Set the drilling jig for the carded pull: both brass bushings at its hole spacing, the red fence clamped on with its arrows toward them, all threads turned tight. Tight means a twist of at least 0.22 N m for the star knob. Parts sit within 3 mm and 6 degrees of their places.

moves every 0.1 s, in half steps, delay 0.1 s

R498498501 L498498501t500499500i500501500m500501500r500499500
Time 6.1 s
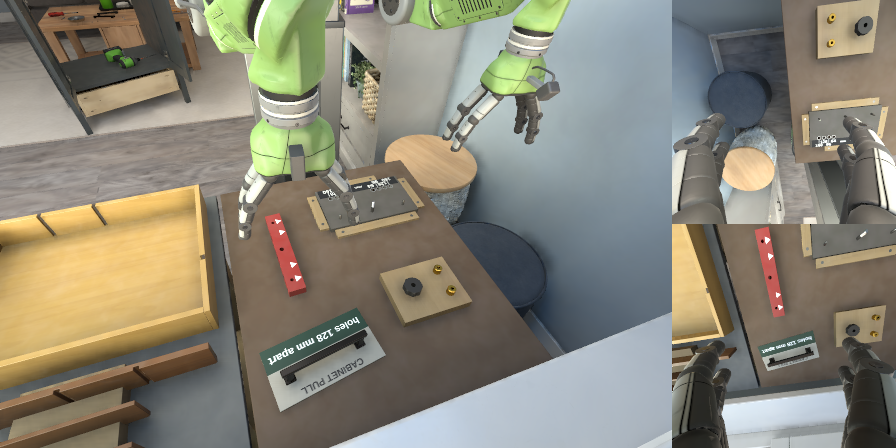C547 R491583330500600500598500520126t518426647i518574647m482574647r482426647e457535398 L575585386500600500402500480126t518574647i518426647m482426647r482574647e538545450

R491494503 L498500499500506500500t500494500i500506500m500506500r500494500
R477486508 L498504493500514500500t500488500i500512500m500512500r500488500
R452484515 L496510486500524500500t500489500i500512500m500512500r500488500
R428484522 L492514479500532500500t500491500i500511500m500511500r500489500
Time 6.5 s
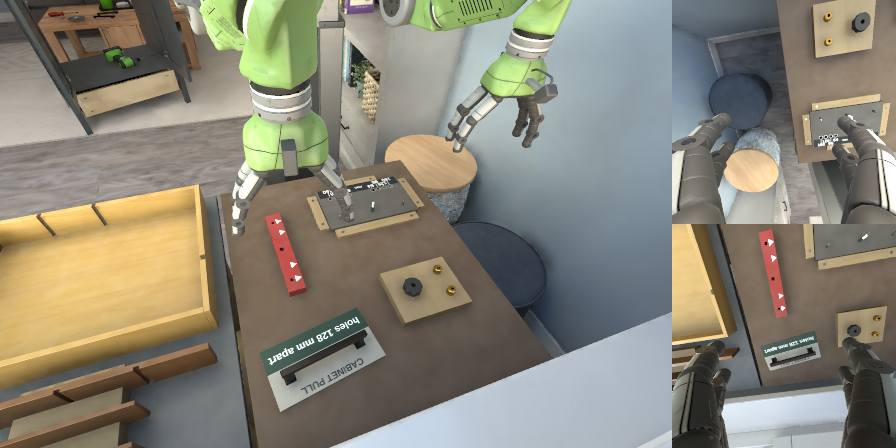C547 R488581330500600500598500520126t518426647i518574647m482574647r482426647e456535398 L574586384500600500401500487114t518565647i518435647m482435647r482565647e539545450

R411488525 L490518470498538499500t500494500i500511500m500511500r500489500
R402490527 L489522461498540499500t500495500i500511500m500511500r500489500
R399496528 L490524457500540500500t500495500i500511500m500511500r500489500
R399498528 L489526455500540500500t500493500i500511500m500511500r500489500
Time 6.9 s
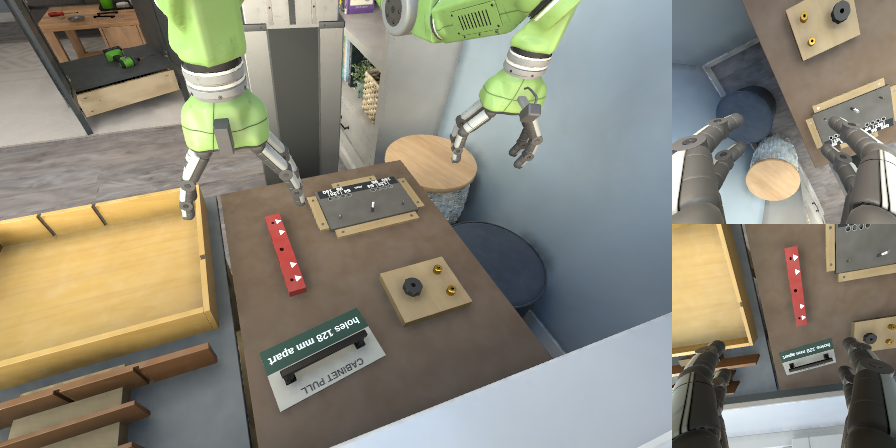C547 R469579335501600500598499520126t518426647i518574647m482574647r482426647e447536405 L573590377500600500401500514093t518557647i518448647m482448647r482552647e540548445

R399500528 L491526455498540499500t500492500i500511500m500511500r500489500
R399500528e464514529 L490526457498540499500t500492500i500511500m500511500r500489500e503510482
R399504528 L489526459498540499500t500491500i500512500m500512500r500488500
R399512528e470522524 L490528457498540499500t500491500i500512500m500512500r500488500e503502482
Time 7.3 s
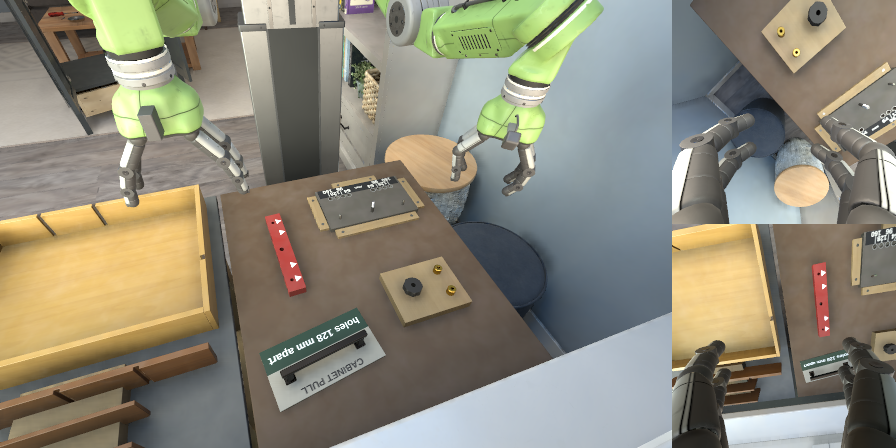C547 R449579341501600500598499520126t518426647i518574647m482574647r482426647e438538413 L571596368500600500409500543071t518548647i518461647m482461647r482539647e542551438

R411514525 L491526455498540499500t500491500i500512500m500512500r500488500
R427514521 L492528458500540500500t500490500i500512500m500512500r500488500
R447508515 L491526455498540499500t500488500i500506500m500506500r500494500
R465506510 L490528457498540499500t500488500i500505500m500505500r500495500
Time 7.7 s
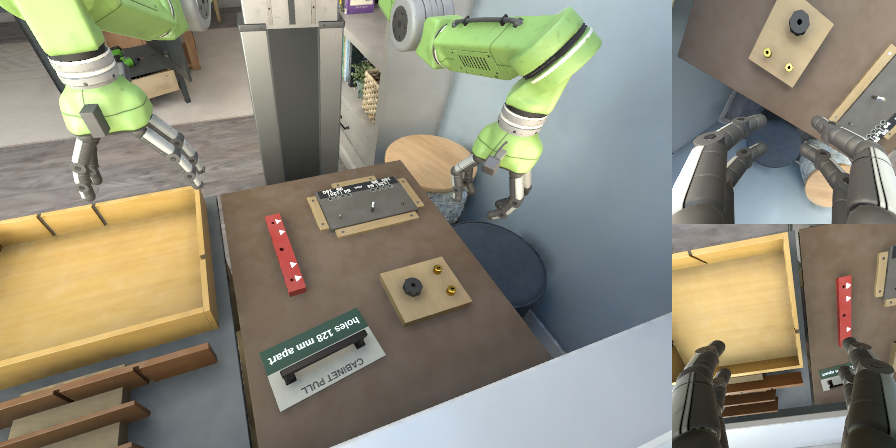C547 R431582345501600500598499520126t518426647i518574647m482574647r482426647e433541419 L569602358500600501426499567045t518536647i518474647m482474647r482526647e543551430

R481502507 L492528458498540499500t500491500i500502500m500502500r500498500
R490502505 L491528460498540499500t500493498i500514496m500514496r500486496
L491528460498540499500t500497500i500501500m500501500r500499500
L491528460498540499500t500495499i500505499m500505499r500495499
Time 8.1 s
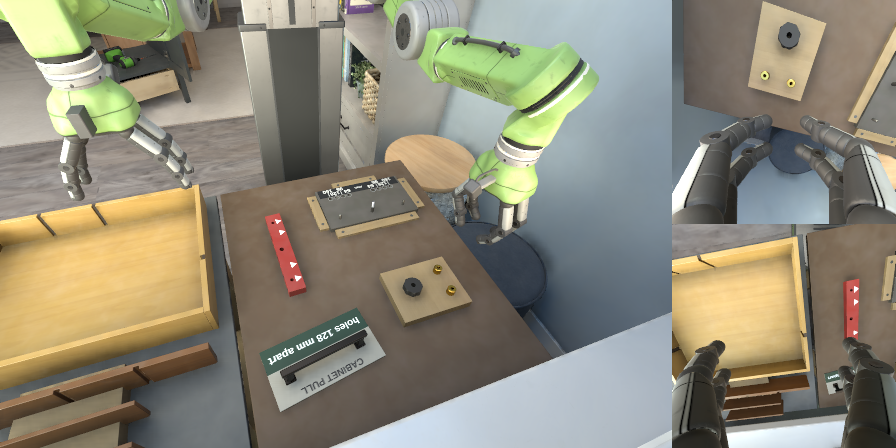C547 R427582346500600500598500520126t518426647i518574647m482574647r482426647e431542420 L567609349500600500448500586026t518524646i518482645m482482645r482518645e544552423

L490530457500540500500t500498500i500495501m500495501r500505501
L490530457500540500500
L491530460498540501500i500496501m500496501r500504501
L491530462498542501500
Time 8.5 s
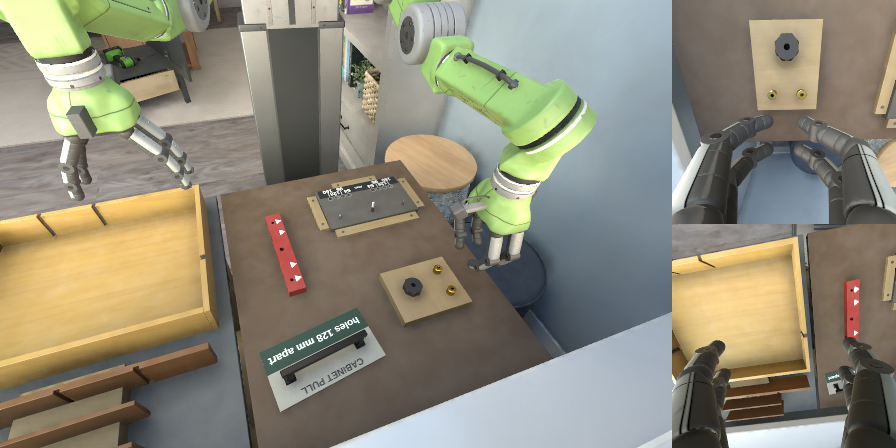C547 R427582346500600500598500520126t518426647i518574647m482574647r482426647e431542420 L565615339500600501475499597026t518522646i518479646m482479646r482521646e544551414

L493530469498542499500
L494526477498540499500t500500501
L497522489498534499500
L499514496498526499500
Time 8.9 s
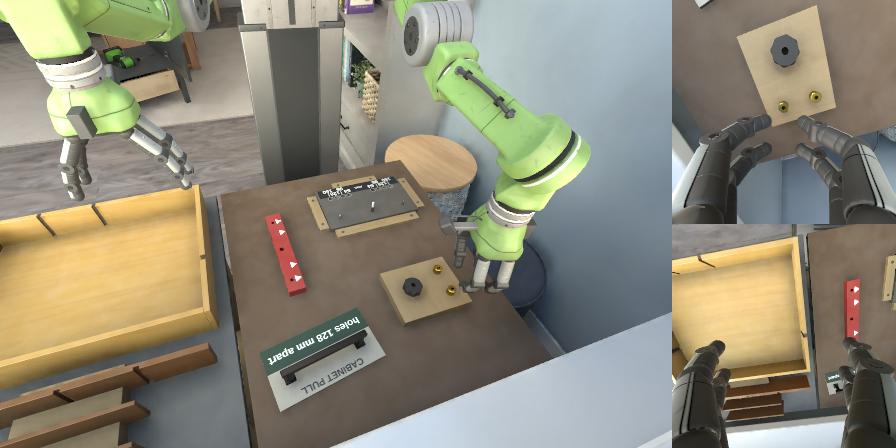C547 R427582346500600500598500520126t518426647i518574647m482574647r482426647e431542420 L564622333500600501505499600028t518522646i518478647m482478647r482522647e545549408

L499510502498516499500
L499506502
L499504504500502500500
hold
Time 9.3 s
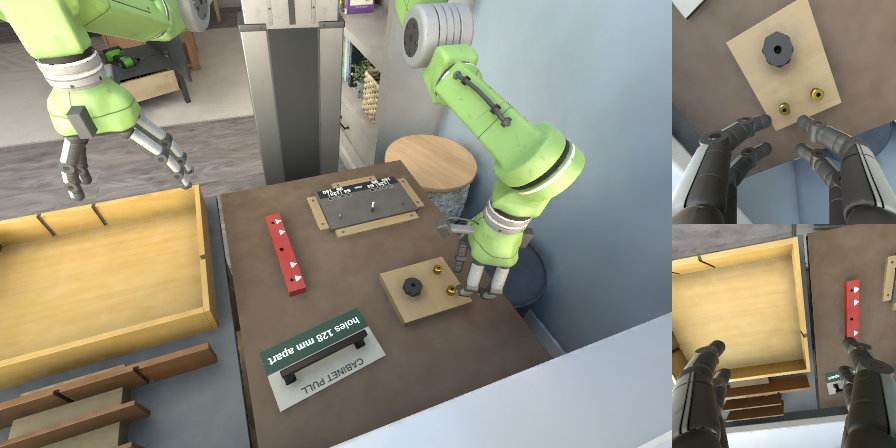C547 R427582346500600500598500520126t518426647i518574647m482574647r482426647e431542420 L564624332500600500515500599028t518522647i518478647m482478647r482522647e545549407

hold
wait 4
R499498504 L501496504
hold
hold
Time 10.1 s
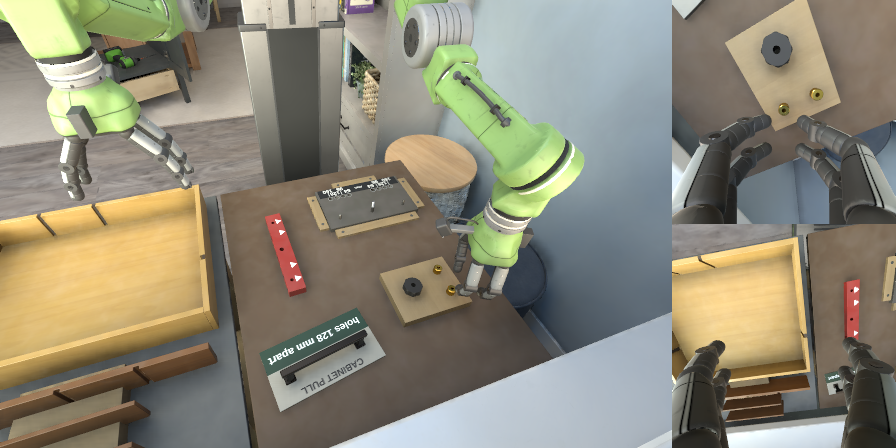C547 R427582346500600500598500520126t518426647i518574647m482574647r482426647e431542420 L564624333500600500515500599028t518522647i518478647m482478647r482522647e545549407

hold
L498512501
L496528501
L495536503
L498532501
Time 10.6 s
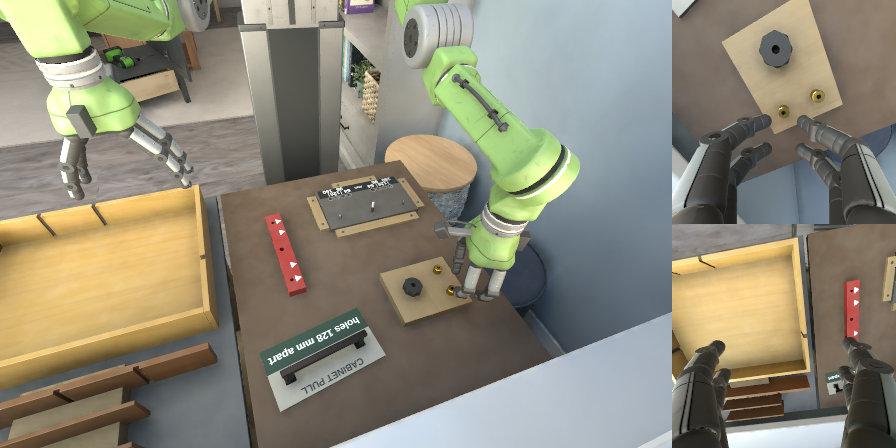C547 R427582346500600500598500520126t518426647i518574647m482574647r482426647e431542420 L563627333500600500515500599028t518522647i518478647m482478647r482522647e545550406

L499524502
L500514500
L499506502
L499502504
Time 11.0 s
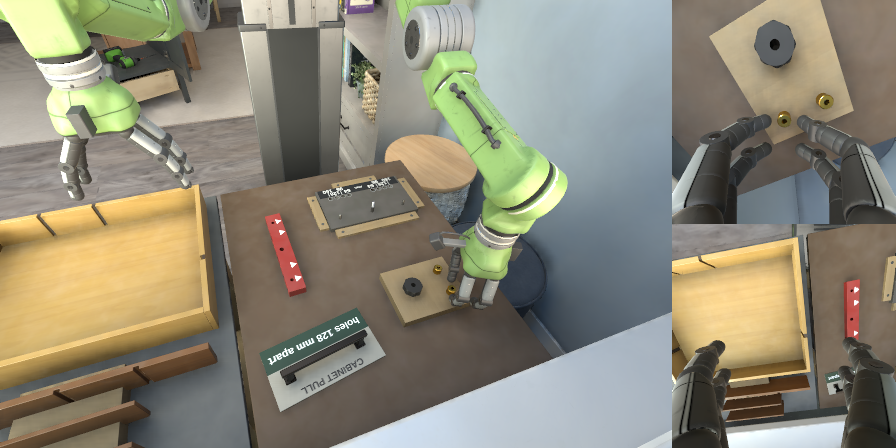C547 R427582346500600500598500520126t518426647i518574647m482574647r482426647e431542420 L563633333500600500515500599028t518522647i518478647m482478647r482522647e545550405

hold
hold
hold
Lt500494500i500505500m500505500r500495500
hold
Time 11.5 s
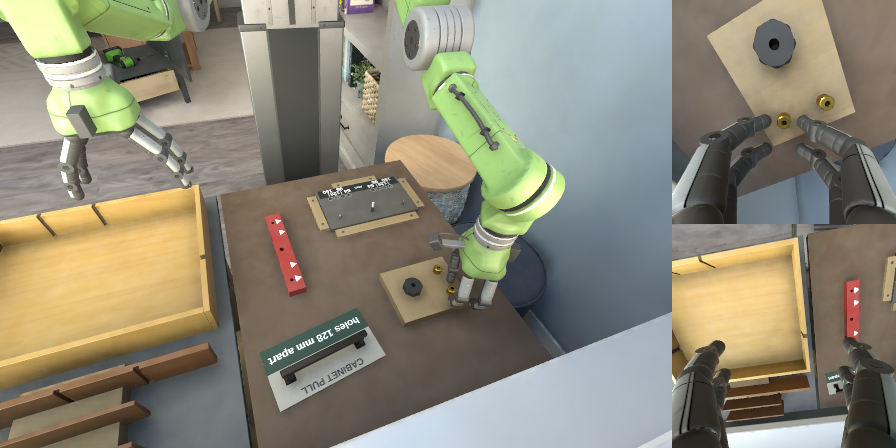C547 R427582346500600500598500520126t518426647i518574647m482574647r482426647e431542420 L563633333500600500515500599028t518522647i518478647m482478647r482522647e545550405

Lt500494500i500506500m500506500r500494500
Lt500494500i500506500m500506500r500494500
Lt500494500i500506500m500506500r500494500
Li500506500m500506500r500494500
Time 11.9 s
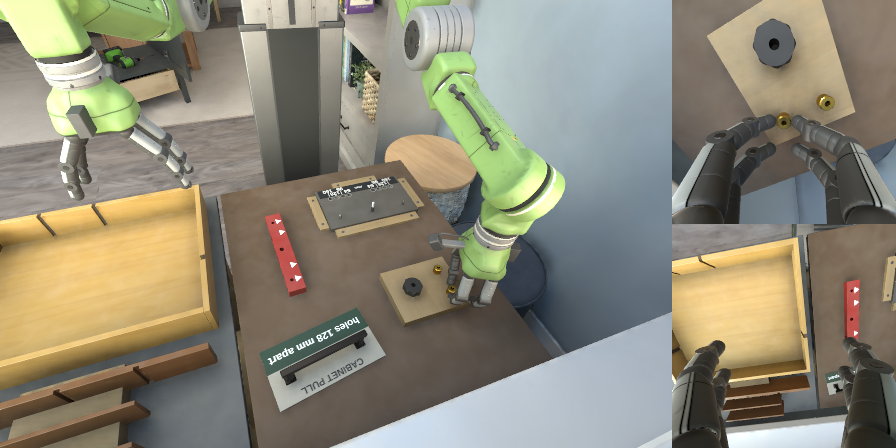C547 R427582346500600500598500520126t518426647i518574647m482574647r482426647e431542420 L563633333500600500515500599015t518515647i518484647m482484647r482516647e545550405

Lt500496498i500507497m500505498r500495498
Lt500490495i500516493m500512494r500488494
L499496502t500486492i500521489m500516491r500484491
L499486502t500486494i500519492m500512494r500488494
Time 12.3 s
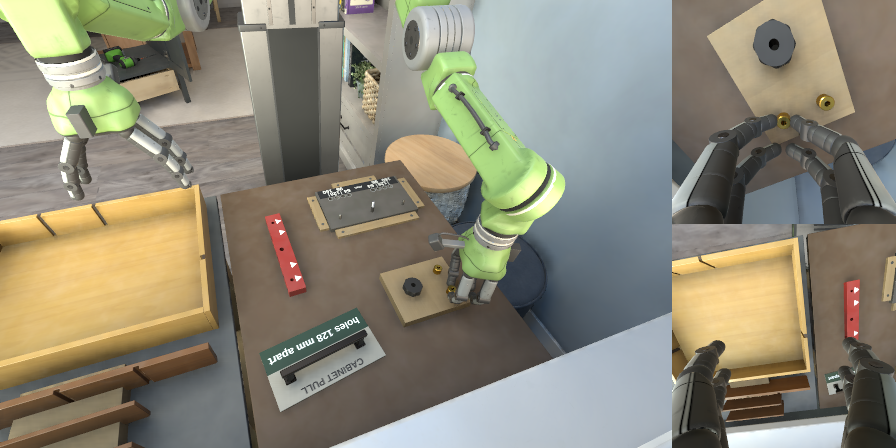C547 R427582346500600500598500520126t518426647i518574647m482574647r482426647e431542420 L563633333500600500515500599011t518513647i518486647m482492645r482508645e545550405

L499474502500504500500t500485492i500522489m500513493r500487493
L499464502500510500500t500483492i500523488m500515492r500485492
L495454517500518500500i500524488
L483444547500526500500
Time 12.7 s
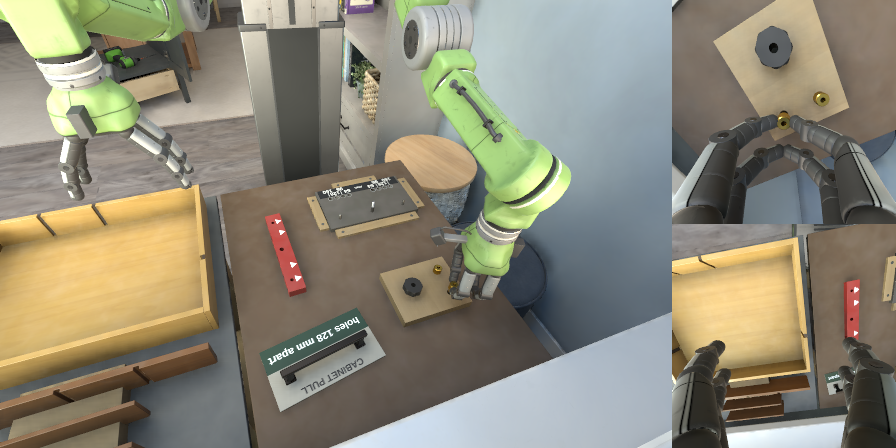C547 R427582346500600500598500520126t518426647i518574647m482574647r482426647e431542420 L563629333500600500518500598010t518512646i518486646m482494643r482505643e545550406

L475448576500530500500
L468462593500532500500
L466476598502532501500
L465486600502532501500
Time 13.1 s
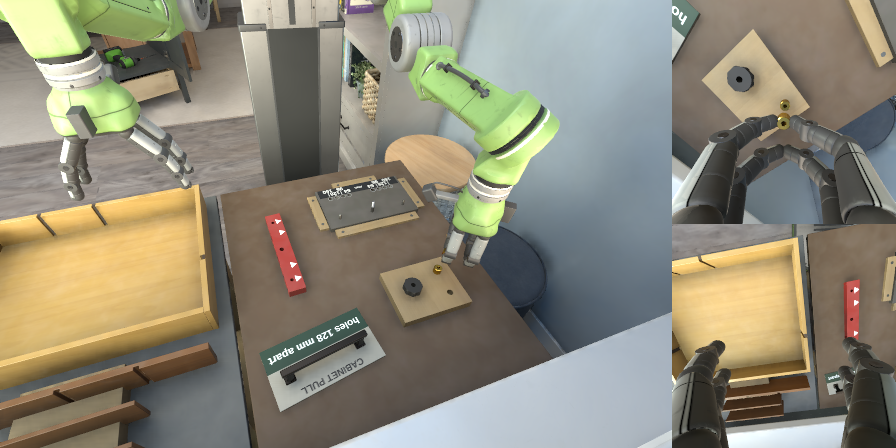C547 R427582346500600500598500520126t518426647i518574647m482574647r482426647e431542420 L558619346500600499538501593010t518512646i518486646m482495643r482505643e540557422

L465492600502532501500
L465498602502532501500
L463502600504532501500
L463506602504532501500
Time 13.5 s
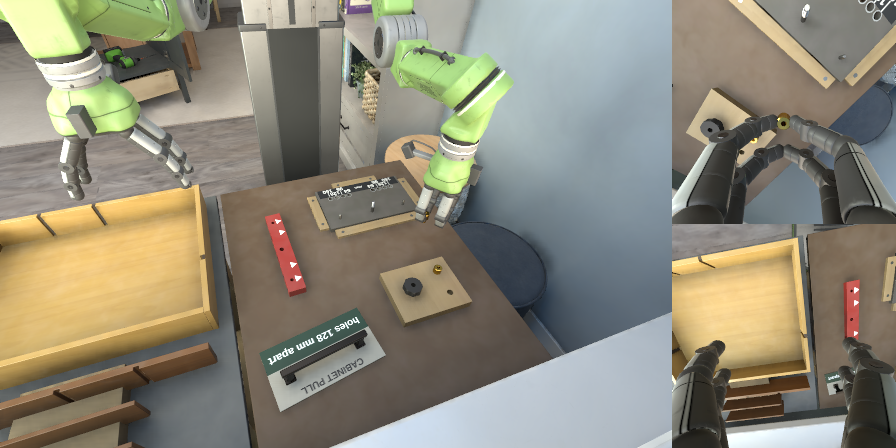C547 R427582346500600500598500520126t518426647i518574647m482574647r482426647e431542420 L551616366501600499558501582010t518512646i518486646m482495643r482505643e535563442

L465508600502532501500
L465514602502532501500
L465520600502532501500
L466528596502532501500
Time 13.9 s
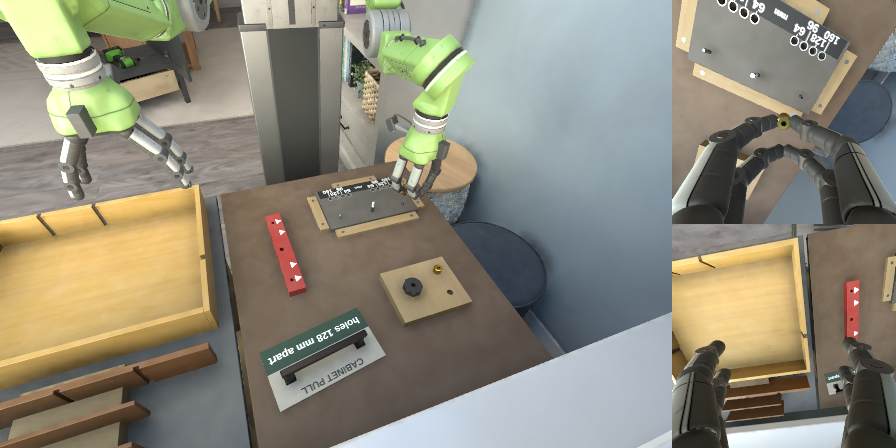C547 R427582346500600500598500520126t518426647i518574647m482574647r482426647e431542420 L544618387500600499575500566010t518512646i518486646m482495643r482505643e530566463

L470534583502532501500
L478542564502532501500
L486540540501528502500
L495532517501522502500
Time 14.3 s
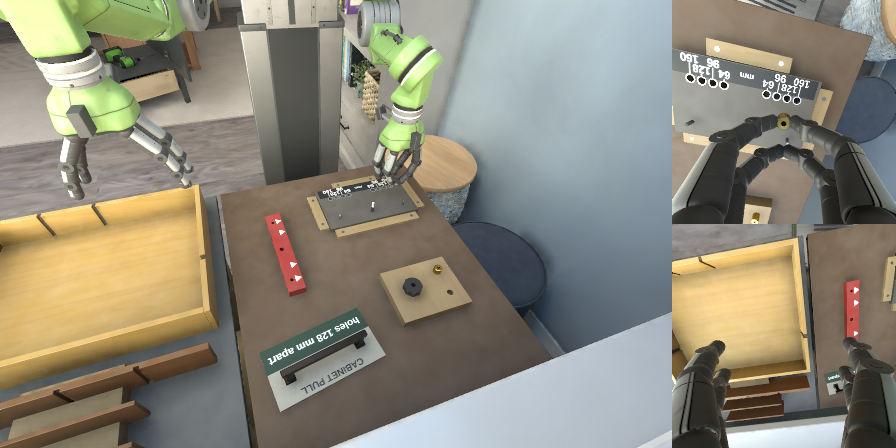C547 R427582346500600500598500520126t518426647i518574647m482574647r482426647e431542420 L538625404500600500588500547010t518512646i518486646m482495643r482505643e528567480

L499520504500514500500
L499512502
L499506502
hold
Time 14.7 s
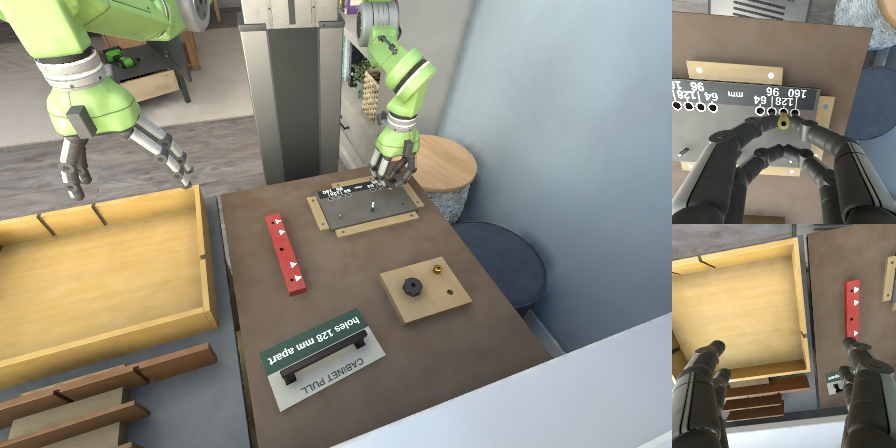C547 R427582346500600500598500520126t518426647i518574647m482574647r482426647e431542420 L537630406500600500593500536010t518512646i518486646m482495643r482505643e528568482

hold
hold
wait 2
L499502502
L499504504
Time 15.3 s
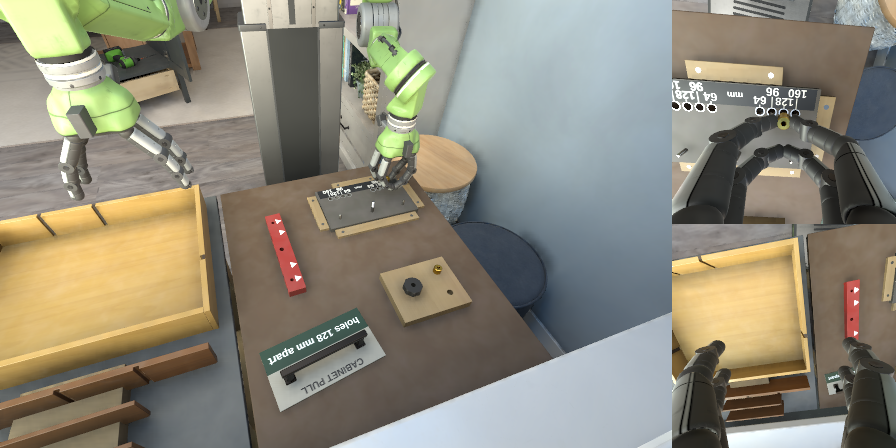C547 R427582346500600500598500520126t518426647i518574647m482574647r482426647e431542420 L537630406500600500593500537010t518512646i518486646m482495643r482505643e528568482

L499508504
L499510504
L499512502
L500512500
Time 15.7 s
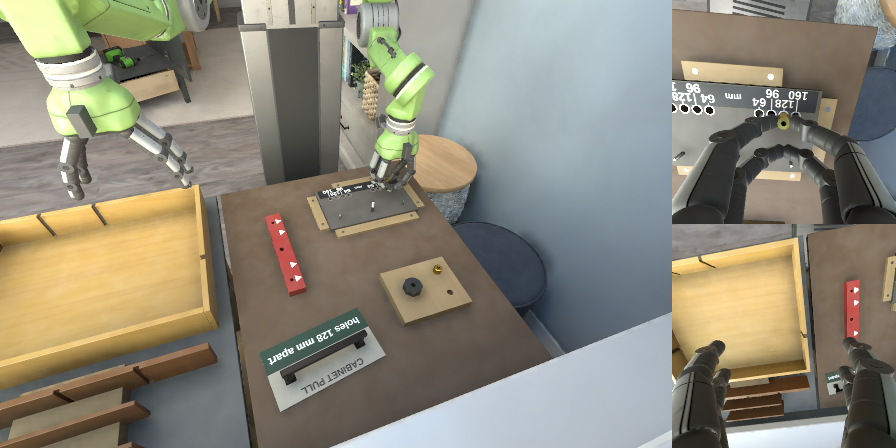C547 R427582346500600500598500520126t518426647i518574647m482574647r482426647e431542420 L537632406500600500593500537010t518512646i518486646m482495643r482505643e528568483

L500510500
L499508502
L499506502
hold
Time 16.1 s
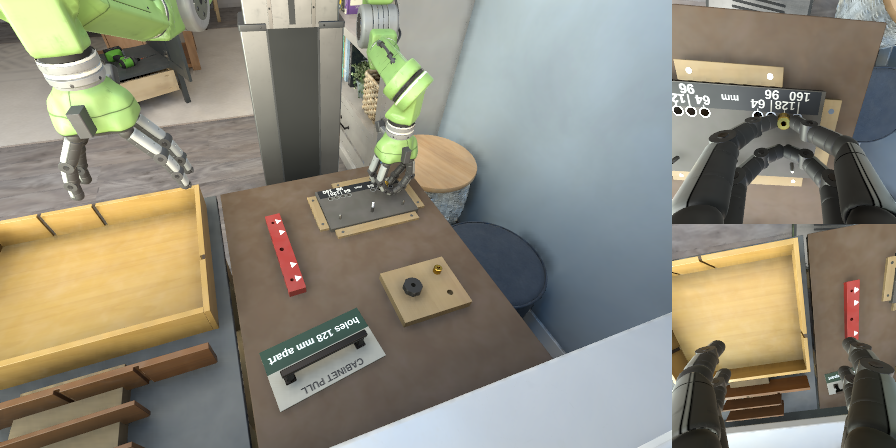C547 R427582346500600500598500520126t518426647i518574647m482574647r482426647e431542420 L537634406500600500593500537010t518512646i518486646m482495643r482505643e528569483

L501500502
hold
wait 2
Lt500491497i500513495m500508497r500492497
Lt500499500i500501500m500501500r500499500
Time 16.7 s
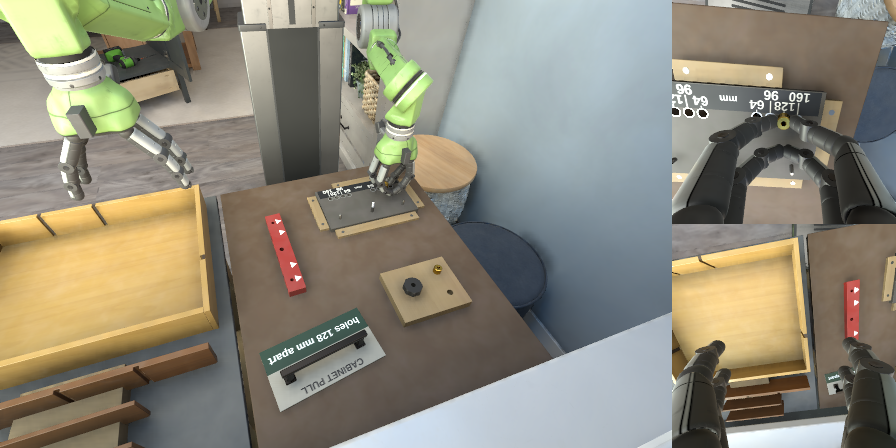C547 R427582346500600500598500520126t518426647i518574647m482574647r482426647e431542420 L537635406500600500593500537010t518512646i518486646m482495643r482505643e528569483

Lt500501500i500499500m500499500r500501500
L499496502t500501500i500499500m500499500r500501500
L499486502t500502499i500498499m500498499r500502499
L500472500t500502499i500498499m500498499r500502499
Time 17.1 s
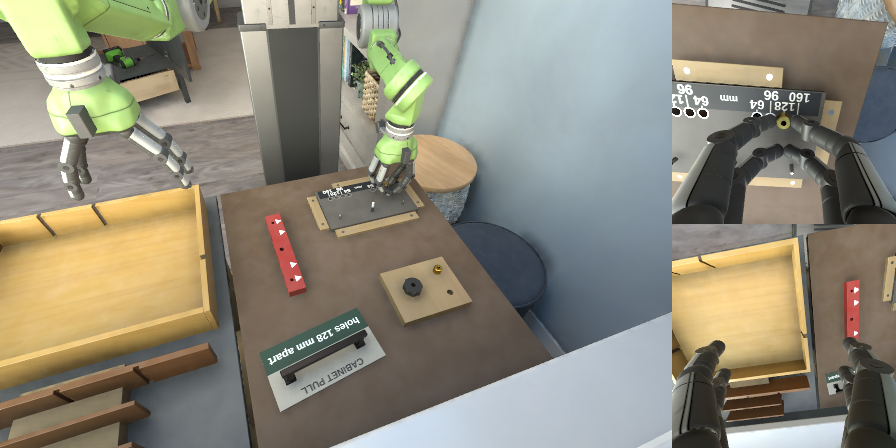C547 R427582346500600500598500520126t518426647i518574647m482574647r482426647e431542420 L537634406500600500593500537014t518514647i518484647m482493644r482507644e528569483

L503454490t500508499i500493499m500490501r500510501
L508442475t500507500i500495500m500489502r500511502
L516444446m500489503r500511503
L525452418r500507502
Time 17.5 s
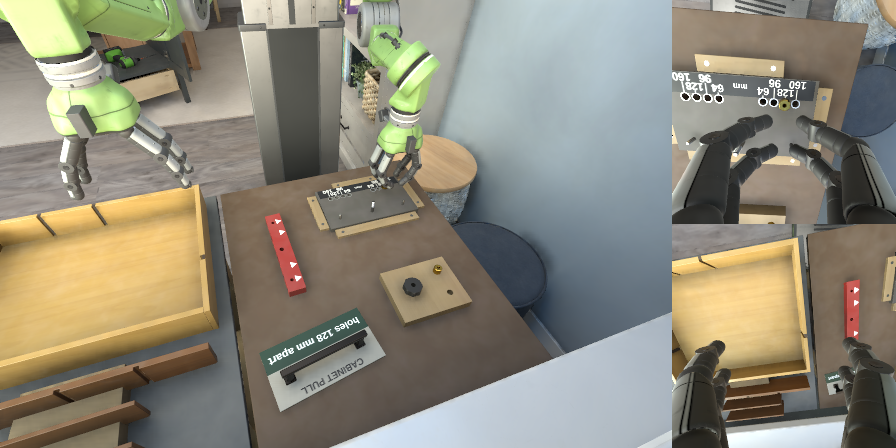C547 R427582346500600500598500520126t518426647i518574647m482574647r482426647e431542420 L538625402500600500593500537026t518521646i518479646m482484644r482516644e528567480

L530462401m500496502
L532472395m500498501r500502501
L532482395
L532486395m500499500
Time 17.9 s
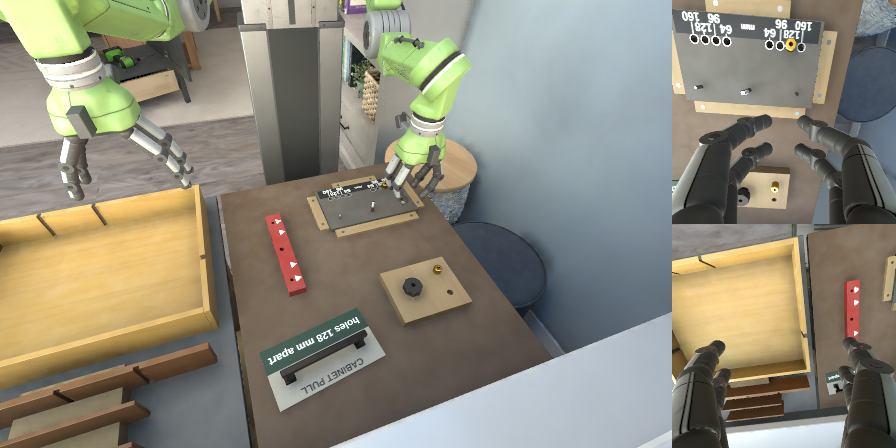C547 R427582346500600500598500520126t518426647i518574647m482574647r482426647e431542420 L544618381500600501593500537027t518522646i518479646m482479647r482521646e531566459

L532492395
L532498395
L532508395
L532514397
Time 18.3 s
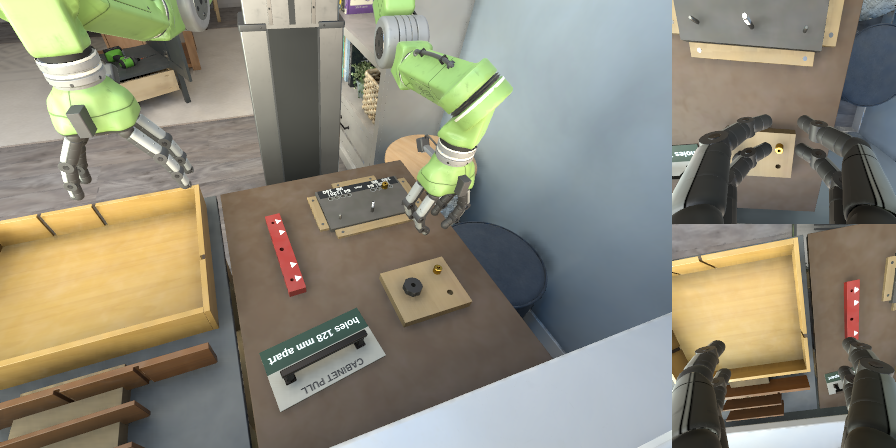C547 R427582346500600500598500520126t518426647i518574647m482574647r482426647e431542420 L551617359500600501593500537027t518522646i518479646m482478647r482522647e536562436

L526520414
L519524437
L510528467
L504524489
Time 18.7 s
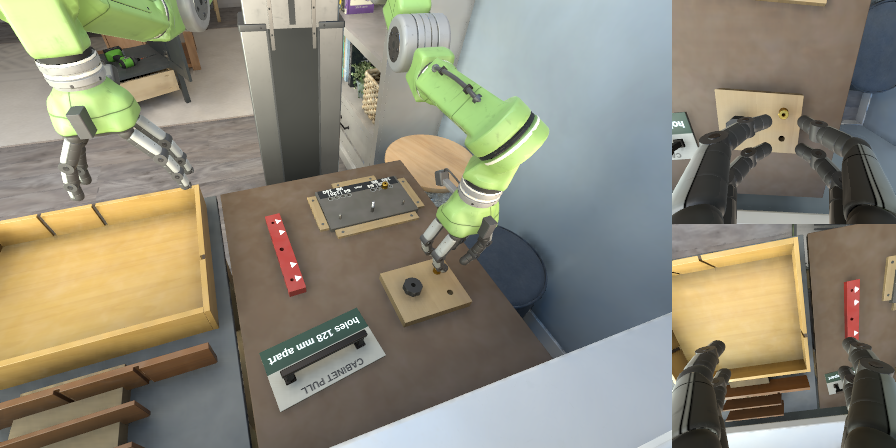C547 R427582346500600500598500520126t518426647i518574647m482574647r482426647e431542420 L556621342499600501593500537027t518522646i518479646m482478647r482522647e540556418

L500518500
L499510502
hold
hold
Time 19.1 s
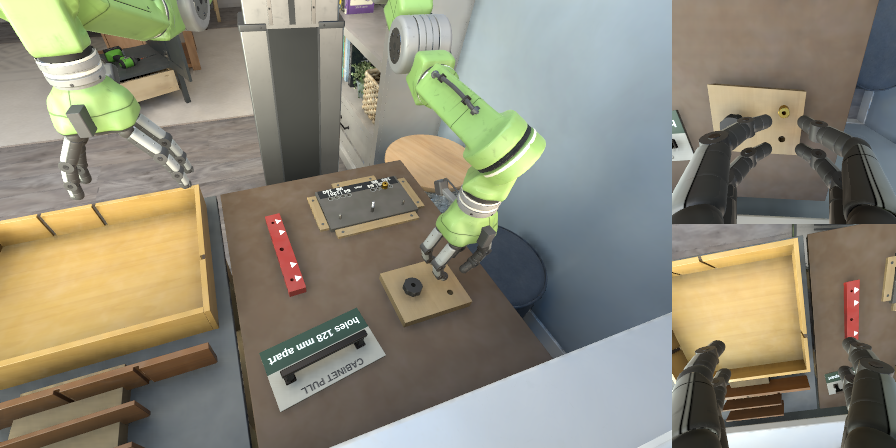C547 R427582346500600500598500520126t518426647i518574647m482574647r482426647e431542420 L556625341500600500593500537027t518522646i518479646m482478647r482522647e540556416

hold
hold
hold
L499512502
L500526500
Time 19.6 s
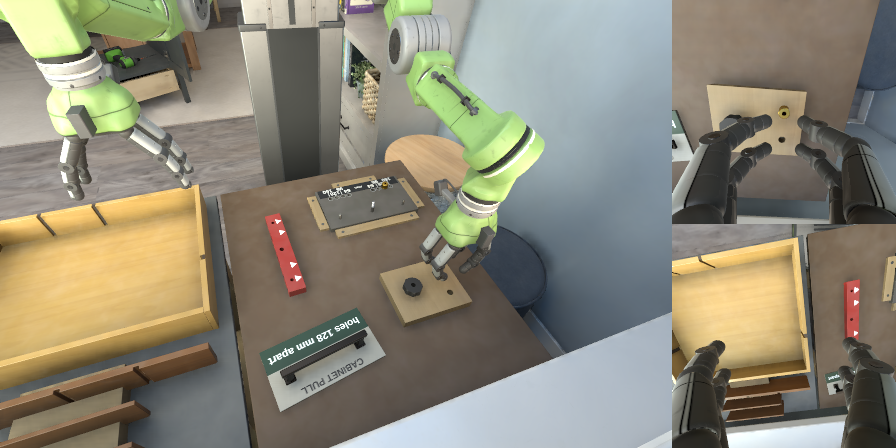C547 R427582346500600500598500520126t518426647i518574647m482574647r482426647e431542420 L556625341500600500593500537027t518522646i518479646m482478647r482522647e540557417

L500532500
L500530500
L499522502
L499514504
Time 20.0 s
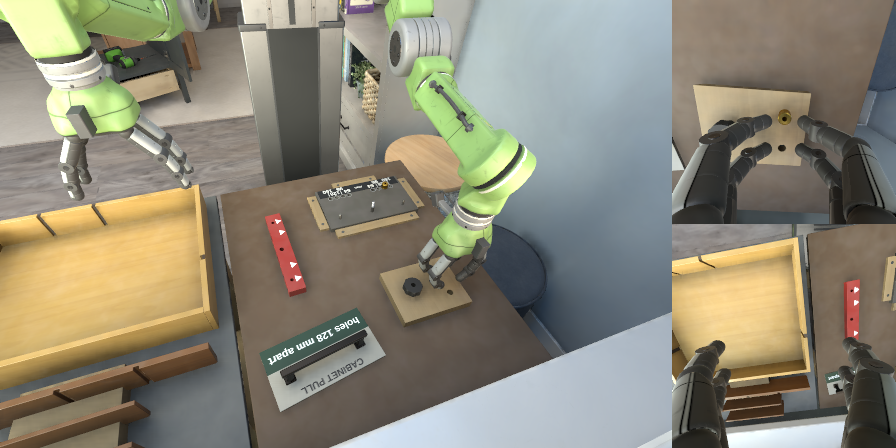C547 R427582346500600500598500520126t518426647i518574647m482574647r482426647e431542420 L556632341500600500593500537027t518522646i518479646m482478647r482522647e540557416

L499506502
L499504502
hold
hold
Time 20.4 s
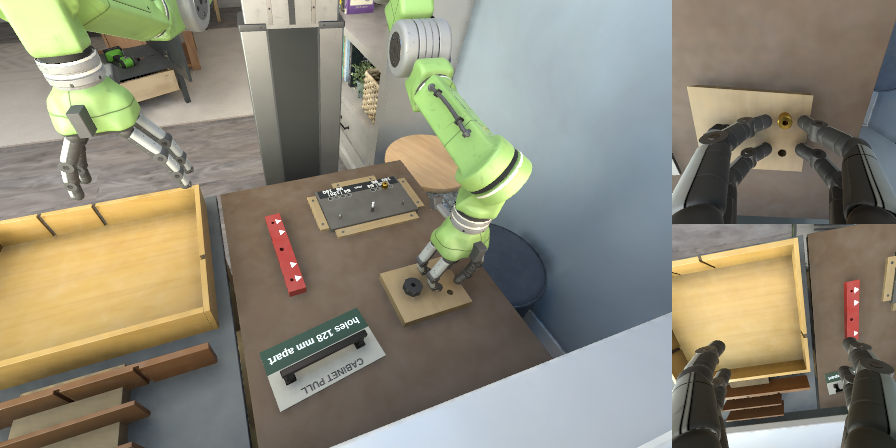C547 R427582346500600500598500520126t518426647i518574647m482574647r482426647e431542420 L556634341500600500593500537027t518522646i518479646m482478647r482522647e540558415

hold
Lt500496500i500504500m500505500r500495500
hold
Lt500496500m500505500r500495500
Lt500496500i500504500m500505500r500495500
Lt500496500i500504500m500505500r500495500
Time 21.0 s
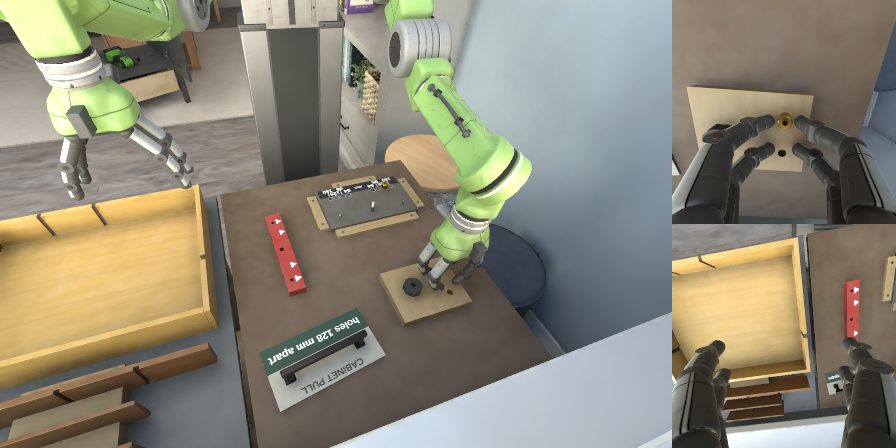C547 R427582346500600500598500520126t518426647i518574647m482574647r482426647e431542420 L556634341500600500593500537020t518518646i518482646m482482647r482517647e540558416

Lt500496500m500505500r500495500
Lt500496500i500504500m500505500r500495500
Lt500499500i500501500m500501500r500499500
Lt500494497i500509496m500509496r500491496
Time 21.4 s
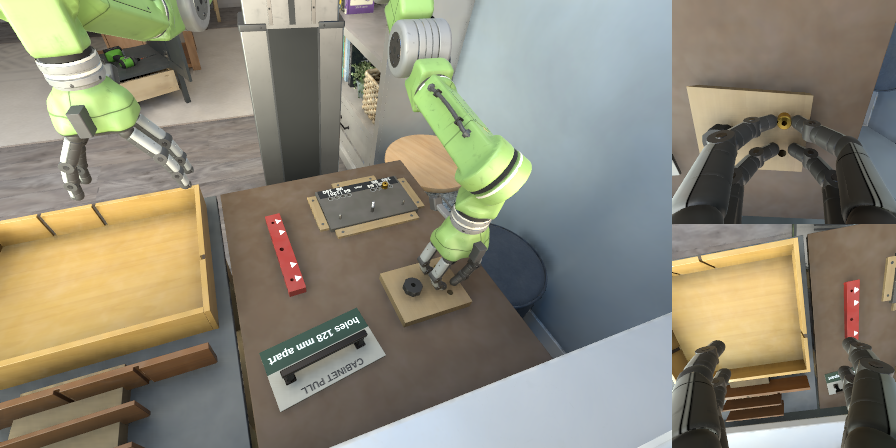C547 R427582346500600500598500520126t518426647i518574647m482574647r482426647e431542420 L556633341500600500593500537014t518515647i518485646m482488647r482512647e540558415

Lt500488494i500518491m500517491r500483491
Lt500484492i500524488m500522488r500478488
Lm500517491r500483491
L499492502t500485493i500522490r500483491
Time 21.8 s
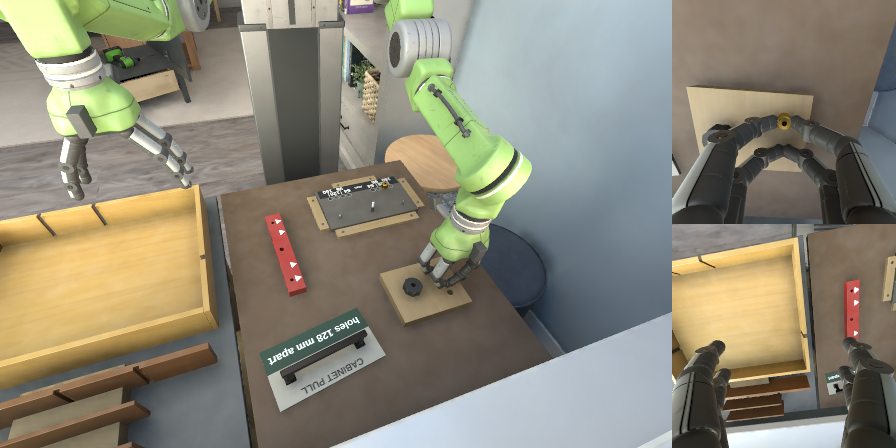C547 R427582346500600500598500520126t518426647i518574647m482574647r482426647e431542420 L556634341500600500593500537010t518513646i518487645m482494643r482505644e540558415

L499484502
L499474502
L499462502
L487450517e492506519
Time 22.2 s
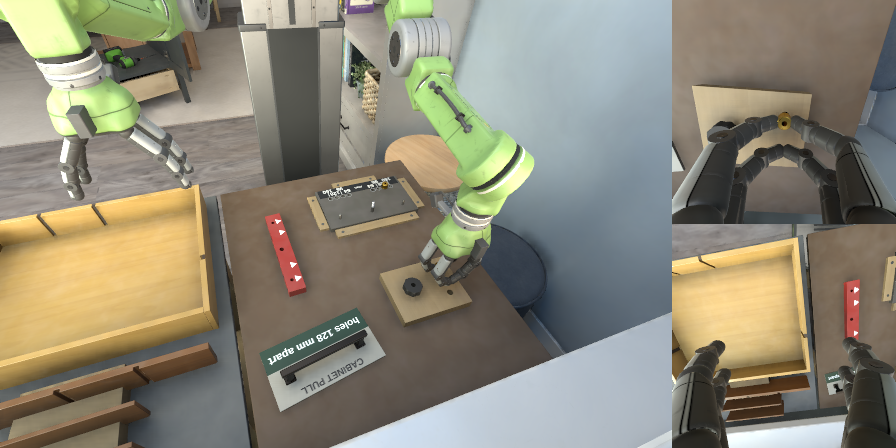C547 R427582346500600500598500520126t518426647i518574647m482574647r482426647e431542420 L556631341500600500593500537010t518513646i518487645m482495643r482505643e540557416

L464442543e480522546
L441450570
L429462581
L424480585
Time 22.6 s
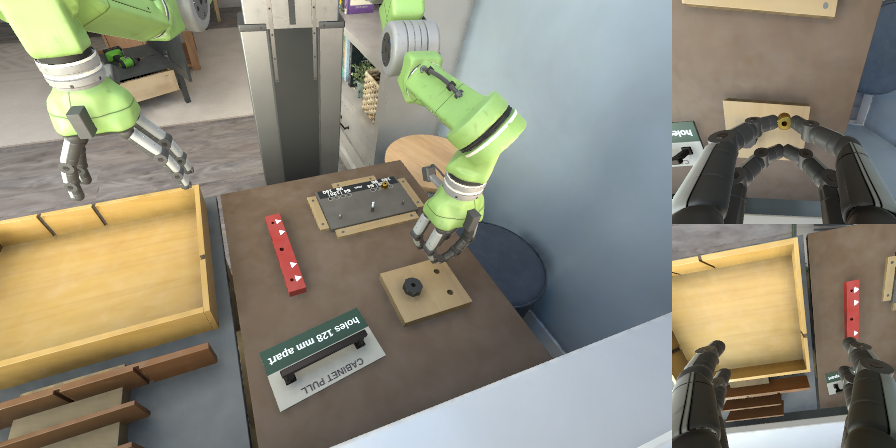C547 R427582346500600500598500520126t518426647i518574647m482574647r482426647e431542420 L549620348500600499593500537010t518513646i518487645m482495643r482505643e537561425

L421488587
L421496587
R501498502 L421500587
L423506587
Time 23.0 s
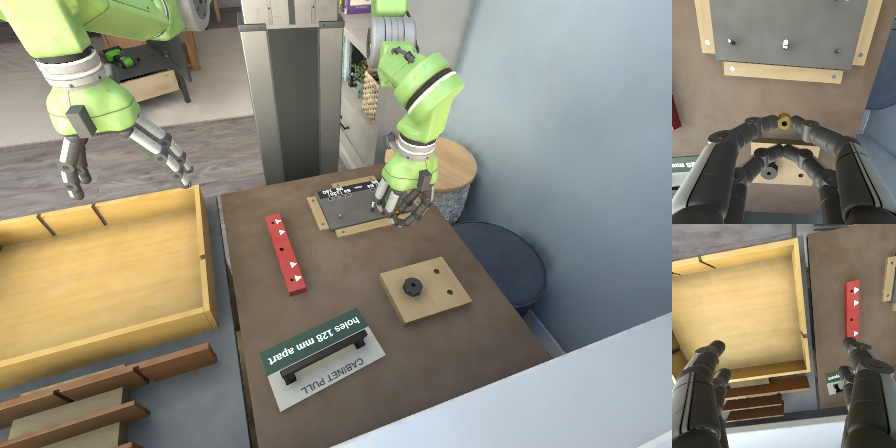C547 R427582346500600500598500520126t518426647i518574647m482574647r482426647e431542420 L533617366501600499593500537010t518513646i518487645m482495643r482505643e530565443

L423512587
L423520587
L424528585
L435536574
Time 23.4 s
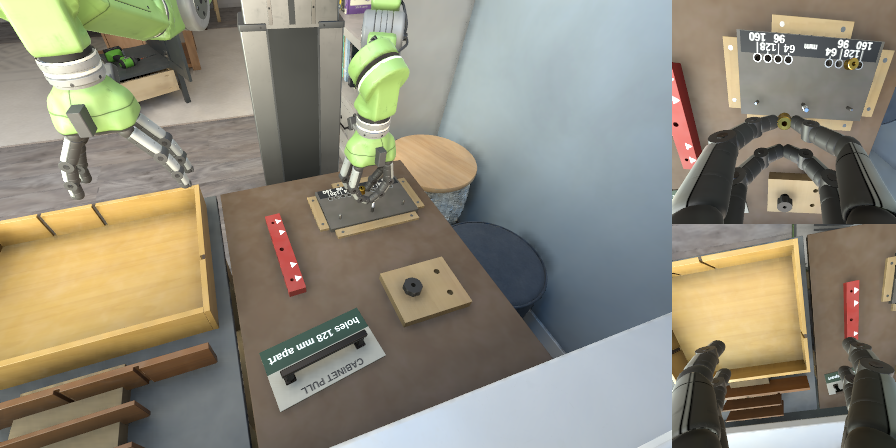C547 R427582347500600500598500520126t518426647i518574647m482574647r482426647e431542420 L517619383501600499593500537010t518513646i518487645m482495643r482505643e529566460

L451542556
L471542535
L487534517
L496524507
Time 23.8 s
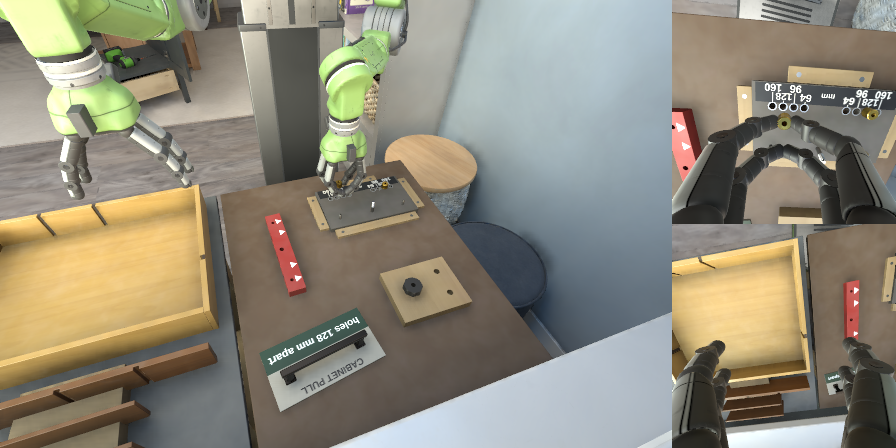C547 R427582347500600500598500520126t518426647i518574647m482574647r482426647e431542420 L507627395500600500593500537010t518513646i518487645m482495643r482505643e531567468

L499512504
L499506502
hold
hold
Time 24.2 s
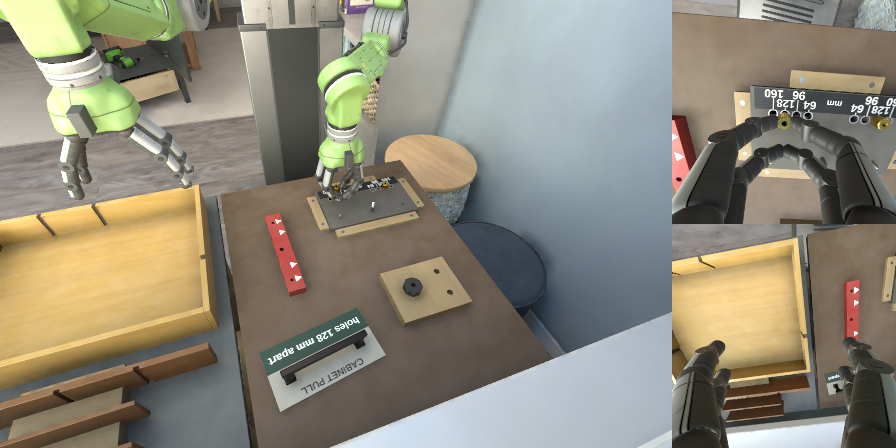C547 R427582346500600500598500520126t518426647i518574647m482574647r482426647e431542420 L506630396500600500593500537010t518513646i518487645m482495643r482505643e531568469

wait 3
L502502501
L502504501
L502508501
L502510501
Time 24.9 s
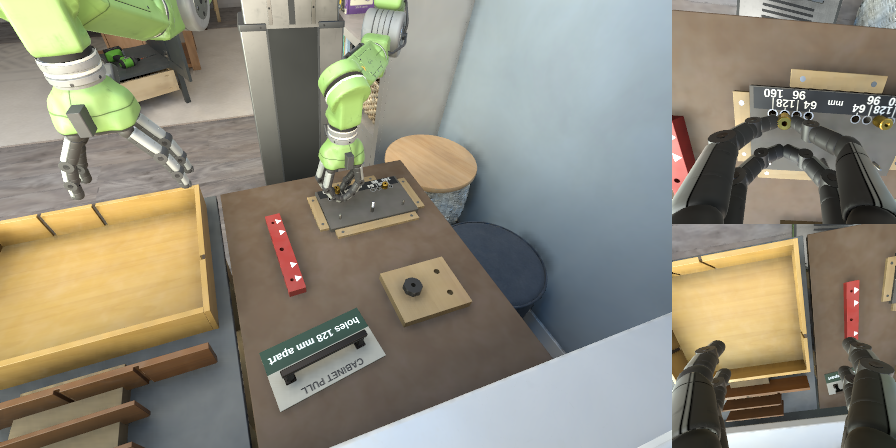C547 R427582346500600500598500520126t518426647i518574647m482574647r482426647e431542420 L506631396500600500593500537010t518513646i518487645m482495643r482505643e531568469

L501512502
L499512502
L499512502
L499510502
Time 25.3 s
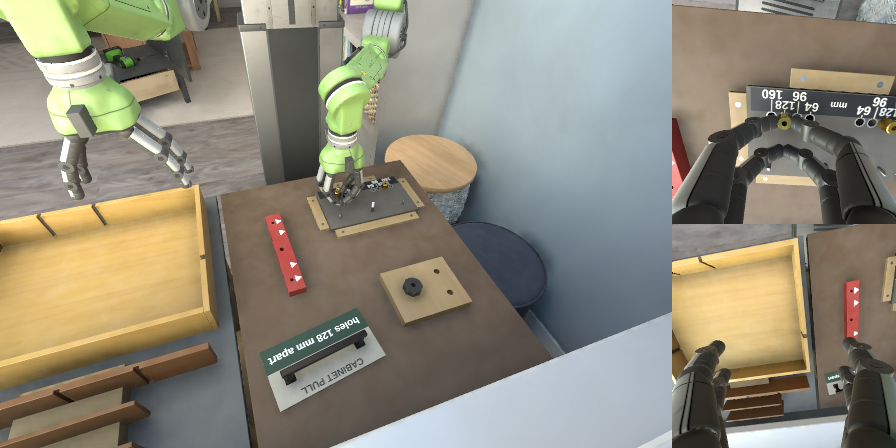C547 R427582346500600500598500520126t518426647i518574647m482574647r482426647e431542420 L506634396500600500593500537010t518513646i518487645m482495643r482505643e531569469

L501506502
hold
hold
hold
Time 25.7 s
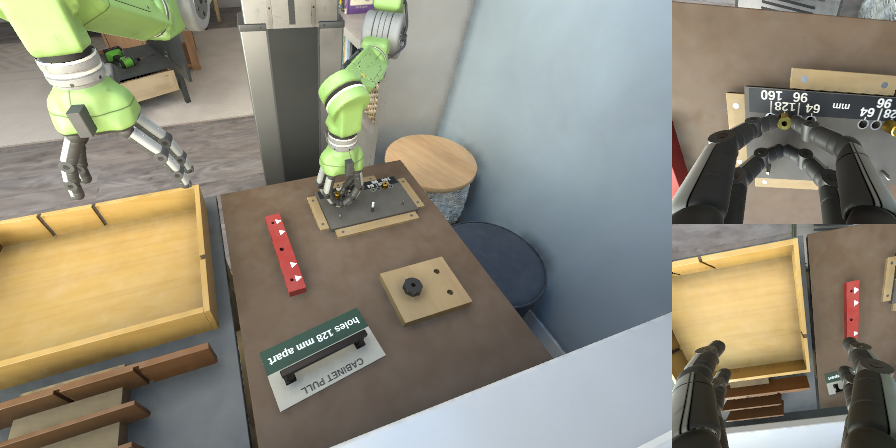C547 R427582346500600500598500520126t518426647i518574647m482574647r482426647e431542420 L506635396500600500593500537010t518513646i518487645m482495643r482505643e531569469

L500500500t500492497i500511496m500509496r500491496
Lt501500500i500501500m500501500r500499500
Lt500501500i500499500m500499500r500501500
L501496502t500502500i500499500m500499500r500501500
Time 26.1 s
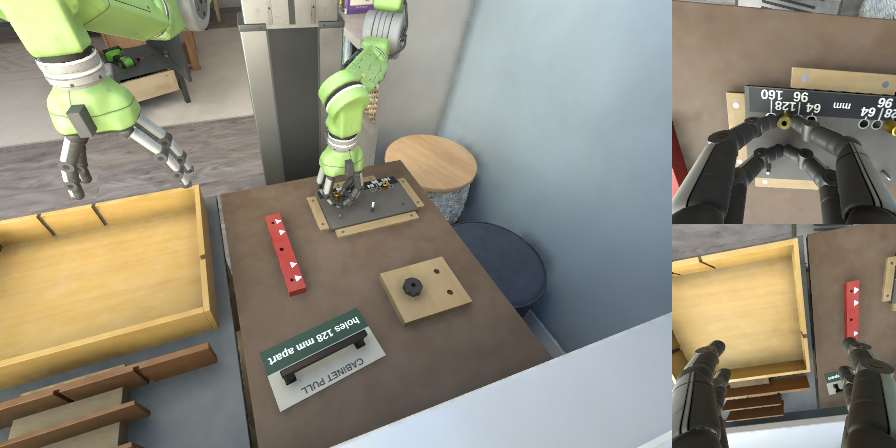C547 R427582346500600500598500520126t518426647i518574647m482574647r482426647e431542420 L506635395500600500593500537012t519514646i518486646m482494644r482506644e531569469

L501486502i500498499m500498499r500502499
L499474502t500502500i500498500m500498500r500502500
L495456496t500509500i500491500m500487501r500513501
L489444488t500515500i500485501m500481502r500520502
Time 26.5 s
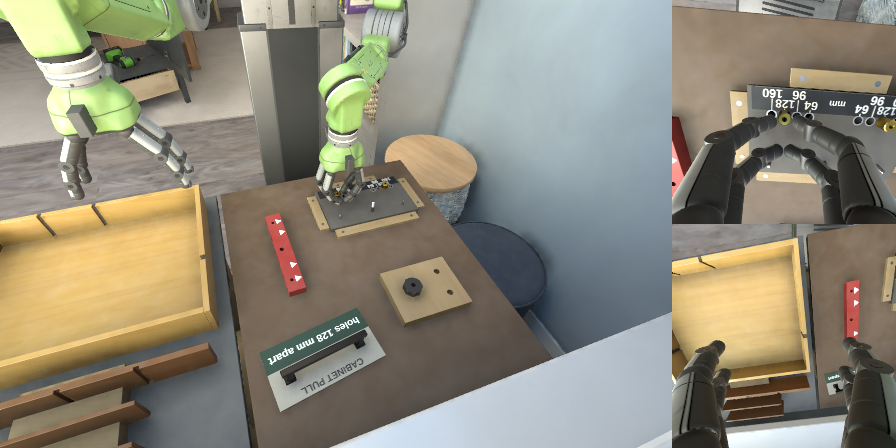C547 R427582346500600500598500520126t518426647i518574647m482574647r482426647e431542420 L506632396500600500593500537017t518517646i518484646m482491644r482508644e531569469

L473440465t500514500i500486501m500480502r500521502
L455446442m500486501
L443458428m500492501r500508501
L440472423500502500500i500498500
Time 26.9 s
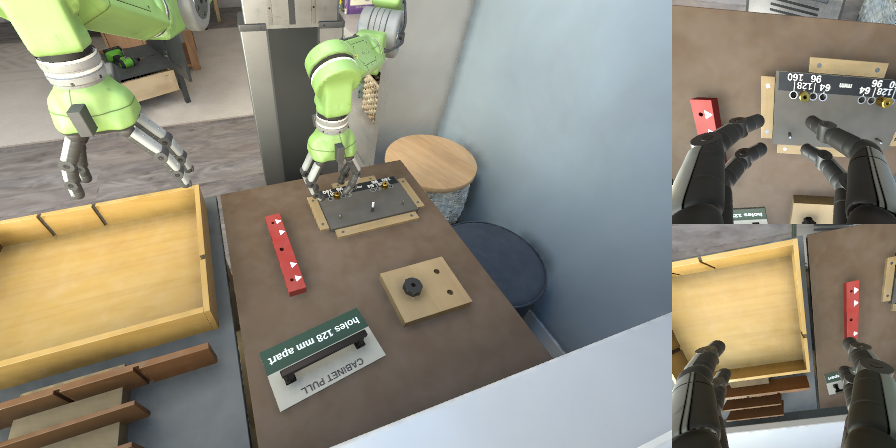C547 R427582347500600500598500520126t518426647i518574647m482574647r482426647e431542420 L499620387500600500593500537046t518532646i518470647m482471646r482529646e528565460

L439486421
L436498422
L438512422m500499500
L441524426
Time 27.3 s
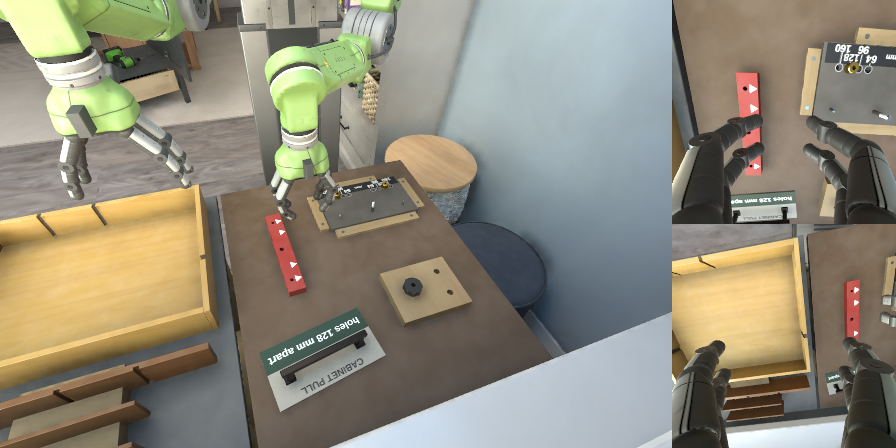C547 R427582346500600500598500520126t518426647i518574647m482574647r482426647e431542420 L486618370500600501593499536048t518532646i518468647m482469646r482532647e519562442

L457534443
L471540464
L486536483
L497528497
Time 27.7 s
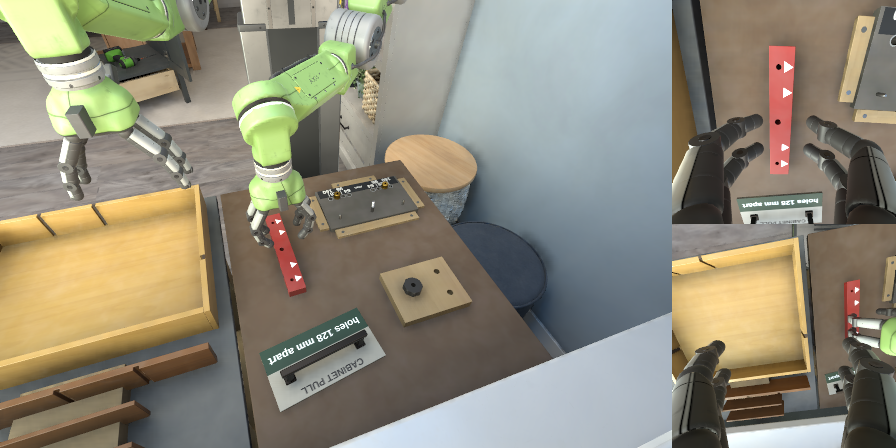C547 R427582346500600500598500520126t518426647i518574647m482574647r482426647e431542420 L477626359501600501593499536048t518532646i518468647m482468646r482532647e511559428

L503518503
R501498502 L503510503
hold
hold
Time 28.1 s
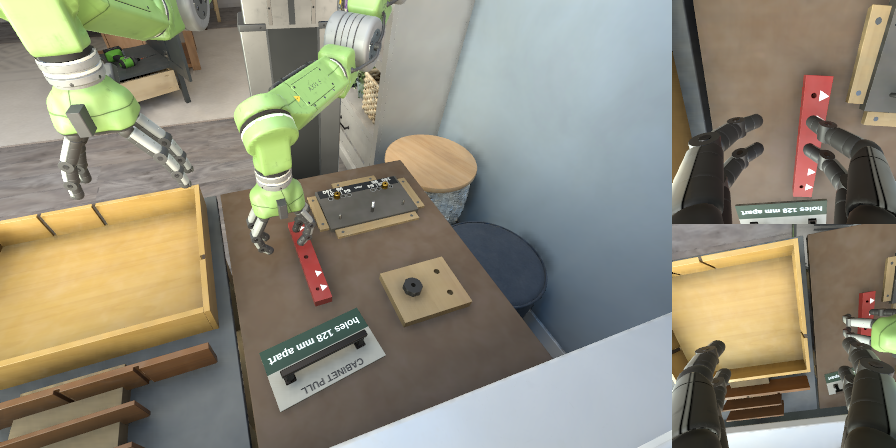C547 R427582346500600500598500520126t518426647i518574647m482574647r482426647e431542420 L477629358500600500593500536048t518532646i518468647m482468646r482532647e511560427

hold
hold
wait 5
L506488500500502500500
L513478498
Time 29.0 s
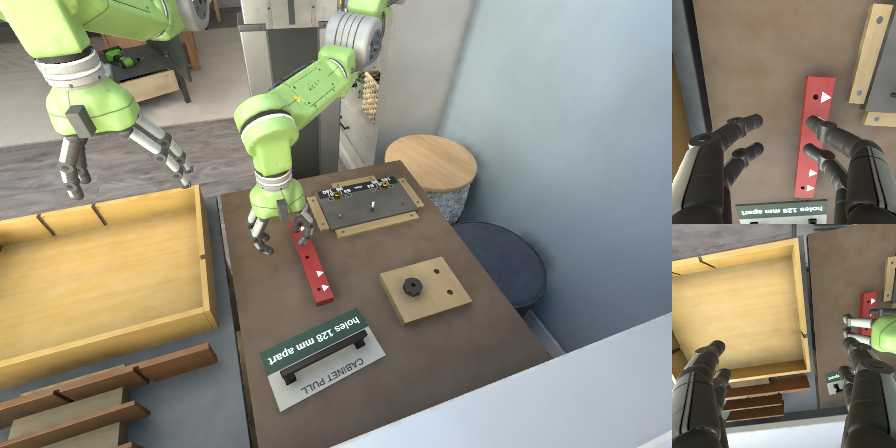C547 R427582346500600500598500520126t518426647i518574647m482574647r482426647e431542420 L477629358500600500593500536048t518532646i518468647m482468646r482532647e511560428

L532474491e511500497
L551478484500502500500e518502495
L558492480e519502491
L554508481e517502491
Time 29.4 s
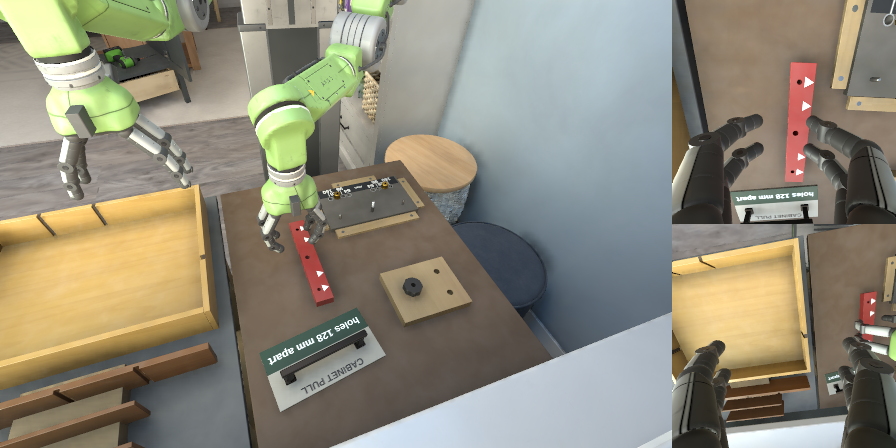C547 R427582346500600500598500520126t518426647i518574647m482574647r482426647e431542420 L485624355500600500594500534048t518532646i518468647m482468646r482532647e513560427

L535518490e511504493
L514518496500502500500
L504514501
L501508502
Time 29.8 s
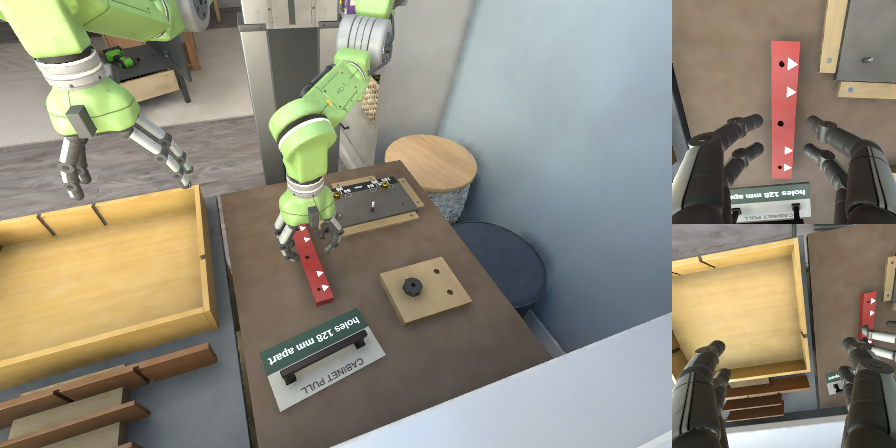C547 R427582346500600500598500520126t518426647i518574647m482574647r482426647e431542420 L491628353500600500594500534048t518532646i518468647m482468646r482532647e516560426

hold
hold
hold
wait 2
L499514502
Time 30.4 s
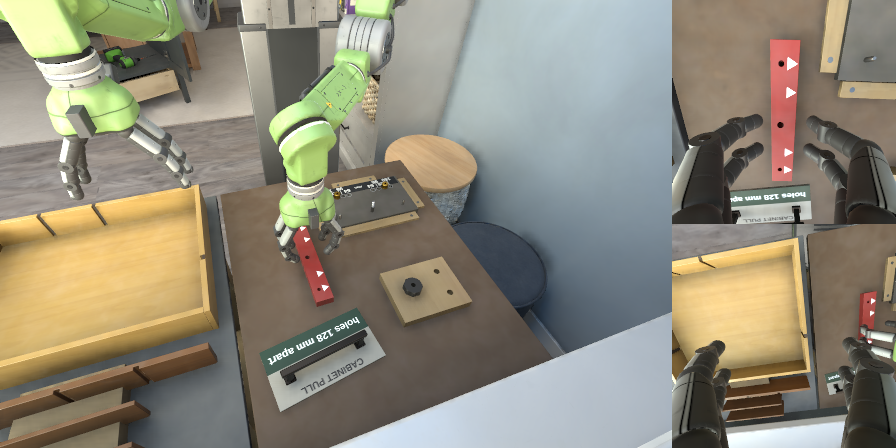C547 R427582346500600500598500520126t518426647i518574647m482574647r482426647e431542420 L491629353500600500594500533048t518532646i518468647m482468646r482532647e516561426

L499528502
L499534502
L499530502
L501522502
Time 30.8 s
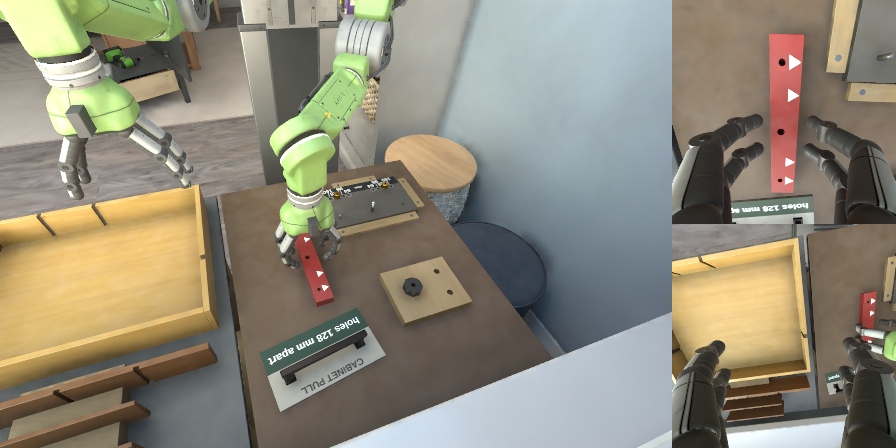C547 R427582346500600500598500520126t518426647i518574647m482574647r482426647e431542420 L490634353500600500594500533048t518532646i518468647m482468646r482532647e516561425

L501514502
L502506501
L502502501
L502500501
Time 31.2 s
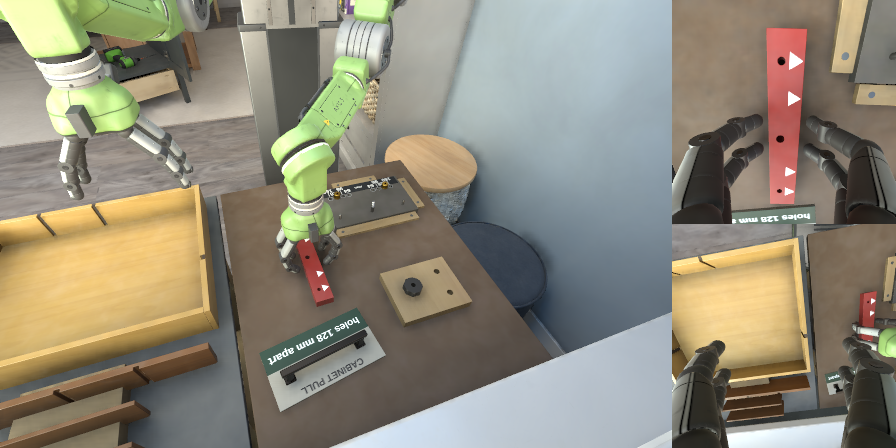C547 R427582346500600500598500520126t518426647i518574647m482574647r482426647e431542420 L491637353500600500594500533048t518532646i518468647m482468646r482532647e516562425

L501500502
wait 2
Lt500495500i500506500m500505500r500494500
Lt500490500i500511500m500511500r500489500
Lt500489500i500512500m500512500r500488500
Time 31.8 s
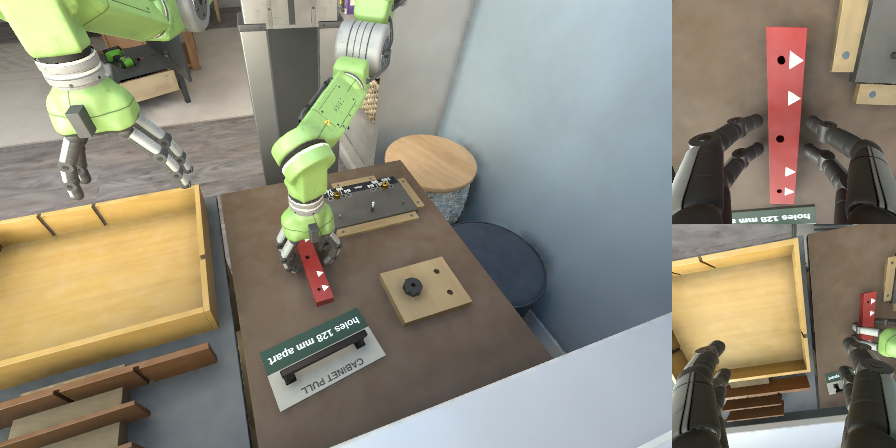C547 R427582346500600500598500520126t518426647i518574647m482574647r482426647e431542420 L491638353500600500594500533046t518531646i518469647m482469646r482531647e516562425

Lt500498501i500502500m500501500r500498500
Lt500495498i500510497m500509497r500490497
Lt500486495i500522491m500521492r500478491
Lt500478491i500533485m500532486r500468485
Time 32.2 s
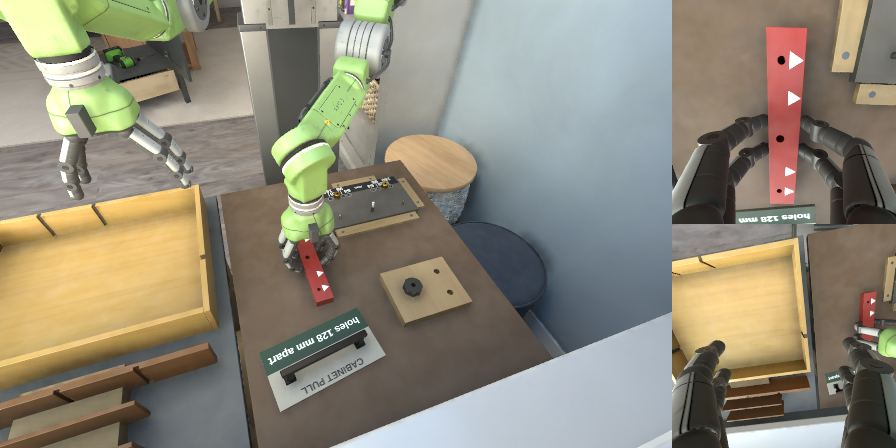C547 R427582346500600500598500520126t518426647i518574647m482574647r482426647e431542420 L491638353500600500594500534030t518523646i518477646m482477646r482523646e516562425

Li500531486m500530487
L501490502
L501478502
L500458500500492500500
L499440502500478500500
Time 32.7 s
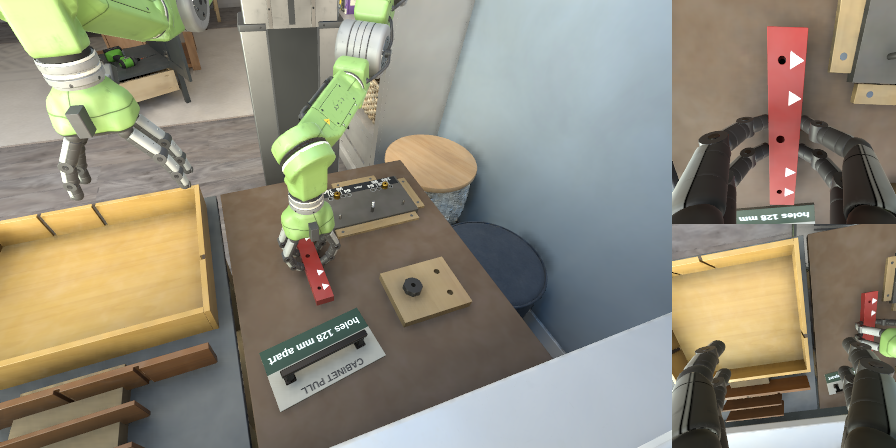C547 R427582346500600500598500520126t518426647i518574647m482574647r482426647e431542420 L491636353500600500594500534028t518522646i518478646m482478646r482522646e516562425

L512426514500460500500
L534426538500444500500
L557438559500432500500e532504560
L571458576500428500500e536514574
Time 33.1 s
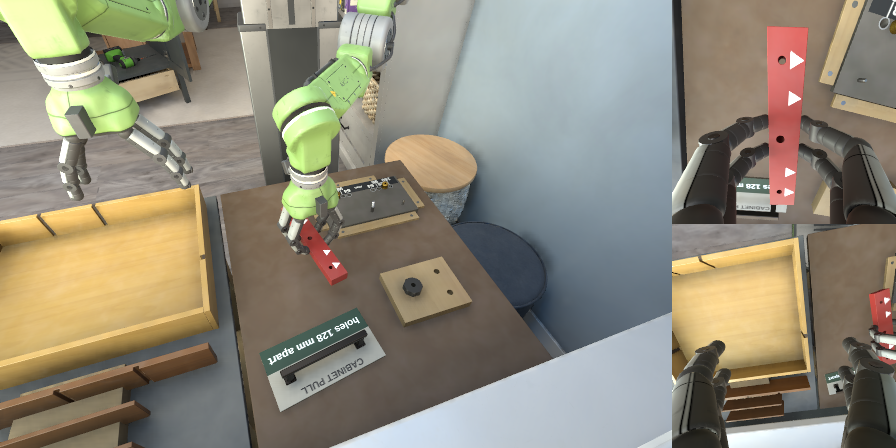C547 R427582346500600500598499520126t518426647i518574647m482574647r482426647e431542420 L493623356500600500582500557028t518522646i518478646m482478646r482522646e518560430

L579476583502428501500
L581490583502428499500
L579500583502426499500
L579508583502426499500
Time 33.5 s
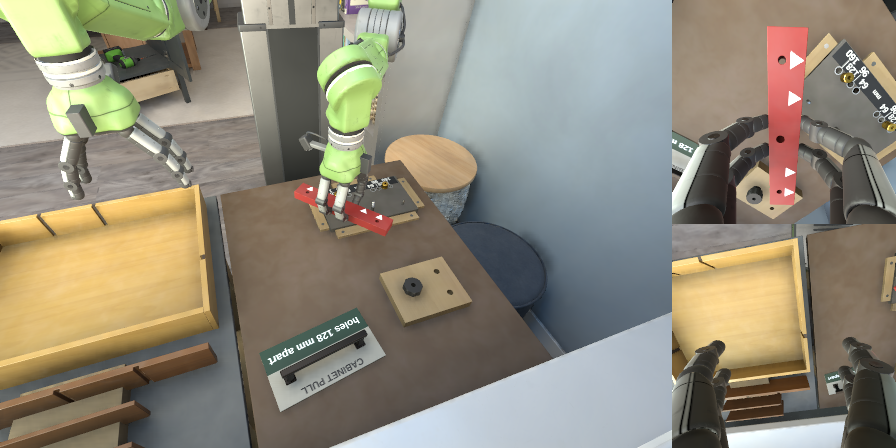C547 R427582346500600500598500520126t518426647i518574647m482574647r482426647e431542420 L509617372500600500544501590028t518522646i518478646m482478646r482522646e526562447

L571516576502428501500
L557524561500428500500
L536526540501436498500
L517524520501452498500
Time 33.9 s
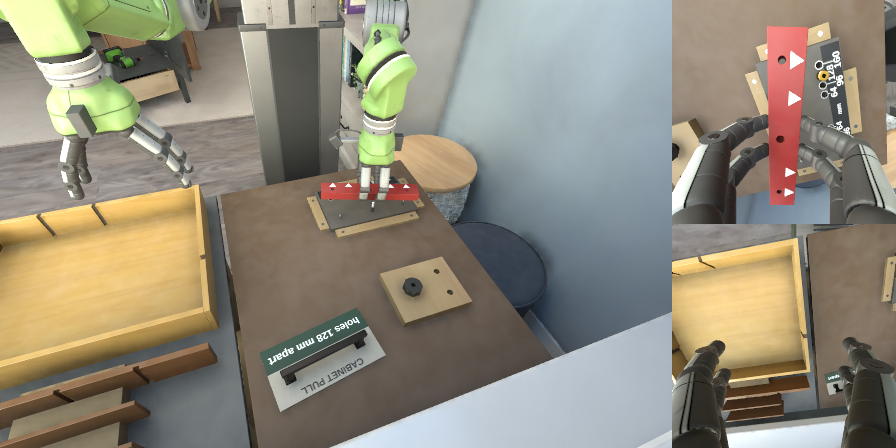C547 R427582346500600500598500520126t518426647i518574647m482574647r482426647e431542420 L523620387499600500492500600028t518522646i518478646m482478646r482522646e530562464

L506520506501470498500
L501512502501486498500
L499504502500496500500
hold
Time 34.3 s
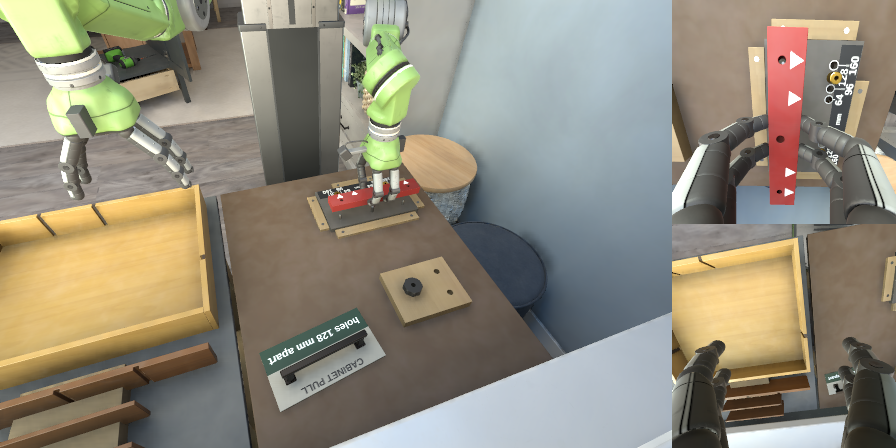C547 R427582346500600500598500520126t518426647i518574647m482574647r482426647e431542420 L526625389500600500467500595028t518522646i518478646m482478646r482522646e530562466

hold
hold
hold
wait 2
L499500502
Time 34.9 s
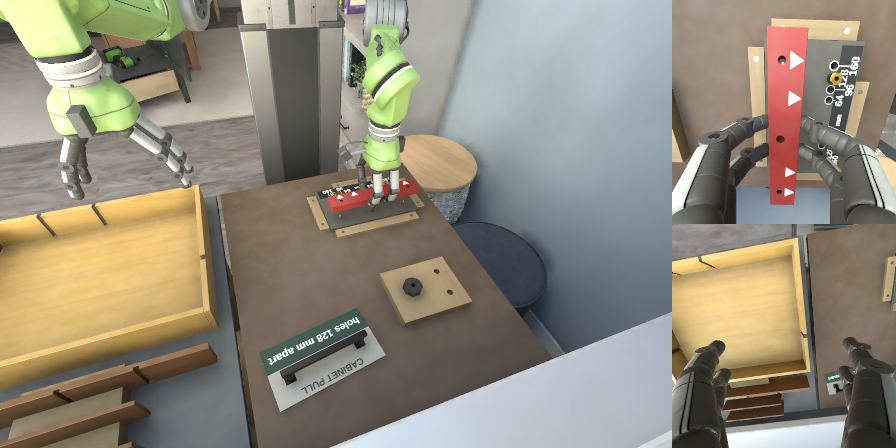C547 R427582346500600500598500520126t518426647i518574647m482574647r482426647e431542420 L525625389500600500467500595028t518522646i518478646m482478646r482522646e530563466

L499504502
L499508502
L499510502
L499512502
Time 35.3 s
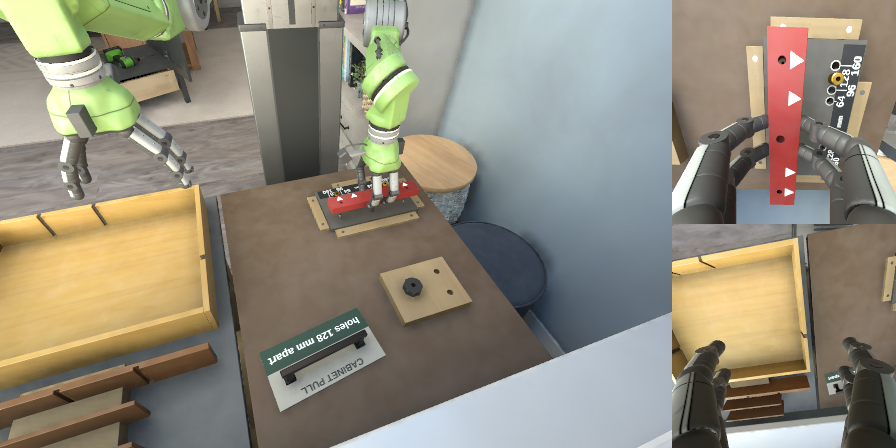C547 R427582346500600500598500520126t518426647i518574647m482574647r482426647e431542420 L525627389500600500468500595028t518522646i518478646m482478646r482522646e530563466

L499514502
L499516502
L499514502
L501514502
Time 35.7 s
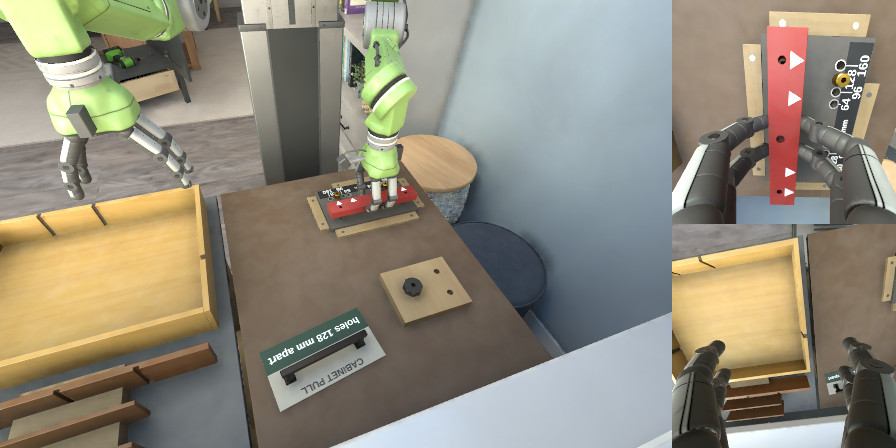C547 R427582346500600500598500520126t518426647i518574647m482574647r482426647e431542420 L525630389500600500468500595028t518522646i518478646m482478646r482522646e530564466

L501516502
L499514502
L499512502
L499508502
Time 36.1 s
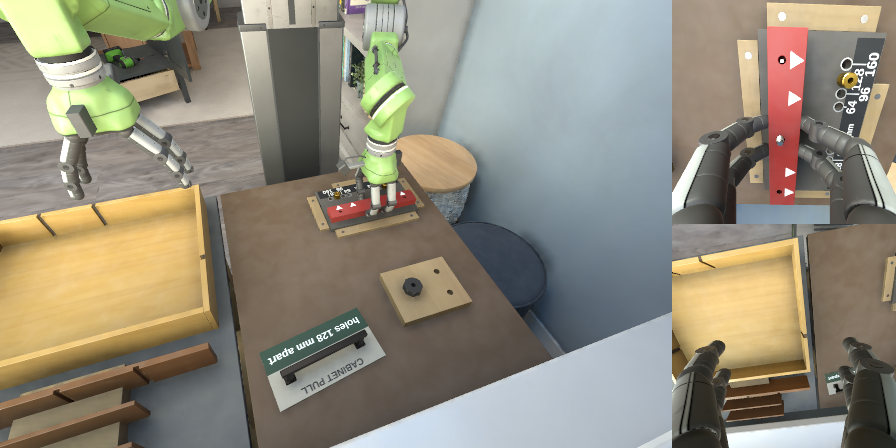C547 R427582346500600500598500520126t518426647i518574647m482574647r482426647e431542420 L525634389500600500468500595028t518522646i518478646m482478646r482522646e530565466

L501504502
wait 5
L499500502
hold
hold
L499500502t500489496i500516495m500515495r500484495
Lt500501500i500501500m500501500r500499500
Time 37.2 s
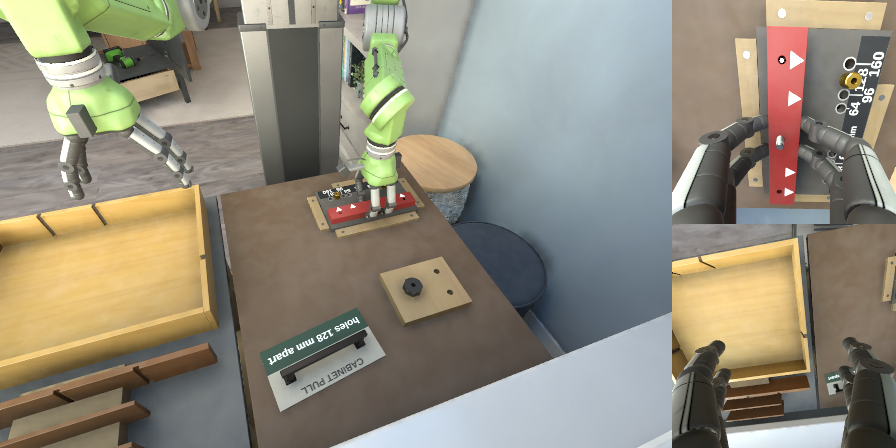C547 R427582346500600500598500520126t518426647i518574647m482574647r482426647e431542420 L525635389500600500468500595028t518522646i518478646m482478646r482522646e530565466

Li500499500m500499500r500501500
L499498502t500501500i500499500m500499500r500501500
L499488502t500501500i500498500m500498500r500501500
L500472500500498500500t500502500i500498500m500498500r500502500
L503452490500492500500t500506500i500494500m500495500r500506500
L507440477500486500500t500505500i500495500r500505500
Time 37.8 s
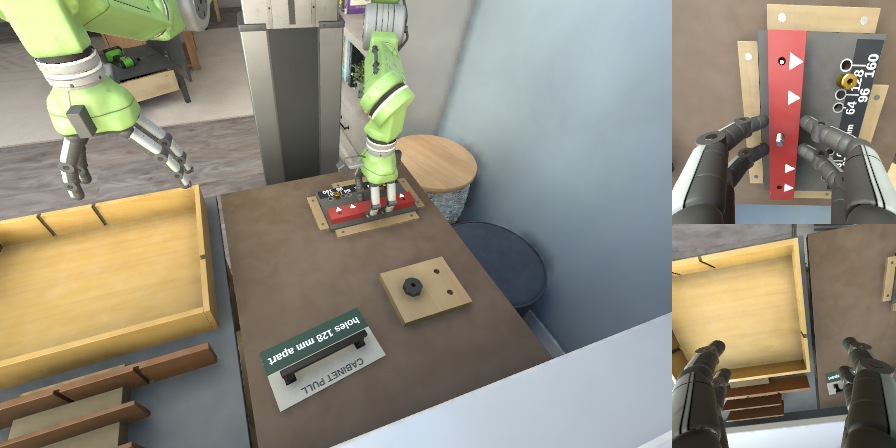C547 R427582346500600500598500520126t518426647i518574647m482574647r482426647e431542420 L525632389500600500467500594034t518525646i518475646m482475646r482525646e530564466

L516440446500476500500
L524448415500468500500
L528462396500464500500
L529476390500464500500
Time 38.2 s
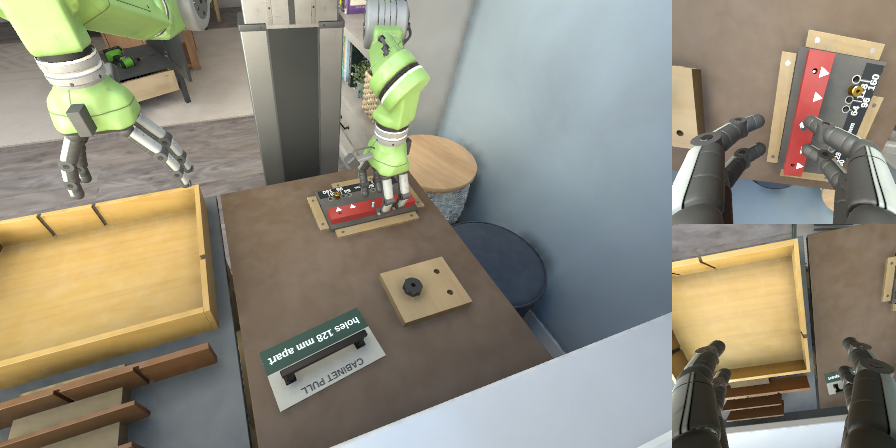C547 R427582347500600500598500520126t518426647i518574647m482574647r482426647e431542420 L528621379500600500452500588044t518530646i518470646m482471646r482529646e530561456

L529486390500466500500e509480388
L529492390498466499500
L531498390498464499500
L531504392498464499500
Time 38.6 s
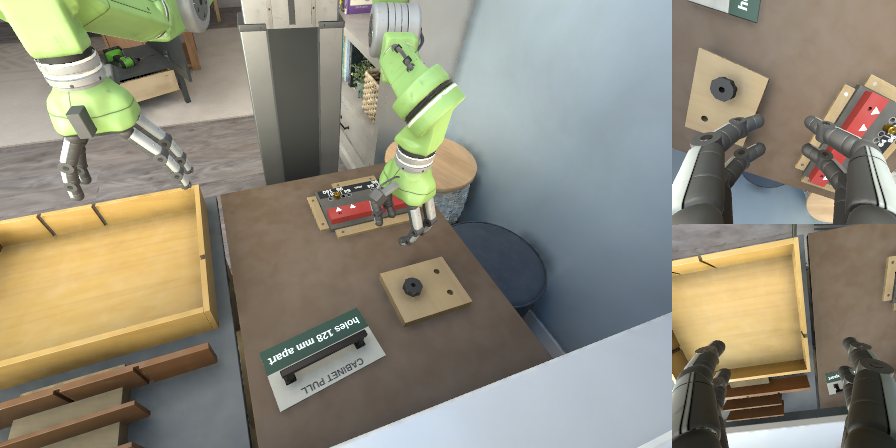C547 R427583346500600500598500520126t518426647i518574647m482574647r482426647e431542420 L534618355499600501432499573044t518530646i518470646m482471646r482530646e531556432

L526516410496464499500
L519522432496466499500
L509524463496472499500
L504522487496480499500
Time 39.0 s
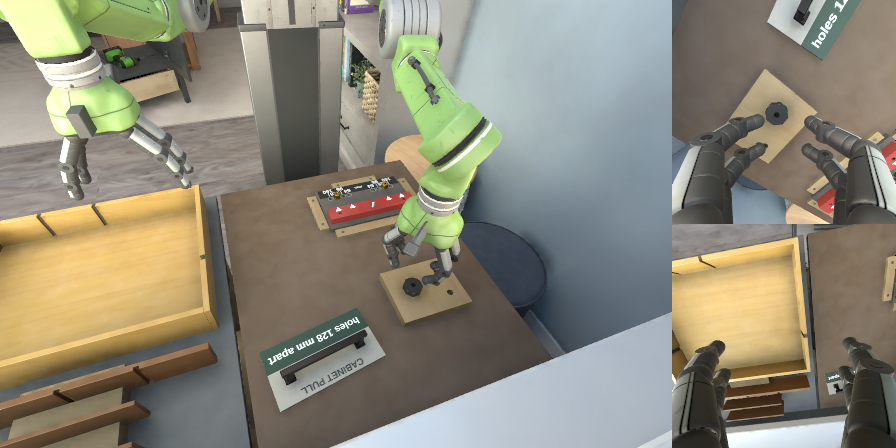C547 R427582346500600500598500520126t518426647i518574647m482574647r482426647e431542420 L540620336499600501415499553044t518530646i518470646m482470646r482530646e534548412

L500520500498490499500
L499510502498496499500
hold
hold
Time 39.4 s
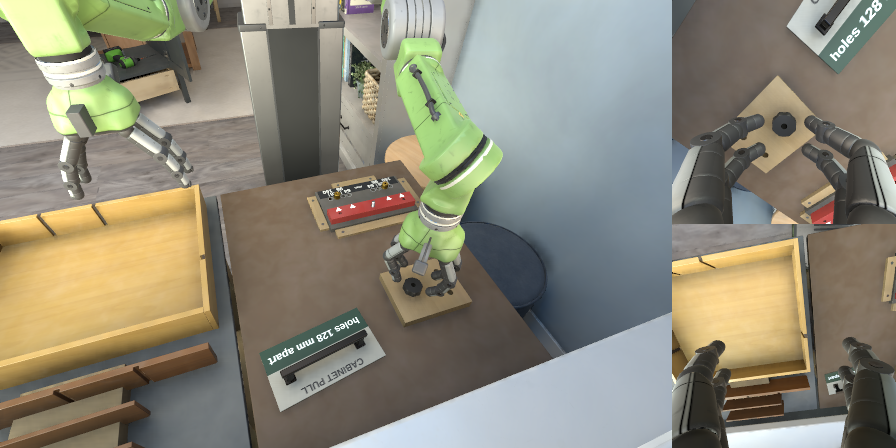C547 R427582346500600500598500520126t518426647i518574647m482574647r482426647e431542420 L540624333500600500410500544044t518530646i518470646m482470646r482530646e534548409

hold
hold
hold
hold
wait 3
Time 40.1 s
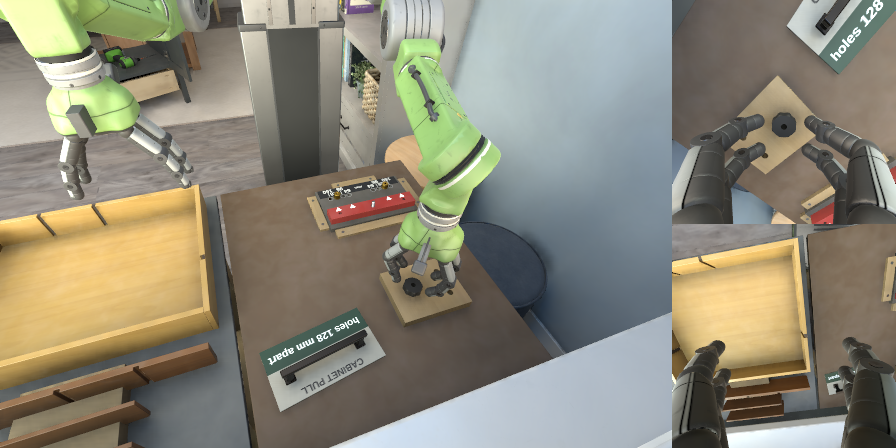C547 R427582346500600500598500520126t518426647i518574647m482574647r482426647e431542420 L540624334500600500410500544044t518530646i518470646m482470646r482530646e534548410

L501510502t500496500i500505500m500504500r500495500e500488492
L501522502
L501526504r500496500
L501528504t500498500i500504499m500504499r500496499
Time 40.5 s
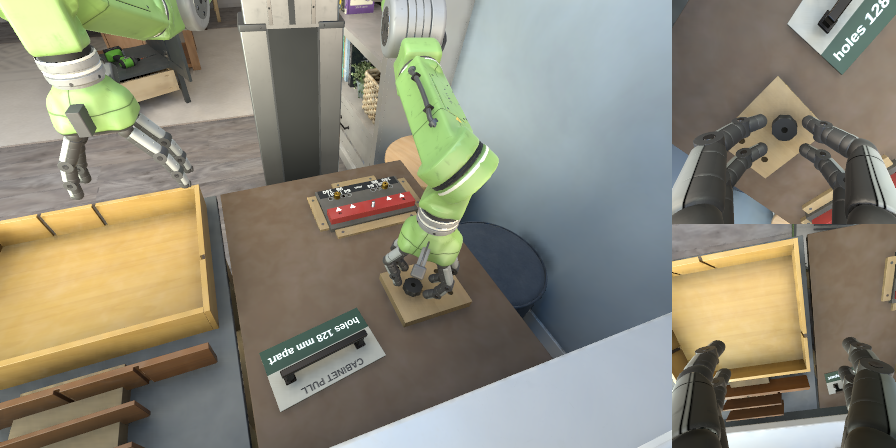C547 R427582346500600500598500520126t518426647i518574647m482574647r482426647e431541420 L540627334500600500410500544037t518527646i518474646m482473646r482526646e534547409

L499518502t500492499i500513497m500513497r500488497
L499512502t500499500i500502500m500502500r500498500
L499506502t500494499i500508498m500508498r500492498
Lt500503501i500493502m500494502r500506502
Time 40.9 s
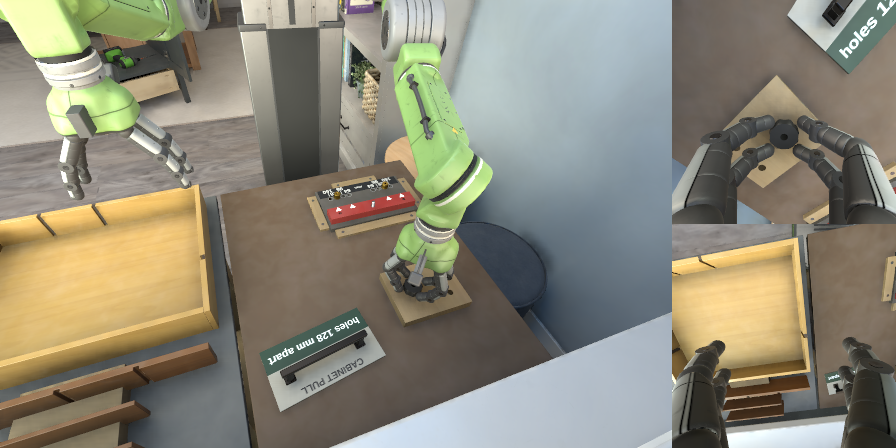C547 R427582346500600500598500520126t518426647i518574647m482574647r482426647e431542420 L540631334500600500410500544025t518522646i518481645m482480645r482519645e534548408

hold
Lt500504501r500507502
hold
Li500499500
Lt500497500i500503500m500503500r500497500
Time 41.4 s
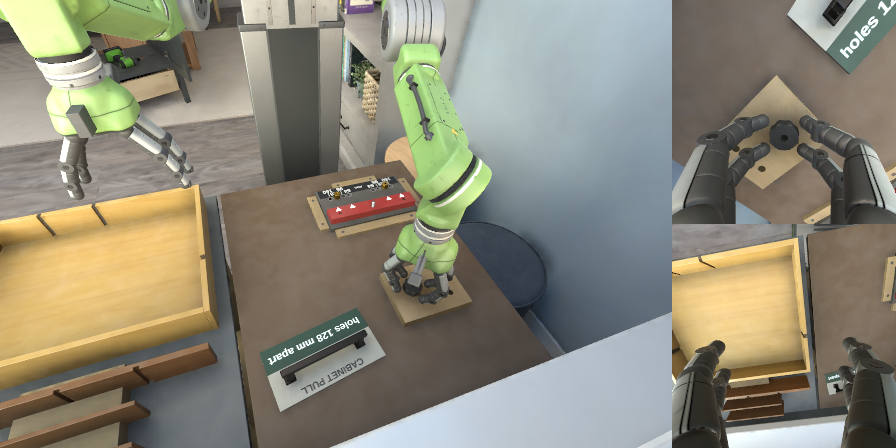C547 R427582346500600500598500520126t518426647i518574647m482574647r482426647e431542420 L540631334500600500410500544034t518525646i518475647m482476647r482525647e534548408

Lt500495500i500505500m500505500r500495500
Li500505500r500495500
Lt500495500i500505500m500505500r500495500
Lt500495500i500505500m500505500r500495500
Lt500499499i500503499m500503499r500497499
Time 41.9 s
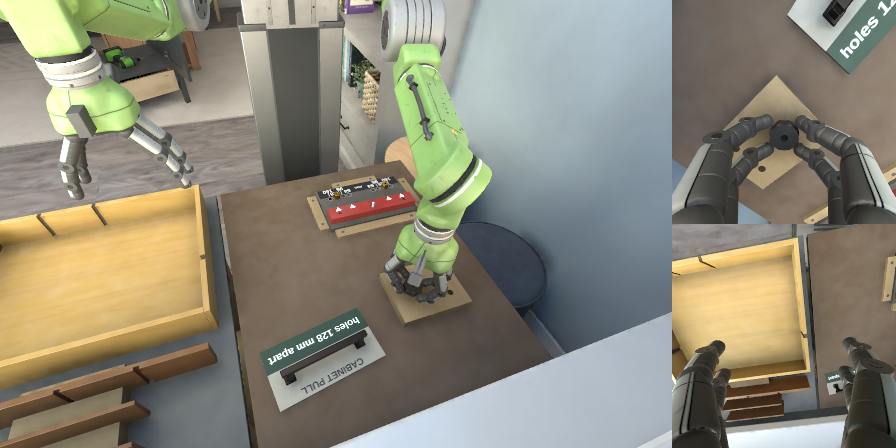C547 R427582346500600500598500520126t518426647i518574647m482574647r482426647e431542420 L540631334500600500410500544022t518519646i518481647m482481647r482519647e534548408

Lt500494498i500510497m500509497r500490497
Lt500490496i500516494m500516494r500484494
Lt500491497i500513495m500513495r500486495
L501490502i500512495m500511496
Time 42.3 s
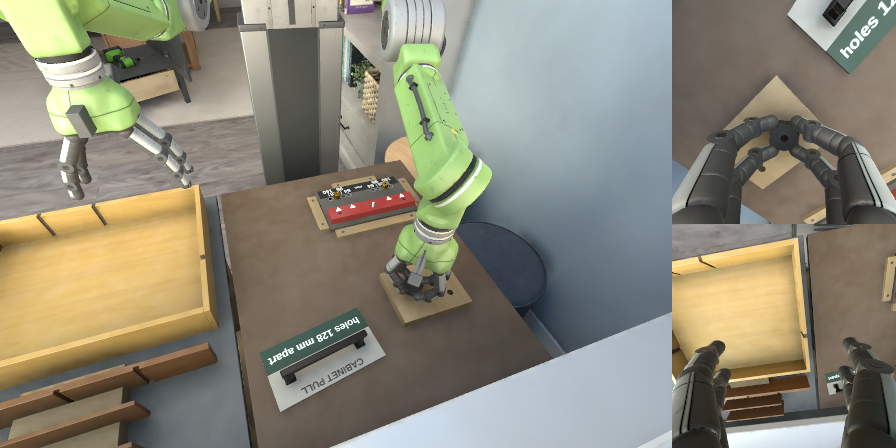C547 R427582346500600500598500520126t518426647i518574647m482574647r482426647e431542420 L540631334500600500410500544012t519514645i518486646m482488645r482514646e534548408

L501478504500498500500t500494498i500511496m500509497
L500464508500490500500i500510496m500508497r500490496
L495454517500480500500i500510497
L487452550500470500500t499495499i500509497m500507498r500491497e492514554
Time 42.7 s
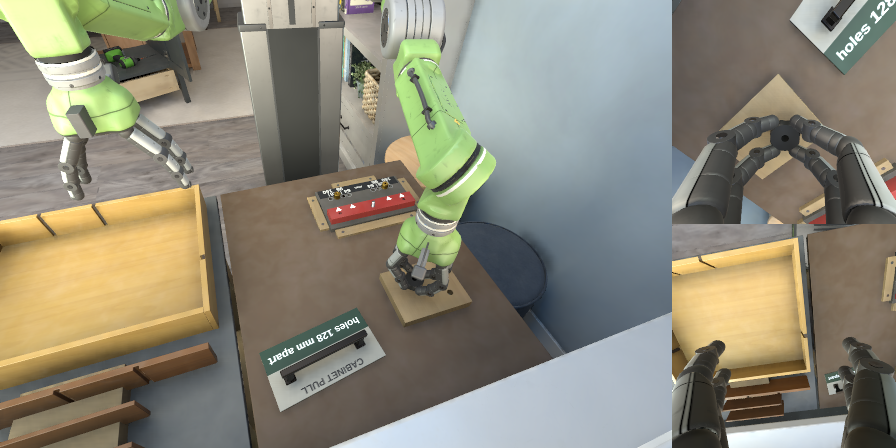C547 R427582346500600500598500520126t518426647i518574647m482574647r482426647e431542420 L540626334500600500408500540011t519513645i518486645m482489645r482514645e534547410

L478454587500460500500r500490497
L472466611502454501500i500510496
L471478615502454501500i500508497m500506498r500492497
L471490615502454501500t499497499i500506498m500503499r500494498
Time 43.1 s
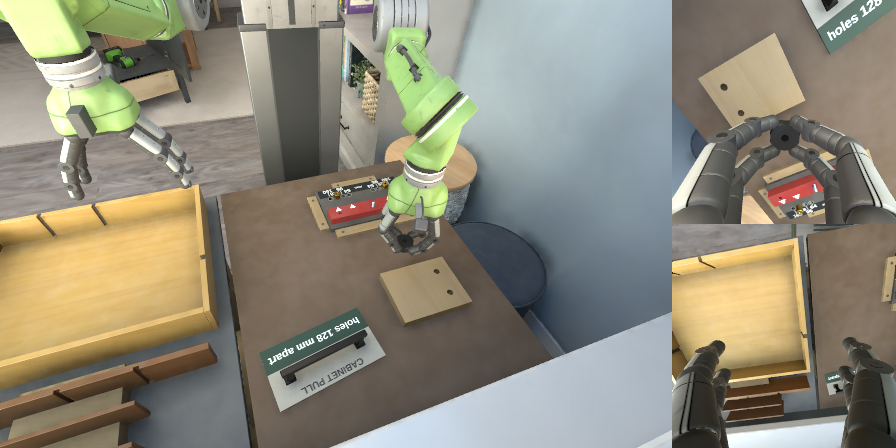C547 R427582346500600500598500520126t518426647i518574647m482574647r482426647e431541420 L535618352500600499401500512011t519514646i518486646m482488645r482513646e532551427

L469498614502454501500t499498500i500504499m500502500r500496499
L469506616504454501500t499499500i500503499m500501500r500498499
L470510612504454501500i500503500m500501500
L477516595502454501500t500499500i500502500m500501500r500498500
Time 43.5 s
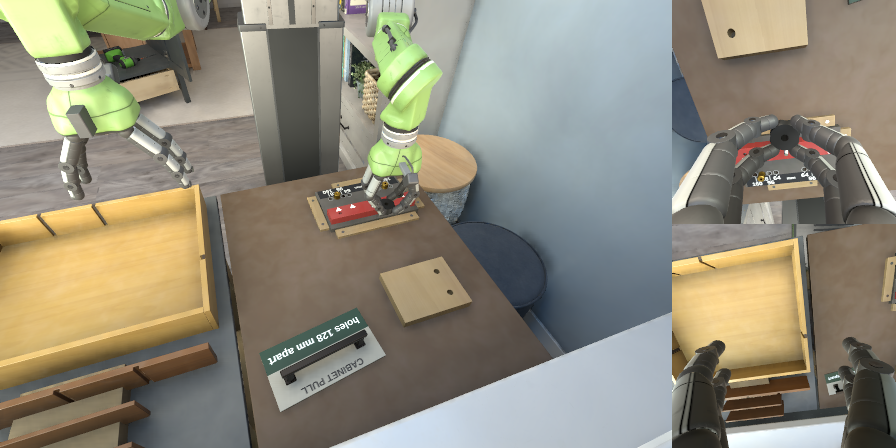C547 R427582346500600500598500520126t518426647i518574647m482574647r482426647e431541420 L529617375500600499402500479013t519514646i518485646m482488646r482514646e530552450

L482522574502456501500m500499500r500498500
L488526545502464501500t499500500i500502499r500499500
L496526520502474501500
L501518504502486501500
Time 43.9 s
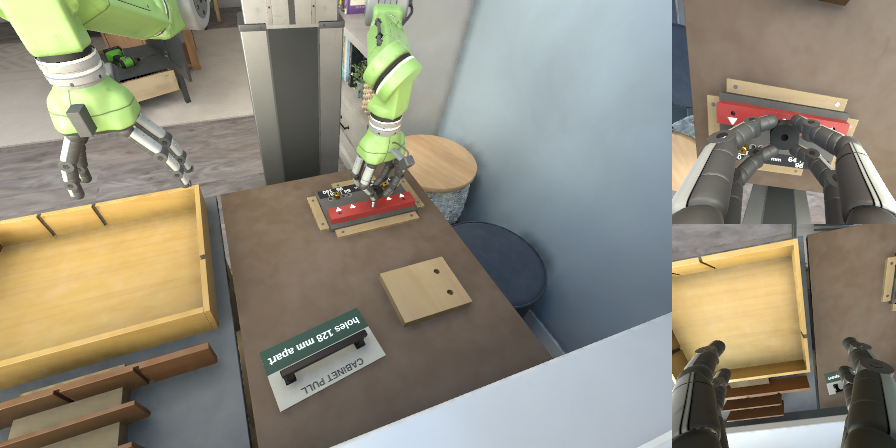C547 R427582347500600500598500520126t518426647i518574647m482574647r482426647e431541420 L525622388500600500412500452013t519514647i518485647m482487646r482514647e530551465

L501510502
Li500501500
hold
L499498502498500499500
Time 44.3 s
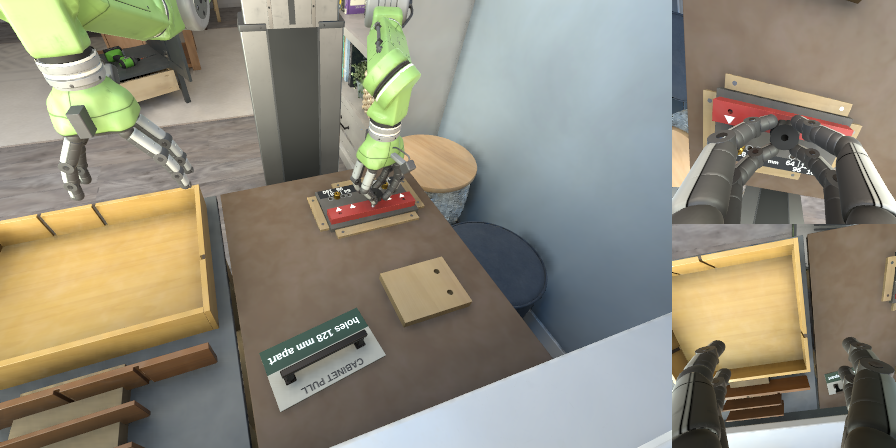C547 R427582346500600500598500520126t518426647i518574647m482574647r482426647e431541420 L526624388500600501414500449014t519515647i518485647m482487646r482514647e530552465

hold
hold
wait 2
L499502504
L499504504
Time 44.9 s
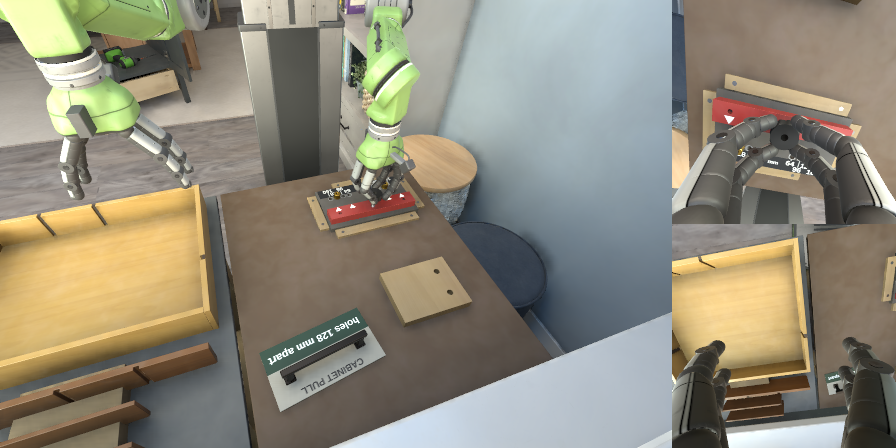C547 R427582346500600500598500520126t518426647i518574647m482574647r482426647e431541420 L526624388500600500414500449014t519515647i518485647m482487646r482514647e530552465

L499506504
L501508502
L501508502e500510500
L499508502
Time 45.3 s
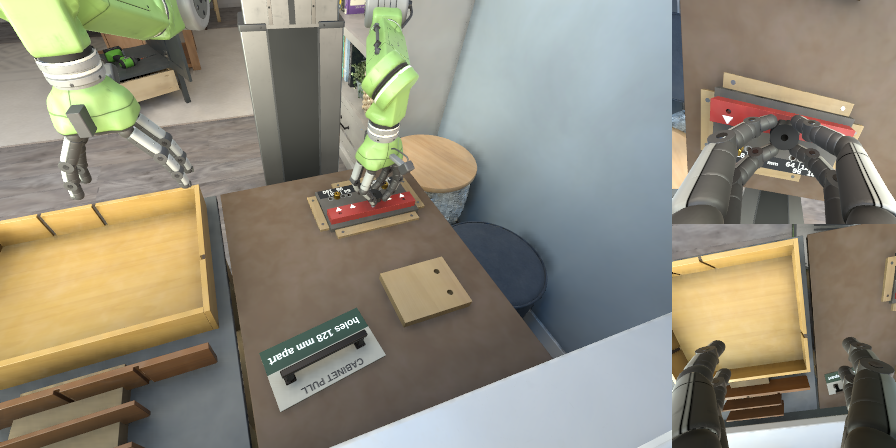C547 R427582346500600500598500520126t518426647i518574647m482574647r482426647e431541420 L525625389500600500414500449014t519515647i518485647m482487646r482514647e530552465

L499506502
L499504502
L499504502
hold
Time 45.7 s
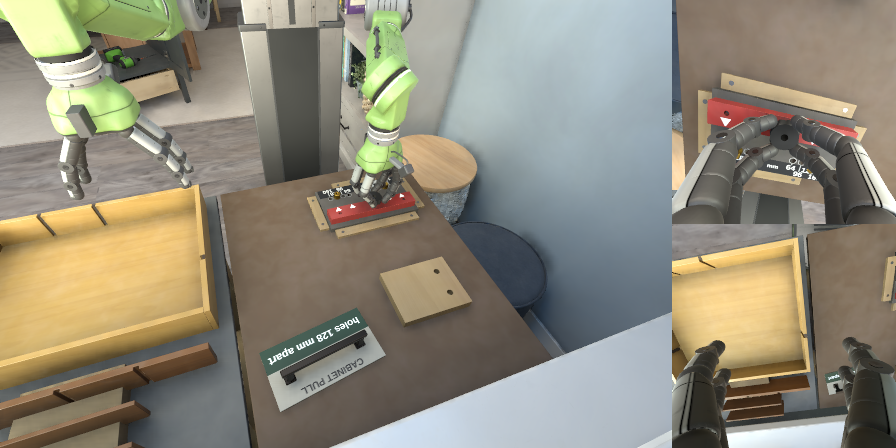C547 R427582346500600500598500520126t518426647i518574647m482574647r482426647e431542420 L525627389500600500414500449014t519514646i518485647m482486646r482514647e530554465

L499500502
hold
hold
L499500502500546500500
L499500502500592500500m500500501r500500499
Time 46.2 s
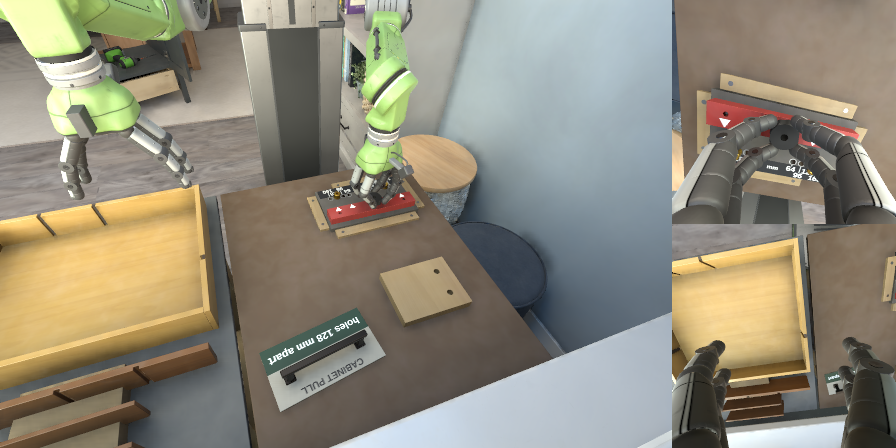C547 R427582346500600500598500520126t518426647i518574647m482574647r482426647e431542420 L525627389500600500413500451014t519514646i518484647m482486646r482514647e530554465

L499500502500612500500r500501500
L499500502500614500500r500501500
L499500502502616501500m500499500r500500501
L499500504502616501500
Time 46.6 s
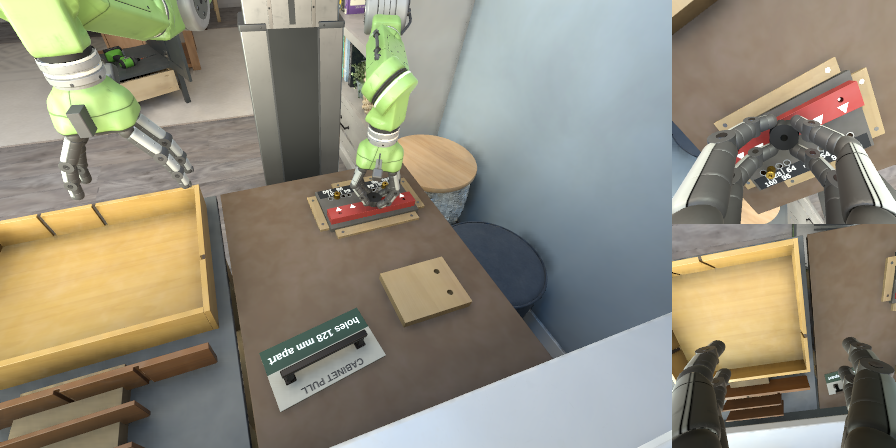C547 R427582346500600500598500520126t518426647i518574647m482574647r482426647e431542420 L525627389500600500404501529014t519514646i518484647m482486647r482515646e530556465

L499500504500616500500
L499500502500616500500t500501501i500503499
L499500502500614500500
L499500502500614500500
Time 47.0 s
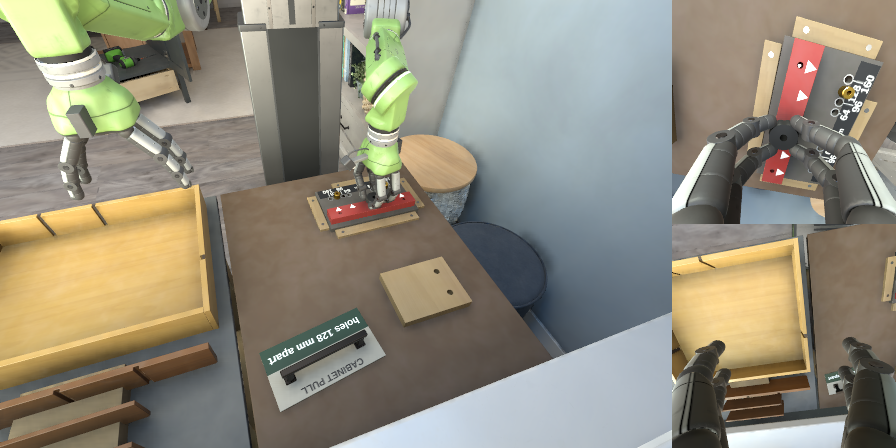C547 R427582346500600500598500520126t518426647i518574647m482574647r482426647e431542420 L525627389500600500458500591014t519514647i518484647m482485647r482514647e530558466

L499500502500614500500t499501500i500504499
L499500502502616501500
L499500502502616501500r500500499
L499500504500616500500i500505498
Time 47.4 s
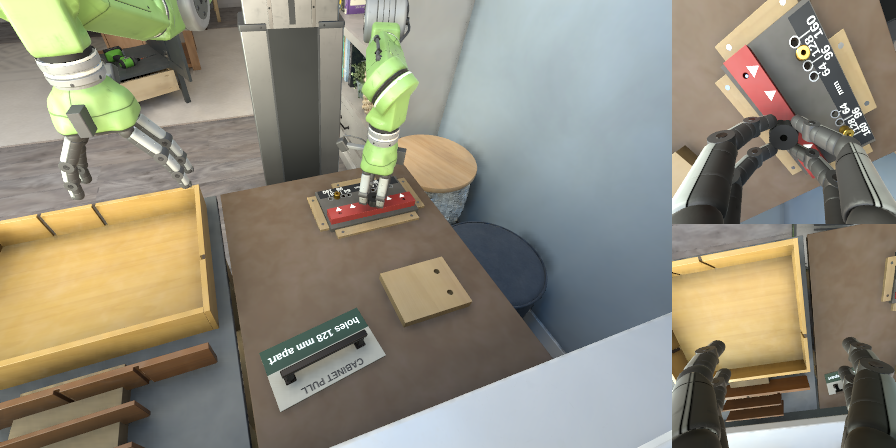C547 R427582346500600500598500520126t518426647i518574647m482574647r482426647e431542420 L525627389500600500538500592015t518515647i518484647m482485647r482514647e530560466

L499500504500614500500
L499500504500616500500
L501500504500614500500t500499500
L501500504500614500500
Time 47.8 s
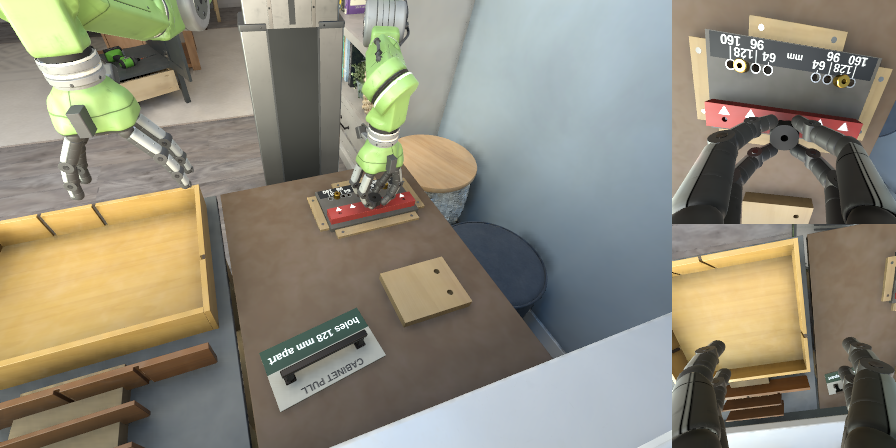C547 R427582346500600500598500520126t518426647i518574647m482574647r482426647e431542420 L525627389500600500594500534014t518515647i518485646m482486646r482515646e530563466

L501500504501616498500i500504499
L501500502501616498500
L501500502500616500500t500499499
L501500502500616500500
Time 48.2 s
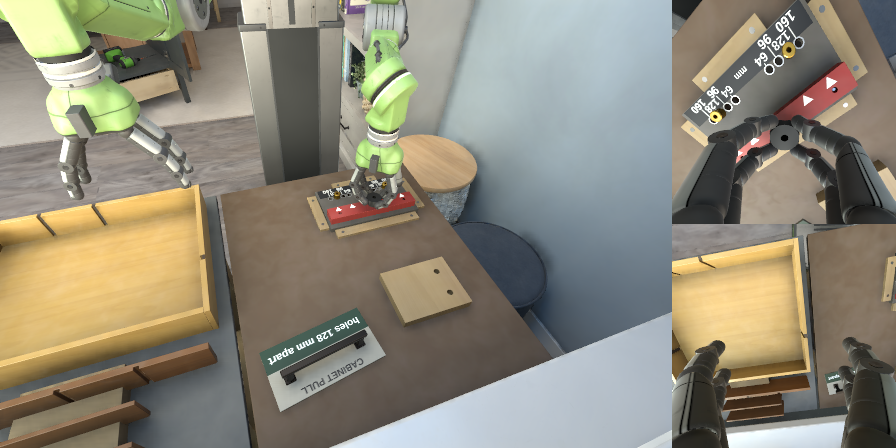C547 R427582346500600500598500520126t518426647i518574647m482574647r482426647e431542420 L525627389500600500588500453014t519515647i518486646m482486646r482515646e530565466

L501500502500616500500m500500501r500498500
L499500502500614500500
L501500502500614500500t499498500
L499500502500616500500
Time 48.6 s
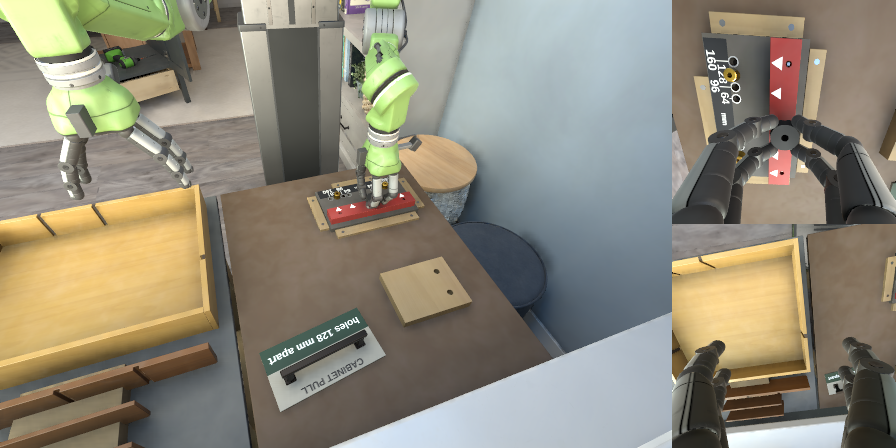C547 R427582346500600500598500520126t518426647i518574647m482574647r482426647e431542420 L525627389500600500525500403013t519515647i518486646m482485647r482516647e530567466

L499500502500614500500r500497499
L499500502500608500500t499498499
L499500502500570500500m500501499
Lr500497499
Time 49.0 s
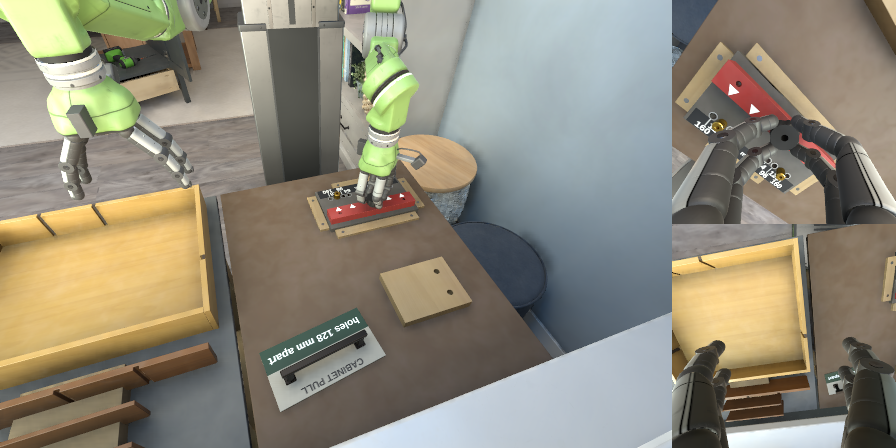C547 R427582346500600500598500520126t518426647i518574647m482574647r482426647e431542420 L526627389500600500450500414013t518515647i518486646m482485647r482515647e530569465

Lt499498499
Lt499497499r500496499
Lt499501499i500499499m500498499r500500499
Lt499507500i500493500m500491500r500506500
Lt499509500i500491500m500490500r500508500
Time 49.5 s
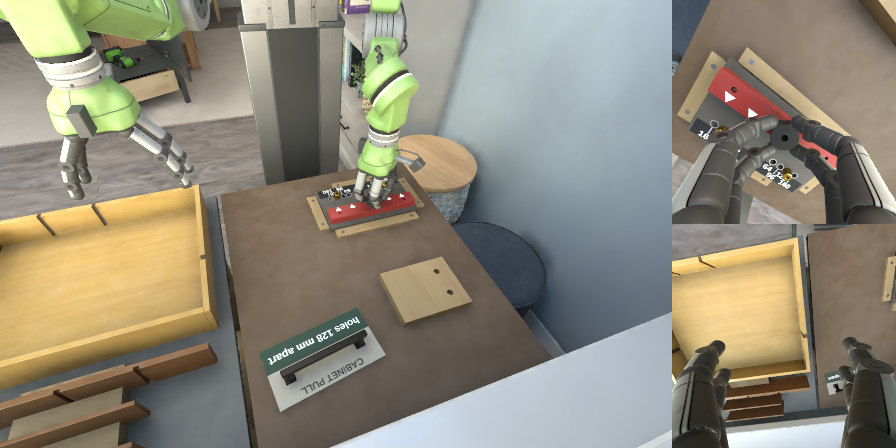C547 R427582346500600500598500520126t518426647i518574647m482574647r482426647e431542420 L526628389500600500445500416014t518516646i518485646m482484646r482515646e530569465

Lt500508500i500491500m500492500r500508500
L499498502498494499500i500495500m500498500
L500498500500480500500t501500500i500498500r500502500
L500500500500460500500
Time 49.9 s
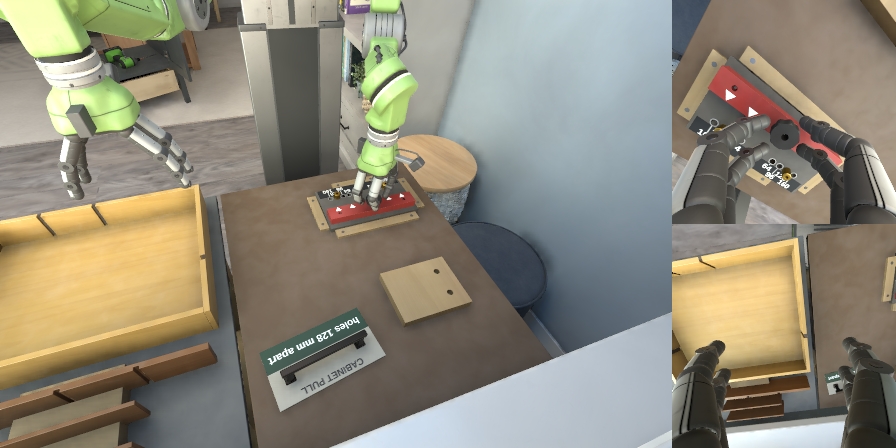C547 R427582346500600500598500520126t518426647i518574647m482574647r482426647e431542420 L525628389500600500448500415032t518524646i518477646m482476647r482523646e530569466

L502500501500430500500i500501500
L501500502500404500500r500499500
L499498502498392499500
L499498502498388499500
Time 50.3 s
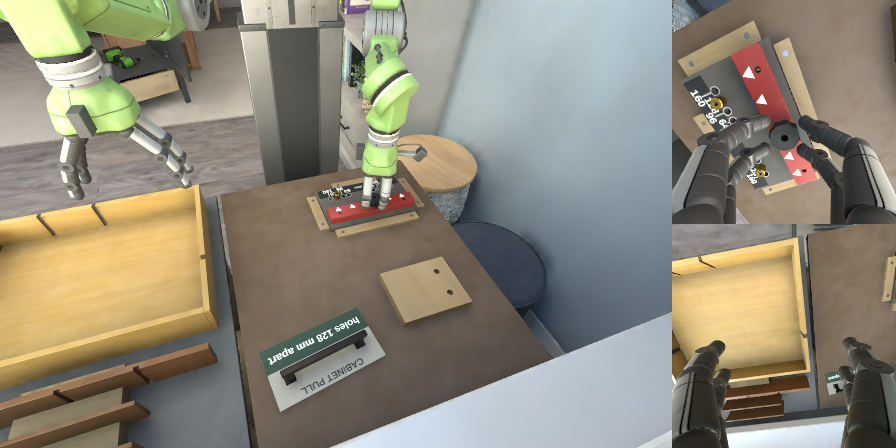C547 R427582346500600500598500520126t518426647i518574647m482574647r482426647e431542420 L525628389500600500501500400030t518523646i518477646m482477647r482523646e530568465

L499500502500388500500
L501500502500388500500
L501500502500390500500
L500498500500390500500
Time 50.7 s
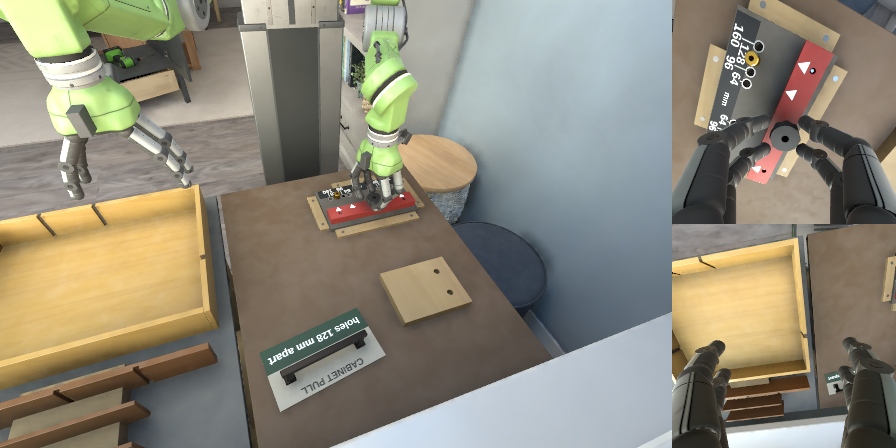C547 R427582346500600500598500520126t518426647i518574647m482574647r482426647e431542420 L525628389500600500573500432030t518523646i518477646m482477647r482523646e530566466

L499498502500388500500
L499498502500388500500
L499500502498390499500
L501500502498390499500
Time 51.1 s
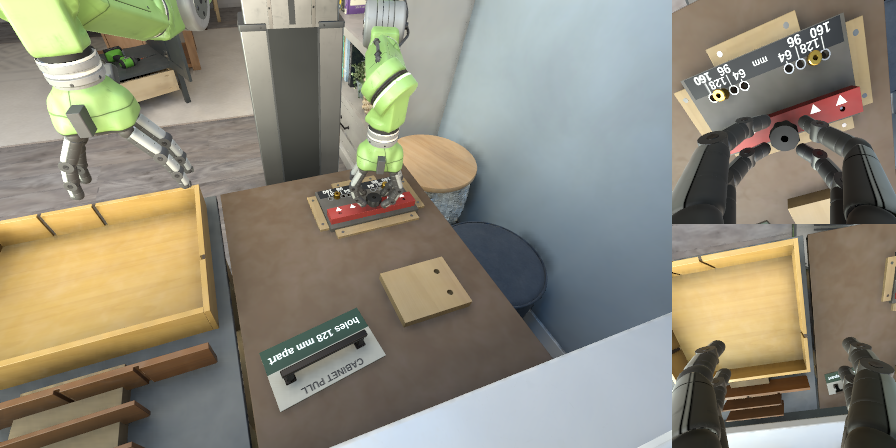C547 R427582346500600500598500520126t518426647i518574647m482574647r482426647e431542420 L525627389500600500600500505030t518523646i518477646m482477647r482523646e530563465

L501498502499388502500
L499498502499388502500
L500498500500388500500
L499500502500388500500
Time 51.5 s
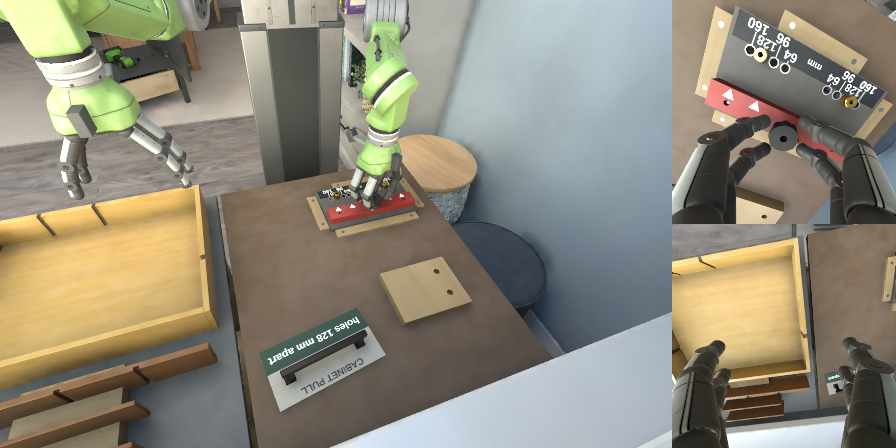C547 R427582346500600500598500520126t518426647i518574647m482574647r482426647e431542420 L525628389500600500565500576030t518523646i518477646m482477647r482523646e530560466

L501500502500388500500
L501500502500390500500
L500498500498390499500
L500498500498388499500
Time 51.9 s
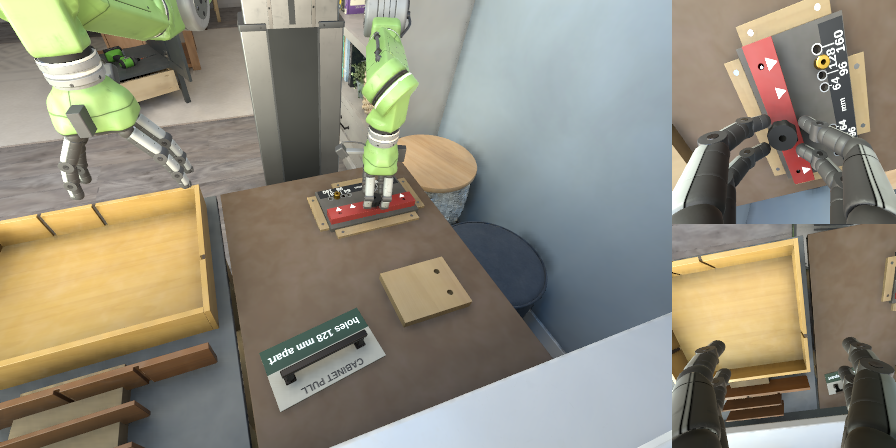C547 R427582346500600500598500520126t518426647i518574647m482574647r482426647e431542420 L525628389500600500491500600030t518523646i518477646m482477647r482523646e530557465

L499498502500388500500
L501500502500388500500
L501500502500390500500
L499498502500390500500
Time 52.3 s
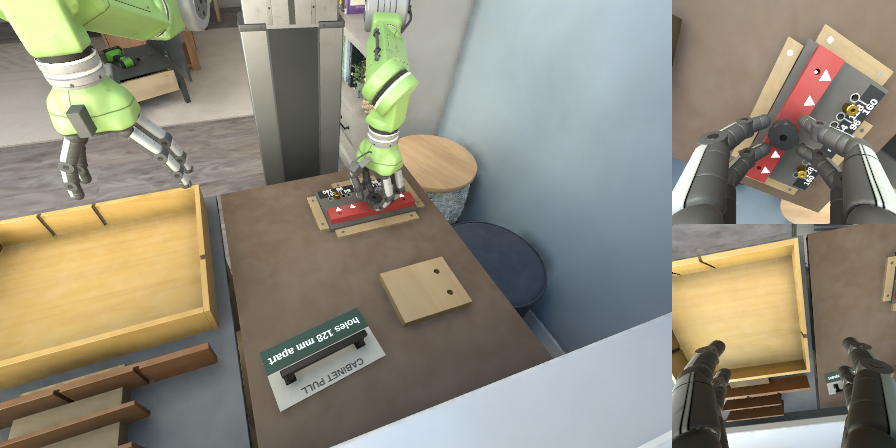C547 R427582346500600500598500520126t518426647i518574647m482574647r482426647e431542420 L526628389500600500421500562030t518523646i518477646m482477647r482523646e530554465

L499498502500388500500
L499500502498388499500
L499500502498388499500
L499498502500396500500
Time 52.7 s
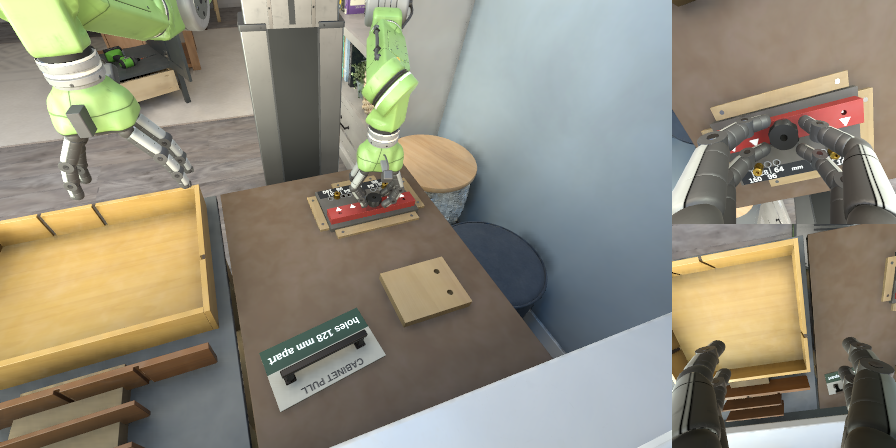C547 R427582346500600500598500520126t518426647i518574647m482574647r482426647e431542420 L525628389500600500401500486030t518523646i518477646m482477647r482523646e530551464

L500498500500434500500
L501500502500474500500
hold
hold
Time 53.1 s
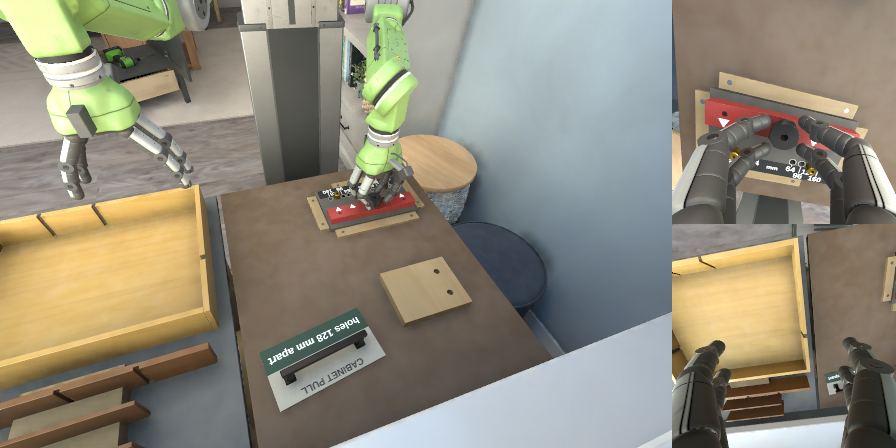C547 R427582346500600500598500520126t518426647i518574647m482574647r482426647e431542420 L525628389500600500414500448030t518523646i518477646m482477647r482523646e530549464

L500498500t500498500i500502500m500503500r500498500
L500498500500502500500t500492500i500507500m500505500r500496500
Re500498500 Lt500493500i500509500m500505500r500496500e500512500
L500500500500502500500i500504500m500505500r500496500
Lt500496500i500504500m500505500r500496500
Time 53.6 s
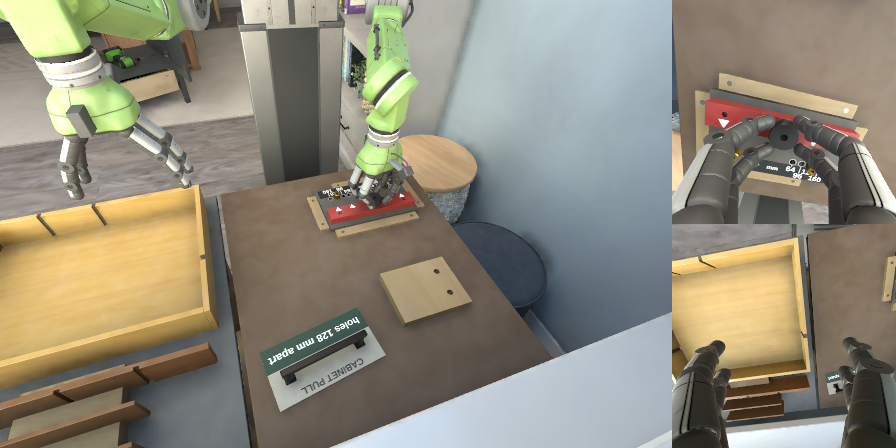C547 R427582346500600500598500520126t518426647i518574647m482574647r482426647e431541420 L525628389500600500414500449017t518516646i518484646m482481647r482519646e530550464

L499498502500510500500m500505500r500496500
L501500502500548500500r500496500
L501500502500588500500t500495498i500508497m500508497r500492497
L499500502500610500500t500492496i500515493m500513494r500487494
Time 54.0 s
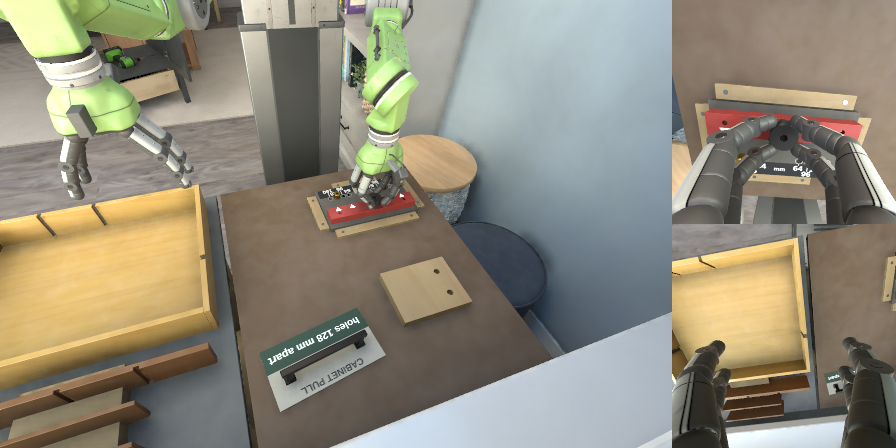C547 R427582346500600500598500520126t518426647i518574647m482574647r482426647e431541420 L525628388500600500405500470013t519514646i518484647m482486647r482516647e530551464

L499500502500616500500t500491496i500516493m500514494r500486494
L499498502500616500500m500512495
L499498502500614500500t500491496i500516493m500513494r500486494
L499498502500614500500t499490495i500518492m500515493r500484493
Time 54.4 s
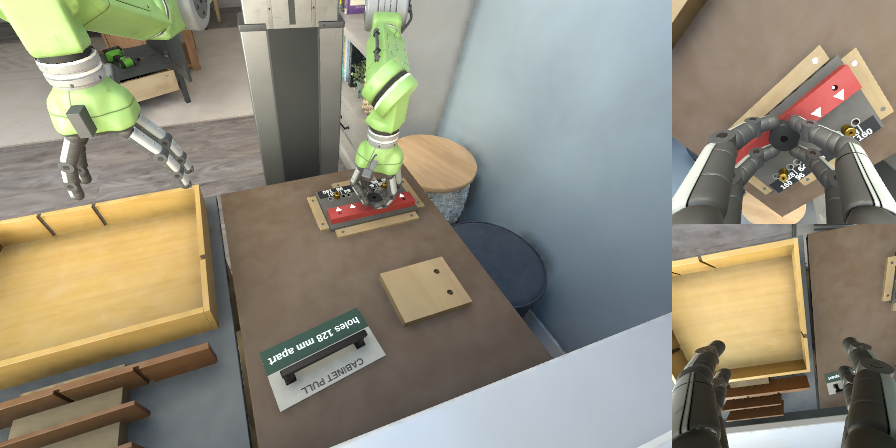C547 R427582346500600500598500520126t518426647i518574647m482574647r482426647e431541420 L525628388500600500414500550009t519512645i518486646m482488645r482514645e530554465

L499498502499614502500
L499498502499616502500t499491496
L499496502500616500500r500483493
L499496502500616500500
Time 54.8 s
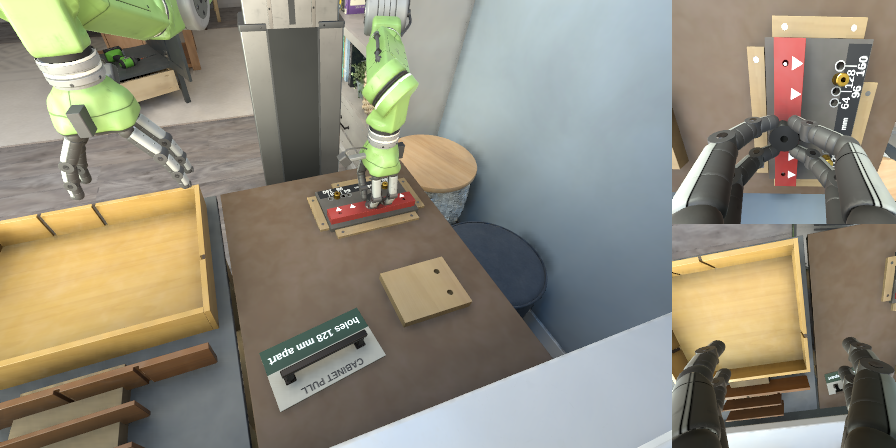C547 R427582346500600500598500520126t518426647i518574647m482574647r482426647e431541420 L525628388500600500479500598009t519511645i518487645m482488645r482514645e530556465

L499498502500616500500
L499498502500616500500
L499496502500614500500
L501498502500614500500
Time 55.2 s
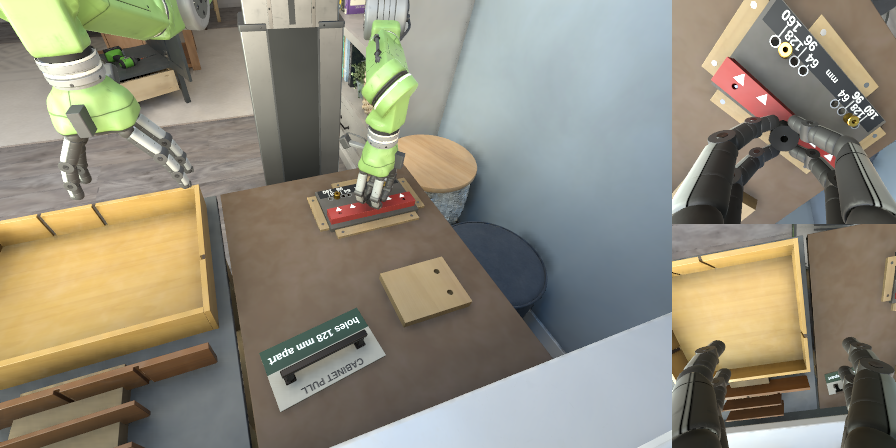C547 R427582346500600500598500520126t518426647i518574647m482574647r482426647e431541420 L525628388500600500558500581008t519511645i518487645m482488645r482514645e530559465

L501498502500614500500
L499496502500616500500
L499498502500616500500m500514494r500485493
L499498502500614500500
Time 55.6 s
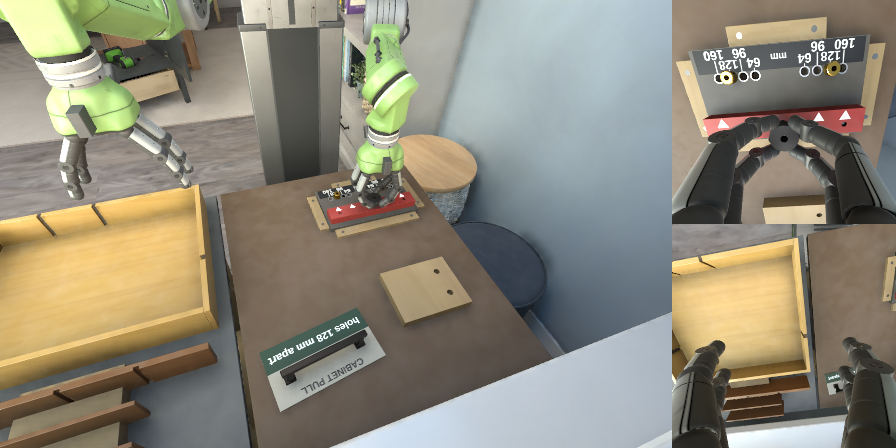C547 R427582346500600500598500520126t518426647i518574647m482574647r482426647e431541420 L525628389500600500599500512009t519512645i518487645m482488645r482514645e530561466

L501498502500614500500
L501498502500616500500
L499498502500616500500
L499498502500616500500
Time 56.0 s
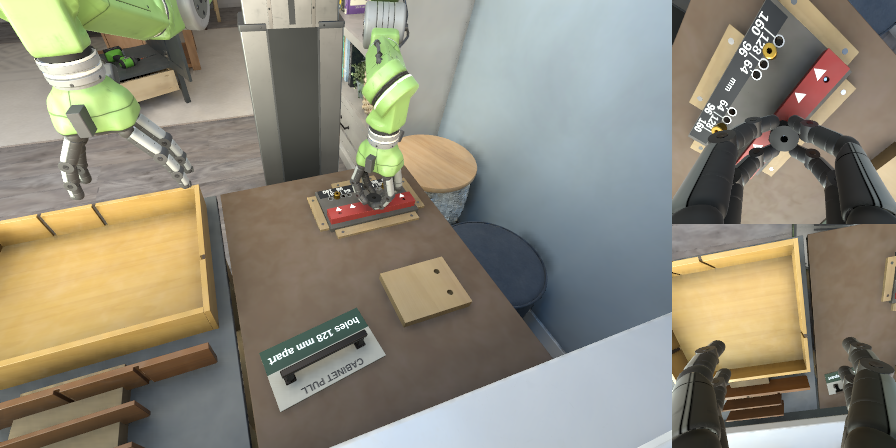C547 R427582346500600500598500520126t518426647i518574647m482574647r482426647e431541420 L525628389500600500576500434009t519511645i518487645m482488645r482514645e530564466

L499498502498614499500
L500498500498614499500
L499498502500616500500
L499498502500616500500
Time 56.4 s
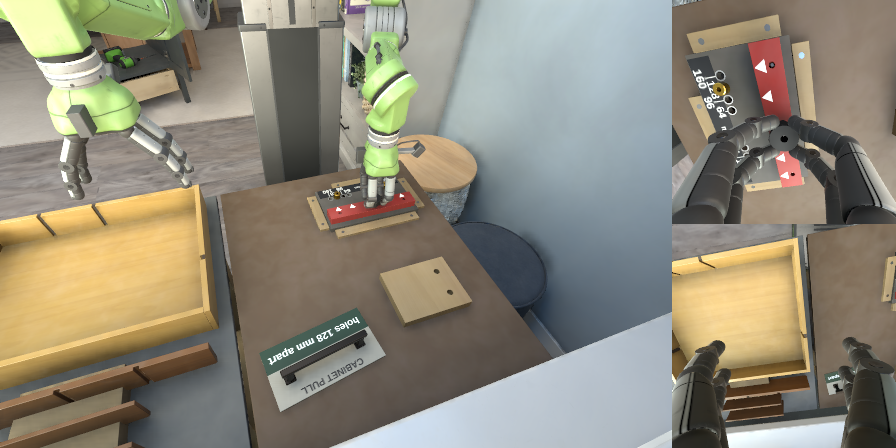C547 R427582346500600500598500520126t518426647i518574647m482574647r482426647e431541420 L525628389500600500503500400009t519511645i518487645m482488645r482514645e530566466

L500498500500608500500
L499498502500570500500
hold
Lt499493497i500514494m500510496r500487495
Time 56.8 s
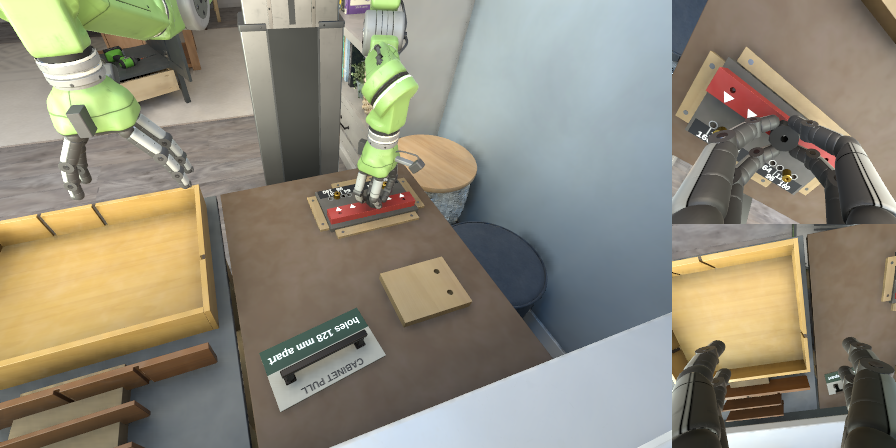C547 R427582346500600500598500520126t518426647i518574647m482574647r482426647e431541420 L525628389500600500444500417009t519512645i518487645m482488645r482514645e530568465

Lt499494498i501512495m501509497r501489496
Lt500496499i500509497m500506498r500492498
Lt500498499i500503499m500502499r500497499
Lt500500499i500499500m500500499r500500499
Lt500501500m500499500r500501500
L499498502500496500500t500502500i500499500m500499500r500502500
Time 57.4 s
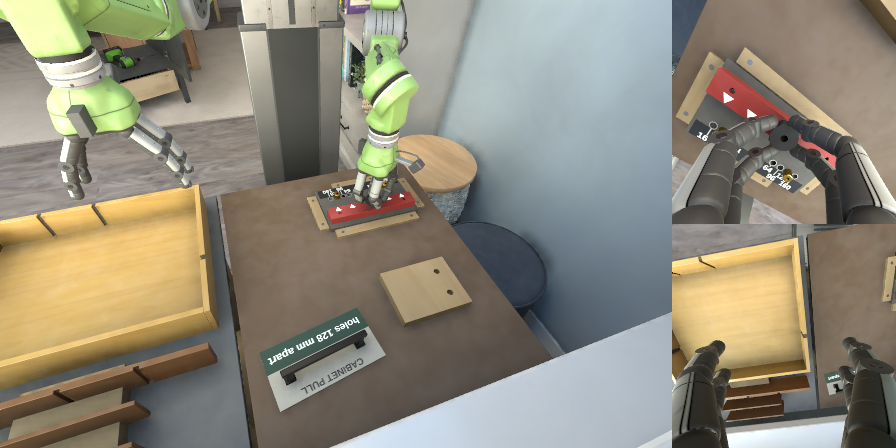C547 R427582346500600500598500520126t518426647i518574647m482574647r482426647e431541420 L525628389500600500444500417012t519513645i518485646m482487646r482515645e530568465

L499498502500480500500t500502500i500498500m500498500r500502500
L499498502500460500500t500507500i500494500m500494500r500506500
L501498502500430500500t499509500i500492500m500491500r500507500
L501500502500404500500t499507501i500494501m500493501r500505501
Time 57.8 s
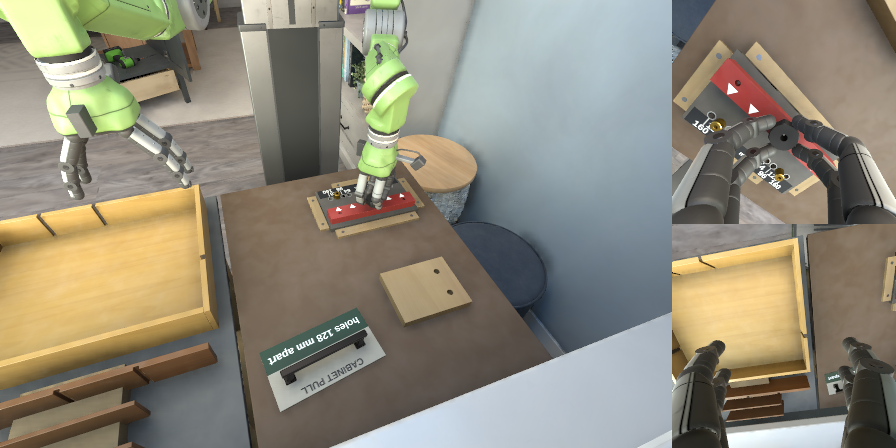C547 R427582346500600500598500520126t518426647i518574647m482574647r482426647e431541420 L525628389500600500462500407020t519518646i518482646m482483646r482519646e530567465

L501500502500392500500
L500498500498388499500r500501501
L500498500500388500500
L499500502500388500500
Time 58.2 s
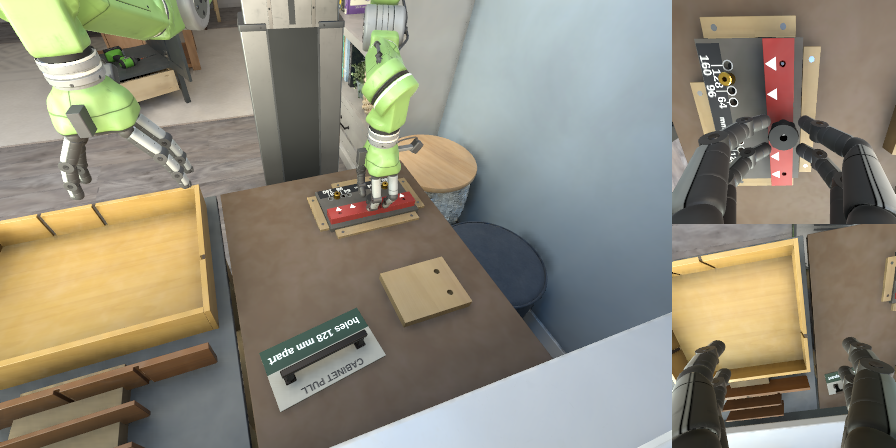C547 R427582346500600500598500520126t518426647i518574647m482574647r482426647e431541420 L525628389500600500538500408030t518523646i518477647m482477647r482523647e530565466

L499500502500388500500
L501500502500388500500
L501498502500388500500
L499498502500390500500
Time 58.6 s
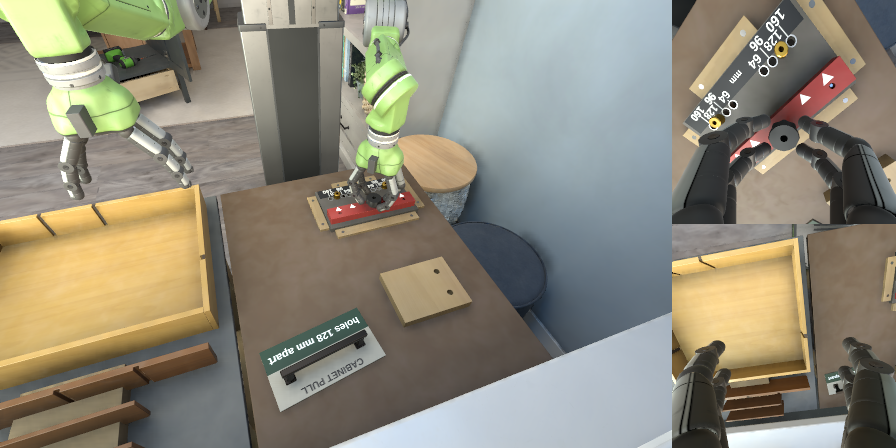C547 R427582346500600500598500520126t518426647i518574647m482574647r482426647e431541420 L525628388500600500593500464030t518523647i518477647m482477647r482523647e530562465

L499500502500390500500
L499500502500388500500
L501500502500388500500
L500498500498388499500
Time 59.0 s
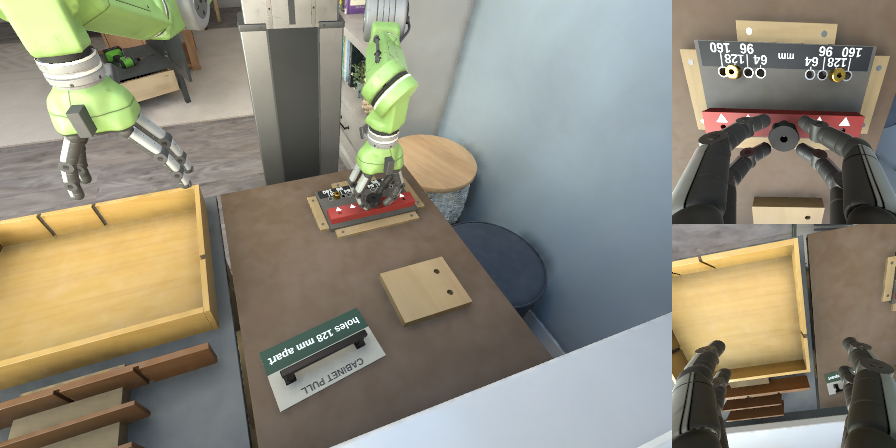C547 R427582346500600500598500520126t518426647i518574647m482574647r482426647e431541420 L525628389500600500591500542030t518523647i518477647m482477647r482523647e530560465

L500498500498388499500
L499498502500388500500
L501498502500388500500
L501500502500390500500
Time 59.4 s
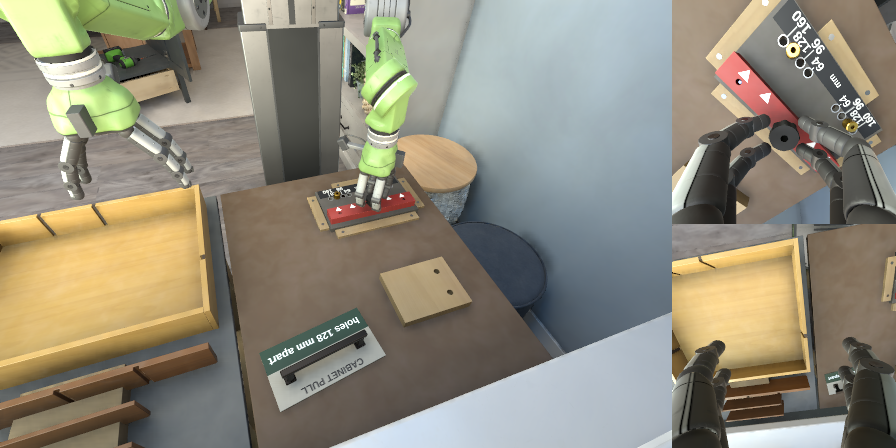C547 R427582346500600500598500520126t518426647i518574647m482574647r482426647e431541420 L525628388500600500532500595030t518523647i518477647m482477647r482523647e530557465

L499500502499390502500
L499498502498388499500
L499498502498388499500
L501500502500388500500
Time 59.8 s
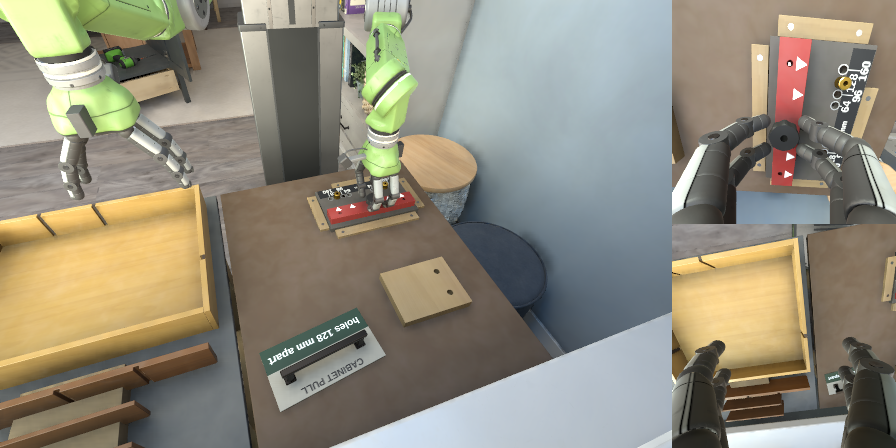C547 R427582346500600500598500520126t518426647i518574647m482574647r482426647e431541420 L525628389500600500454500589030t518523647i518477647m482477647r482523647e530554465

L502498501500388500500
L499498502500388500500
L499500502498390499500
L499500502498388499500
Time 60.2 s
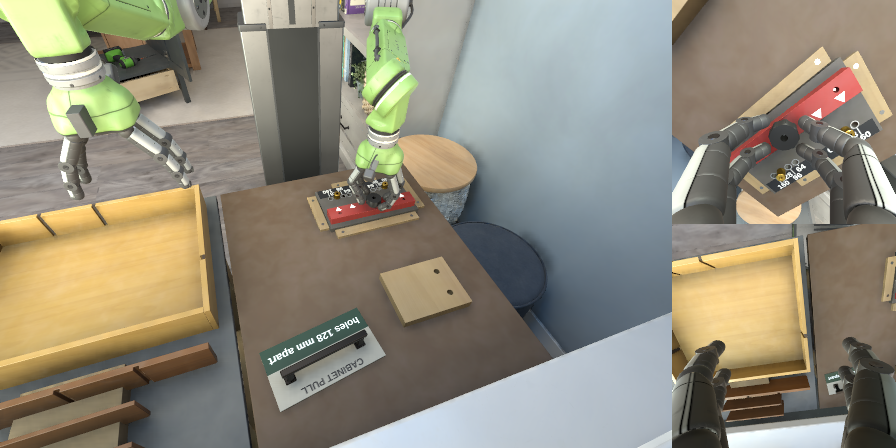C547 R427582346500600500598500520126t518426647i518574647m482574647r482426647e431541420 L525628389500600500404500527030t518523647i518477647m482477647r482523647e530551464

L499498502500388500500
L501498502500396500500
L501500502500434500500
hold
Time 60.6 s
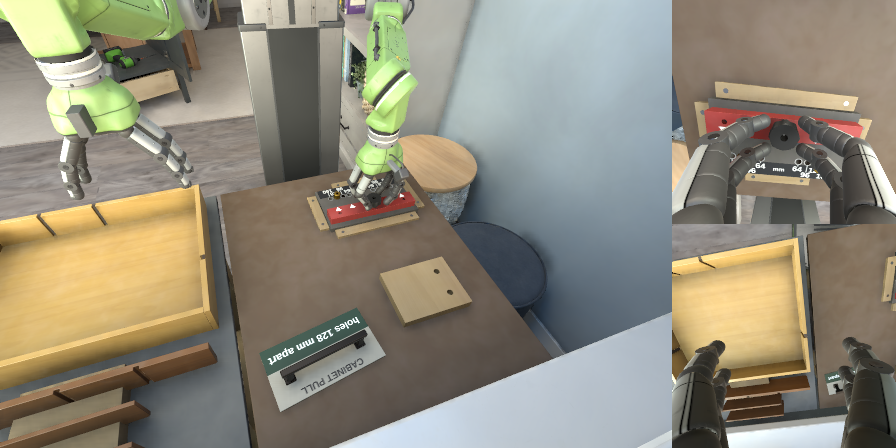C547 R427582346500600500598500520126t518426647i518574647m482574647r482426647e431541420 L526628389500600500411500454030t518523647i518477647m482477647r482523647e530548464

hold
L500498500
Lt500497500i500504500m500503500r500497500
Lt500495500i500506500m500505500r500495500
Lm500505500r500495500
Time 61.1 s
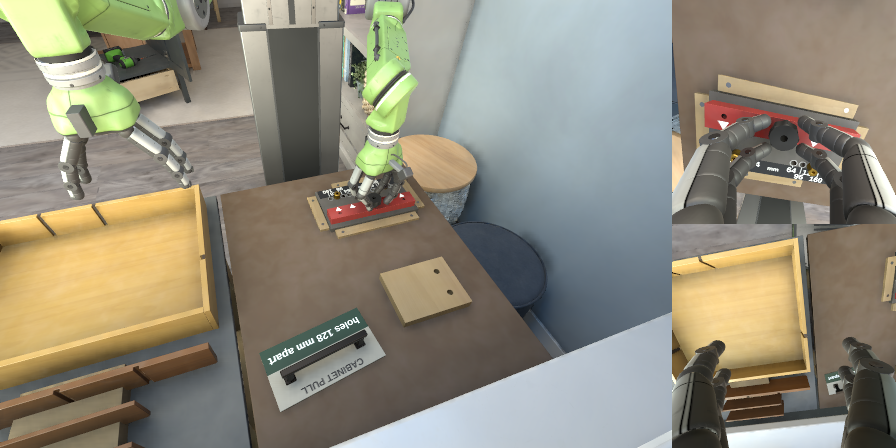C547 R427582346500600500598500520126t518426647i518574647m482574647r482426647e431541420 L525628388500600500413500450027t518522647i518478647m482478647r482522647e530548463

Re500498500 Lt500495500i500506500m500505500r500495500e501512504
Lt500495500i500505500m500505500r500495500
L499498502500502500500t500499500i500502499m500502500r500498500
L499498502500510500500t500494498i500510496m500510497r500490497
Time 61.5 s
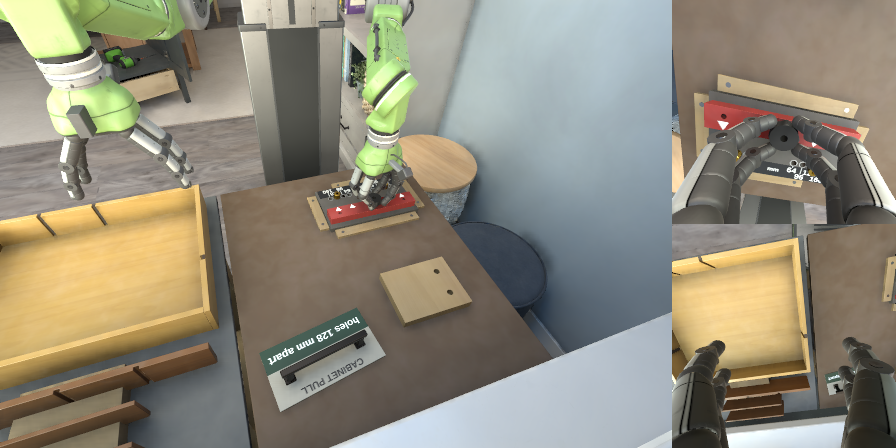C547 R427582346500600500598500520126t518426647i518574647m482574647r482426647e431541420 L525628389500600500413500451015t518516647i518485647m482484647r482516647e530549464

L499500502500548500500t500489495i500517492m500517493r500484493
L499498502500588500500t500488495i500518492m500518492r500483492
L500498500500610500500t500490496i500515494m500514494r500487494
L500498500500614500500t500490496i500516494m500514494r500486494
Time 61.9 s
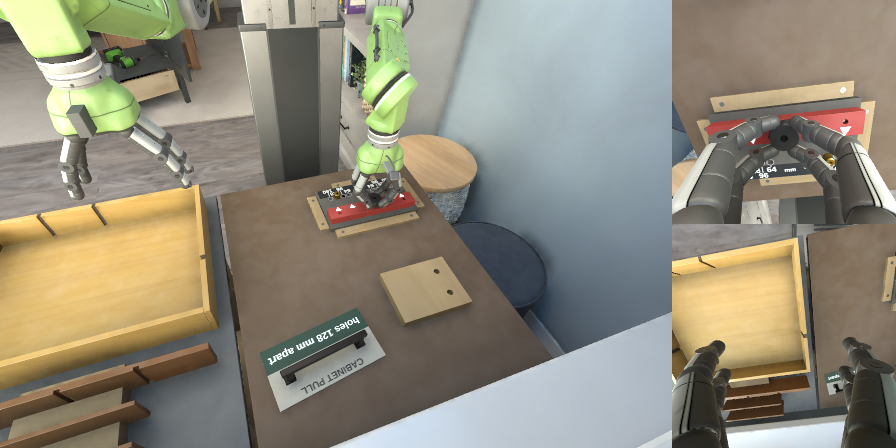C547 R427582346500600500598500520126t518426647i518574647m482574647r482426647e431541420 L525628389500600501400500492010t519513645i518487645m482488646r482512645e530550464

L499498502499614502500t500489495i500517493m500515493r500485493
L499498502499614502500t500488495i500518492m500517492r500483492
L499498502500616500500t499489495m500516492r500484493
L499498502500616500500t499490495i500517492m500515493r500485493
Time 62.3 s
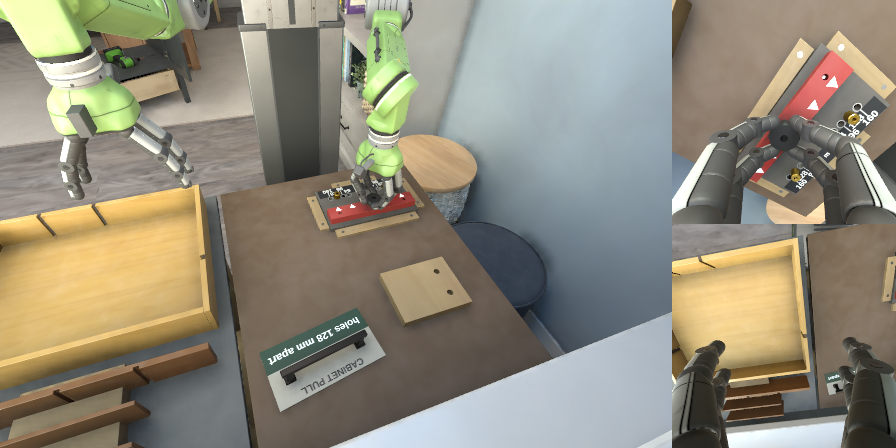C547 R427582346500600500598500520126t518426647i518574647m482574647r482426647e431541420 L526628389500600500427500568009t519513645i518488646m482488645r482512645e530553465

L499498502500614500500t499490496
L499498502500616500500i500516493m500514494r500486494
L499498502500616500500
L499498502500614500500
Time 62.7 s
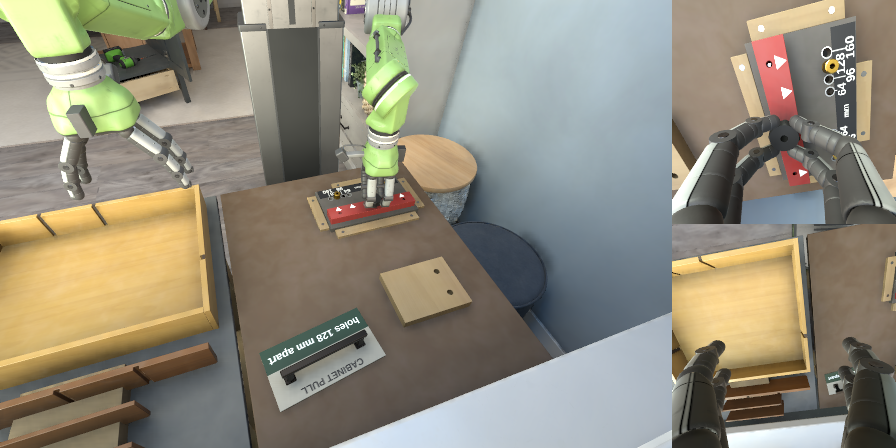C547 R427582346500600500598500520126t518426647i518574647m482574647r482426647e431541420 L526628388500600500501500600009t519513645i518488646m482488645r482512645e530555465

L499498502500614500500t499490496
L499498502500616500500
L499498502500616500500
L499498502501616498500t499491496i500515494m500513494r500487494
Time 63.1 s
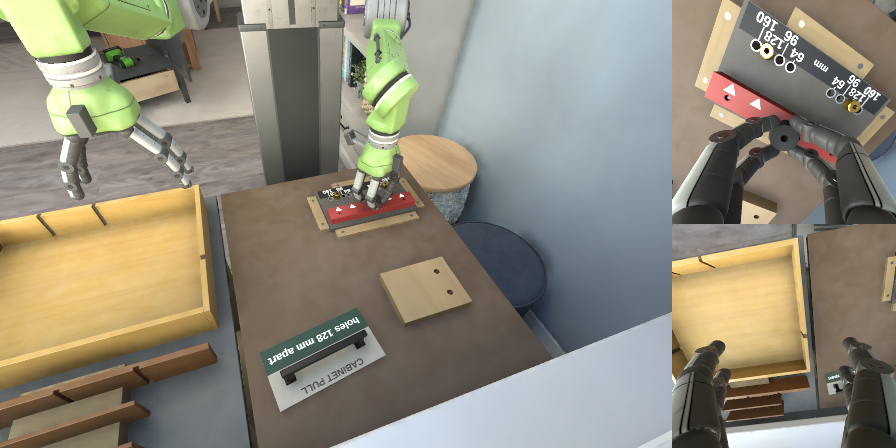C547 R427582346500600500598500520126t518426647i518574647m482574647r482426647e431541420 L525628388500600500575500566010t519513646i518488646m482488645r482512645e530558465

L499498502501616498500
L501498502500614500500
L501498502500614500500
L501498502500614500500
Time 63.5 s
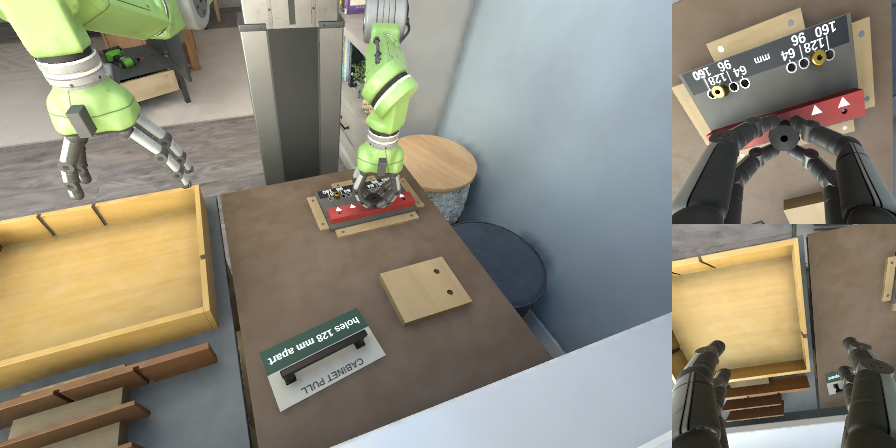C547 R427582346500600500598500520126t518426647i518574647m482574647r482426647e431541420 L525628388500600500599500490010t519513646i518488646m482488645r482512645e530560465

L501498502500616500500
L501498502500616500500
L501498502500616500500
L501498502500614500500
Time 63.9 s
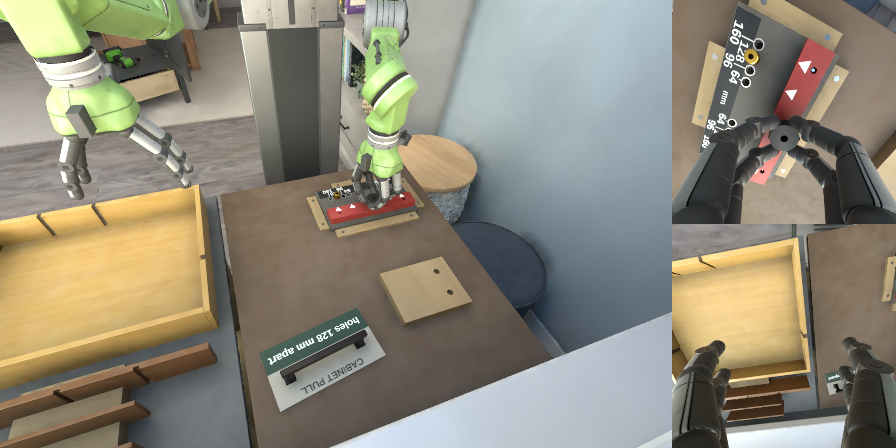C547 R427582346500600500598500520126t518426647i518574647m482574647r482426647e431541420 L525628389500600500559500419010t518513646i518488646m482488645r482512645e530563465

L501498502500614500500
L501498502500614500500
L501498502500616500500
L502498501500608500500
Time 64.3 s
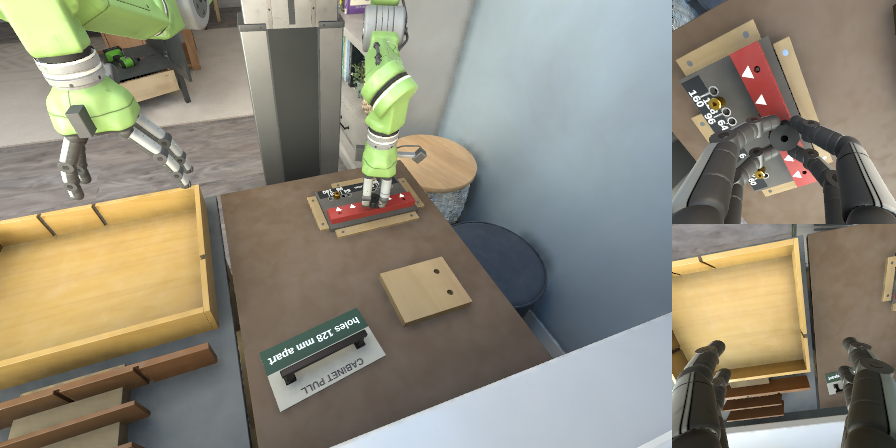C547 R427582346500600500598500520126t518426647i518574647m482574647r482426647e431541420 L525628389500600501480501402010t518513646i518488646m482488645r482512645e530565465

L500498500499570502500
hold
Lt500492496i501512495m501511495r501490496
L500498500498500499500t500494497i501509496m501508496r501492497
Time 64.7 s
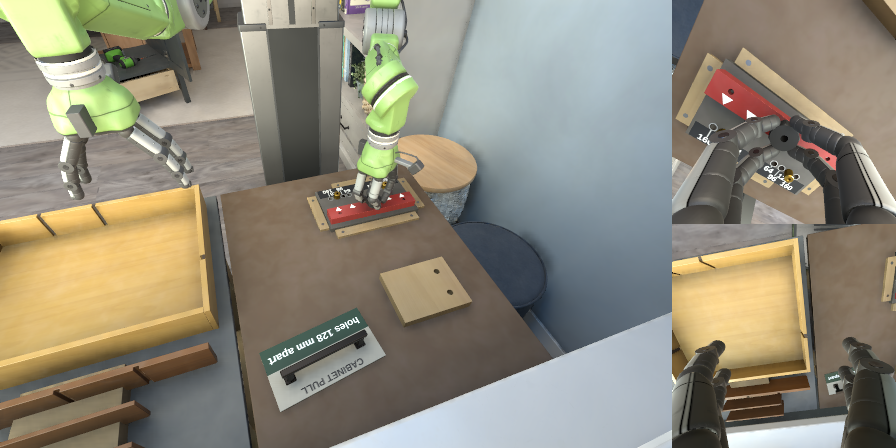C547 R427582346500600500598500520126t518426647i518574647m482574647r482426647e431541420 L525628389500600500443500418010t518513646i518488646m482488645r482512645e530567465

Lt500493497i501511496m501510496r501490496
Lt499491496i501515494m501513494r501487495
Lt499492497i501513495m501512495r501489496
Lt500497499i500504499m500504499r500496499
L502498501500498500500t500501500i500499500m500499500r500501500
Lt500502500i500498500m500499500r500502500
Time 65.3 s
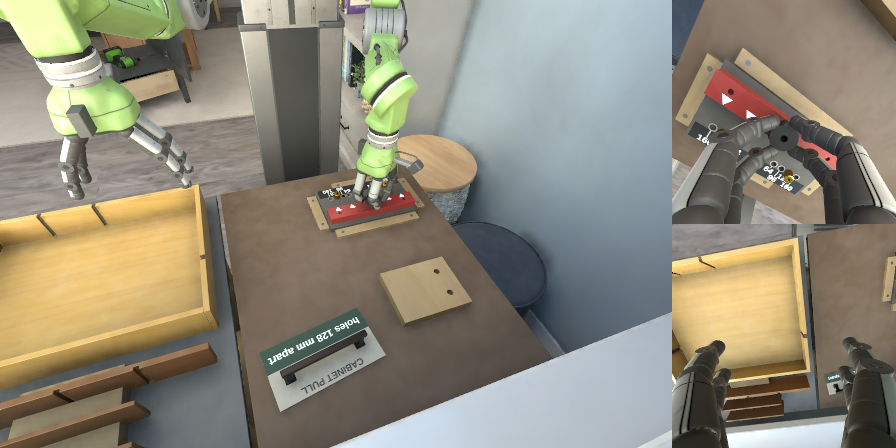C547 R427582346500600500598500520126t518426647i518574647m482574647r482426647e431541420 L525628389500600500442500418010t519514645i518487646m482487645r482512645e530567466

L501498502500496500500t500502500i500498500m500498500r500502500
L499498502500480500500t500502500i500498500m500498500r500503500
L499500502500460500500t500506500i500493500m500494500r500507500
L501500502500430500500t500506500i500492500m500492500r500508500
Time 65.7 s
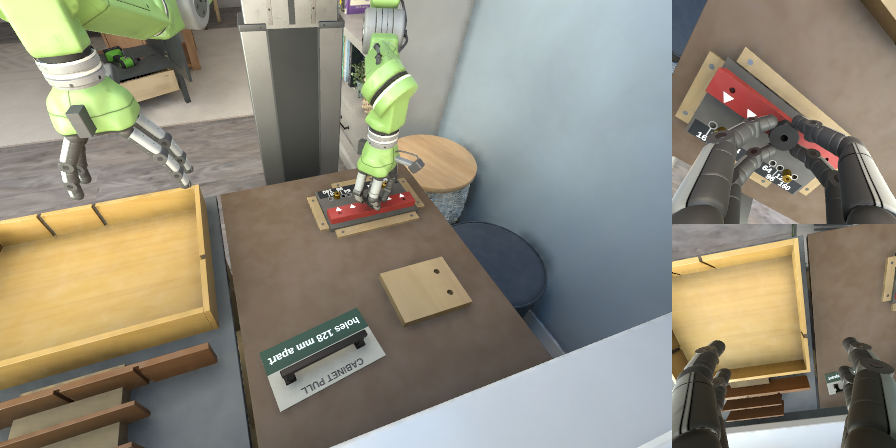C547 R427582346500600500598500520126t518426647i518574647m482574647r482426647e431541420 L525628389500600500448500415016t519516646i518485646m482484646r482515646e530567466

L501500502500404500500i500493500
L501500502500392500500t500502501r500503501
L499498502500388500500t500501501m500499501
L499498502500388500500i500500501r500501501
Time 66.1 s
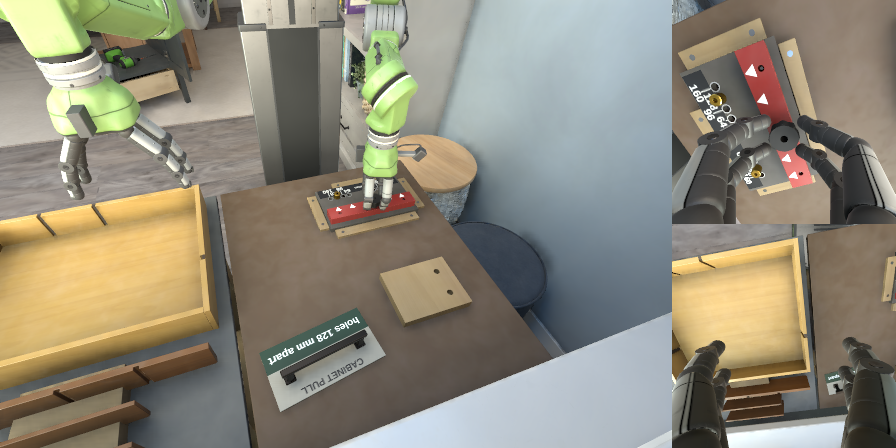C547 R427582346500600500598500520126t518426647i518574647m482574647r482426647e431541420 L526628389500600500507500400029t519522646i518477646m482477646r482522646e530565465

L499498502500390500500
L500500500498390499500
L501500502500388500500
L499498502500388500500
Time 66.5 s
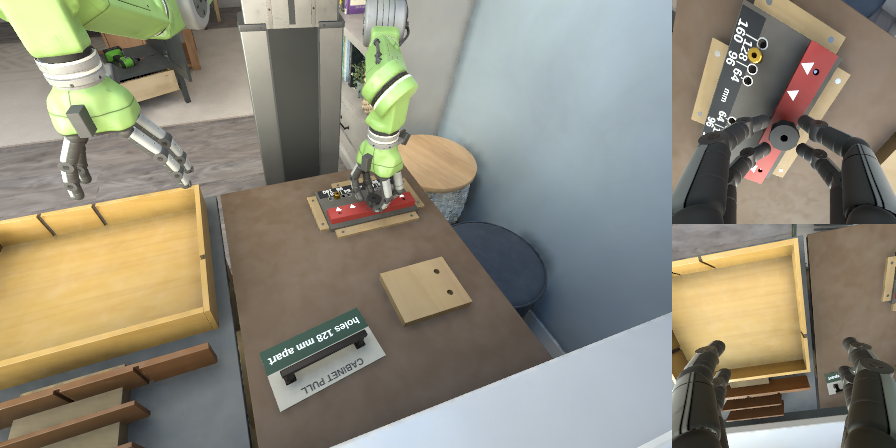C547 R427582346500600500598500520126t518426647i518574647m482574647r482426647e431541420 L525628388500600500577500436030t519523647i518477647m482477647r482523647e530562465

L499498502500388500500
L499500502500388500500
L502500501498388499500
L501500502498390499500
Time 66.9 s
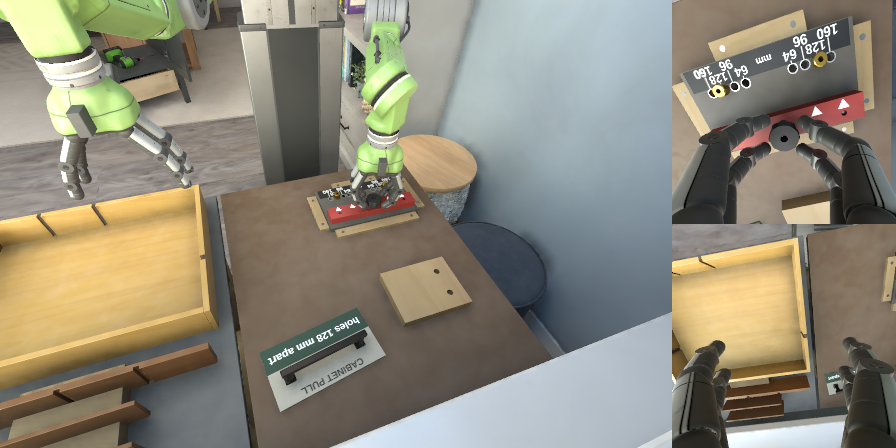C547 R427582346500600500598500520126t518426647i518574647m482574647r482426647e431541420 L525628389500600500599500512030t519523647i518477647m482477647r482523647e530559465

L499498502500390500500
L499498502500388500500
L499498502500388500500
L499500502498388501500
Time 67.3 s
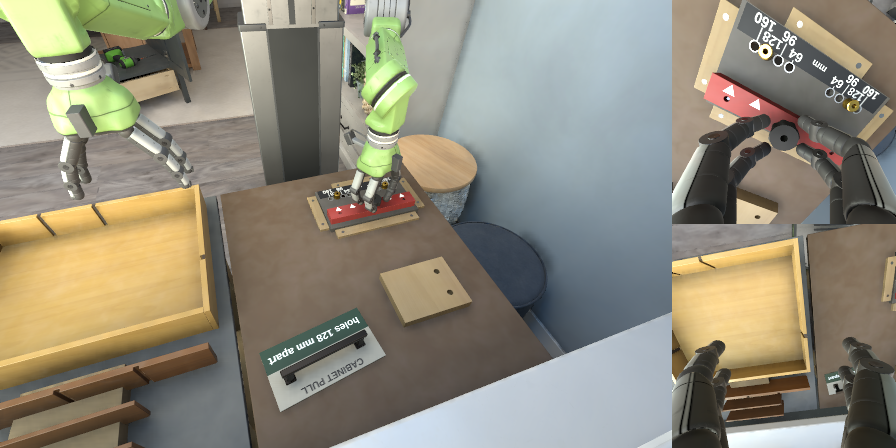C547 R427582346500600500598500520126t518426647i518574647m482574647r482426647e431541420 L525628389500600500560499580030t519523647i518477647m482477647r482523647e530556465

L502498501498388501500
L501500502500388500500
L499498502500390500500e501498498
L499500502500390500500e500506500
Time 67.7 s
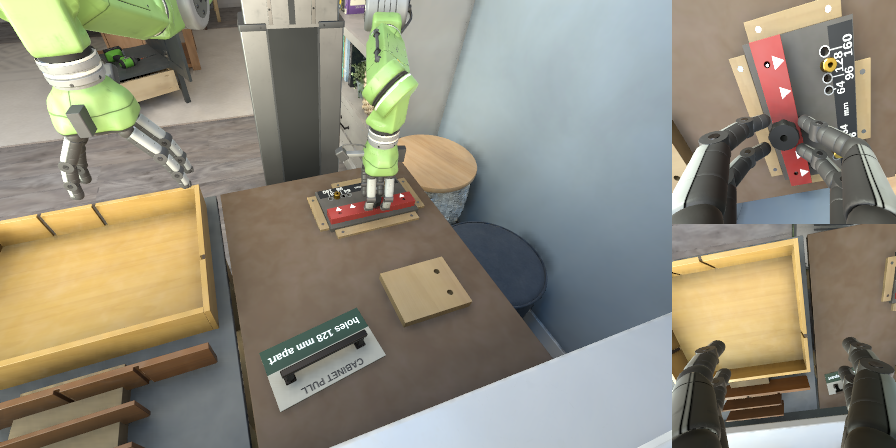C547 R427582346500600500598500520126t518426647i518574647m482574647r482426647e431541420 L526628389500600500484500599030t519523647i518477647m482477647r482523647e530554465

L500498500500388500500
L501498502500388500500
L501498502498388499500
L499500502498388499500
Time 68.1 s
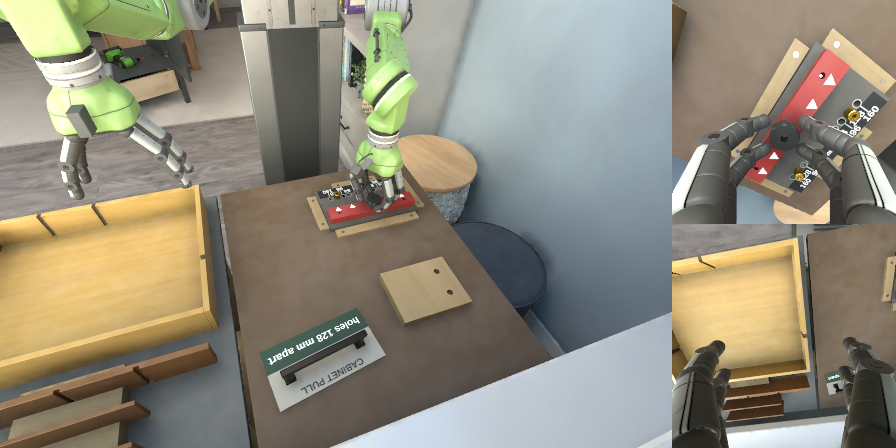C547 R427582346500600500598500520126t518426647i518574647m482574647r482426647e431541420 L525628388500600500418500557030t519523647i518477647m482477647r482523647e530553464

L499500502500388500500
L499500502500388500500
L501498502500396500500
L499498502500434500500
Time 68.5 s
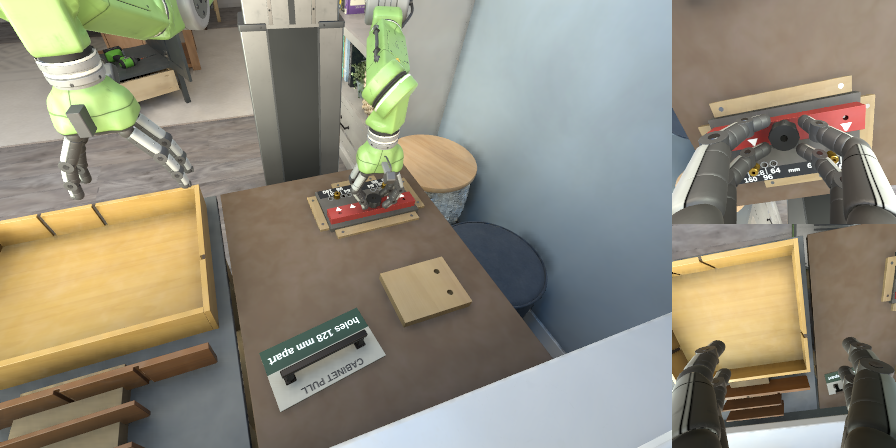C547 R427582346500600500598500520126t518426647i518574647m482574647r482426647e431541420 L525628389500600500402500479030t519523647i518477647m482477647r482523647e530550464

hold
L500500500498496499500
hold
hold
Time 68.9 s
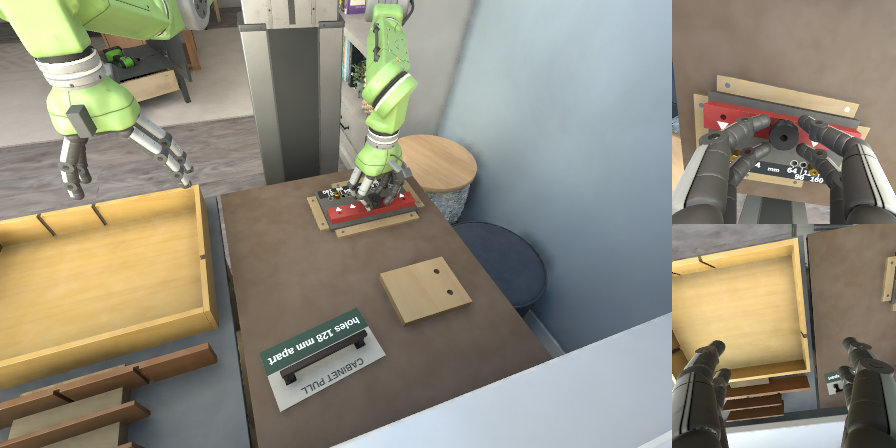C547 R427582346500600500598500520126t518426647i518574647m482574647r482426647e431541420 L525628388500600500413500451030t519523647i518477647m482477647r482523647e530549464

L499498502t500497500i500504500m500504500r500497500
L499496504500502500500t500495500i500506500m500506500r500495500e499504502
Re501500498 Lt500495500i500506500r500495500e499512502
L501500502500502500500t500495500i500506500m500506500r500495500
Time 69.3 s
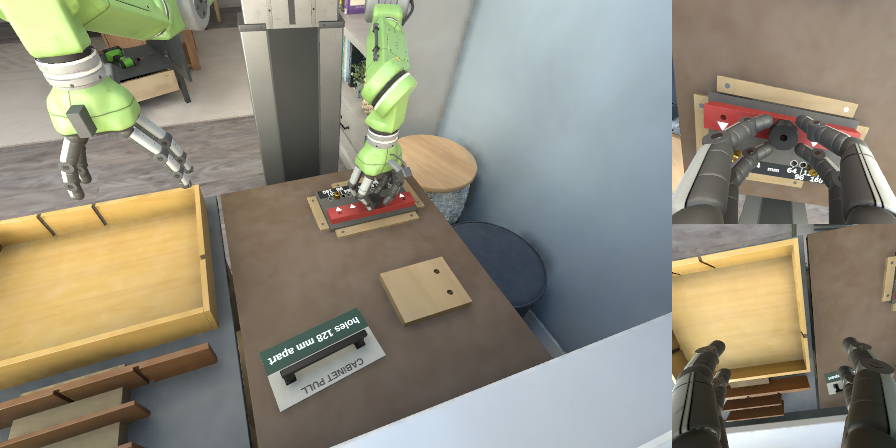C547 R427582346500600500598500520126t518426647i518574647m482574647r482426647e431541420 L525628389500600500412500452023t519519647i518481647m482481647r482520647e530549464

Lt500495500i500505500m500505500r500495500
Re500498500 L501500502500510500500t500496498i500507497m500507497r500494498e500514500
Re500496500 L499500502500548500500t500491496i500515493m500514493r500486494e501536504
L499498502500588500500t499489494i500518491m500518491r500483492
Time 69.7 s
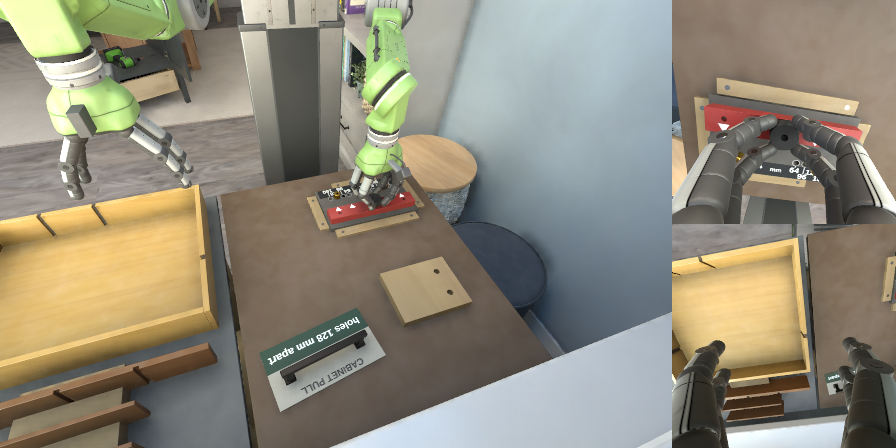C547 R427582346500600500598500520126t518426647i518574647m482574647r482426647e431541420 L526628389500600500409500458014t519515646i518485647m482486646r482515646e530551465

L499498502500610500500t499491496i500514494m500514494r500487495
L499496502500614500500t499487495i500519492m500519492r500483493
Re500498500 L499496502500614500500t499485493i500522489m500522489r500480490e500518500
L499496502500616500500t499483492i500525487m500525487r500477488
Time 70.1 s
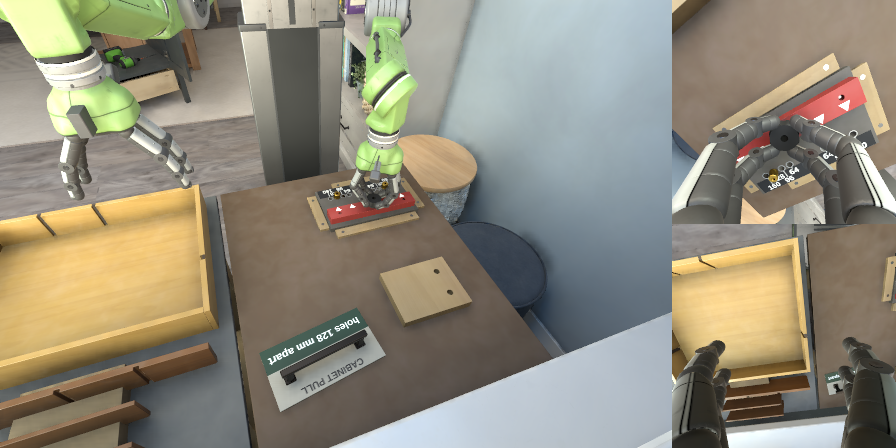C547 R427582346500600500598500520126t518426647i518574647m482574647r482426647e431541420 L526628389500600500406500534009t519513645i518488645m482488645r482511645e530557465

L499496502500616500500t499484493i500524488m500523489r500479489
L499496502500616500500t499486494i500522490m500521490r500480491
L499496504500614500500t499488495i500520491m500519491r500482492
L499496504500614500500t499490496i500519492m500517492r500483493
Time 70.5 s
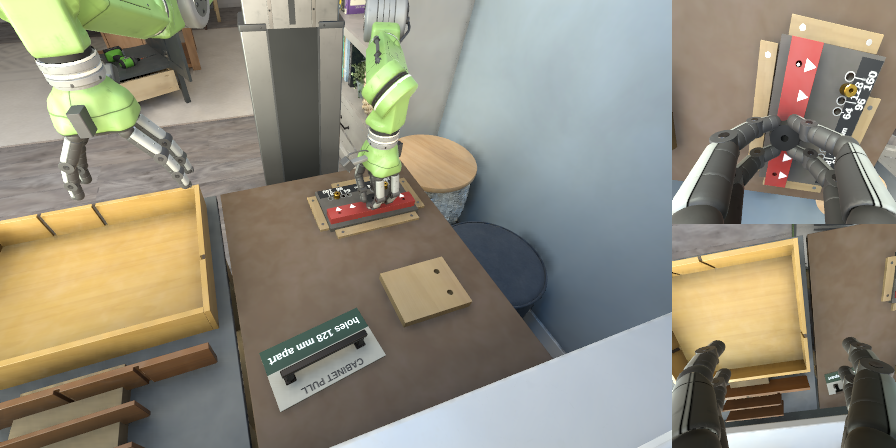C547 R427582346500600500598500520126t518426647i518574647m482574647r482426647e431541421 L526628388500600500462500593006t520511645i518489645m482489645r482511645e530560466

L499498504502616501500t498491497i500516493m500515494r500486494
L499498504502616501500t498493497i500514494m500513495r500488495
L499498504500614500500t498494498i500511496m500511496r500490496
L501498504500614500500t499496498i500509497m500508497r500493497
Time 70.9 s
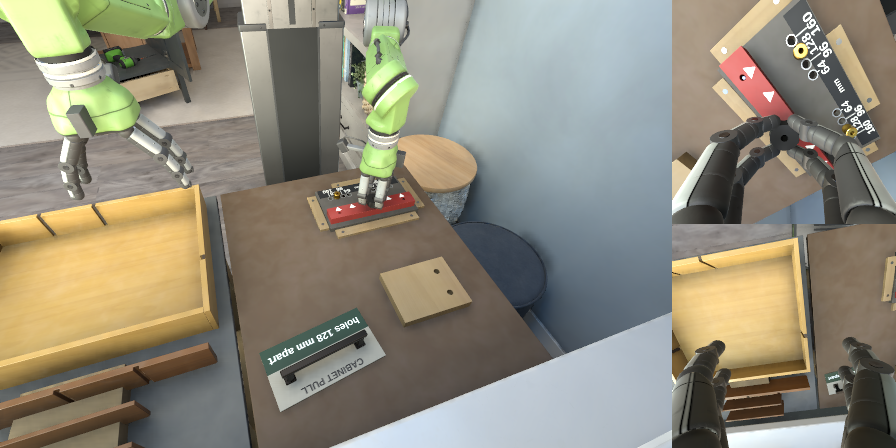C547 R427582346500600500598500520126t518426647i518574647m482574647r482426647e431541421 L525628388500600500543500590007t520511646i518488646m482488646r482511645e530562466

L501498504501616498500t499497499i500507498m500506498r500495498
Re500500500 L501498504501616498500t499498499i500505498m500505498r500497499e501520498
L501498504500614500500t499499500i500504499m500503499r500498500
L501500502500614500500t499499500i500503499r500498500
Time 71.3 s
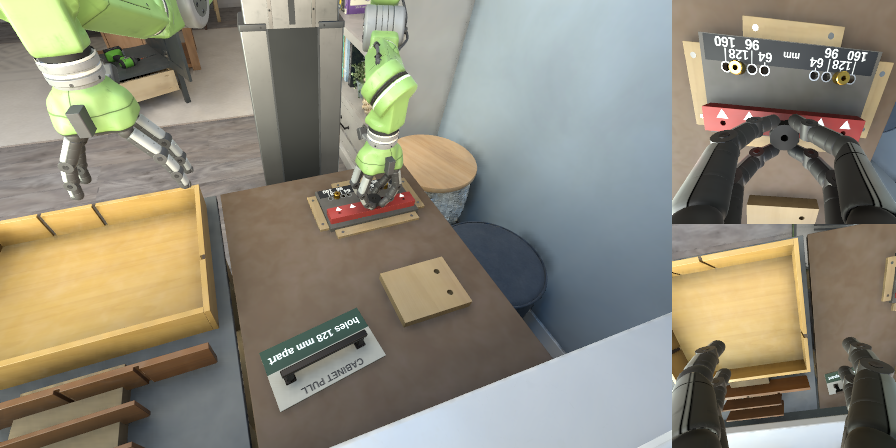C547 R427582346500600500598500520126t518426647i518574647m482574647r482426647e431541421 L525628389500600500596500529008t520512646i518488646m482488646r482512646e530565466

L501500502500616500500t499499500i500502500m500502500r500499500
L501500502500616500500m500501500
L501500502500614500500t499500500i500501500
L501500502501614498500
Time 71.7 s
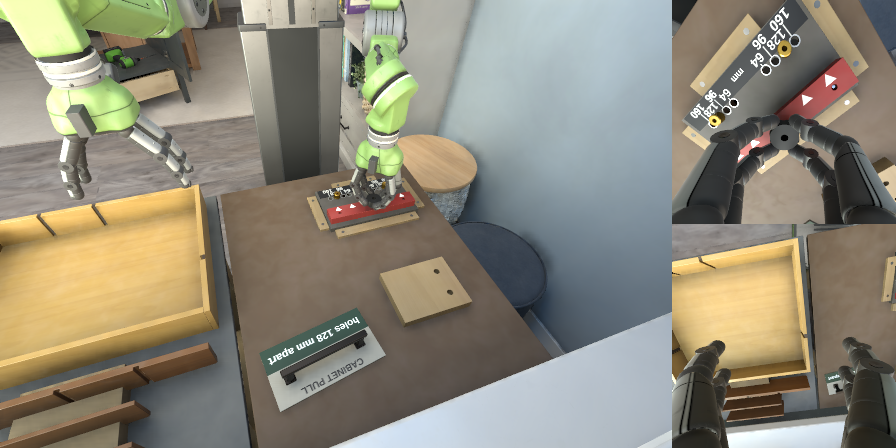C547 R427582346500600500598500520126t518426647i518574647m482574647r482426647e431541421 L525628389500600500586500449009t520512646i518487647m482487647r482513646e530568466

L501500502501614498500
L501500502500616500500
L501500502500616500500m500501500
L502500501500616500500r500499500
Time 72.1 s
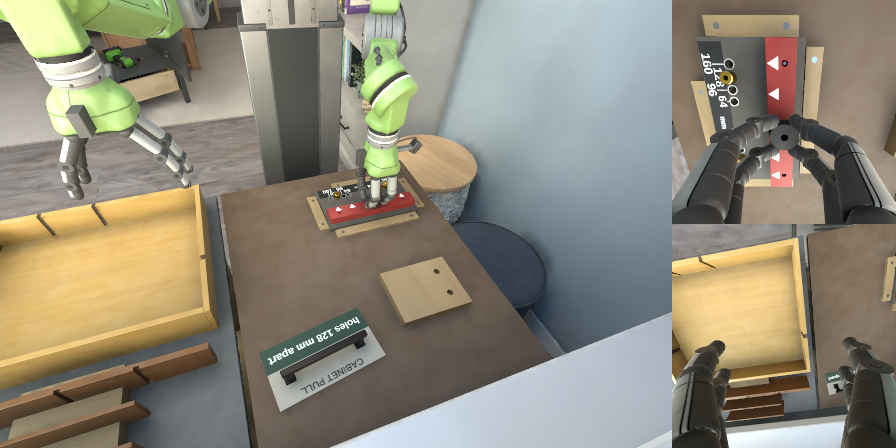C547 R427582346500600500598500520126t518426647i518574647m482574647r482426647e431541420 L525628389500600500520500402010t520513646i518487647m482487647r482513646e530570465

L502500501500614500500
L502500501500606500500r500500499
L500500500500568500500
L500500500500528500500
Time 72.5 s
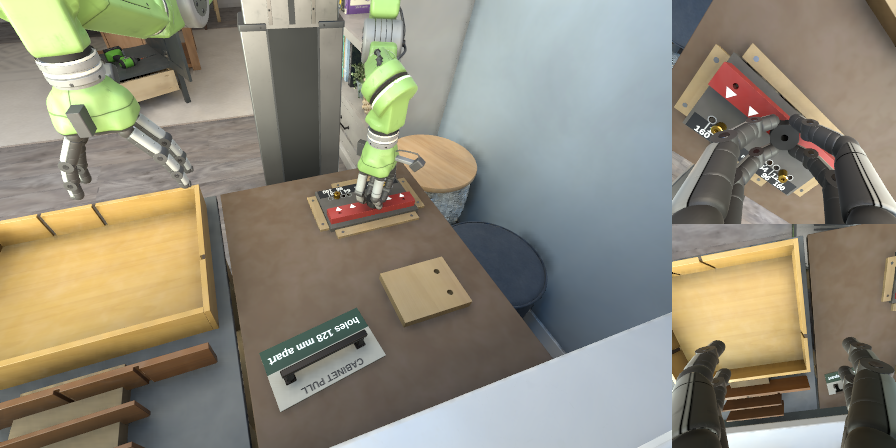C547 R427582346500600500598500520126t518426647i518574647m482574647r482426647e431541420 L525628389500600500446501416010t520513646i518487647m482487647r482513646e530572465

Li500501499r500500501
hold
Lt499500500m500500499
Lt499503500i500498500m500498500r500502500
Lt499507500i500494500m500494500r500507500
L501500502500498500500t499510500i500491500m500491500r500510500
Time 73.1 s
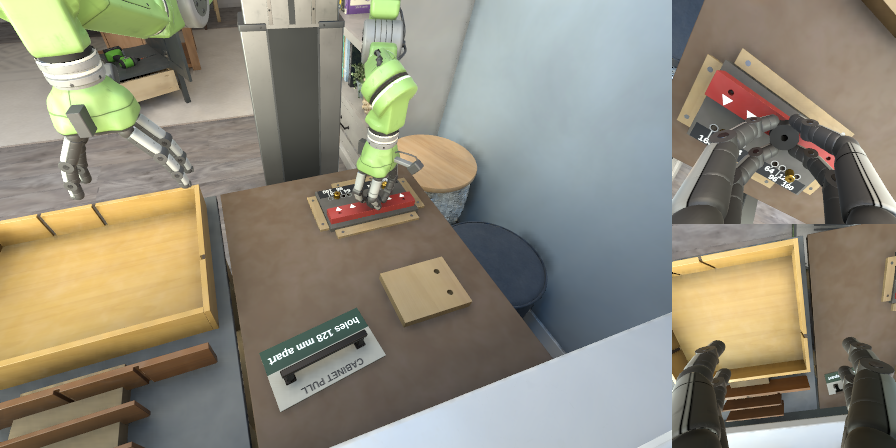C547 R427582346500600500598500520126t518426647i518574647m482574647r482426647e431541420 L525628389500600500441501419010t520513646i518486646m482486646r482513647e530572465

L501500502500494500500t499509500i500491500m500491500r500509500
L499500502500480500500m500493500
L499498502498460499500t500502500m500497500
L499498502498430499500i500499500
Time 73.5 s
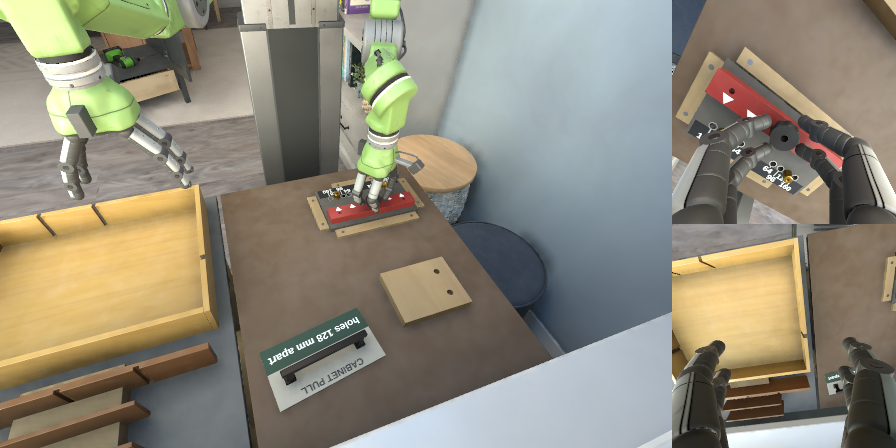C547 R427582346500600500598500520126t518426647i518574647m482574647r482426647e431541420 L525629389500600501447501415030t519523646i518478646m482478646r482522646e530572465

L501500502500404500500t500499500
L501500502499392502500
L499500502500390500500
L500498500500388500500
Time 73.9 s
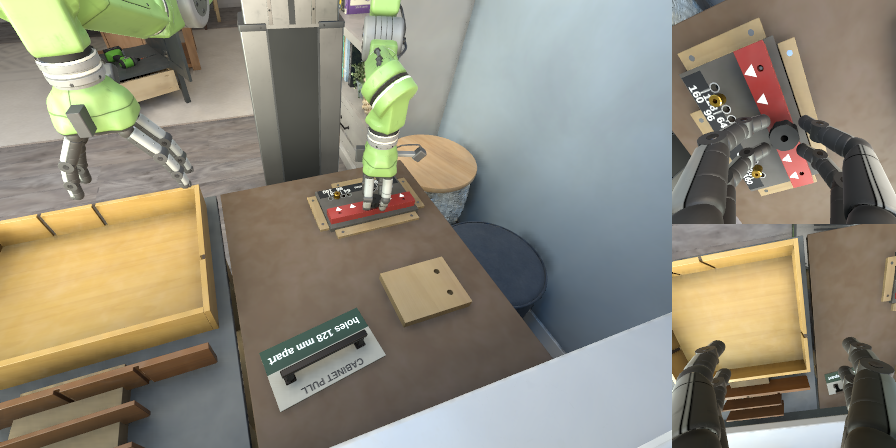C547 R427582346500600500598500520126t518426647i518574647m482574647r482426647e431541420 L525629389500600500506500400030t519523646i518477646m482476647r482523646e530570466

L499498502500388500500
L501498502500388500500e500494500
L501500502500390500500
L500500500498388499500
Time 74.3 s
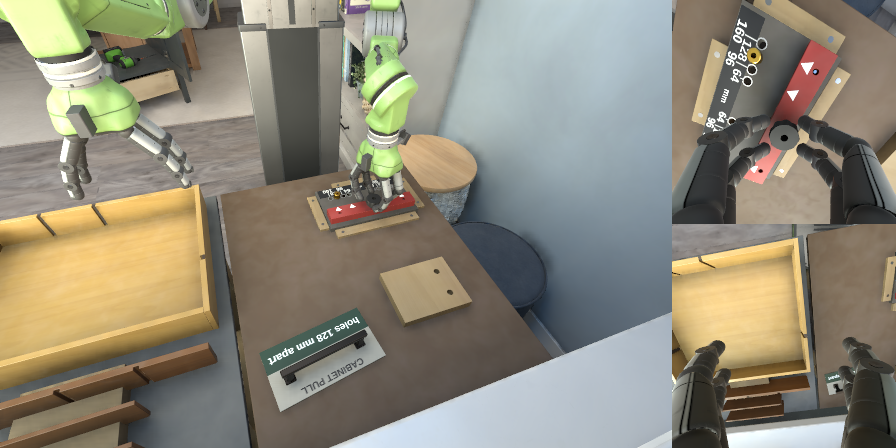C547 R427582346500600500598500520126t518426647i518574647m482574647r482426647e431541420 L525628389500600500576500435030t519523646i518477646m482476647r482523646e530568466

L500498500498388499500
L499498502500388500500
L501500502500390500500
L501500502500390500500
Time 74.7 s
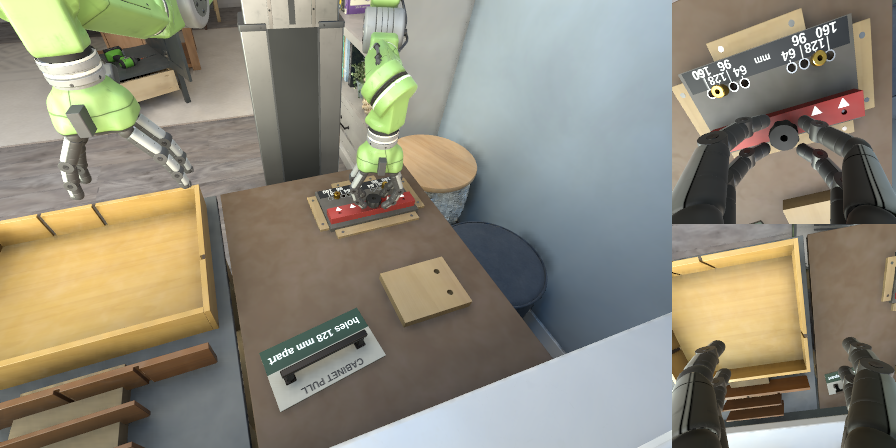C547 R427582346500600500598500520126t518426647i518574647m482574647r482426647e431541420 L525628389500600500599500511030t519523646i518477646m482476647r482523646e530566466

L499500502499388502500
L499498502499388502500
L499498502500390500500
L500498500500390500500e501492498
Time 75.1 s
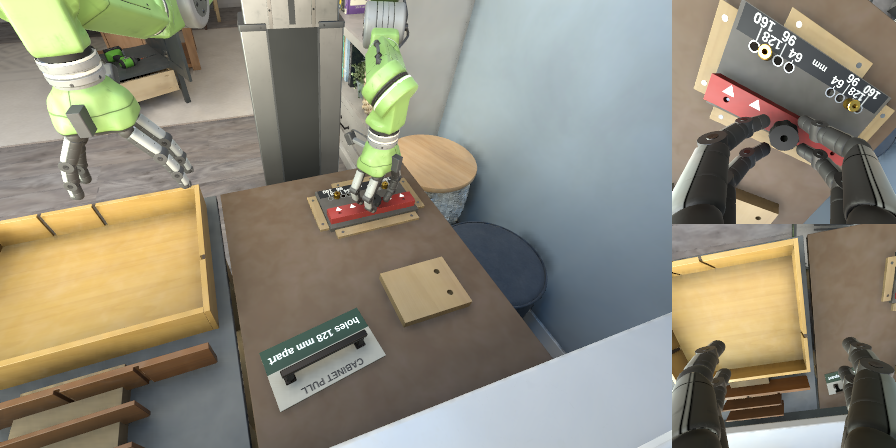C547 R427582346500600500598500520126t518426647i518574647m482574647r482426647e431541420 L525629389500600500561500579030t519523646i518477646m482477647r482523646e530563466

L501500502500388500500
L501500502500388500500
L499498502498388499500
L499498502498388499500
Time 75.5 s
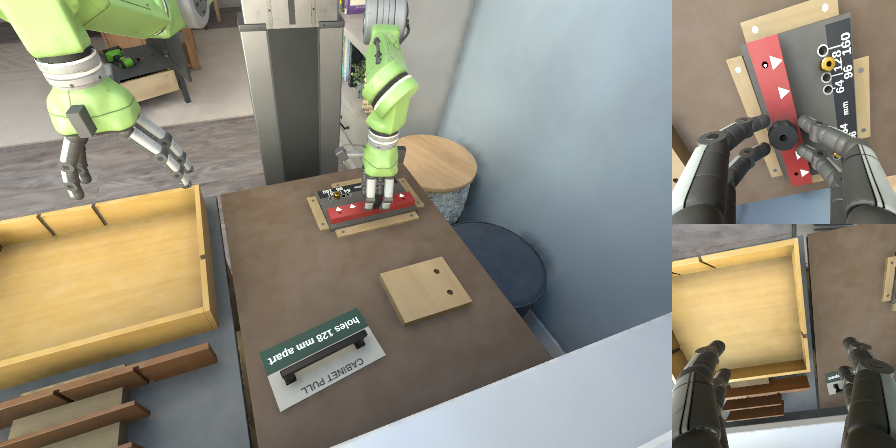C547 R427582346500600500598500520126t518426647i518574647m482574647r482426647e431541420 L525629389500600500485500599030t519523646i518477646m482477647r482523646e530561465

L499500502500388500500
L500498500500388500500
L499498502500390500500e501492498
L501500502500390500500
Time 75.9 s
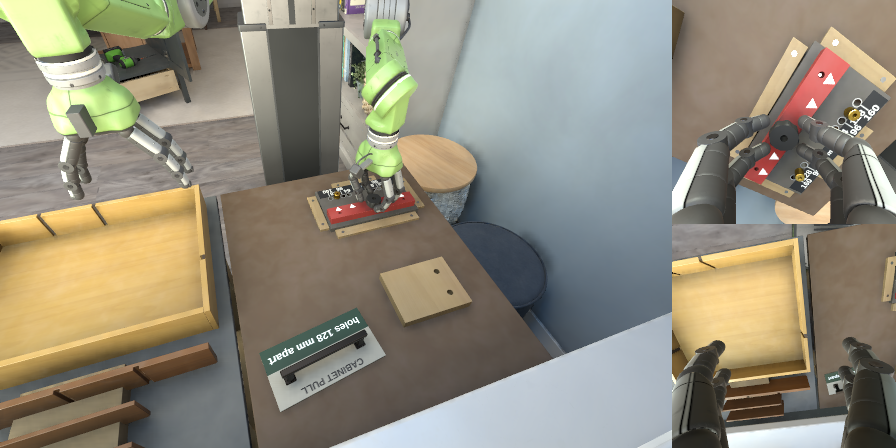C547 R427582346500600500598500520126t518426647i518574647m482574647r482426647e431541420 L525628389500600500418500558030t519523646i518477646m482477647r482523646e530558465

L501500502500388500500
L499498502498388499500
L499498502498396499500
L499500502500434500500
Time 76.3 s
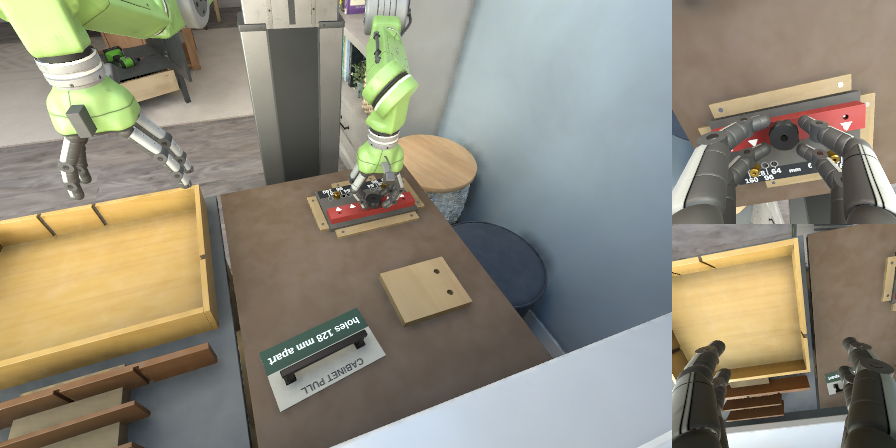C547 R427582346500600500598500520126t518426647i518574647m482574647r482426647e431541420 L525628389500600500402500481030t519523646i518477646m482477647r482523646e530555465

L500500500500474500500
hold
L501498502
hold
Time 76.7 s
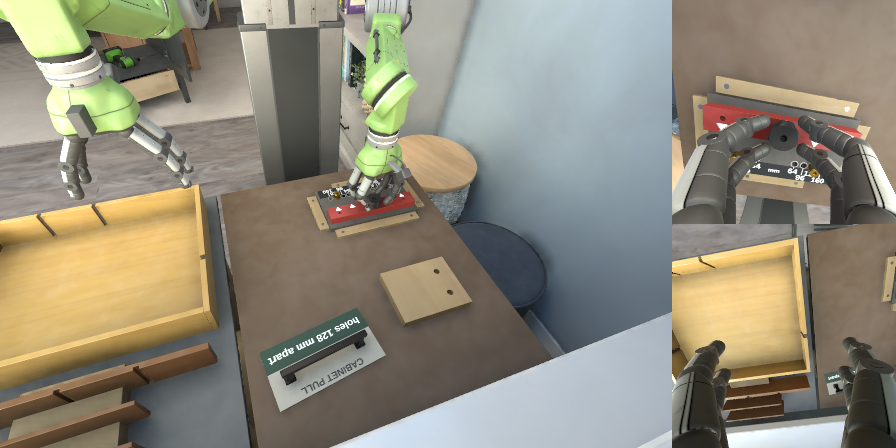C547 R427582346500600500598500520126t518426647i518574647m482574647r482426647e431541420 L525629389500600500412500453030t519523646i518477646m482477647r482523646e530554465

Lt500498500i500502500m500503500r500498500
Lt500496500i500508500m500508500r500492500
Lt500496500i500510500m500505500r500490500
Lt500496500i500505500m500505500r500495500
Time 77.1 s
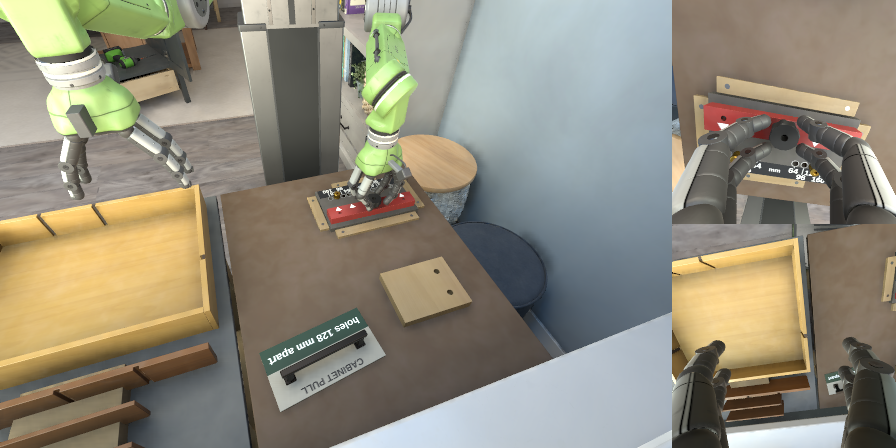C547 R427582346500600500598500520126t518426647i518574647m482574647r482426647e431541420 L525628389500600500412500453026t519521646i518479646m482479647r482521646e530554465

L501500502500502500500t500496500i500504500m500505500r500496500
Lt500496500r500499500
L501500502500510500500t500499500i500503499m500502499r500497499
L499500502500548500500t500494497i500512495m500510495r500487495
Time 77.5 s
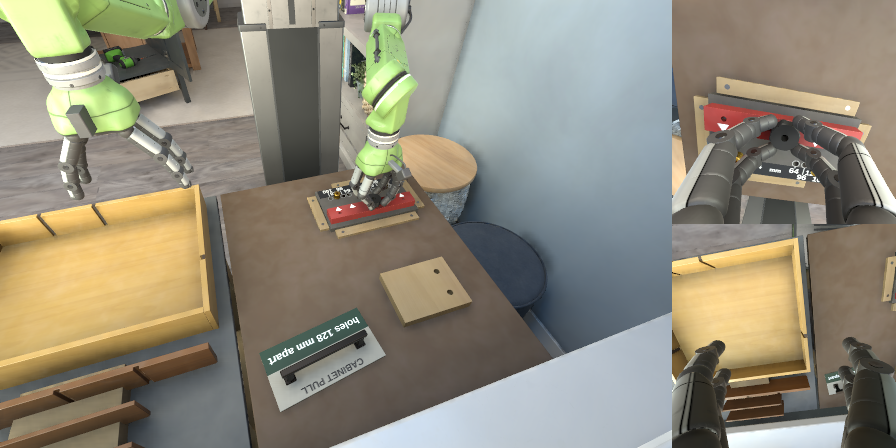C547 R427582346500600500598500520126t518426647i518574647m482574647r482426647e431541420 L526628389500600500411500454015t519516646i518485647m482485647r482516647e530554465

L499500502500588500500t500489495i500519491m500517492r500479491
L502498501500610500500t500489495i500519492
Re499500502 L502498501500614500500t500488495i500521490m500516493r500479490e499520502
L499496502500616500500t500487494i500523489m500518491r500476488
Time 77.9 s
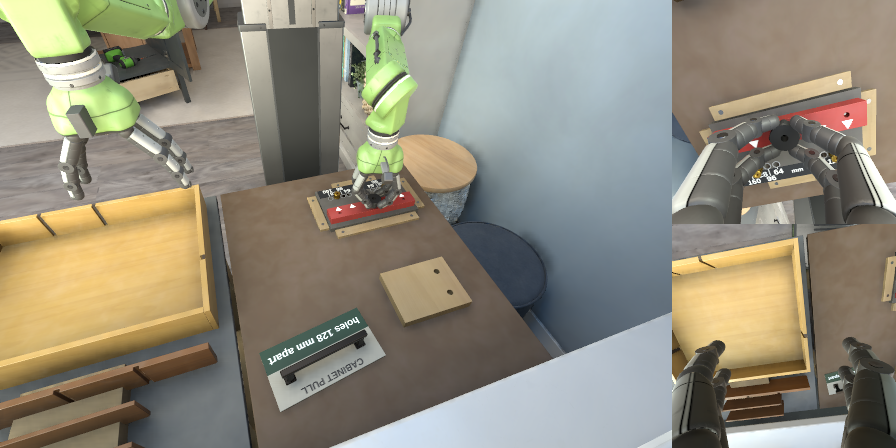C547 R427582346500600500598500520126t518426647i518574647m482574647r482426647e431541420 L526629389500600500400500505010t519513645i518487645m482489644r482513646e530556465

L499498502500616500500t499486494i500524488m500519491r500475487
L499498502500614500500t499487494i500523489m500518491r500476488
L499496502500614500500t499488495i500522489m500517492r500477489
L499498502500616500500t499489495i500521490m500516492r500478489
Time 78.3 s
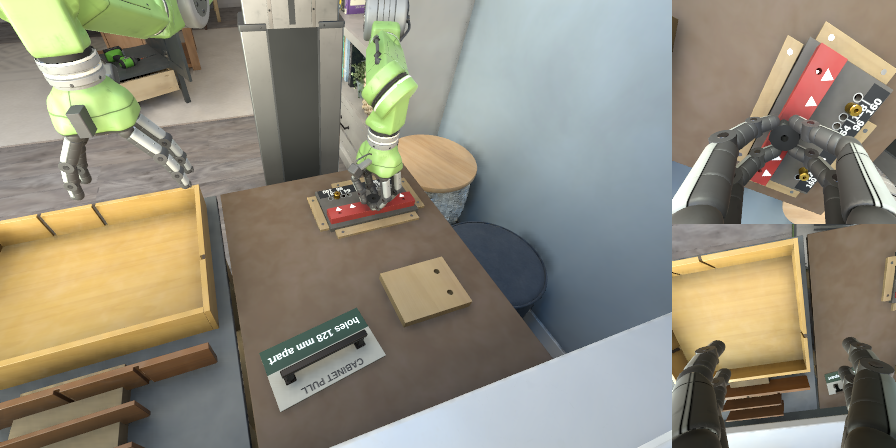C547 R427582346500600500598500520126t518426647i518574647m482574647r482426647e431541421 L526629389500600500437500577009t519512645i518487645m482490644r482513646e530559466

L501498502500616500500t499490495m500516493r500479490
L501496502500616500500i500520490m500515493r500480490
L501498502500614500500t499491496i500520491
L501498502500614500500r500480491
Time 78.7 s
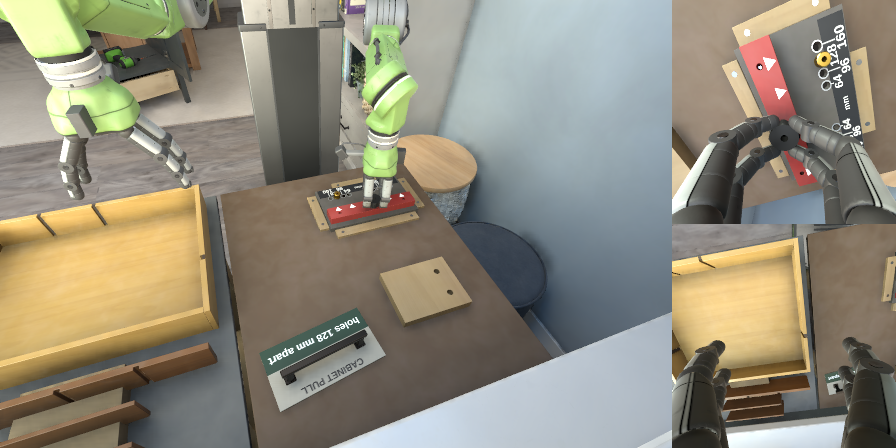C547 R427582346500600500598500520126t518426647i518574647m482574647r482426647e431541421 L526629389500600500515500599009t519512645i518487646m482489645r482513646e530562466

L501498502500614500500
L501498502501614498500
L501498502501616498500e501518498
L501498502500616500500
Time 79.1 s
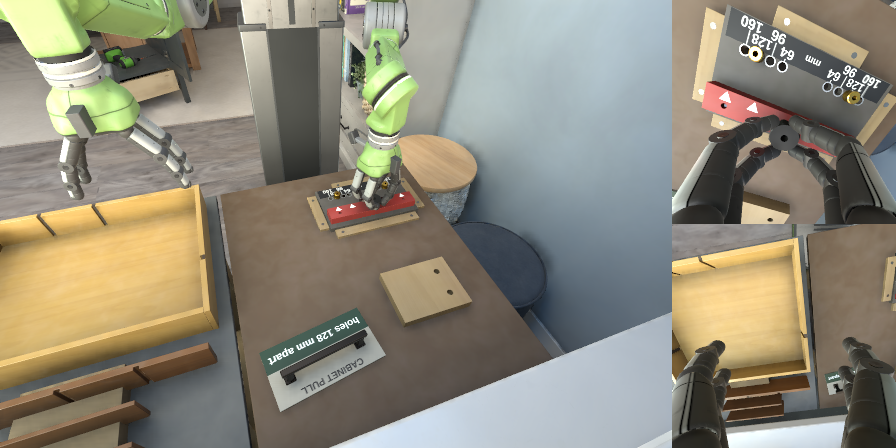C547 R427582346500600500598500520126t518426647i518574647m482574647r482426647e431541421 L525629389500600500583500556009t519512645i518487646m482489645r482513646e530564466

L501498502500616500500i500519491m500514494
L501498502501614498500
L501498502501614498500
L501498502500616500500
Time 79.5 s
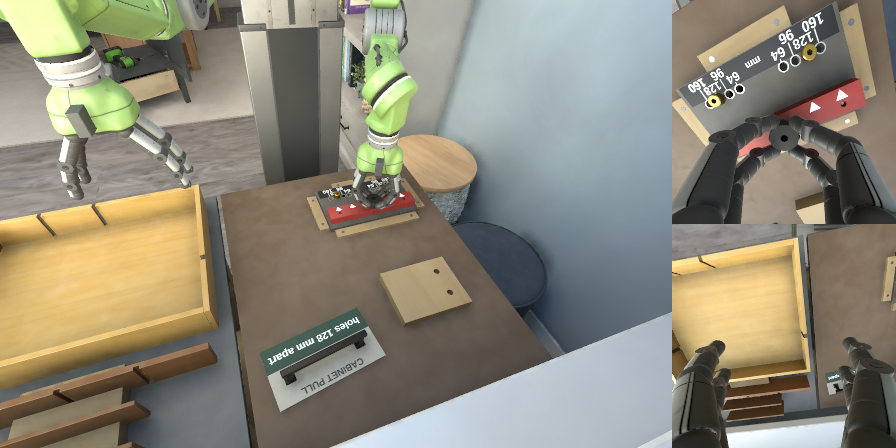C547 R427582346500600500598500520126t518426647i518574647m482574647r482426647e431541420 L525629389500600500597500476009t519512645i518487646m482489645r482513646e530567466

L501498502500616500500
L501498502500616500500
L501498502500616500500
L501498502500614500500
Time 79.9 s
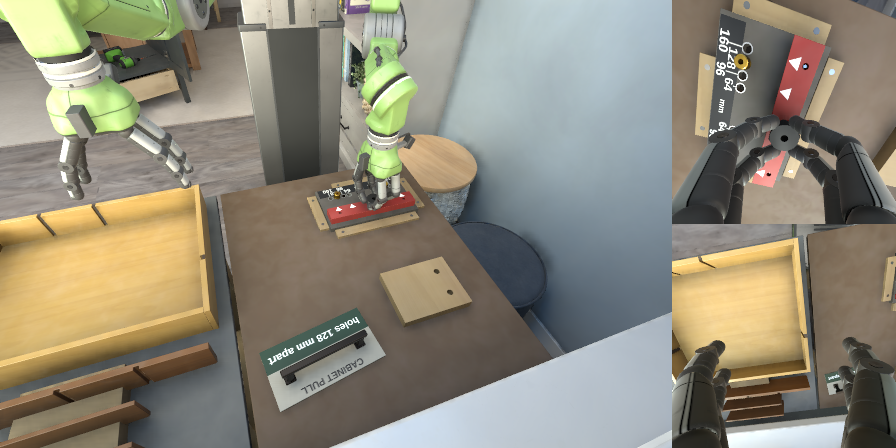C547 R427582346500600500598500520126t518426647i518574647m482574647r482426647e431541420 L525629389500600500547500412009t519513645i518487646m482489645r482513646e530570466

L502498501500614500500
L502498501500616500500m500513494r500481491
L502498501498608499500
L502498501498570499500
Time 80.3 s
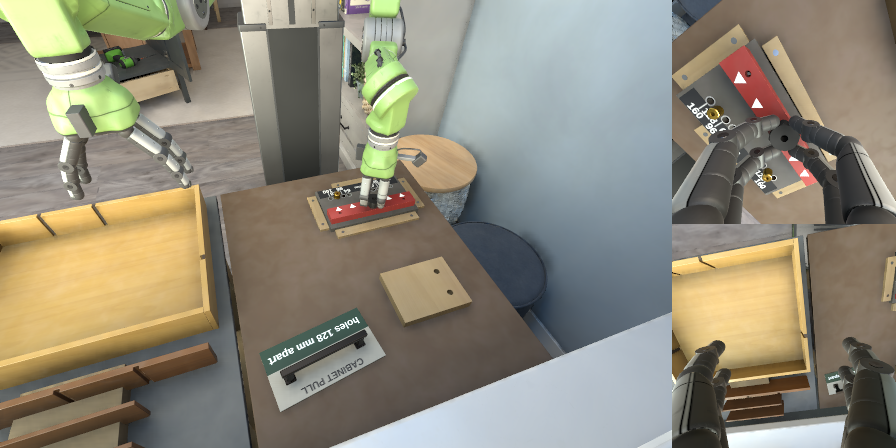C547 R427582346500600500598500520126t518426647i518574647m482574647r482426647e431541420 L525629389500600501467500406009t519513645i518487646m482489645r482513646e530572465

hold
L502498501500504500500
hold
Lt500493498i500515494m500510496r500485494
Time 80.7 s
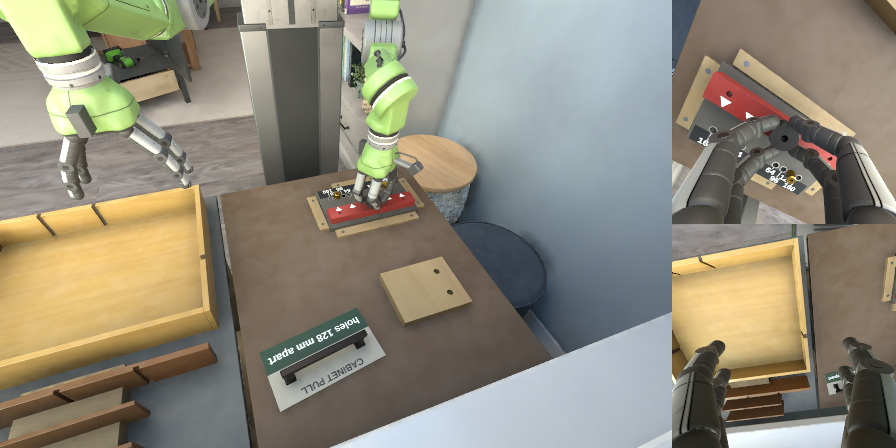C547 R427582346500600500598500520126t518426647i518574647m482574647r482426647e431541420 L525629389500600500440500420009t519513645i518487646m482489645r482513646e530573466

Lt500498499i500505498m500504499r500495498
Lt500501500i500499500m500499500r500501500
Li500499500m500499500r500501500
L500498500500494500500t500501500i500498500m500498500r500501500
L500498500500478500500t500502500i500498500m500498500r500502500
L500498500500458500500t500506500i500493500m500493500r500507500
L501500502498428499500t500508500i500492500m500491500r500508499
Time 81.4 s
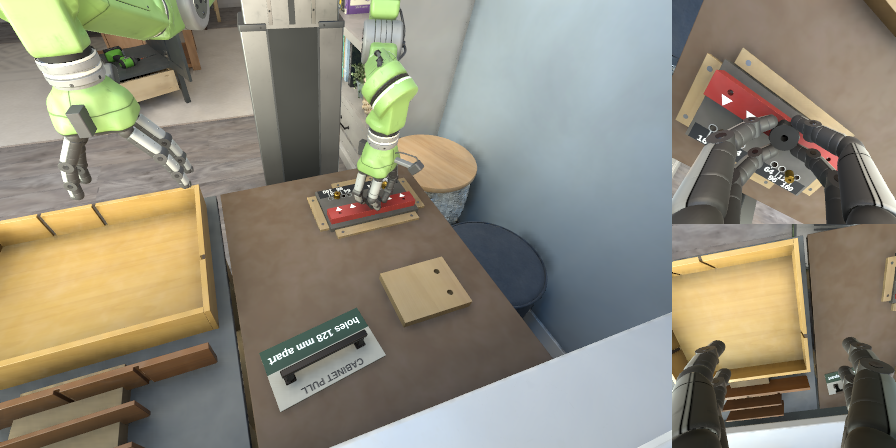C547 R427582346500600500598500520126t518426647i518574647m482574647r482426647e431541420 L525629389500600500445500417015t519515646i518485646m482486645r482516647e530572465

L501500502498404499500t500505501m500490501r500506500
L499500502500392500500t500503501m500494501
L499498502500390500500m500498501
L499500502500388500500
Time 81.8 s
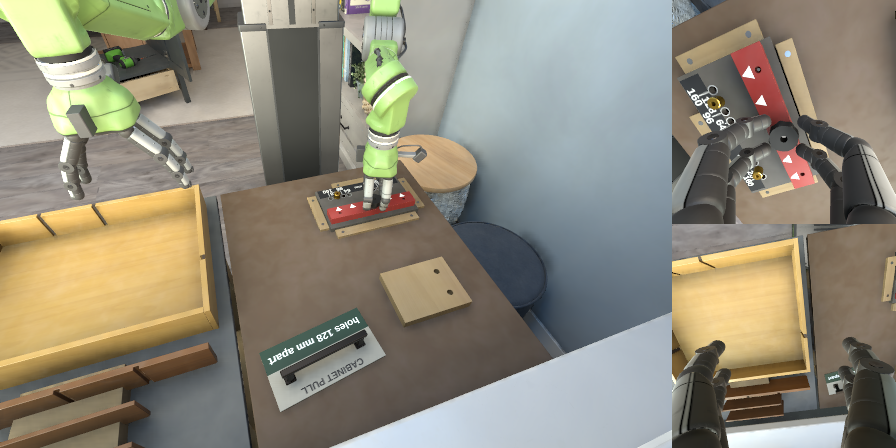C547 R427582346500600500598500520126t518426647i518574647m482574647r482426647e431541420 L526629389500600500504500400029t519522646i518477646m482476646r482523646e530571466

Re500498500 L499500502500388500500m500501500e500496500
L501500502500388500500m500501500
L502498501500388500500
L501500502500390500500
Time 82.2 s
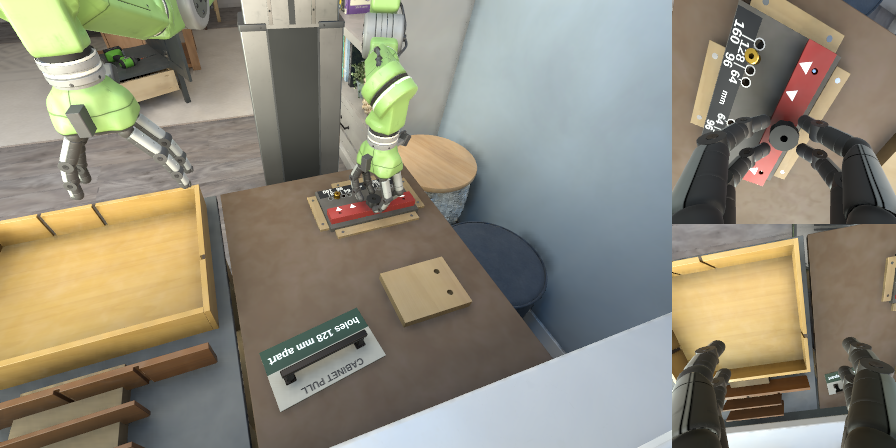C547 R427582346500600500598500520126t518426647i518574647m482574647r482426647e431541420 L526629389500600500575500434030t519523646i518477646m482476646r482523646e530569466

L499498502498390499500
L499498502498388499500
L500498500499388502500
L499500502499388502500
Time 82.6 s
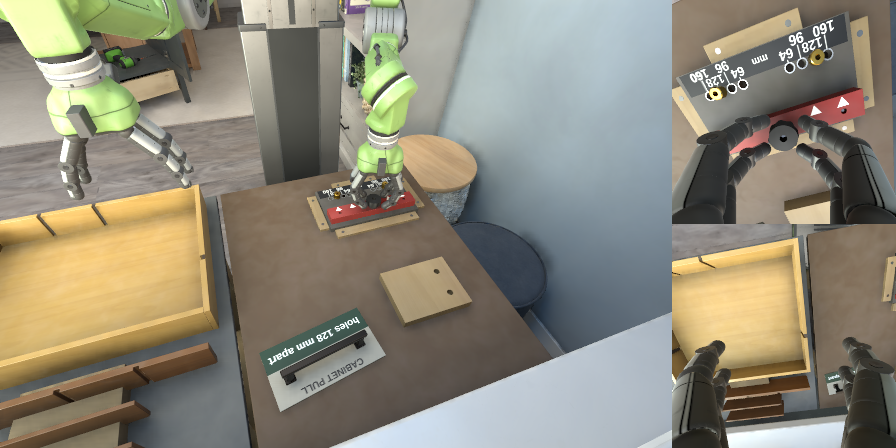C547 R427582346500600500598500520126t518426647i518574647m482574647r482426647e431541420 L526629389501600500600499508030t519523646i518477646m482477646r482523646e530566466

L499500502500388500500
L499498502500390500500
L499498502500390500500
L501498502500388500500e500492500
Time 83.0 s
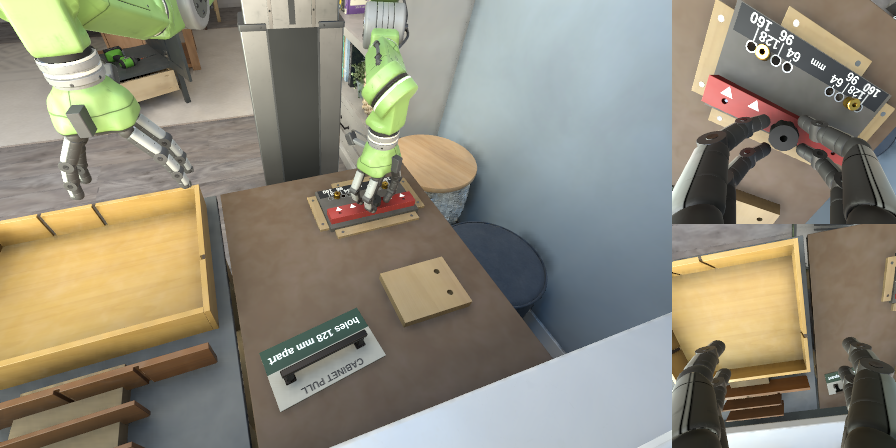C547 R427582346500600500598500520126t518426647i518574647m482574647r482426647e431541420 L525629389500600500563500578030t519523646i518477646m482477646r482523646e530563466

L501500502500388500500
L500498500498388499500
L499500502498390499500
L499500502500390500500
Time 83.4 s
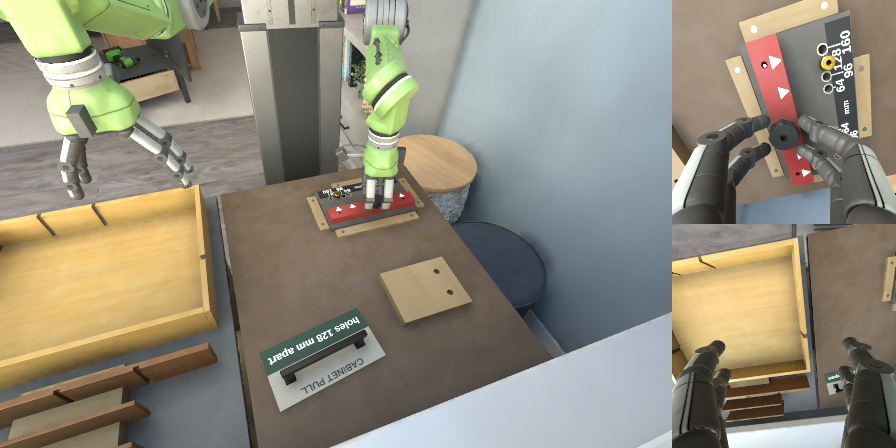C547 R427582346500600500598500520126t518426647i518574647m482574647r482426647e431541420 L526629389500600500486500599030t519523646i518477646m482477646r482523646e530561465

L501500502500388500500
L501498502500388500500
L499498502498388499500
L500498500498390499500e500492500
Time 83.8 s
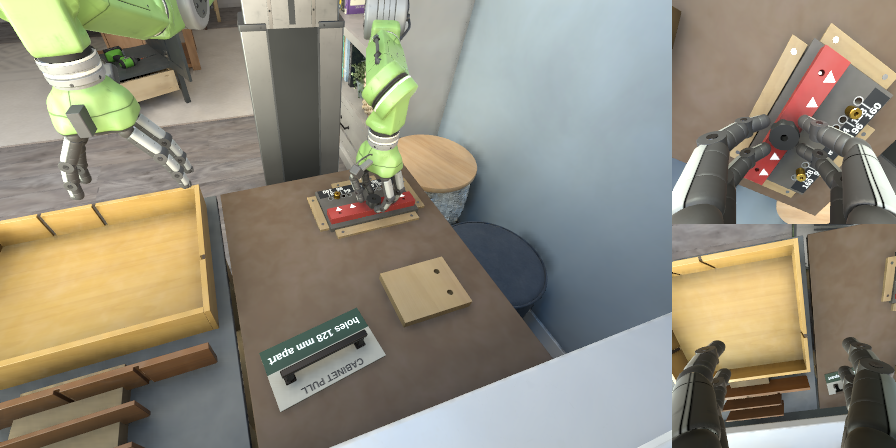C547 R427582346500600500598500520126t518426647i518574647m482574647r482426647e431541420 L526629389500600501419500559030t519523646i518477646m482477646r482523646e530558465

L499500502500390500500
L501500502500388500500
L501498502500396500500
L499498502498434499500
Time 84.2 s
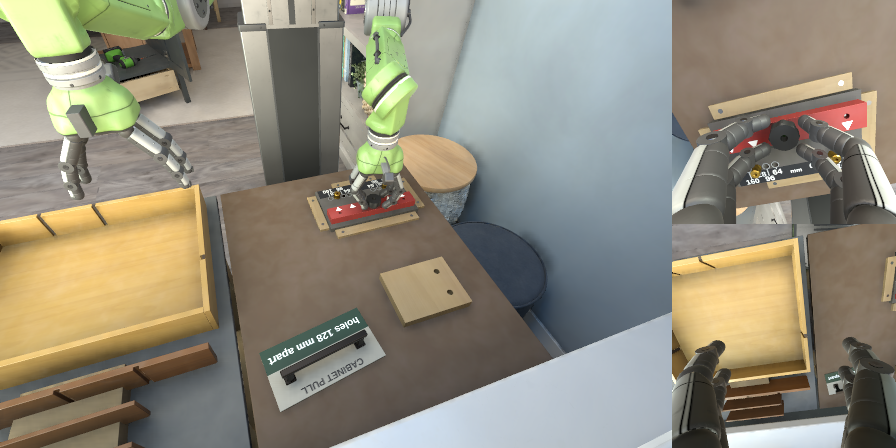C547 R427582346500600500598500520126t518426647i518574647m482574647r482426647e431541420 L526629389500600500402500482030t519523646i518477646m482477646r482523646e530556465

L499500502498474499500
hold
hold
Lt500498500i500502500m500502500r500498500
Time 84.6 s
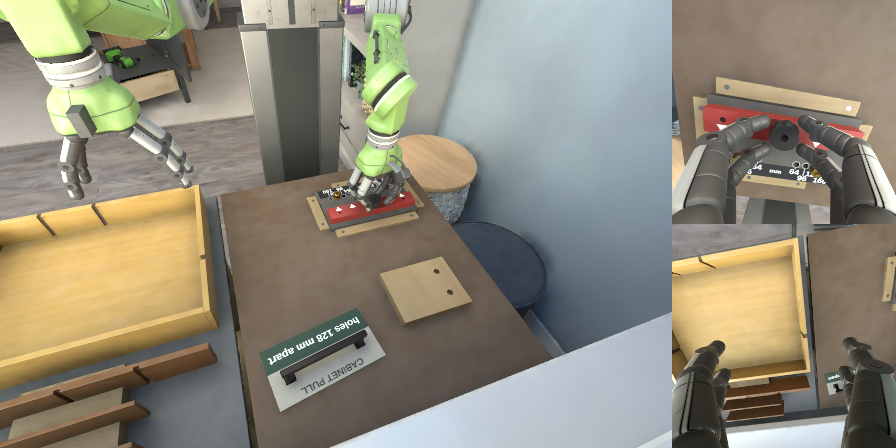C547 R427582346500600500598500520126t518426647i518574647m482574647r482426647e431541420 L526629389500600500411500454030t519523646i518477646m482477646r482523646e530555465

L500498500500502500500t500495500i500504500m500505500r500495500
hold
Lt500495500i500504500m500505500r500495500
L501500502500502500500t500495500i500504500m500505500r500495500
Lt500495500m500505500r500495500
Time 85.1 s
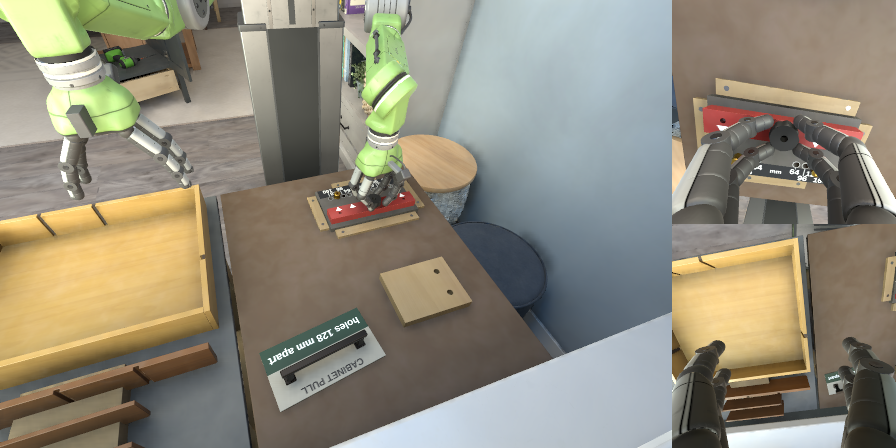C547 R427582346500600500598500520126t518426647i518574647m482574647r482426647e431541420 L526629389500600500411500455020t519517646i518481646m482482646r482518646e530555465

Lt499500500i500504500m500505500r500495500
L499500502500508500500i500504501m500499500r500501500
L499500502500546500500r500501500
L499500502500584500500i500504501m500499500
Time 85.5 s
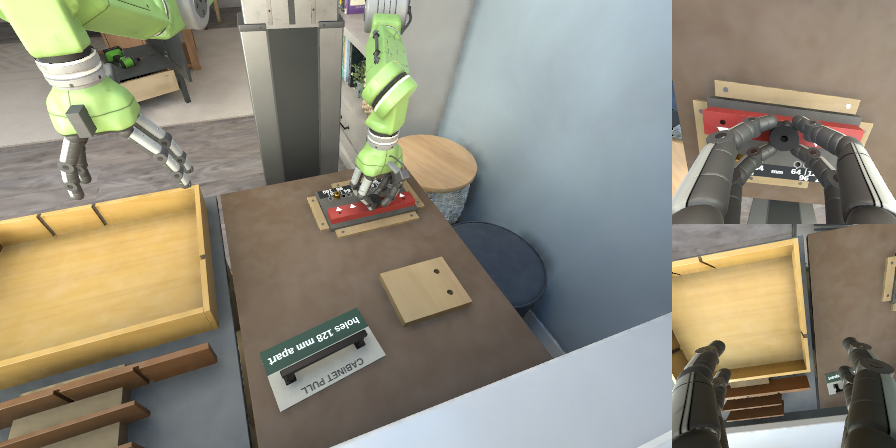C547 R427582346500600500598500520126t518426647i518574647m482574647r482426647e431541420 L526629389500600500408500461015t518516647i518485647m482484647r482516647e530555465

L501500502500604500500t500499499i500502499m500502499r500497499
Re500498500 L499498502500608500500t500489495i500516492m500517493r500483493e499518502
L499498502500608500500t500479490i500530483m500531484r500469484
L499498502500608500500t500473486i500539475m500536478r500462476
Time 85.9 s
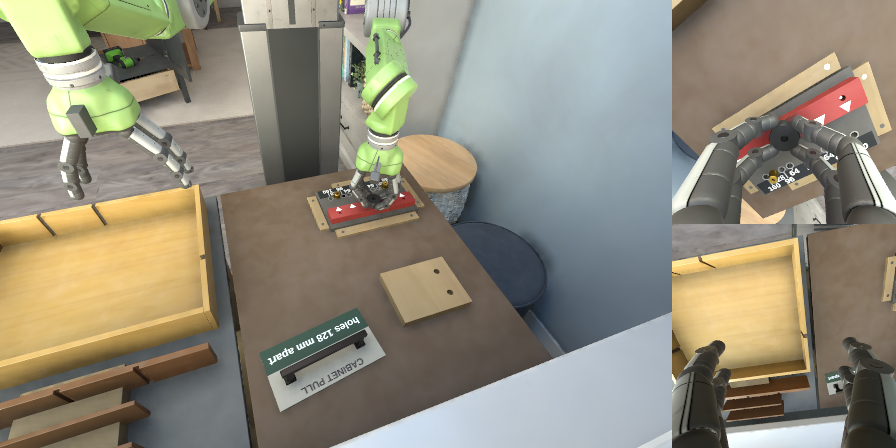C547 R427582346500600500598500520126t518426647i518574647m482574647r482426647e431541420 L526629389500600500406500533011t518514645i518486647m482488645r482514646e530557465

L499496502500608500500t500476488m500533480r500464478
L499496502500610500500
L499496502502610501500t498478488i500537477
L498496501502608501500
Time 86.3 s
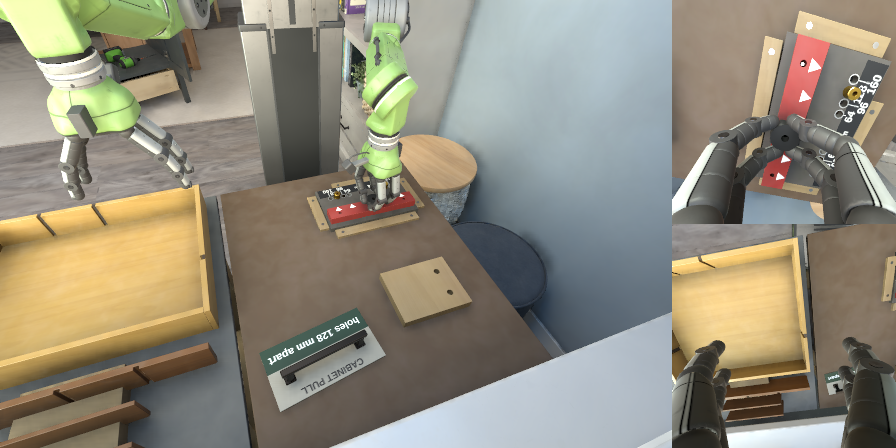C547 R428582346500600500598500520126t518426647i518574647m482574647r482426647e431541420 L526629389500600500457500590007t521510644i518487646m482493644r482509645e530560466

L499496504500608500500
L499496504500608500500
L499496504500610500500
L499496504500610500500
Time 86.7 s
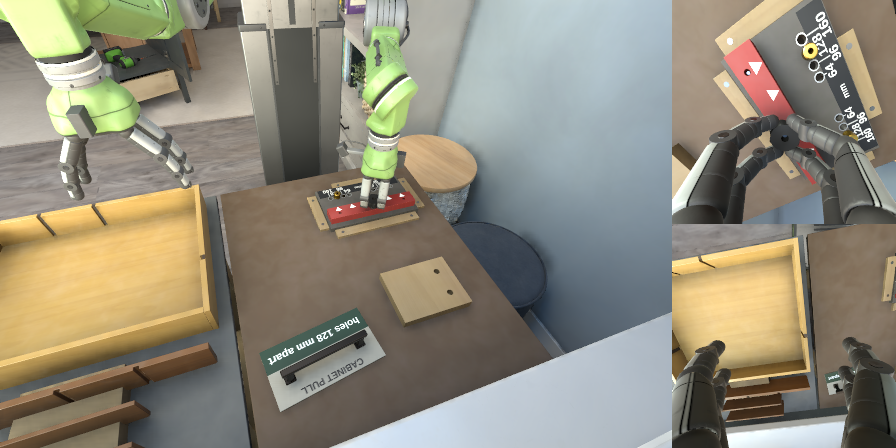C547 R427582346500600500598500520126t518426647i518574647m482574647r482426647e431541421 L526629388500600500533500594007t521510644i518487646m482493644r482509645e530562466

Re501498498 L499496504501608498500e501518498
L501496504501606498500
L501494504501592498500
L501494504500576500500
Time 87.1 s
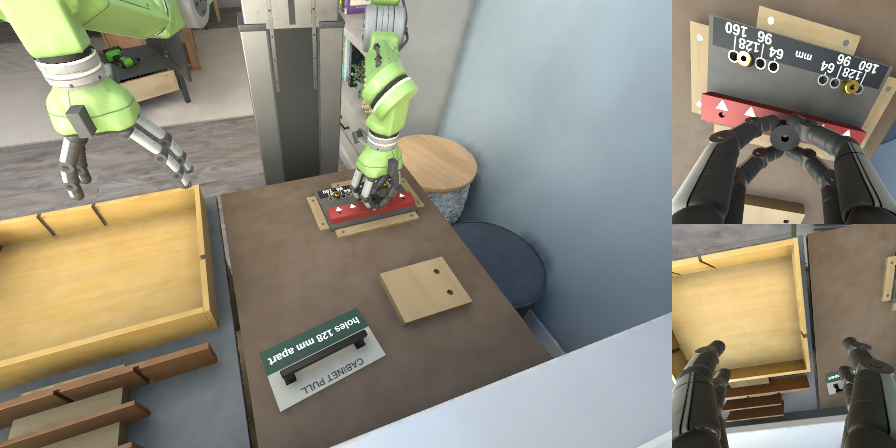C547 R427582346500600500598500520126t518426647i518574647m482574647r482426647e431541421 L525629388500600500589500545007t521510644i518487646m482493644r482509645e530565466

L501496504500570500500
L501496504501568498500
L501494504501568498500
L503494505500566500500
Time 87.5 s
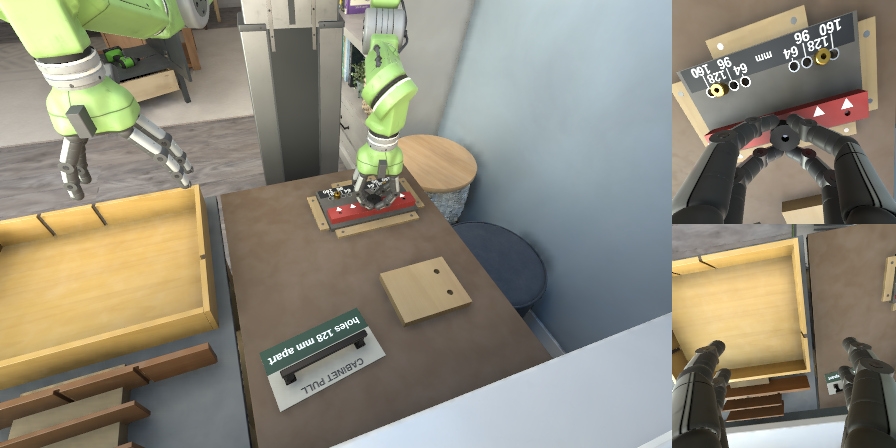C547 R427582346500600500598500520126t518426647i518574647m482574647r482426647e431541421 L525630388500600500600500496007t521510644i518487646m482493644r482509645e530567466

L503494505500566500500
L503494503501568498500
L503494503501570498500
L503494503500568500500t496479488i500539476m500529481r500468479
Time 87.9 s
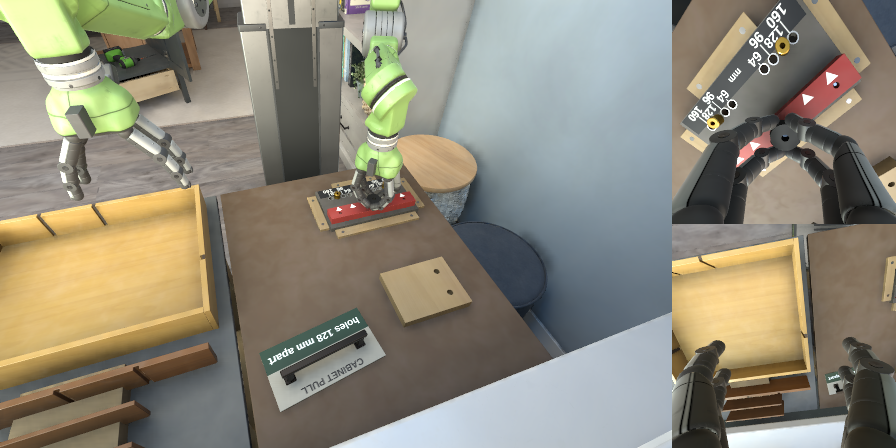C547 R427582346500600500598500520126t518426647i518574647m482574647r482426647e431541421 L525630388500600500586500450004t522507644i518487646m482495643r482508644e530568466

L505494504498568499500t496481489i500538477m500527482r500468480
L505494504499564498500t496482490i500537478m500526483r500470481
L505494504501542498500t496489493i500534481m500522485r500471483
Lt496493496i500530484m500517489r500474486
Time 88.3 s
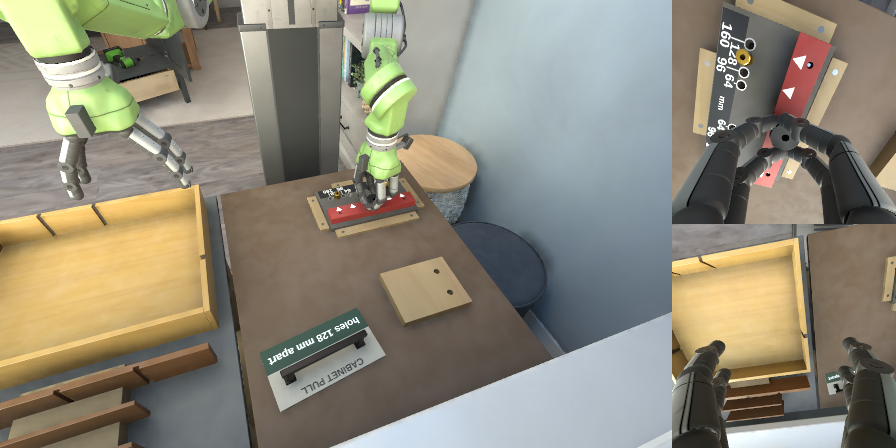C547 R427582346500600500598500520126t518426647i518574647m482574647r482426647e431541421 L525630389500600500556500417000t523500641i518488646m482499643r482510645e530569466

Lt496497498i500526487m500513492r500477489
Lt496499499i500523489m500510494r500480491
L506494502501506498500t496501500i500520492m500506496r500483493
L506494502501530498500t496502501i500518493m500504497r500485494
L506494502500550500500t496503501i500516493m500503497r500486494
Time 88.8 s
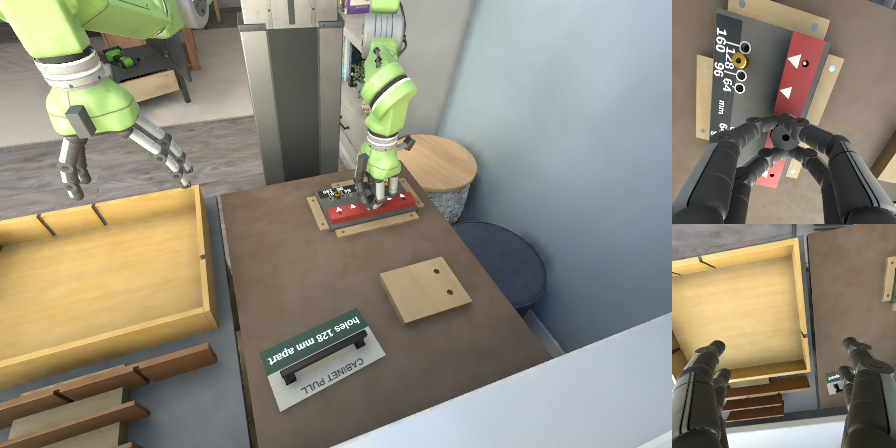C547 R427582346500600500598500520126t518426647i518574647m482574647r482426647e431541421 L525630389500600500553500415000t523500641i518487646m482499643r482511646e530570466

L506494502500540500500t495504501i500515494m500501498r500487495
Lt495506502i500513495m500499499r500489496
Lt495507503i500512496m500497500r500490496
Li500511496r500490497
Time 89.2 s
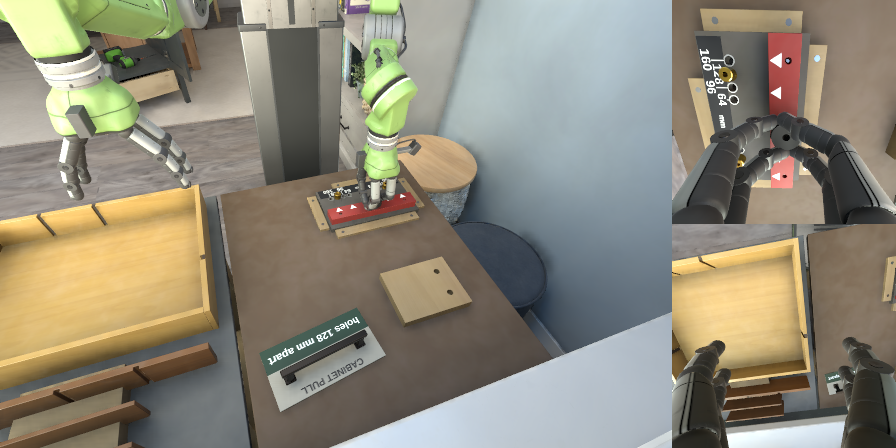C547 R427582346500600500598500520126t518426647i518574647m482574647r482426647e431541421 L525629389499600500532500405000t523500641i518487647m482500643r482512646e530570466

Lt495507503m500496501r500491497
Lt496508503i500510497r500491497
Lt496516505i500498500m500484504r500502500
Lt496535507i500477502m500463506r500524502
Lt496549505i500462500m500454505r500538500
L504494501t496549505i500463499m500452504r500536499
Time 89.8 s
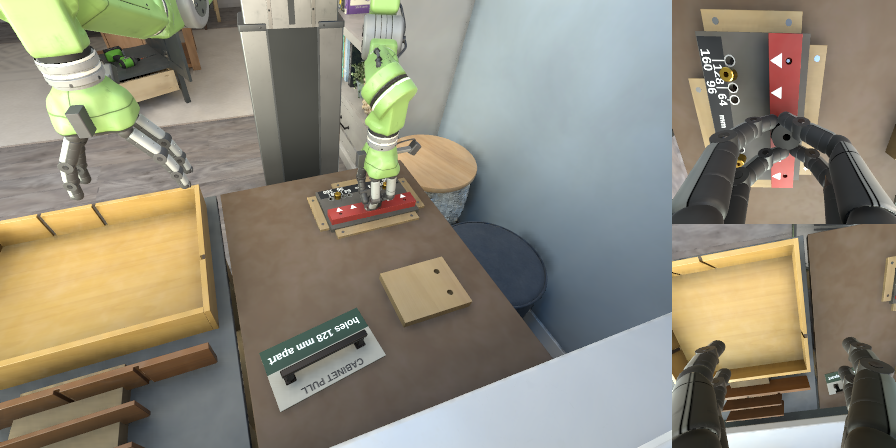C547 R427582346500600500598500520126t518426647i518574647m482574647r482426647e431541420 L525629389500600500532500405003t523502642i518483647m482498643r482517647e530570466

L502486499t496539498i500477498m500464498r500523498
L499472502t498513498m500484498
L499458504t499503499m500493499
L498452506t500497501r500501500
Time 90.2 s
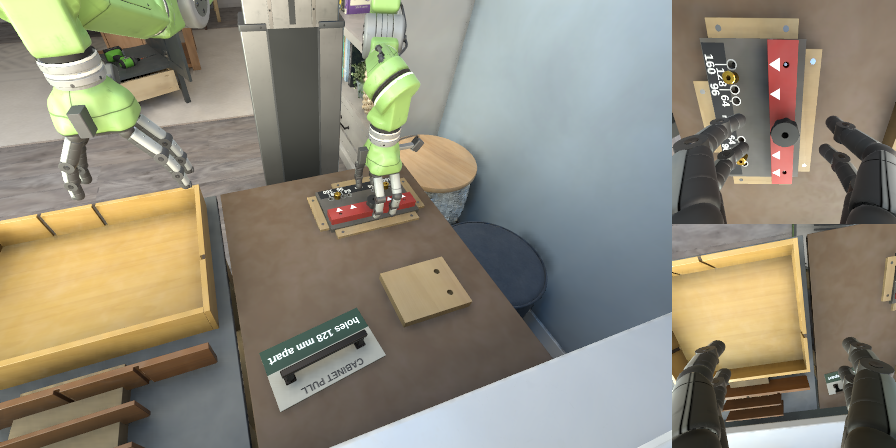C547 R428582346500600500598500520126t518426647i518574647m482574647r482426647e431541420 L526626389500600500531500405092t518556646i518448647m482447647r482552647e530569465

L500446508
L499442510
L498438512
L498436514
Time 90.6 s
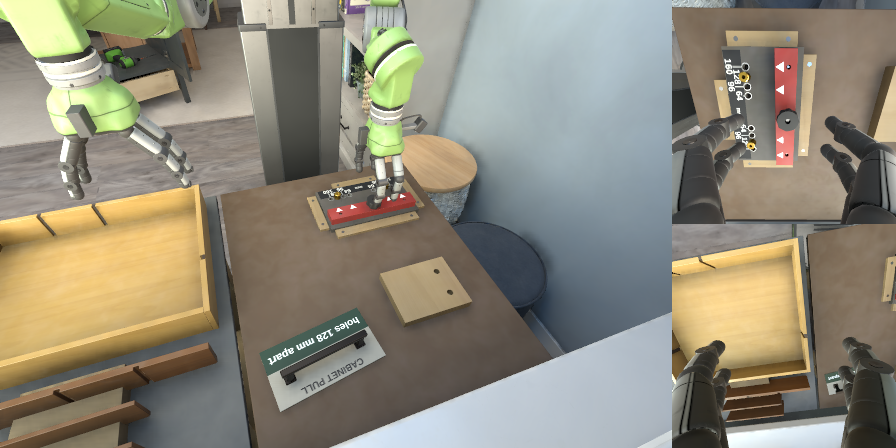C547 R427582346500600500598500520126t518426647i518574647m482574647r482426647e431541420 L525615390500600500531500405090t518553647i518448647m482447646r482553647e530566466

L497434518
L496436520
L498458514
hold
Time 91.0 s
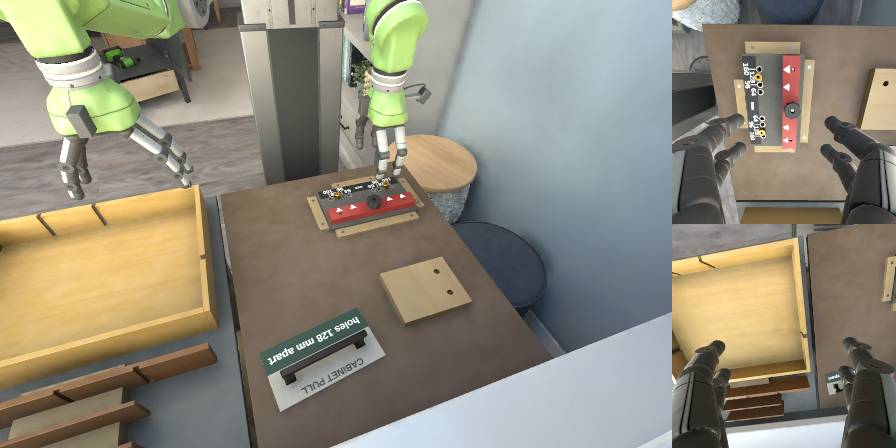C547 R427582346500600500598500520126t518426647i518574647m482574647r482426647e431541420 L525601393500600500531500405090t518553647i518448647m482447646r482553647e530559468

hold
hold
hold
hold
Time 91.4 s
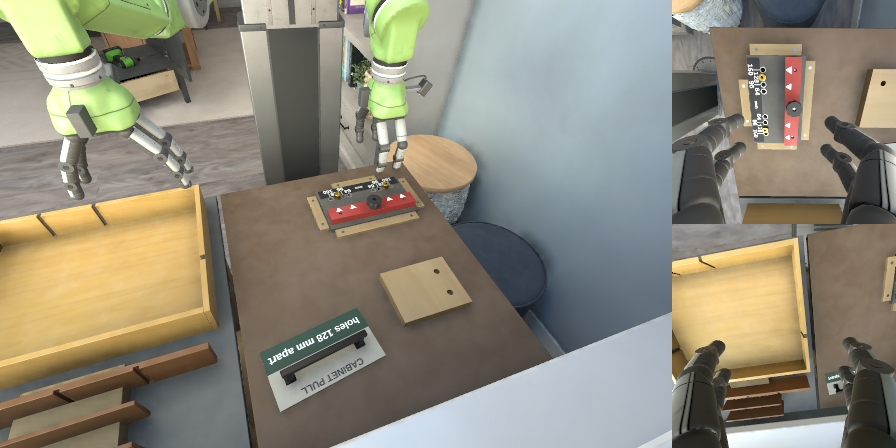C547 R427582346500600500598500520126t518426647i518574647m482574647r482426647e431541420 L525600394500600500531500405090t518553647i518448647m482447646r482553647e530558467

hold
hold
hold
hold
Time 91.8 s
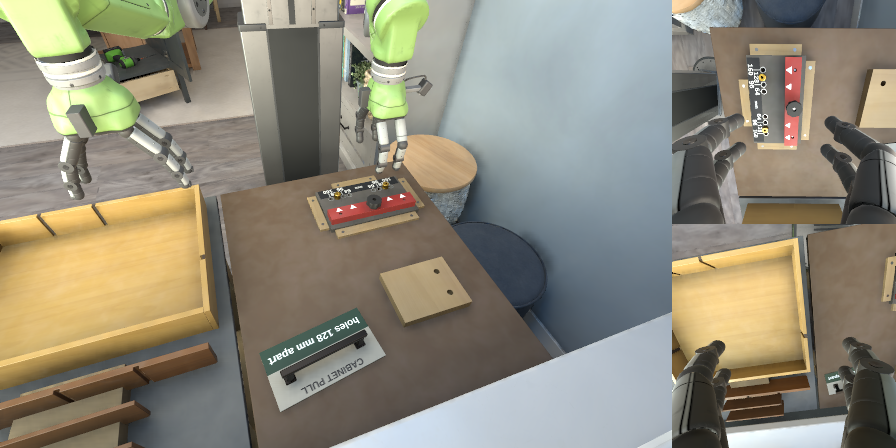C547 R427582346500600500598500520126t518426647i518574647m482574647r482426647e431541420 L525600394500600500531500405090t518553647i518448647m482447646r482553647e530558468

hold
hold
hold
hold
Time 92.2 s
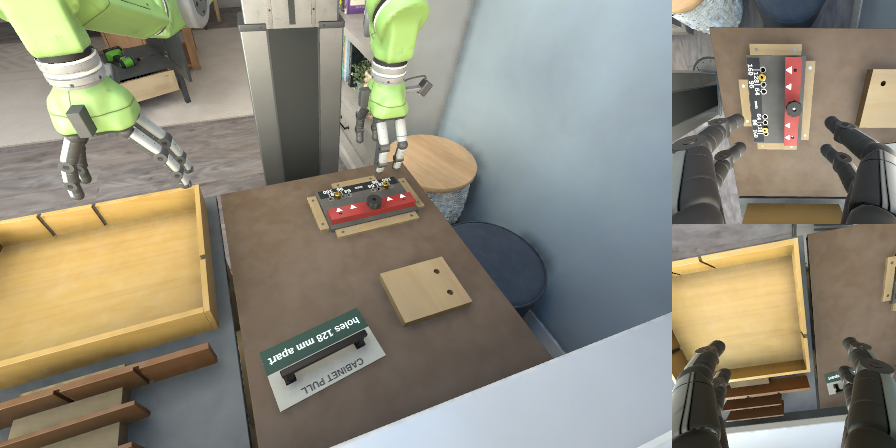C547 R427582346500600500598500520126t518426647i518574647m482574647r482426647e431541420 L525600394500600500531500405090t518553647i518448647m482447646r482553647e530558467

done
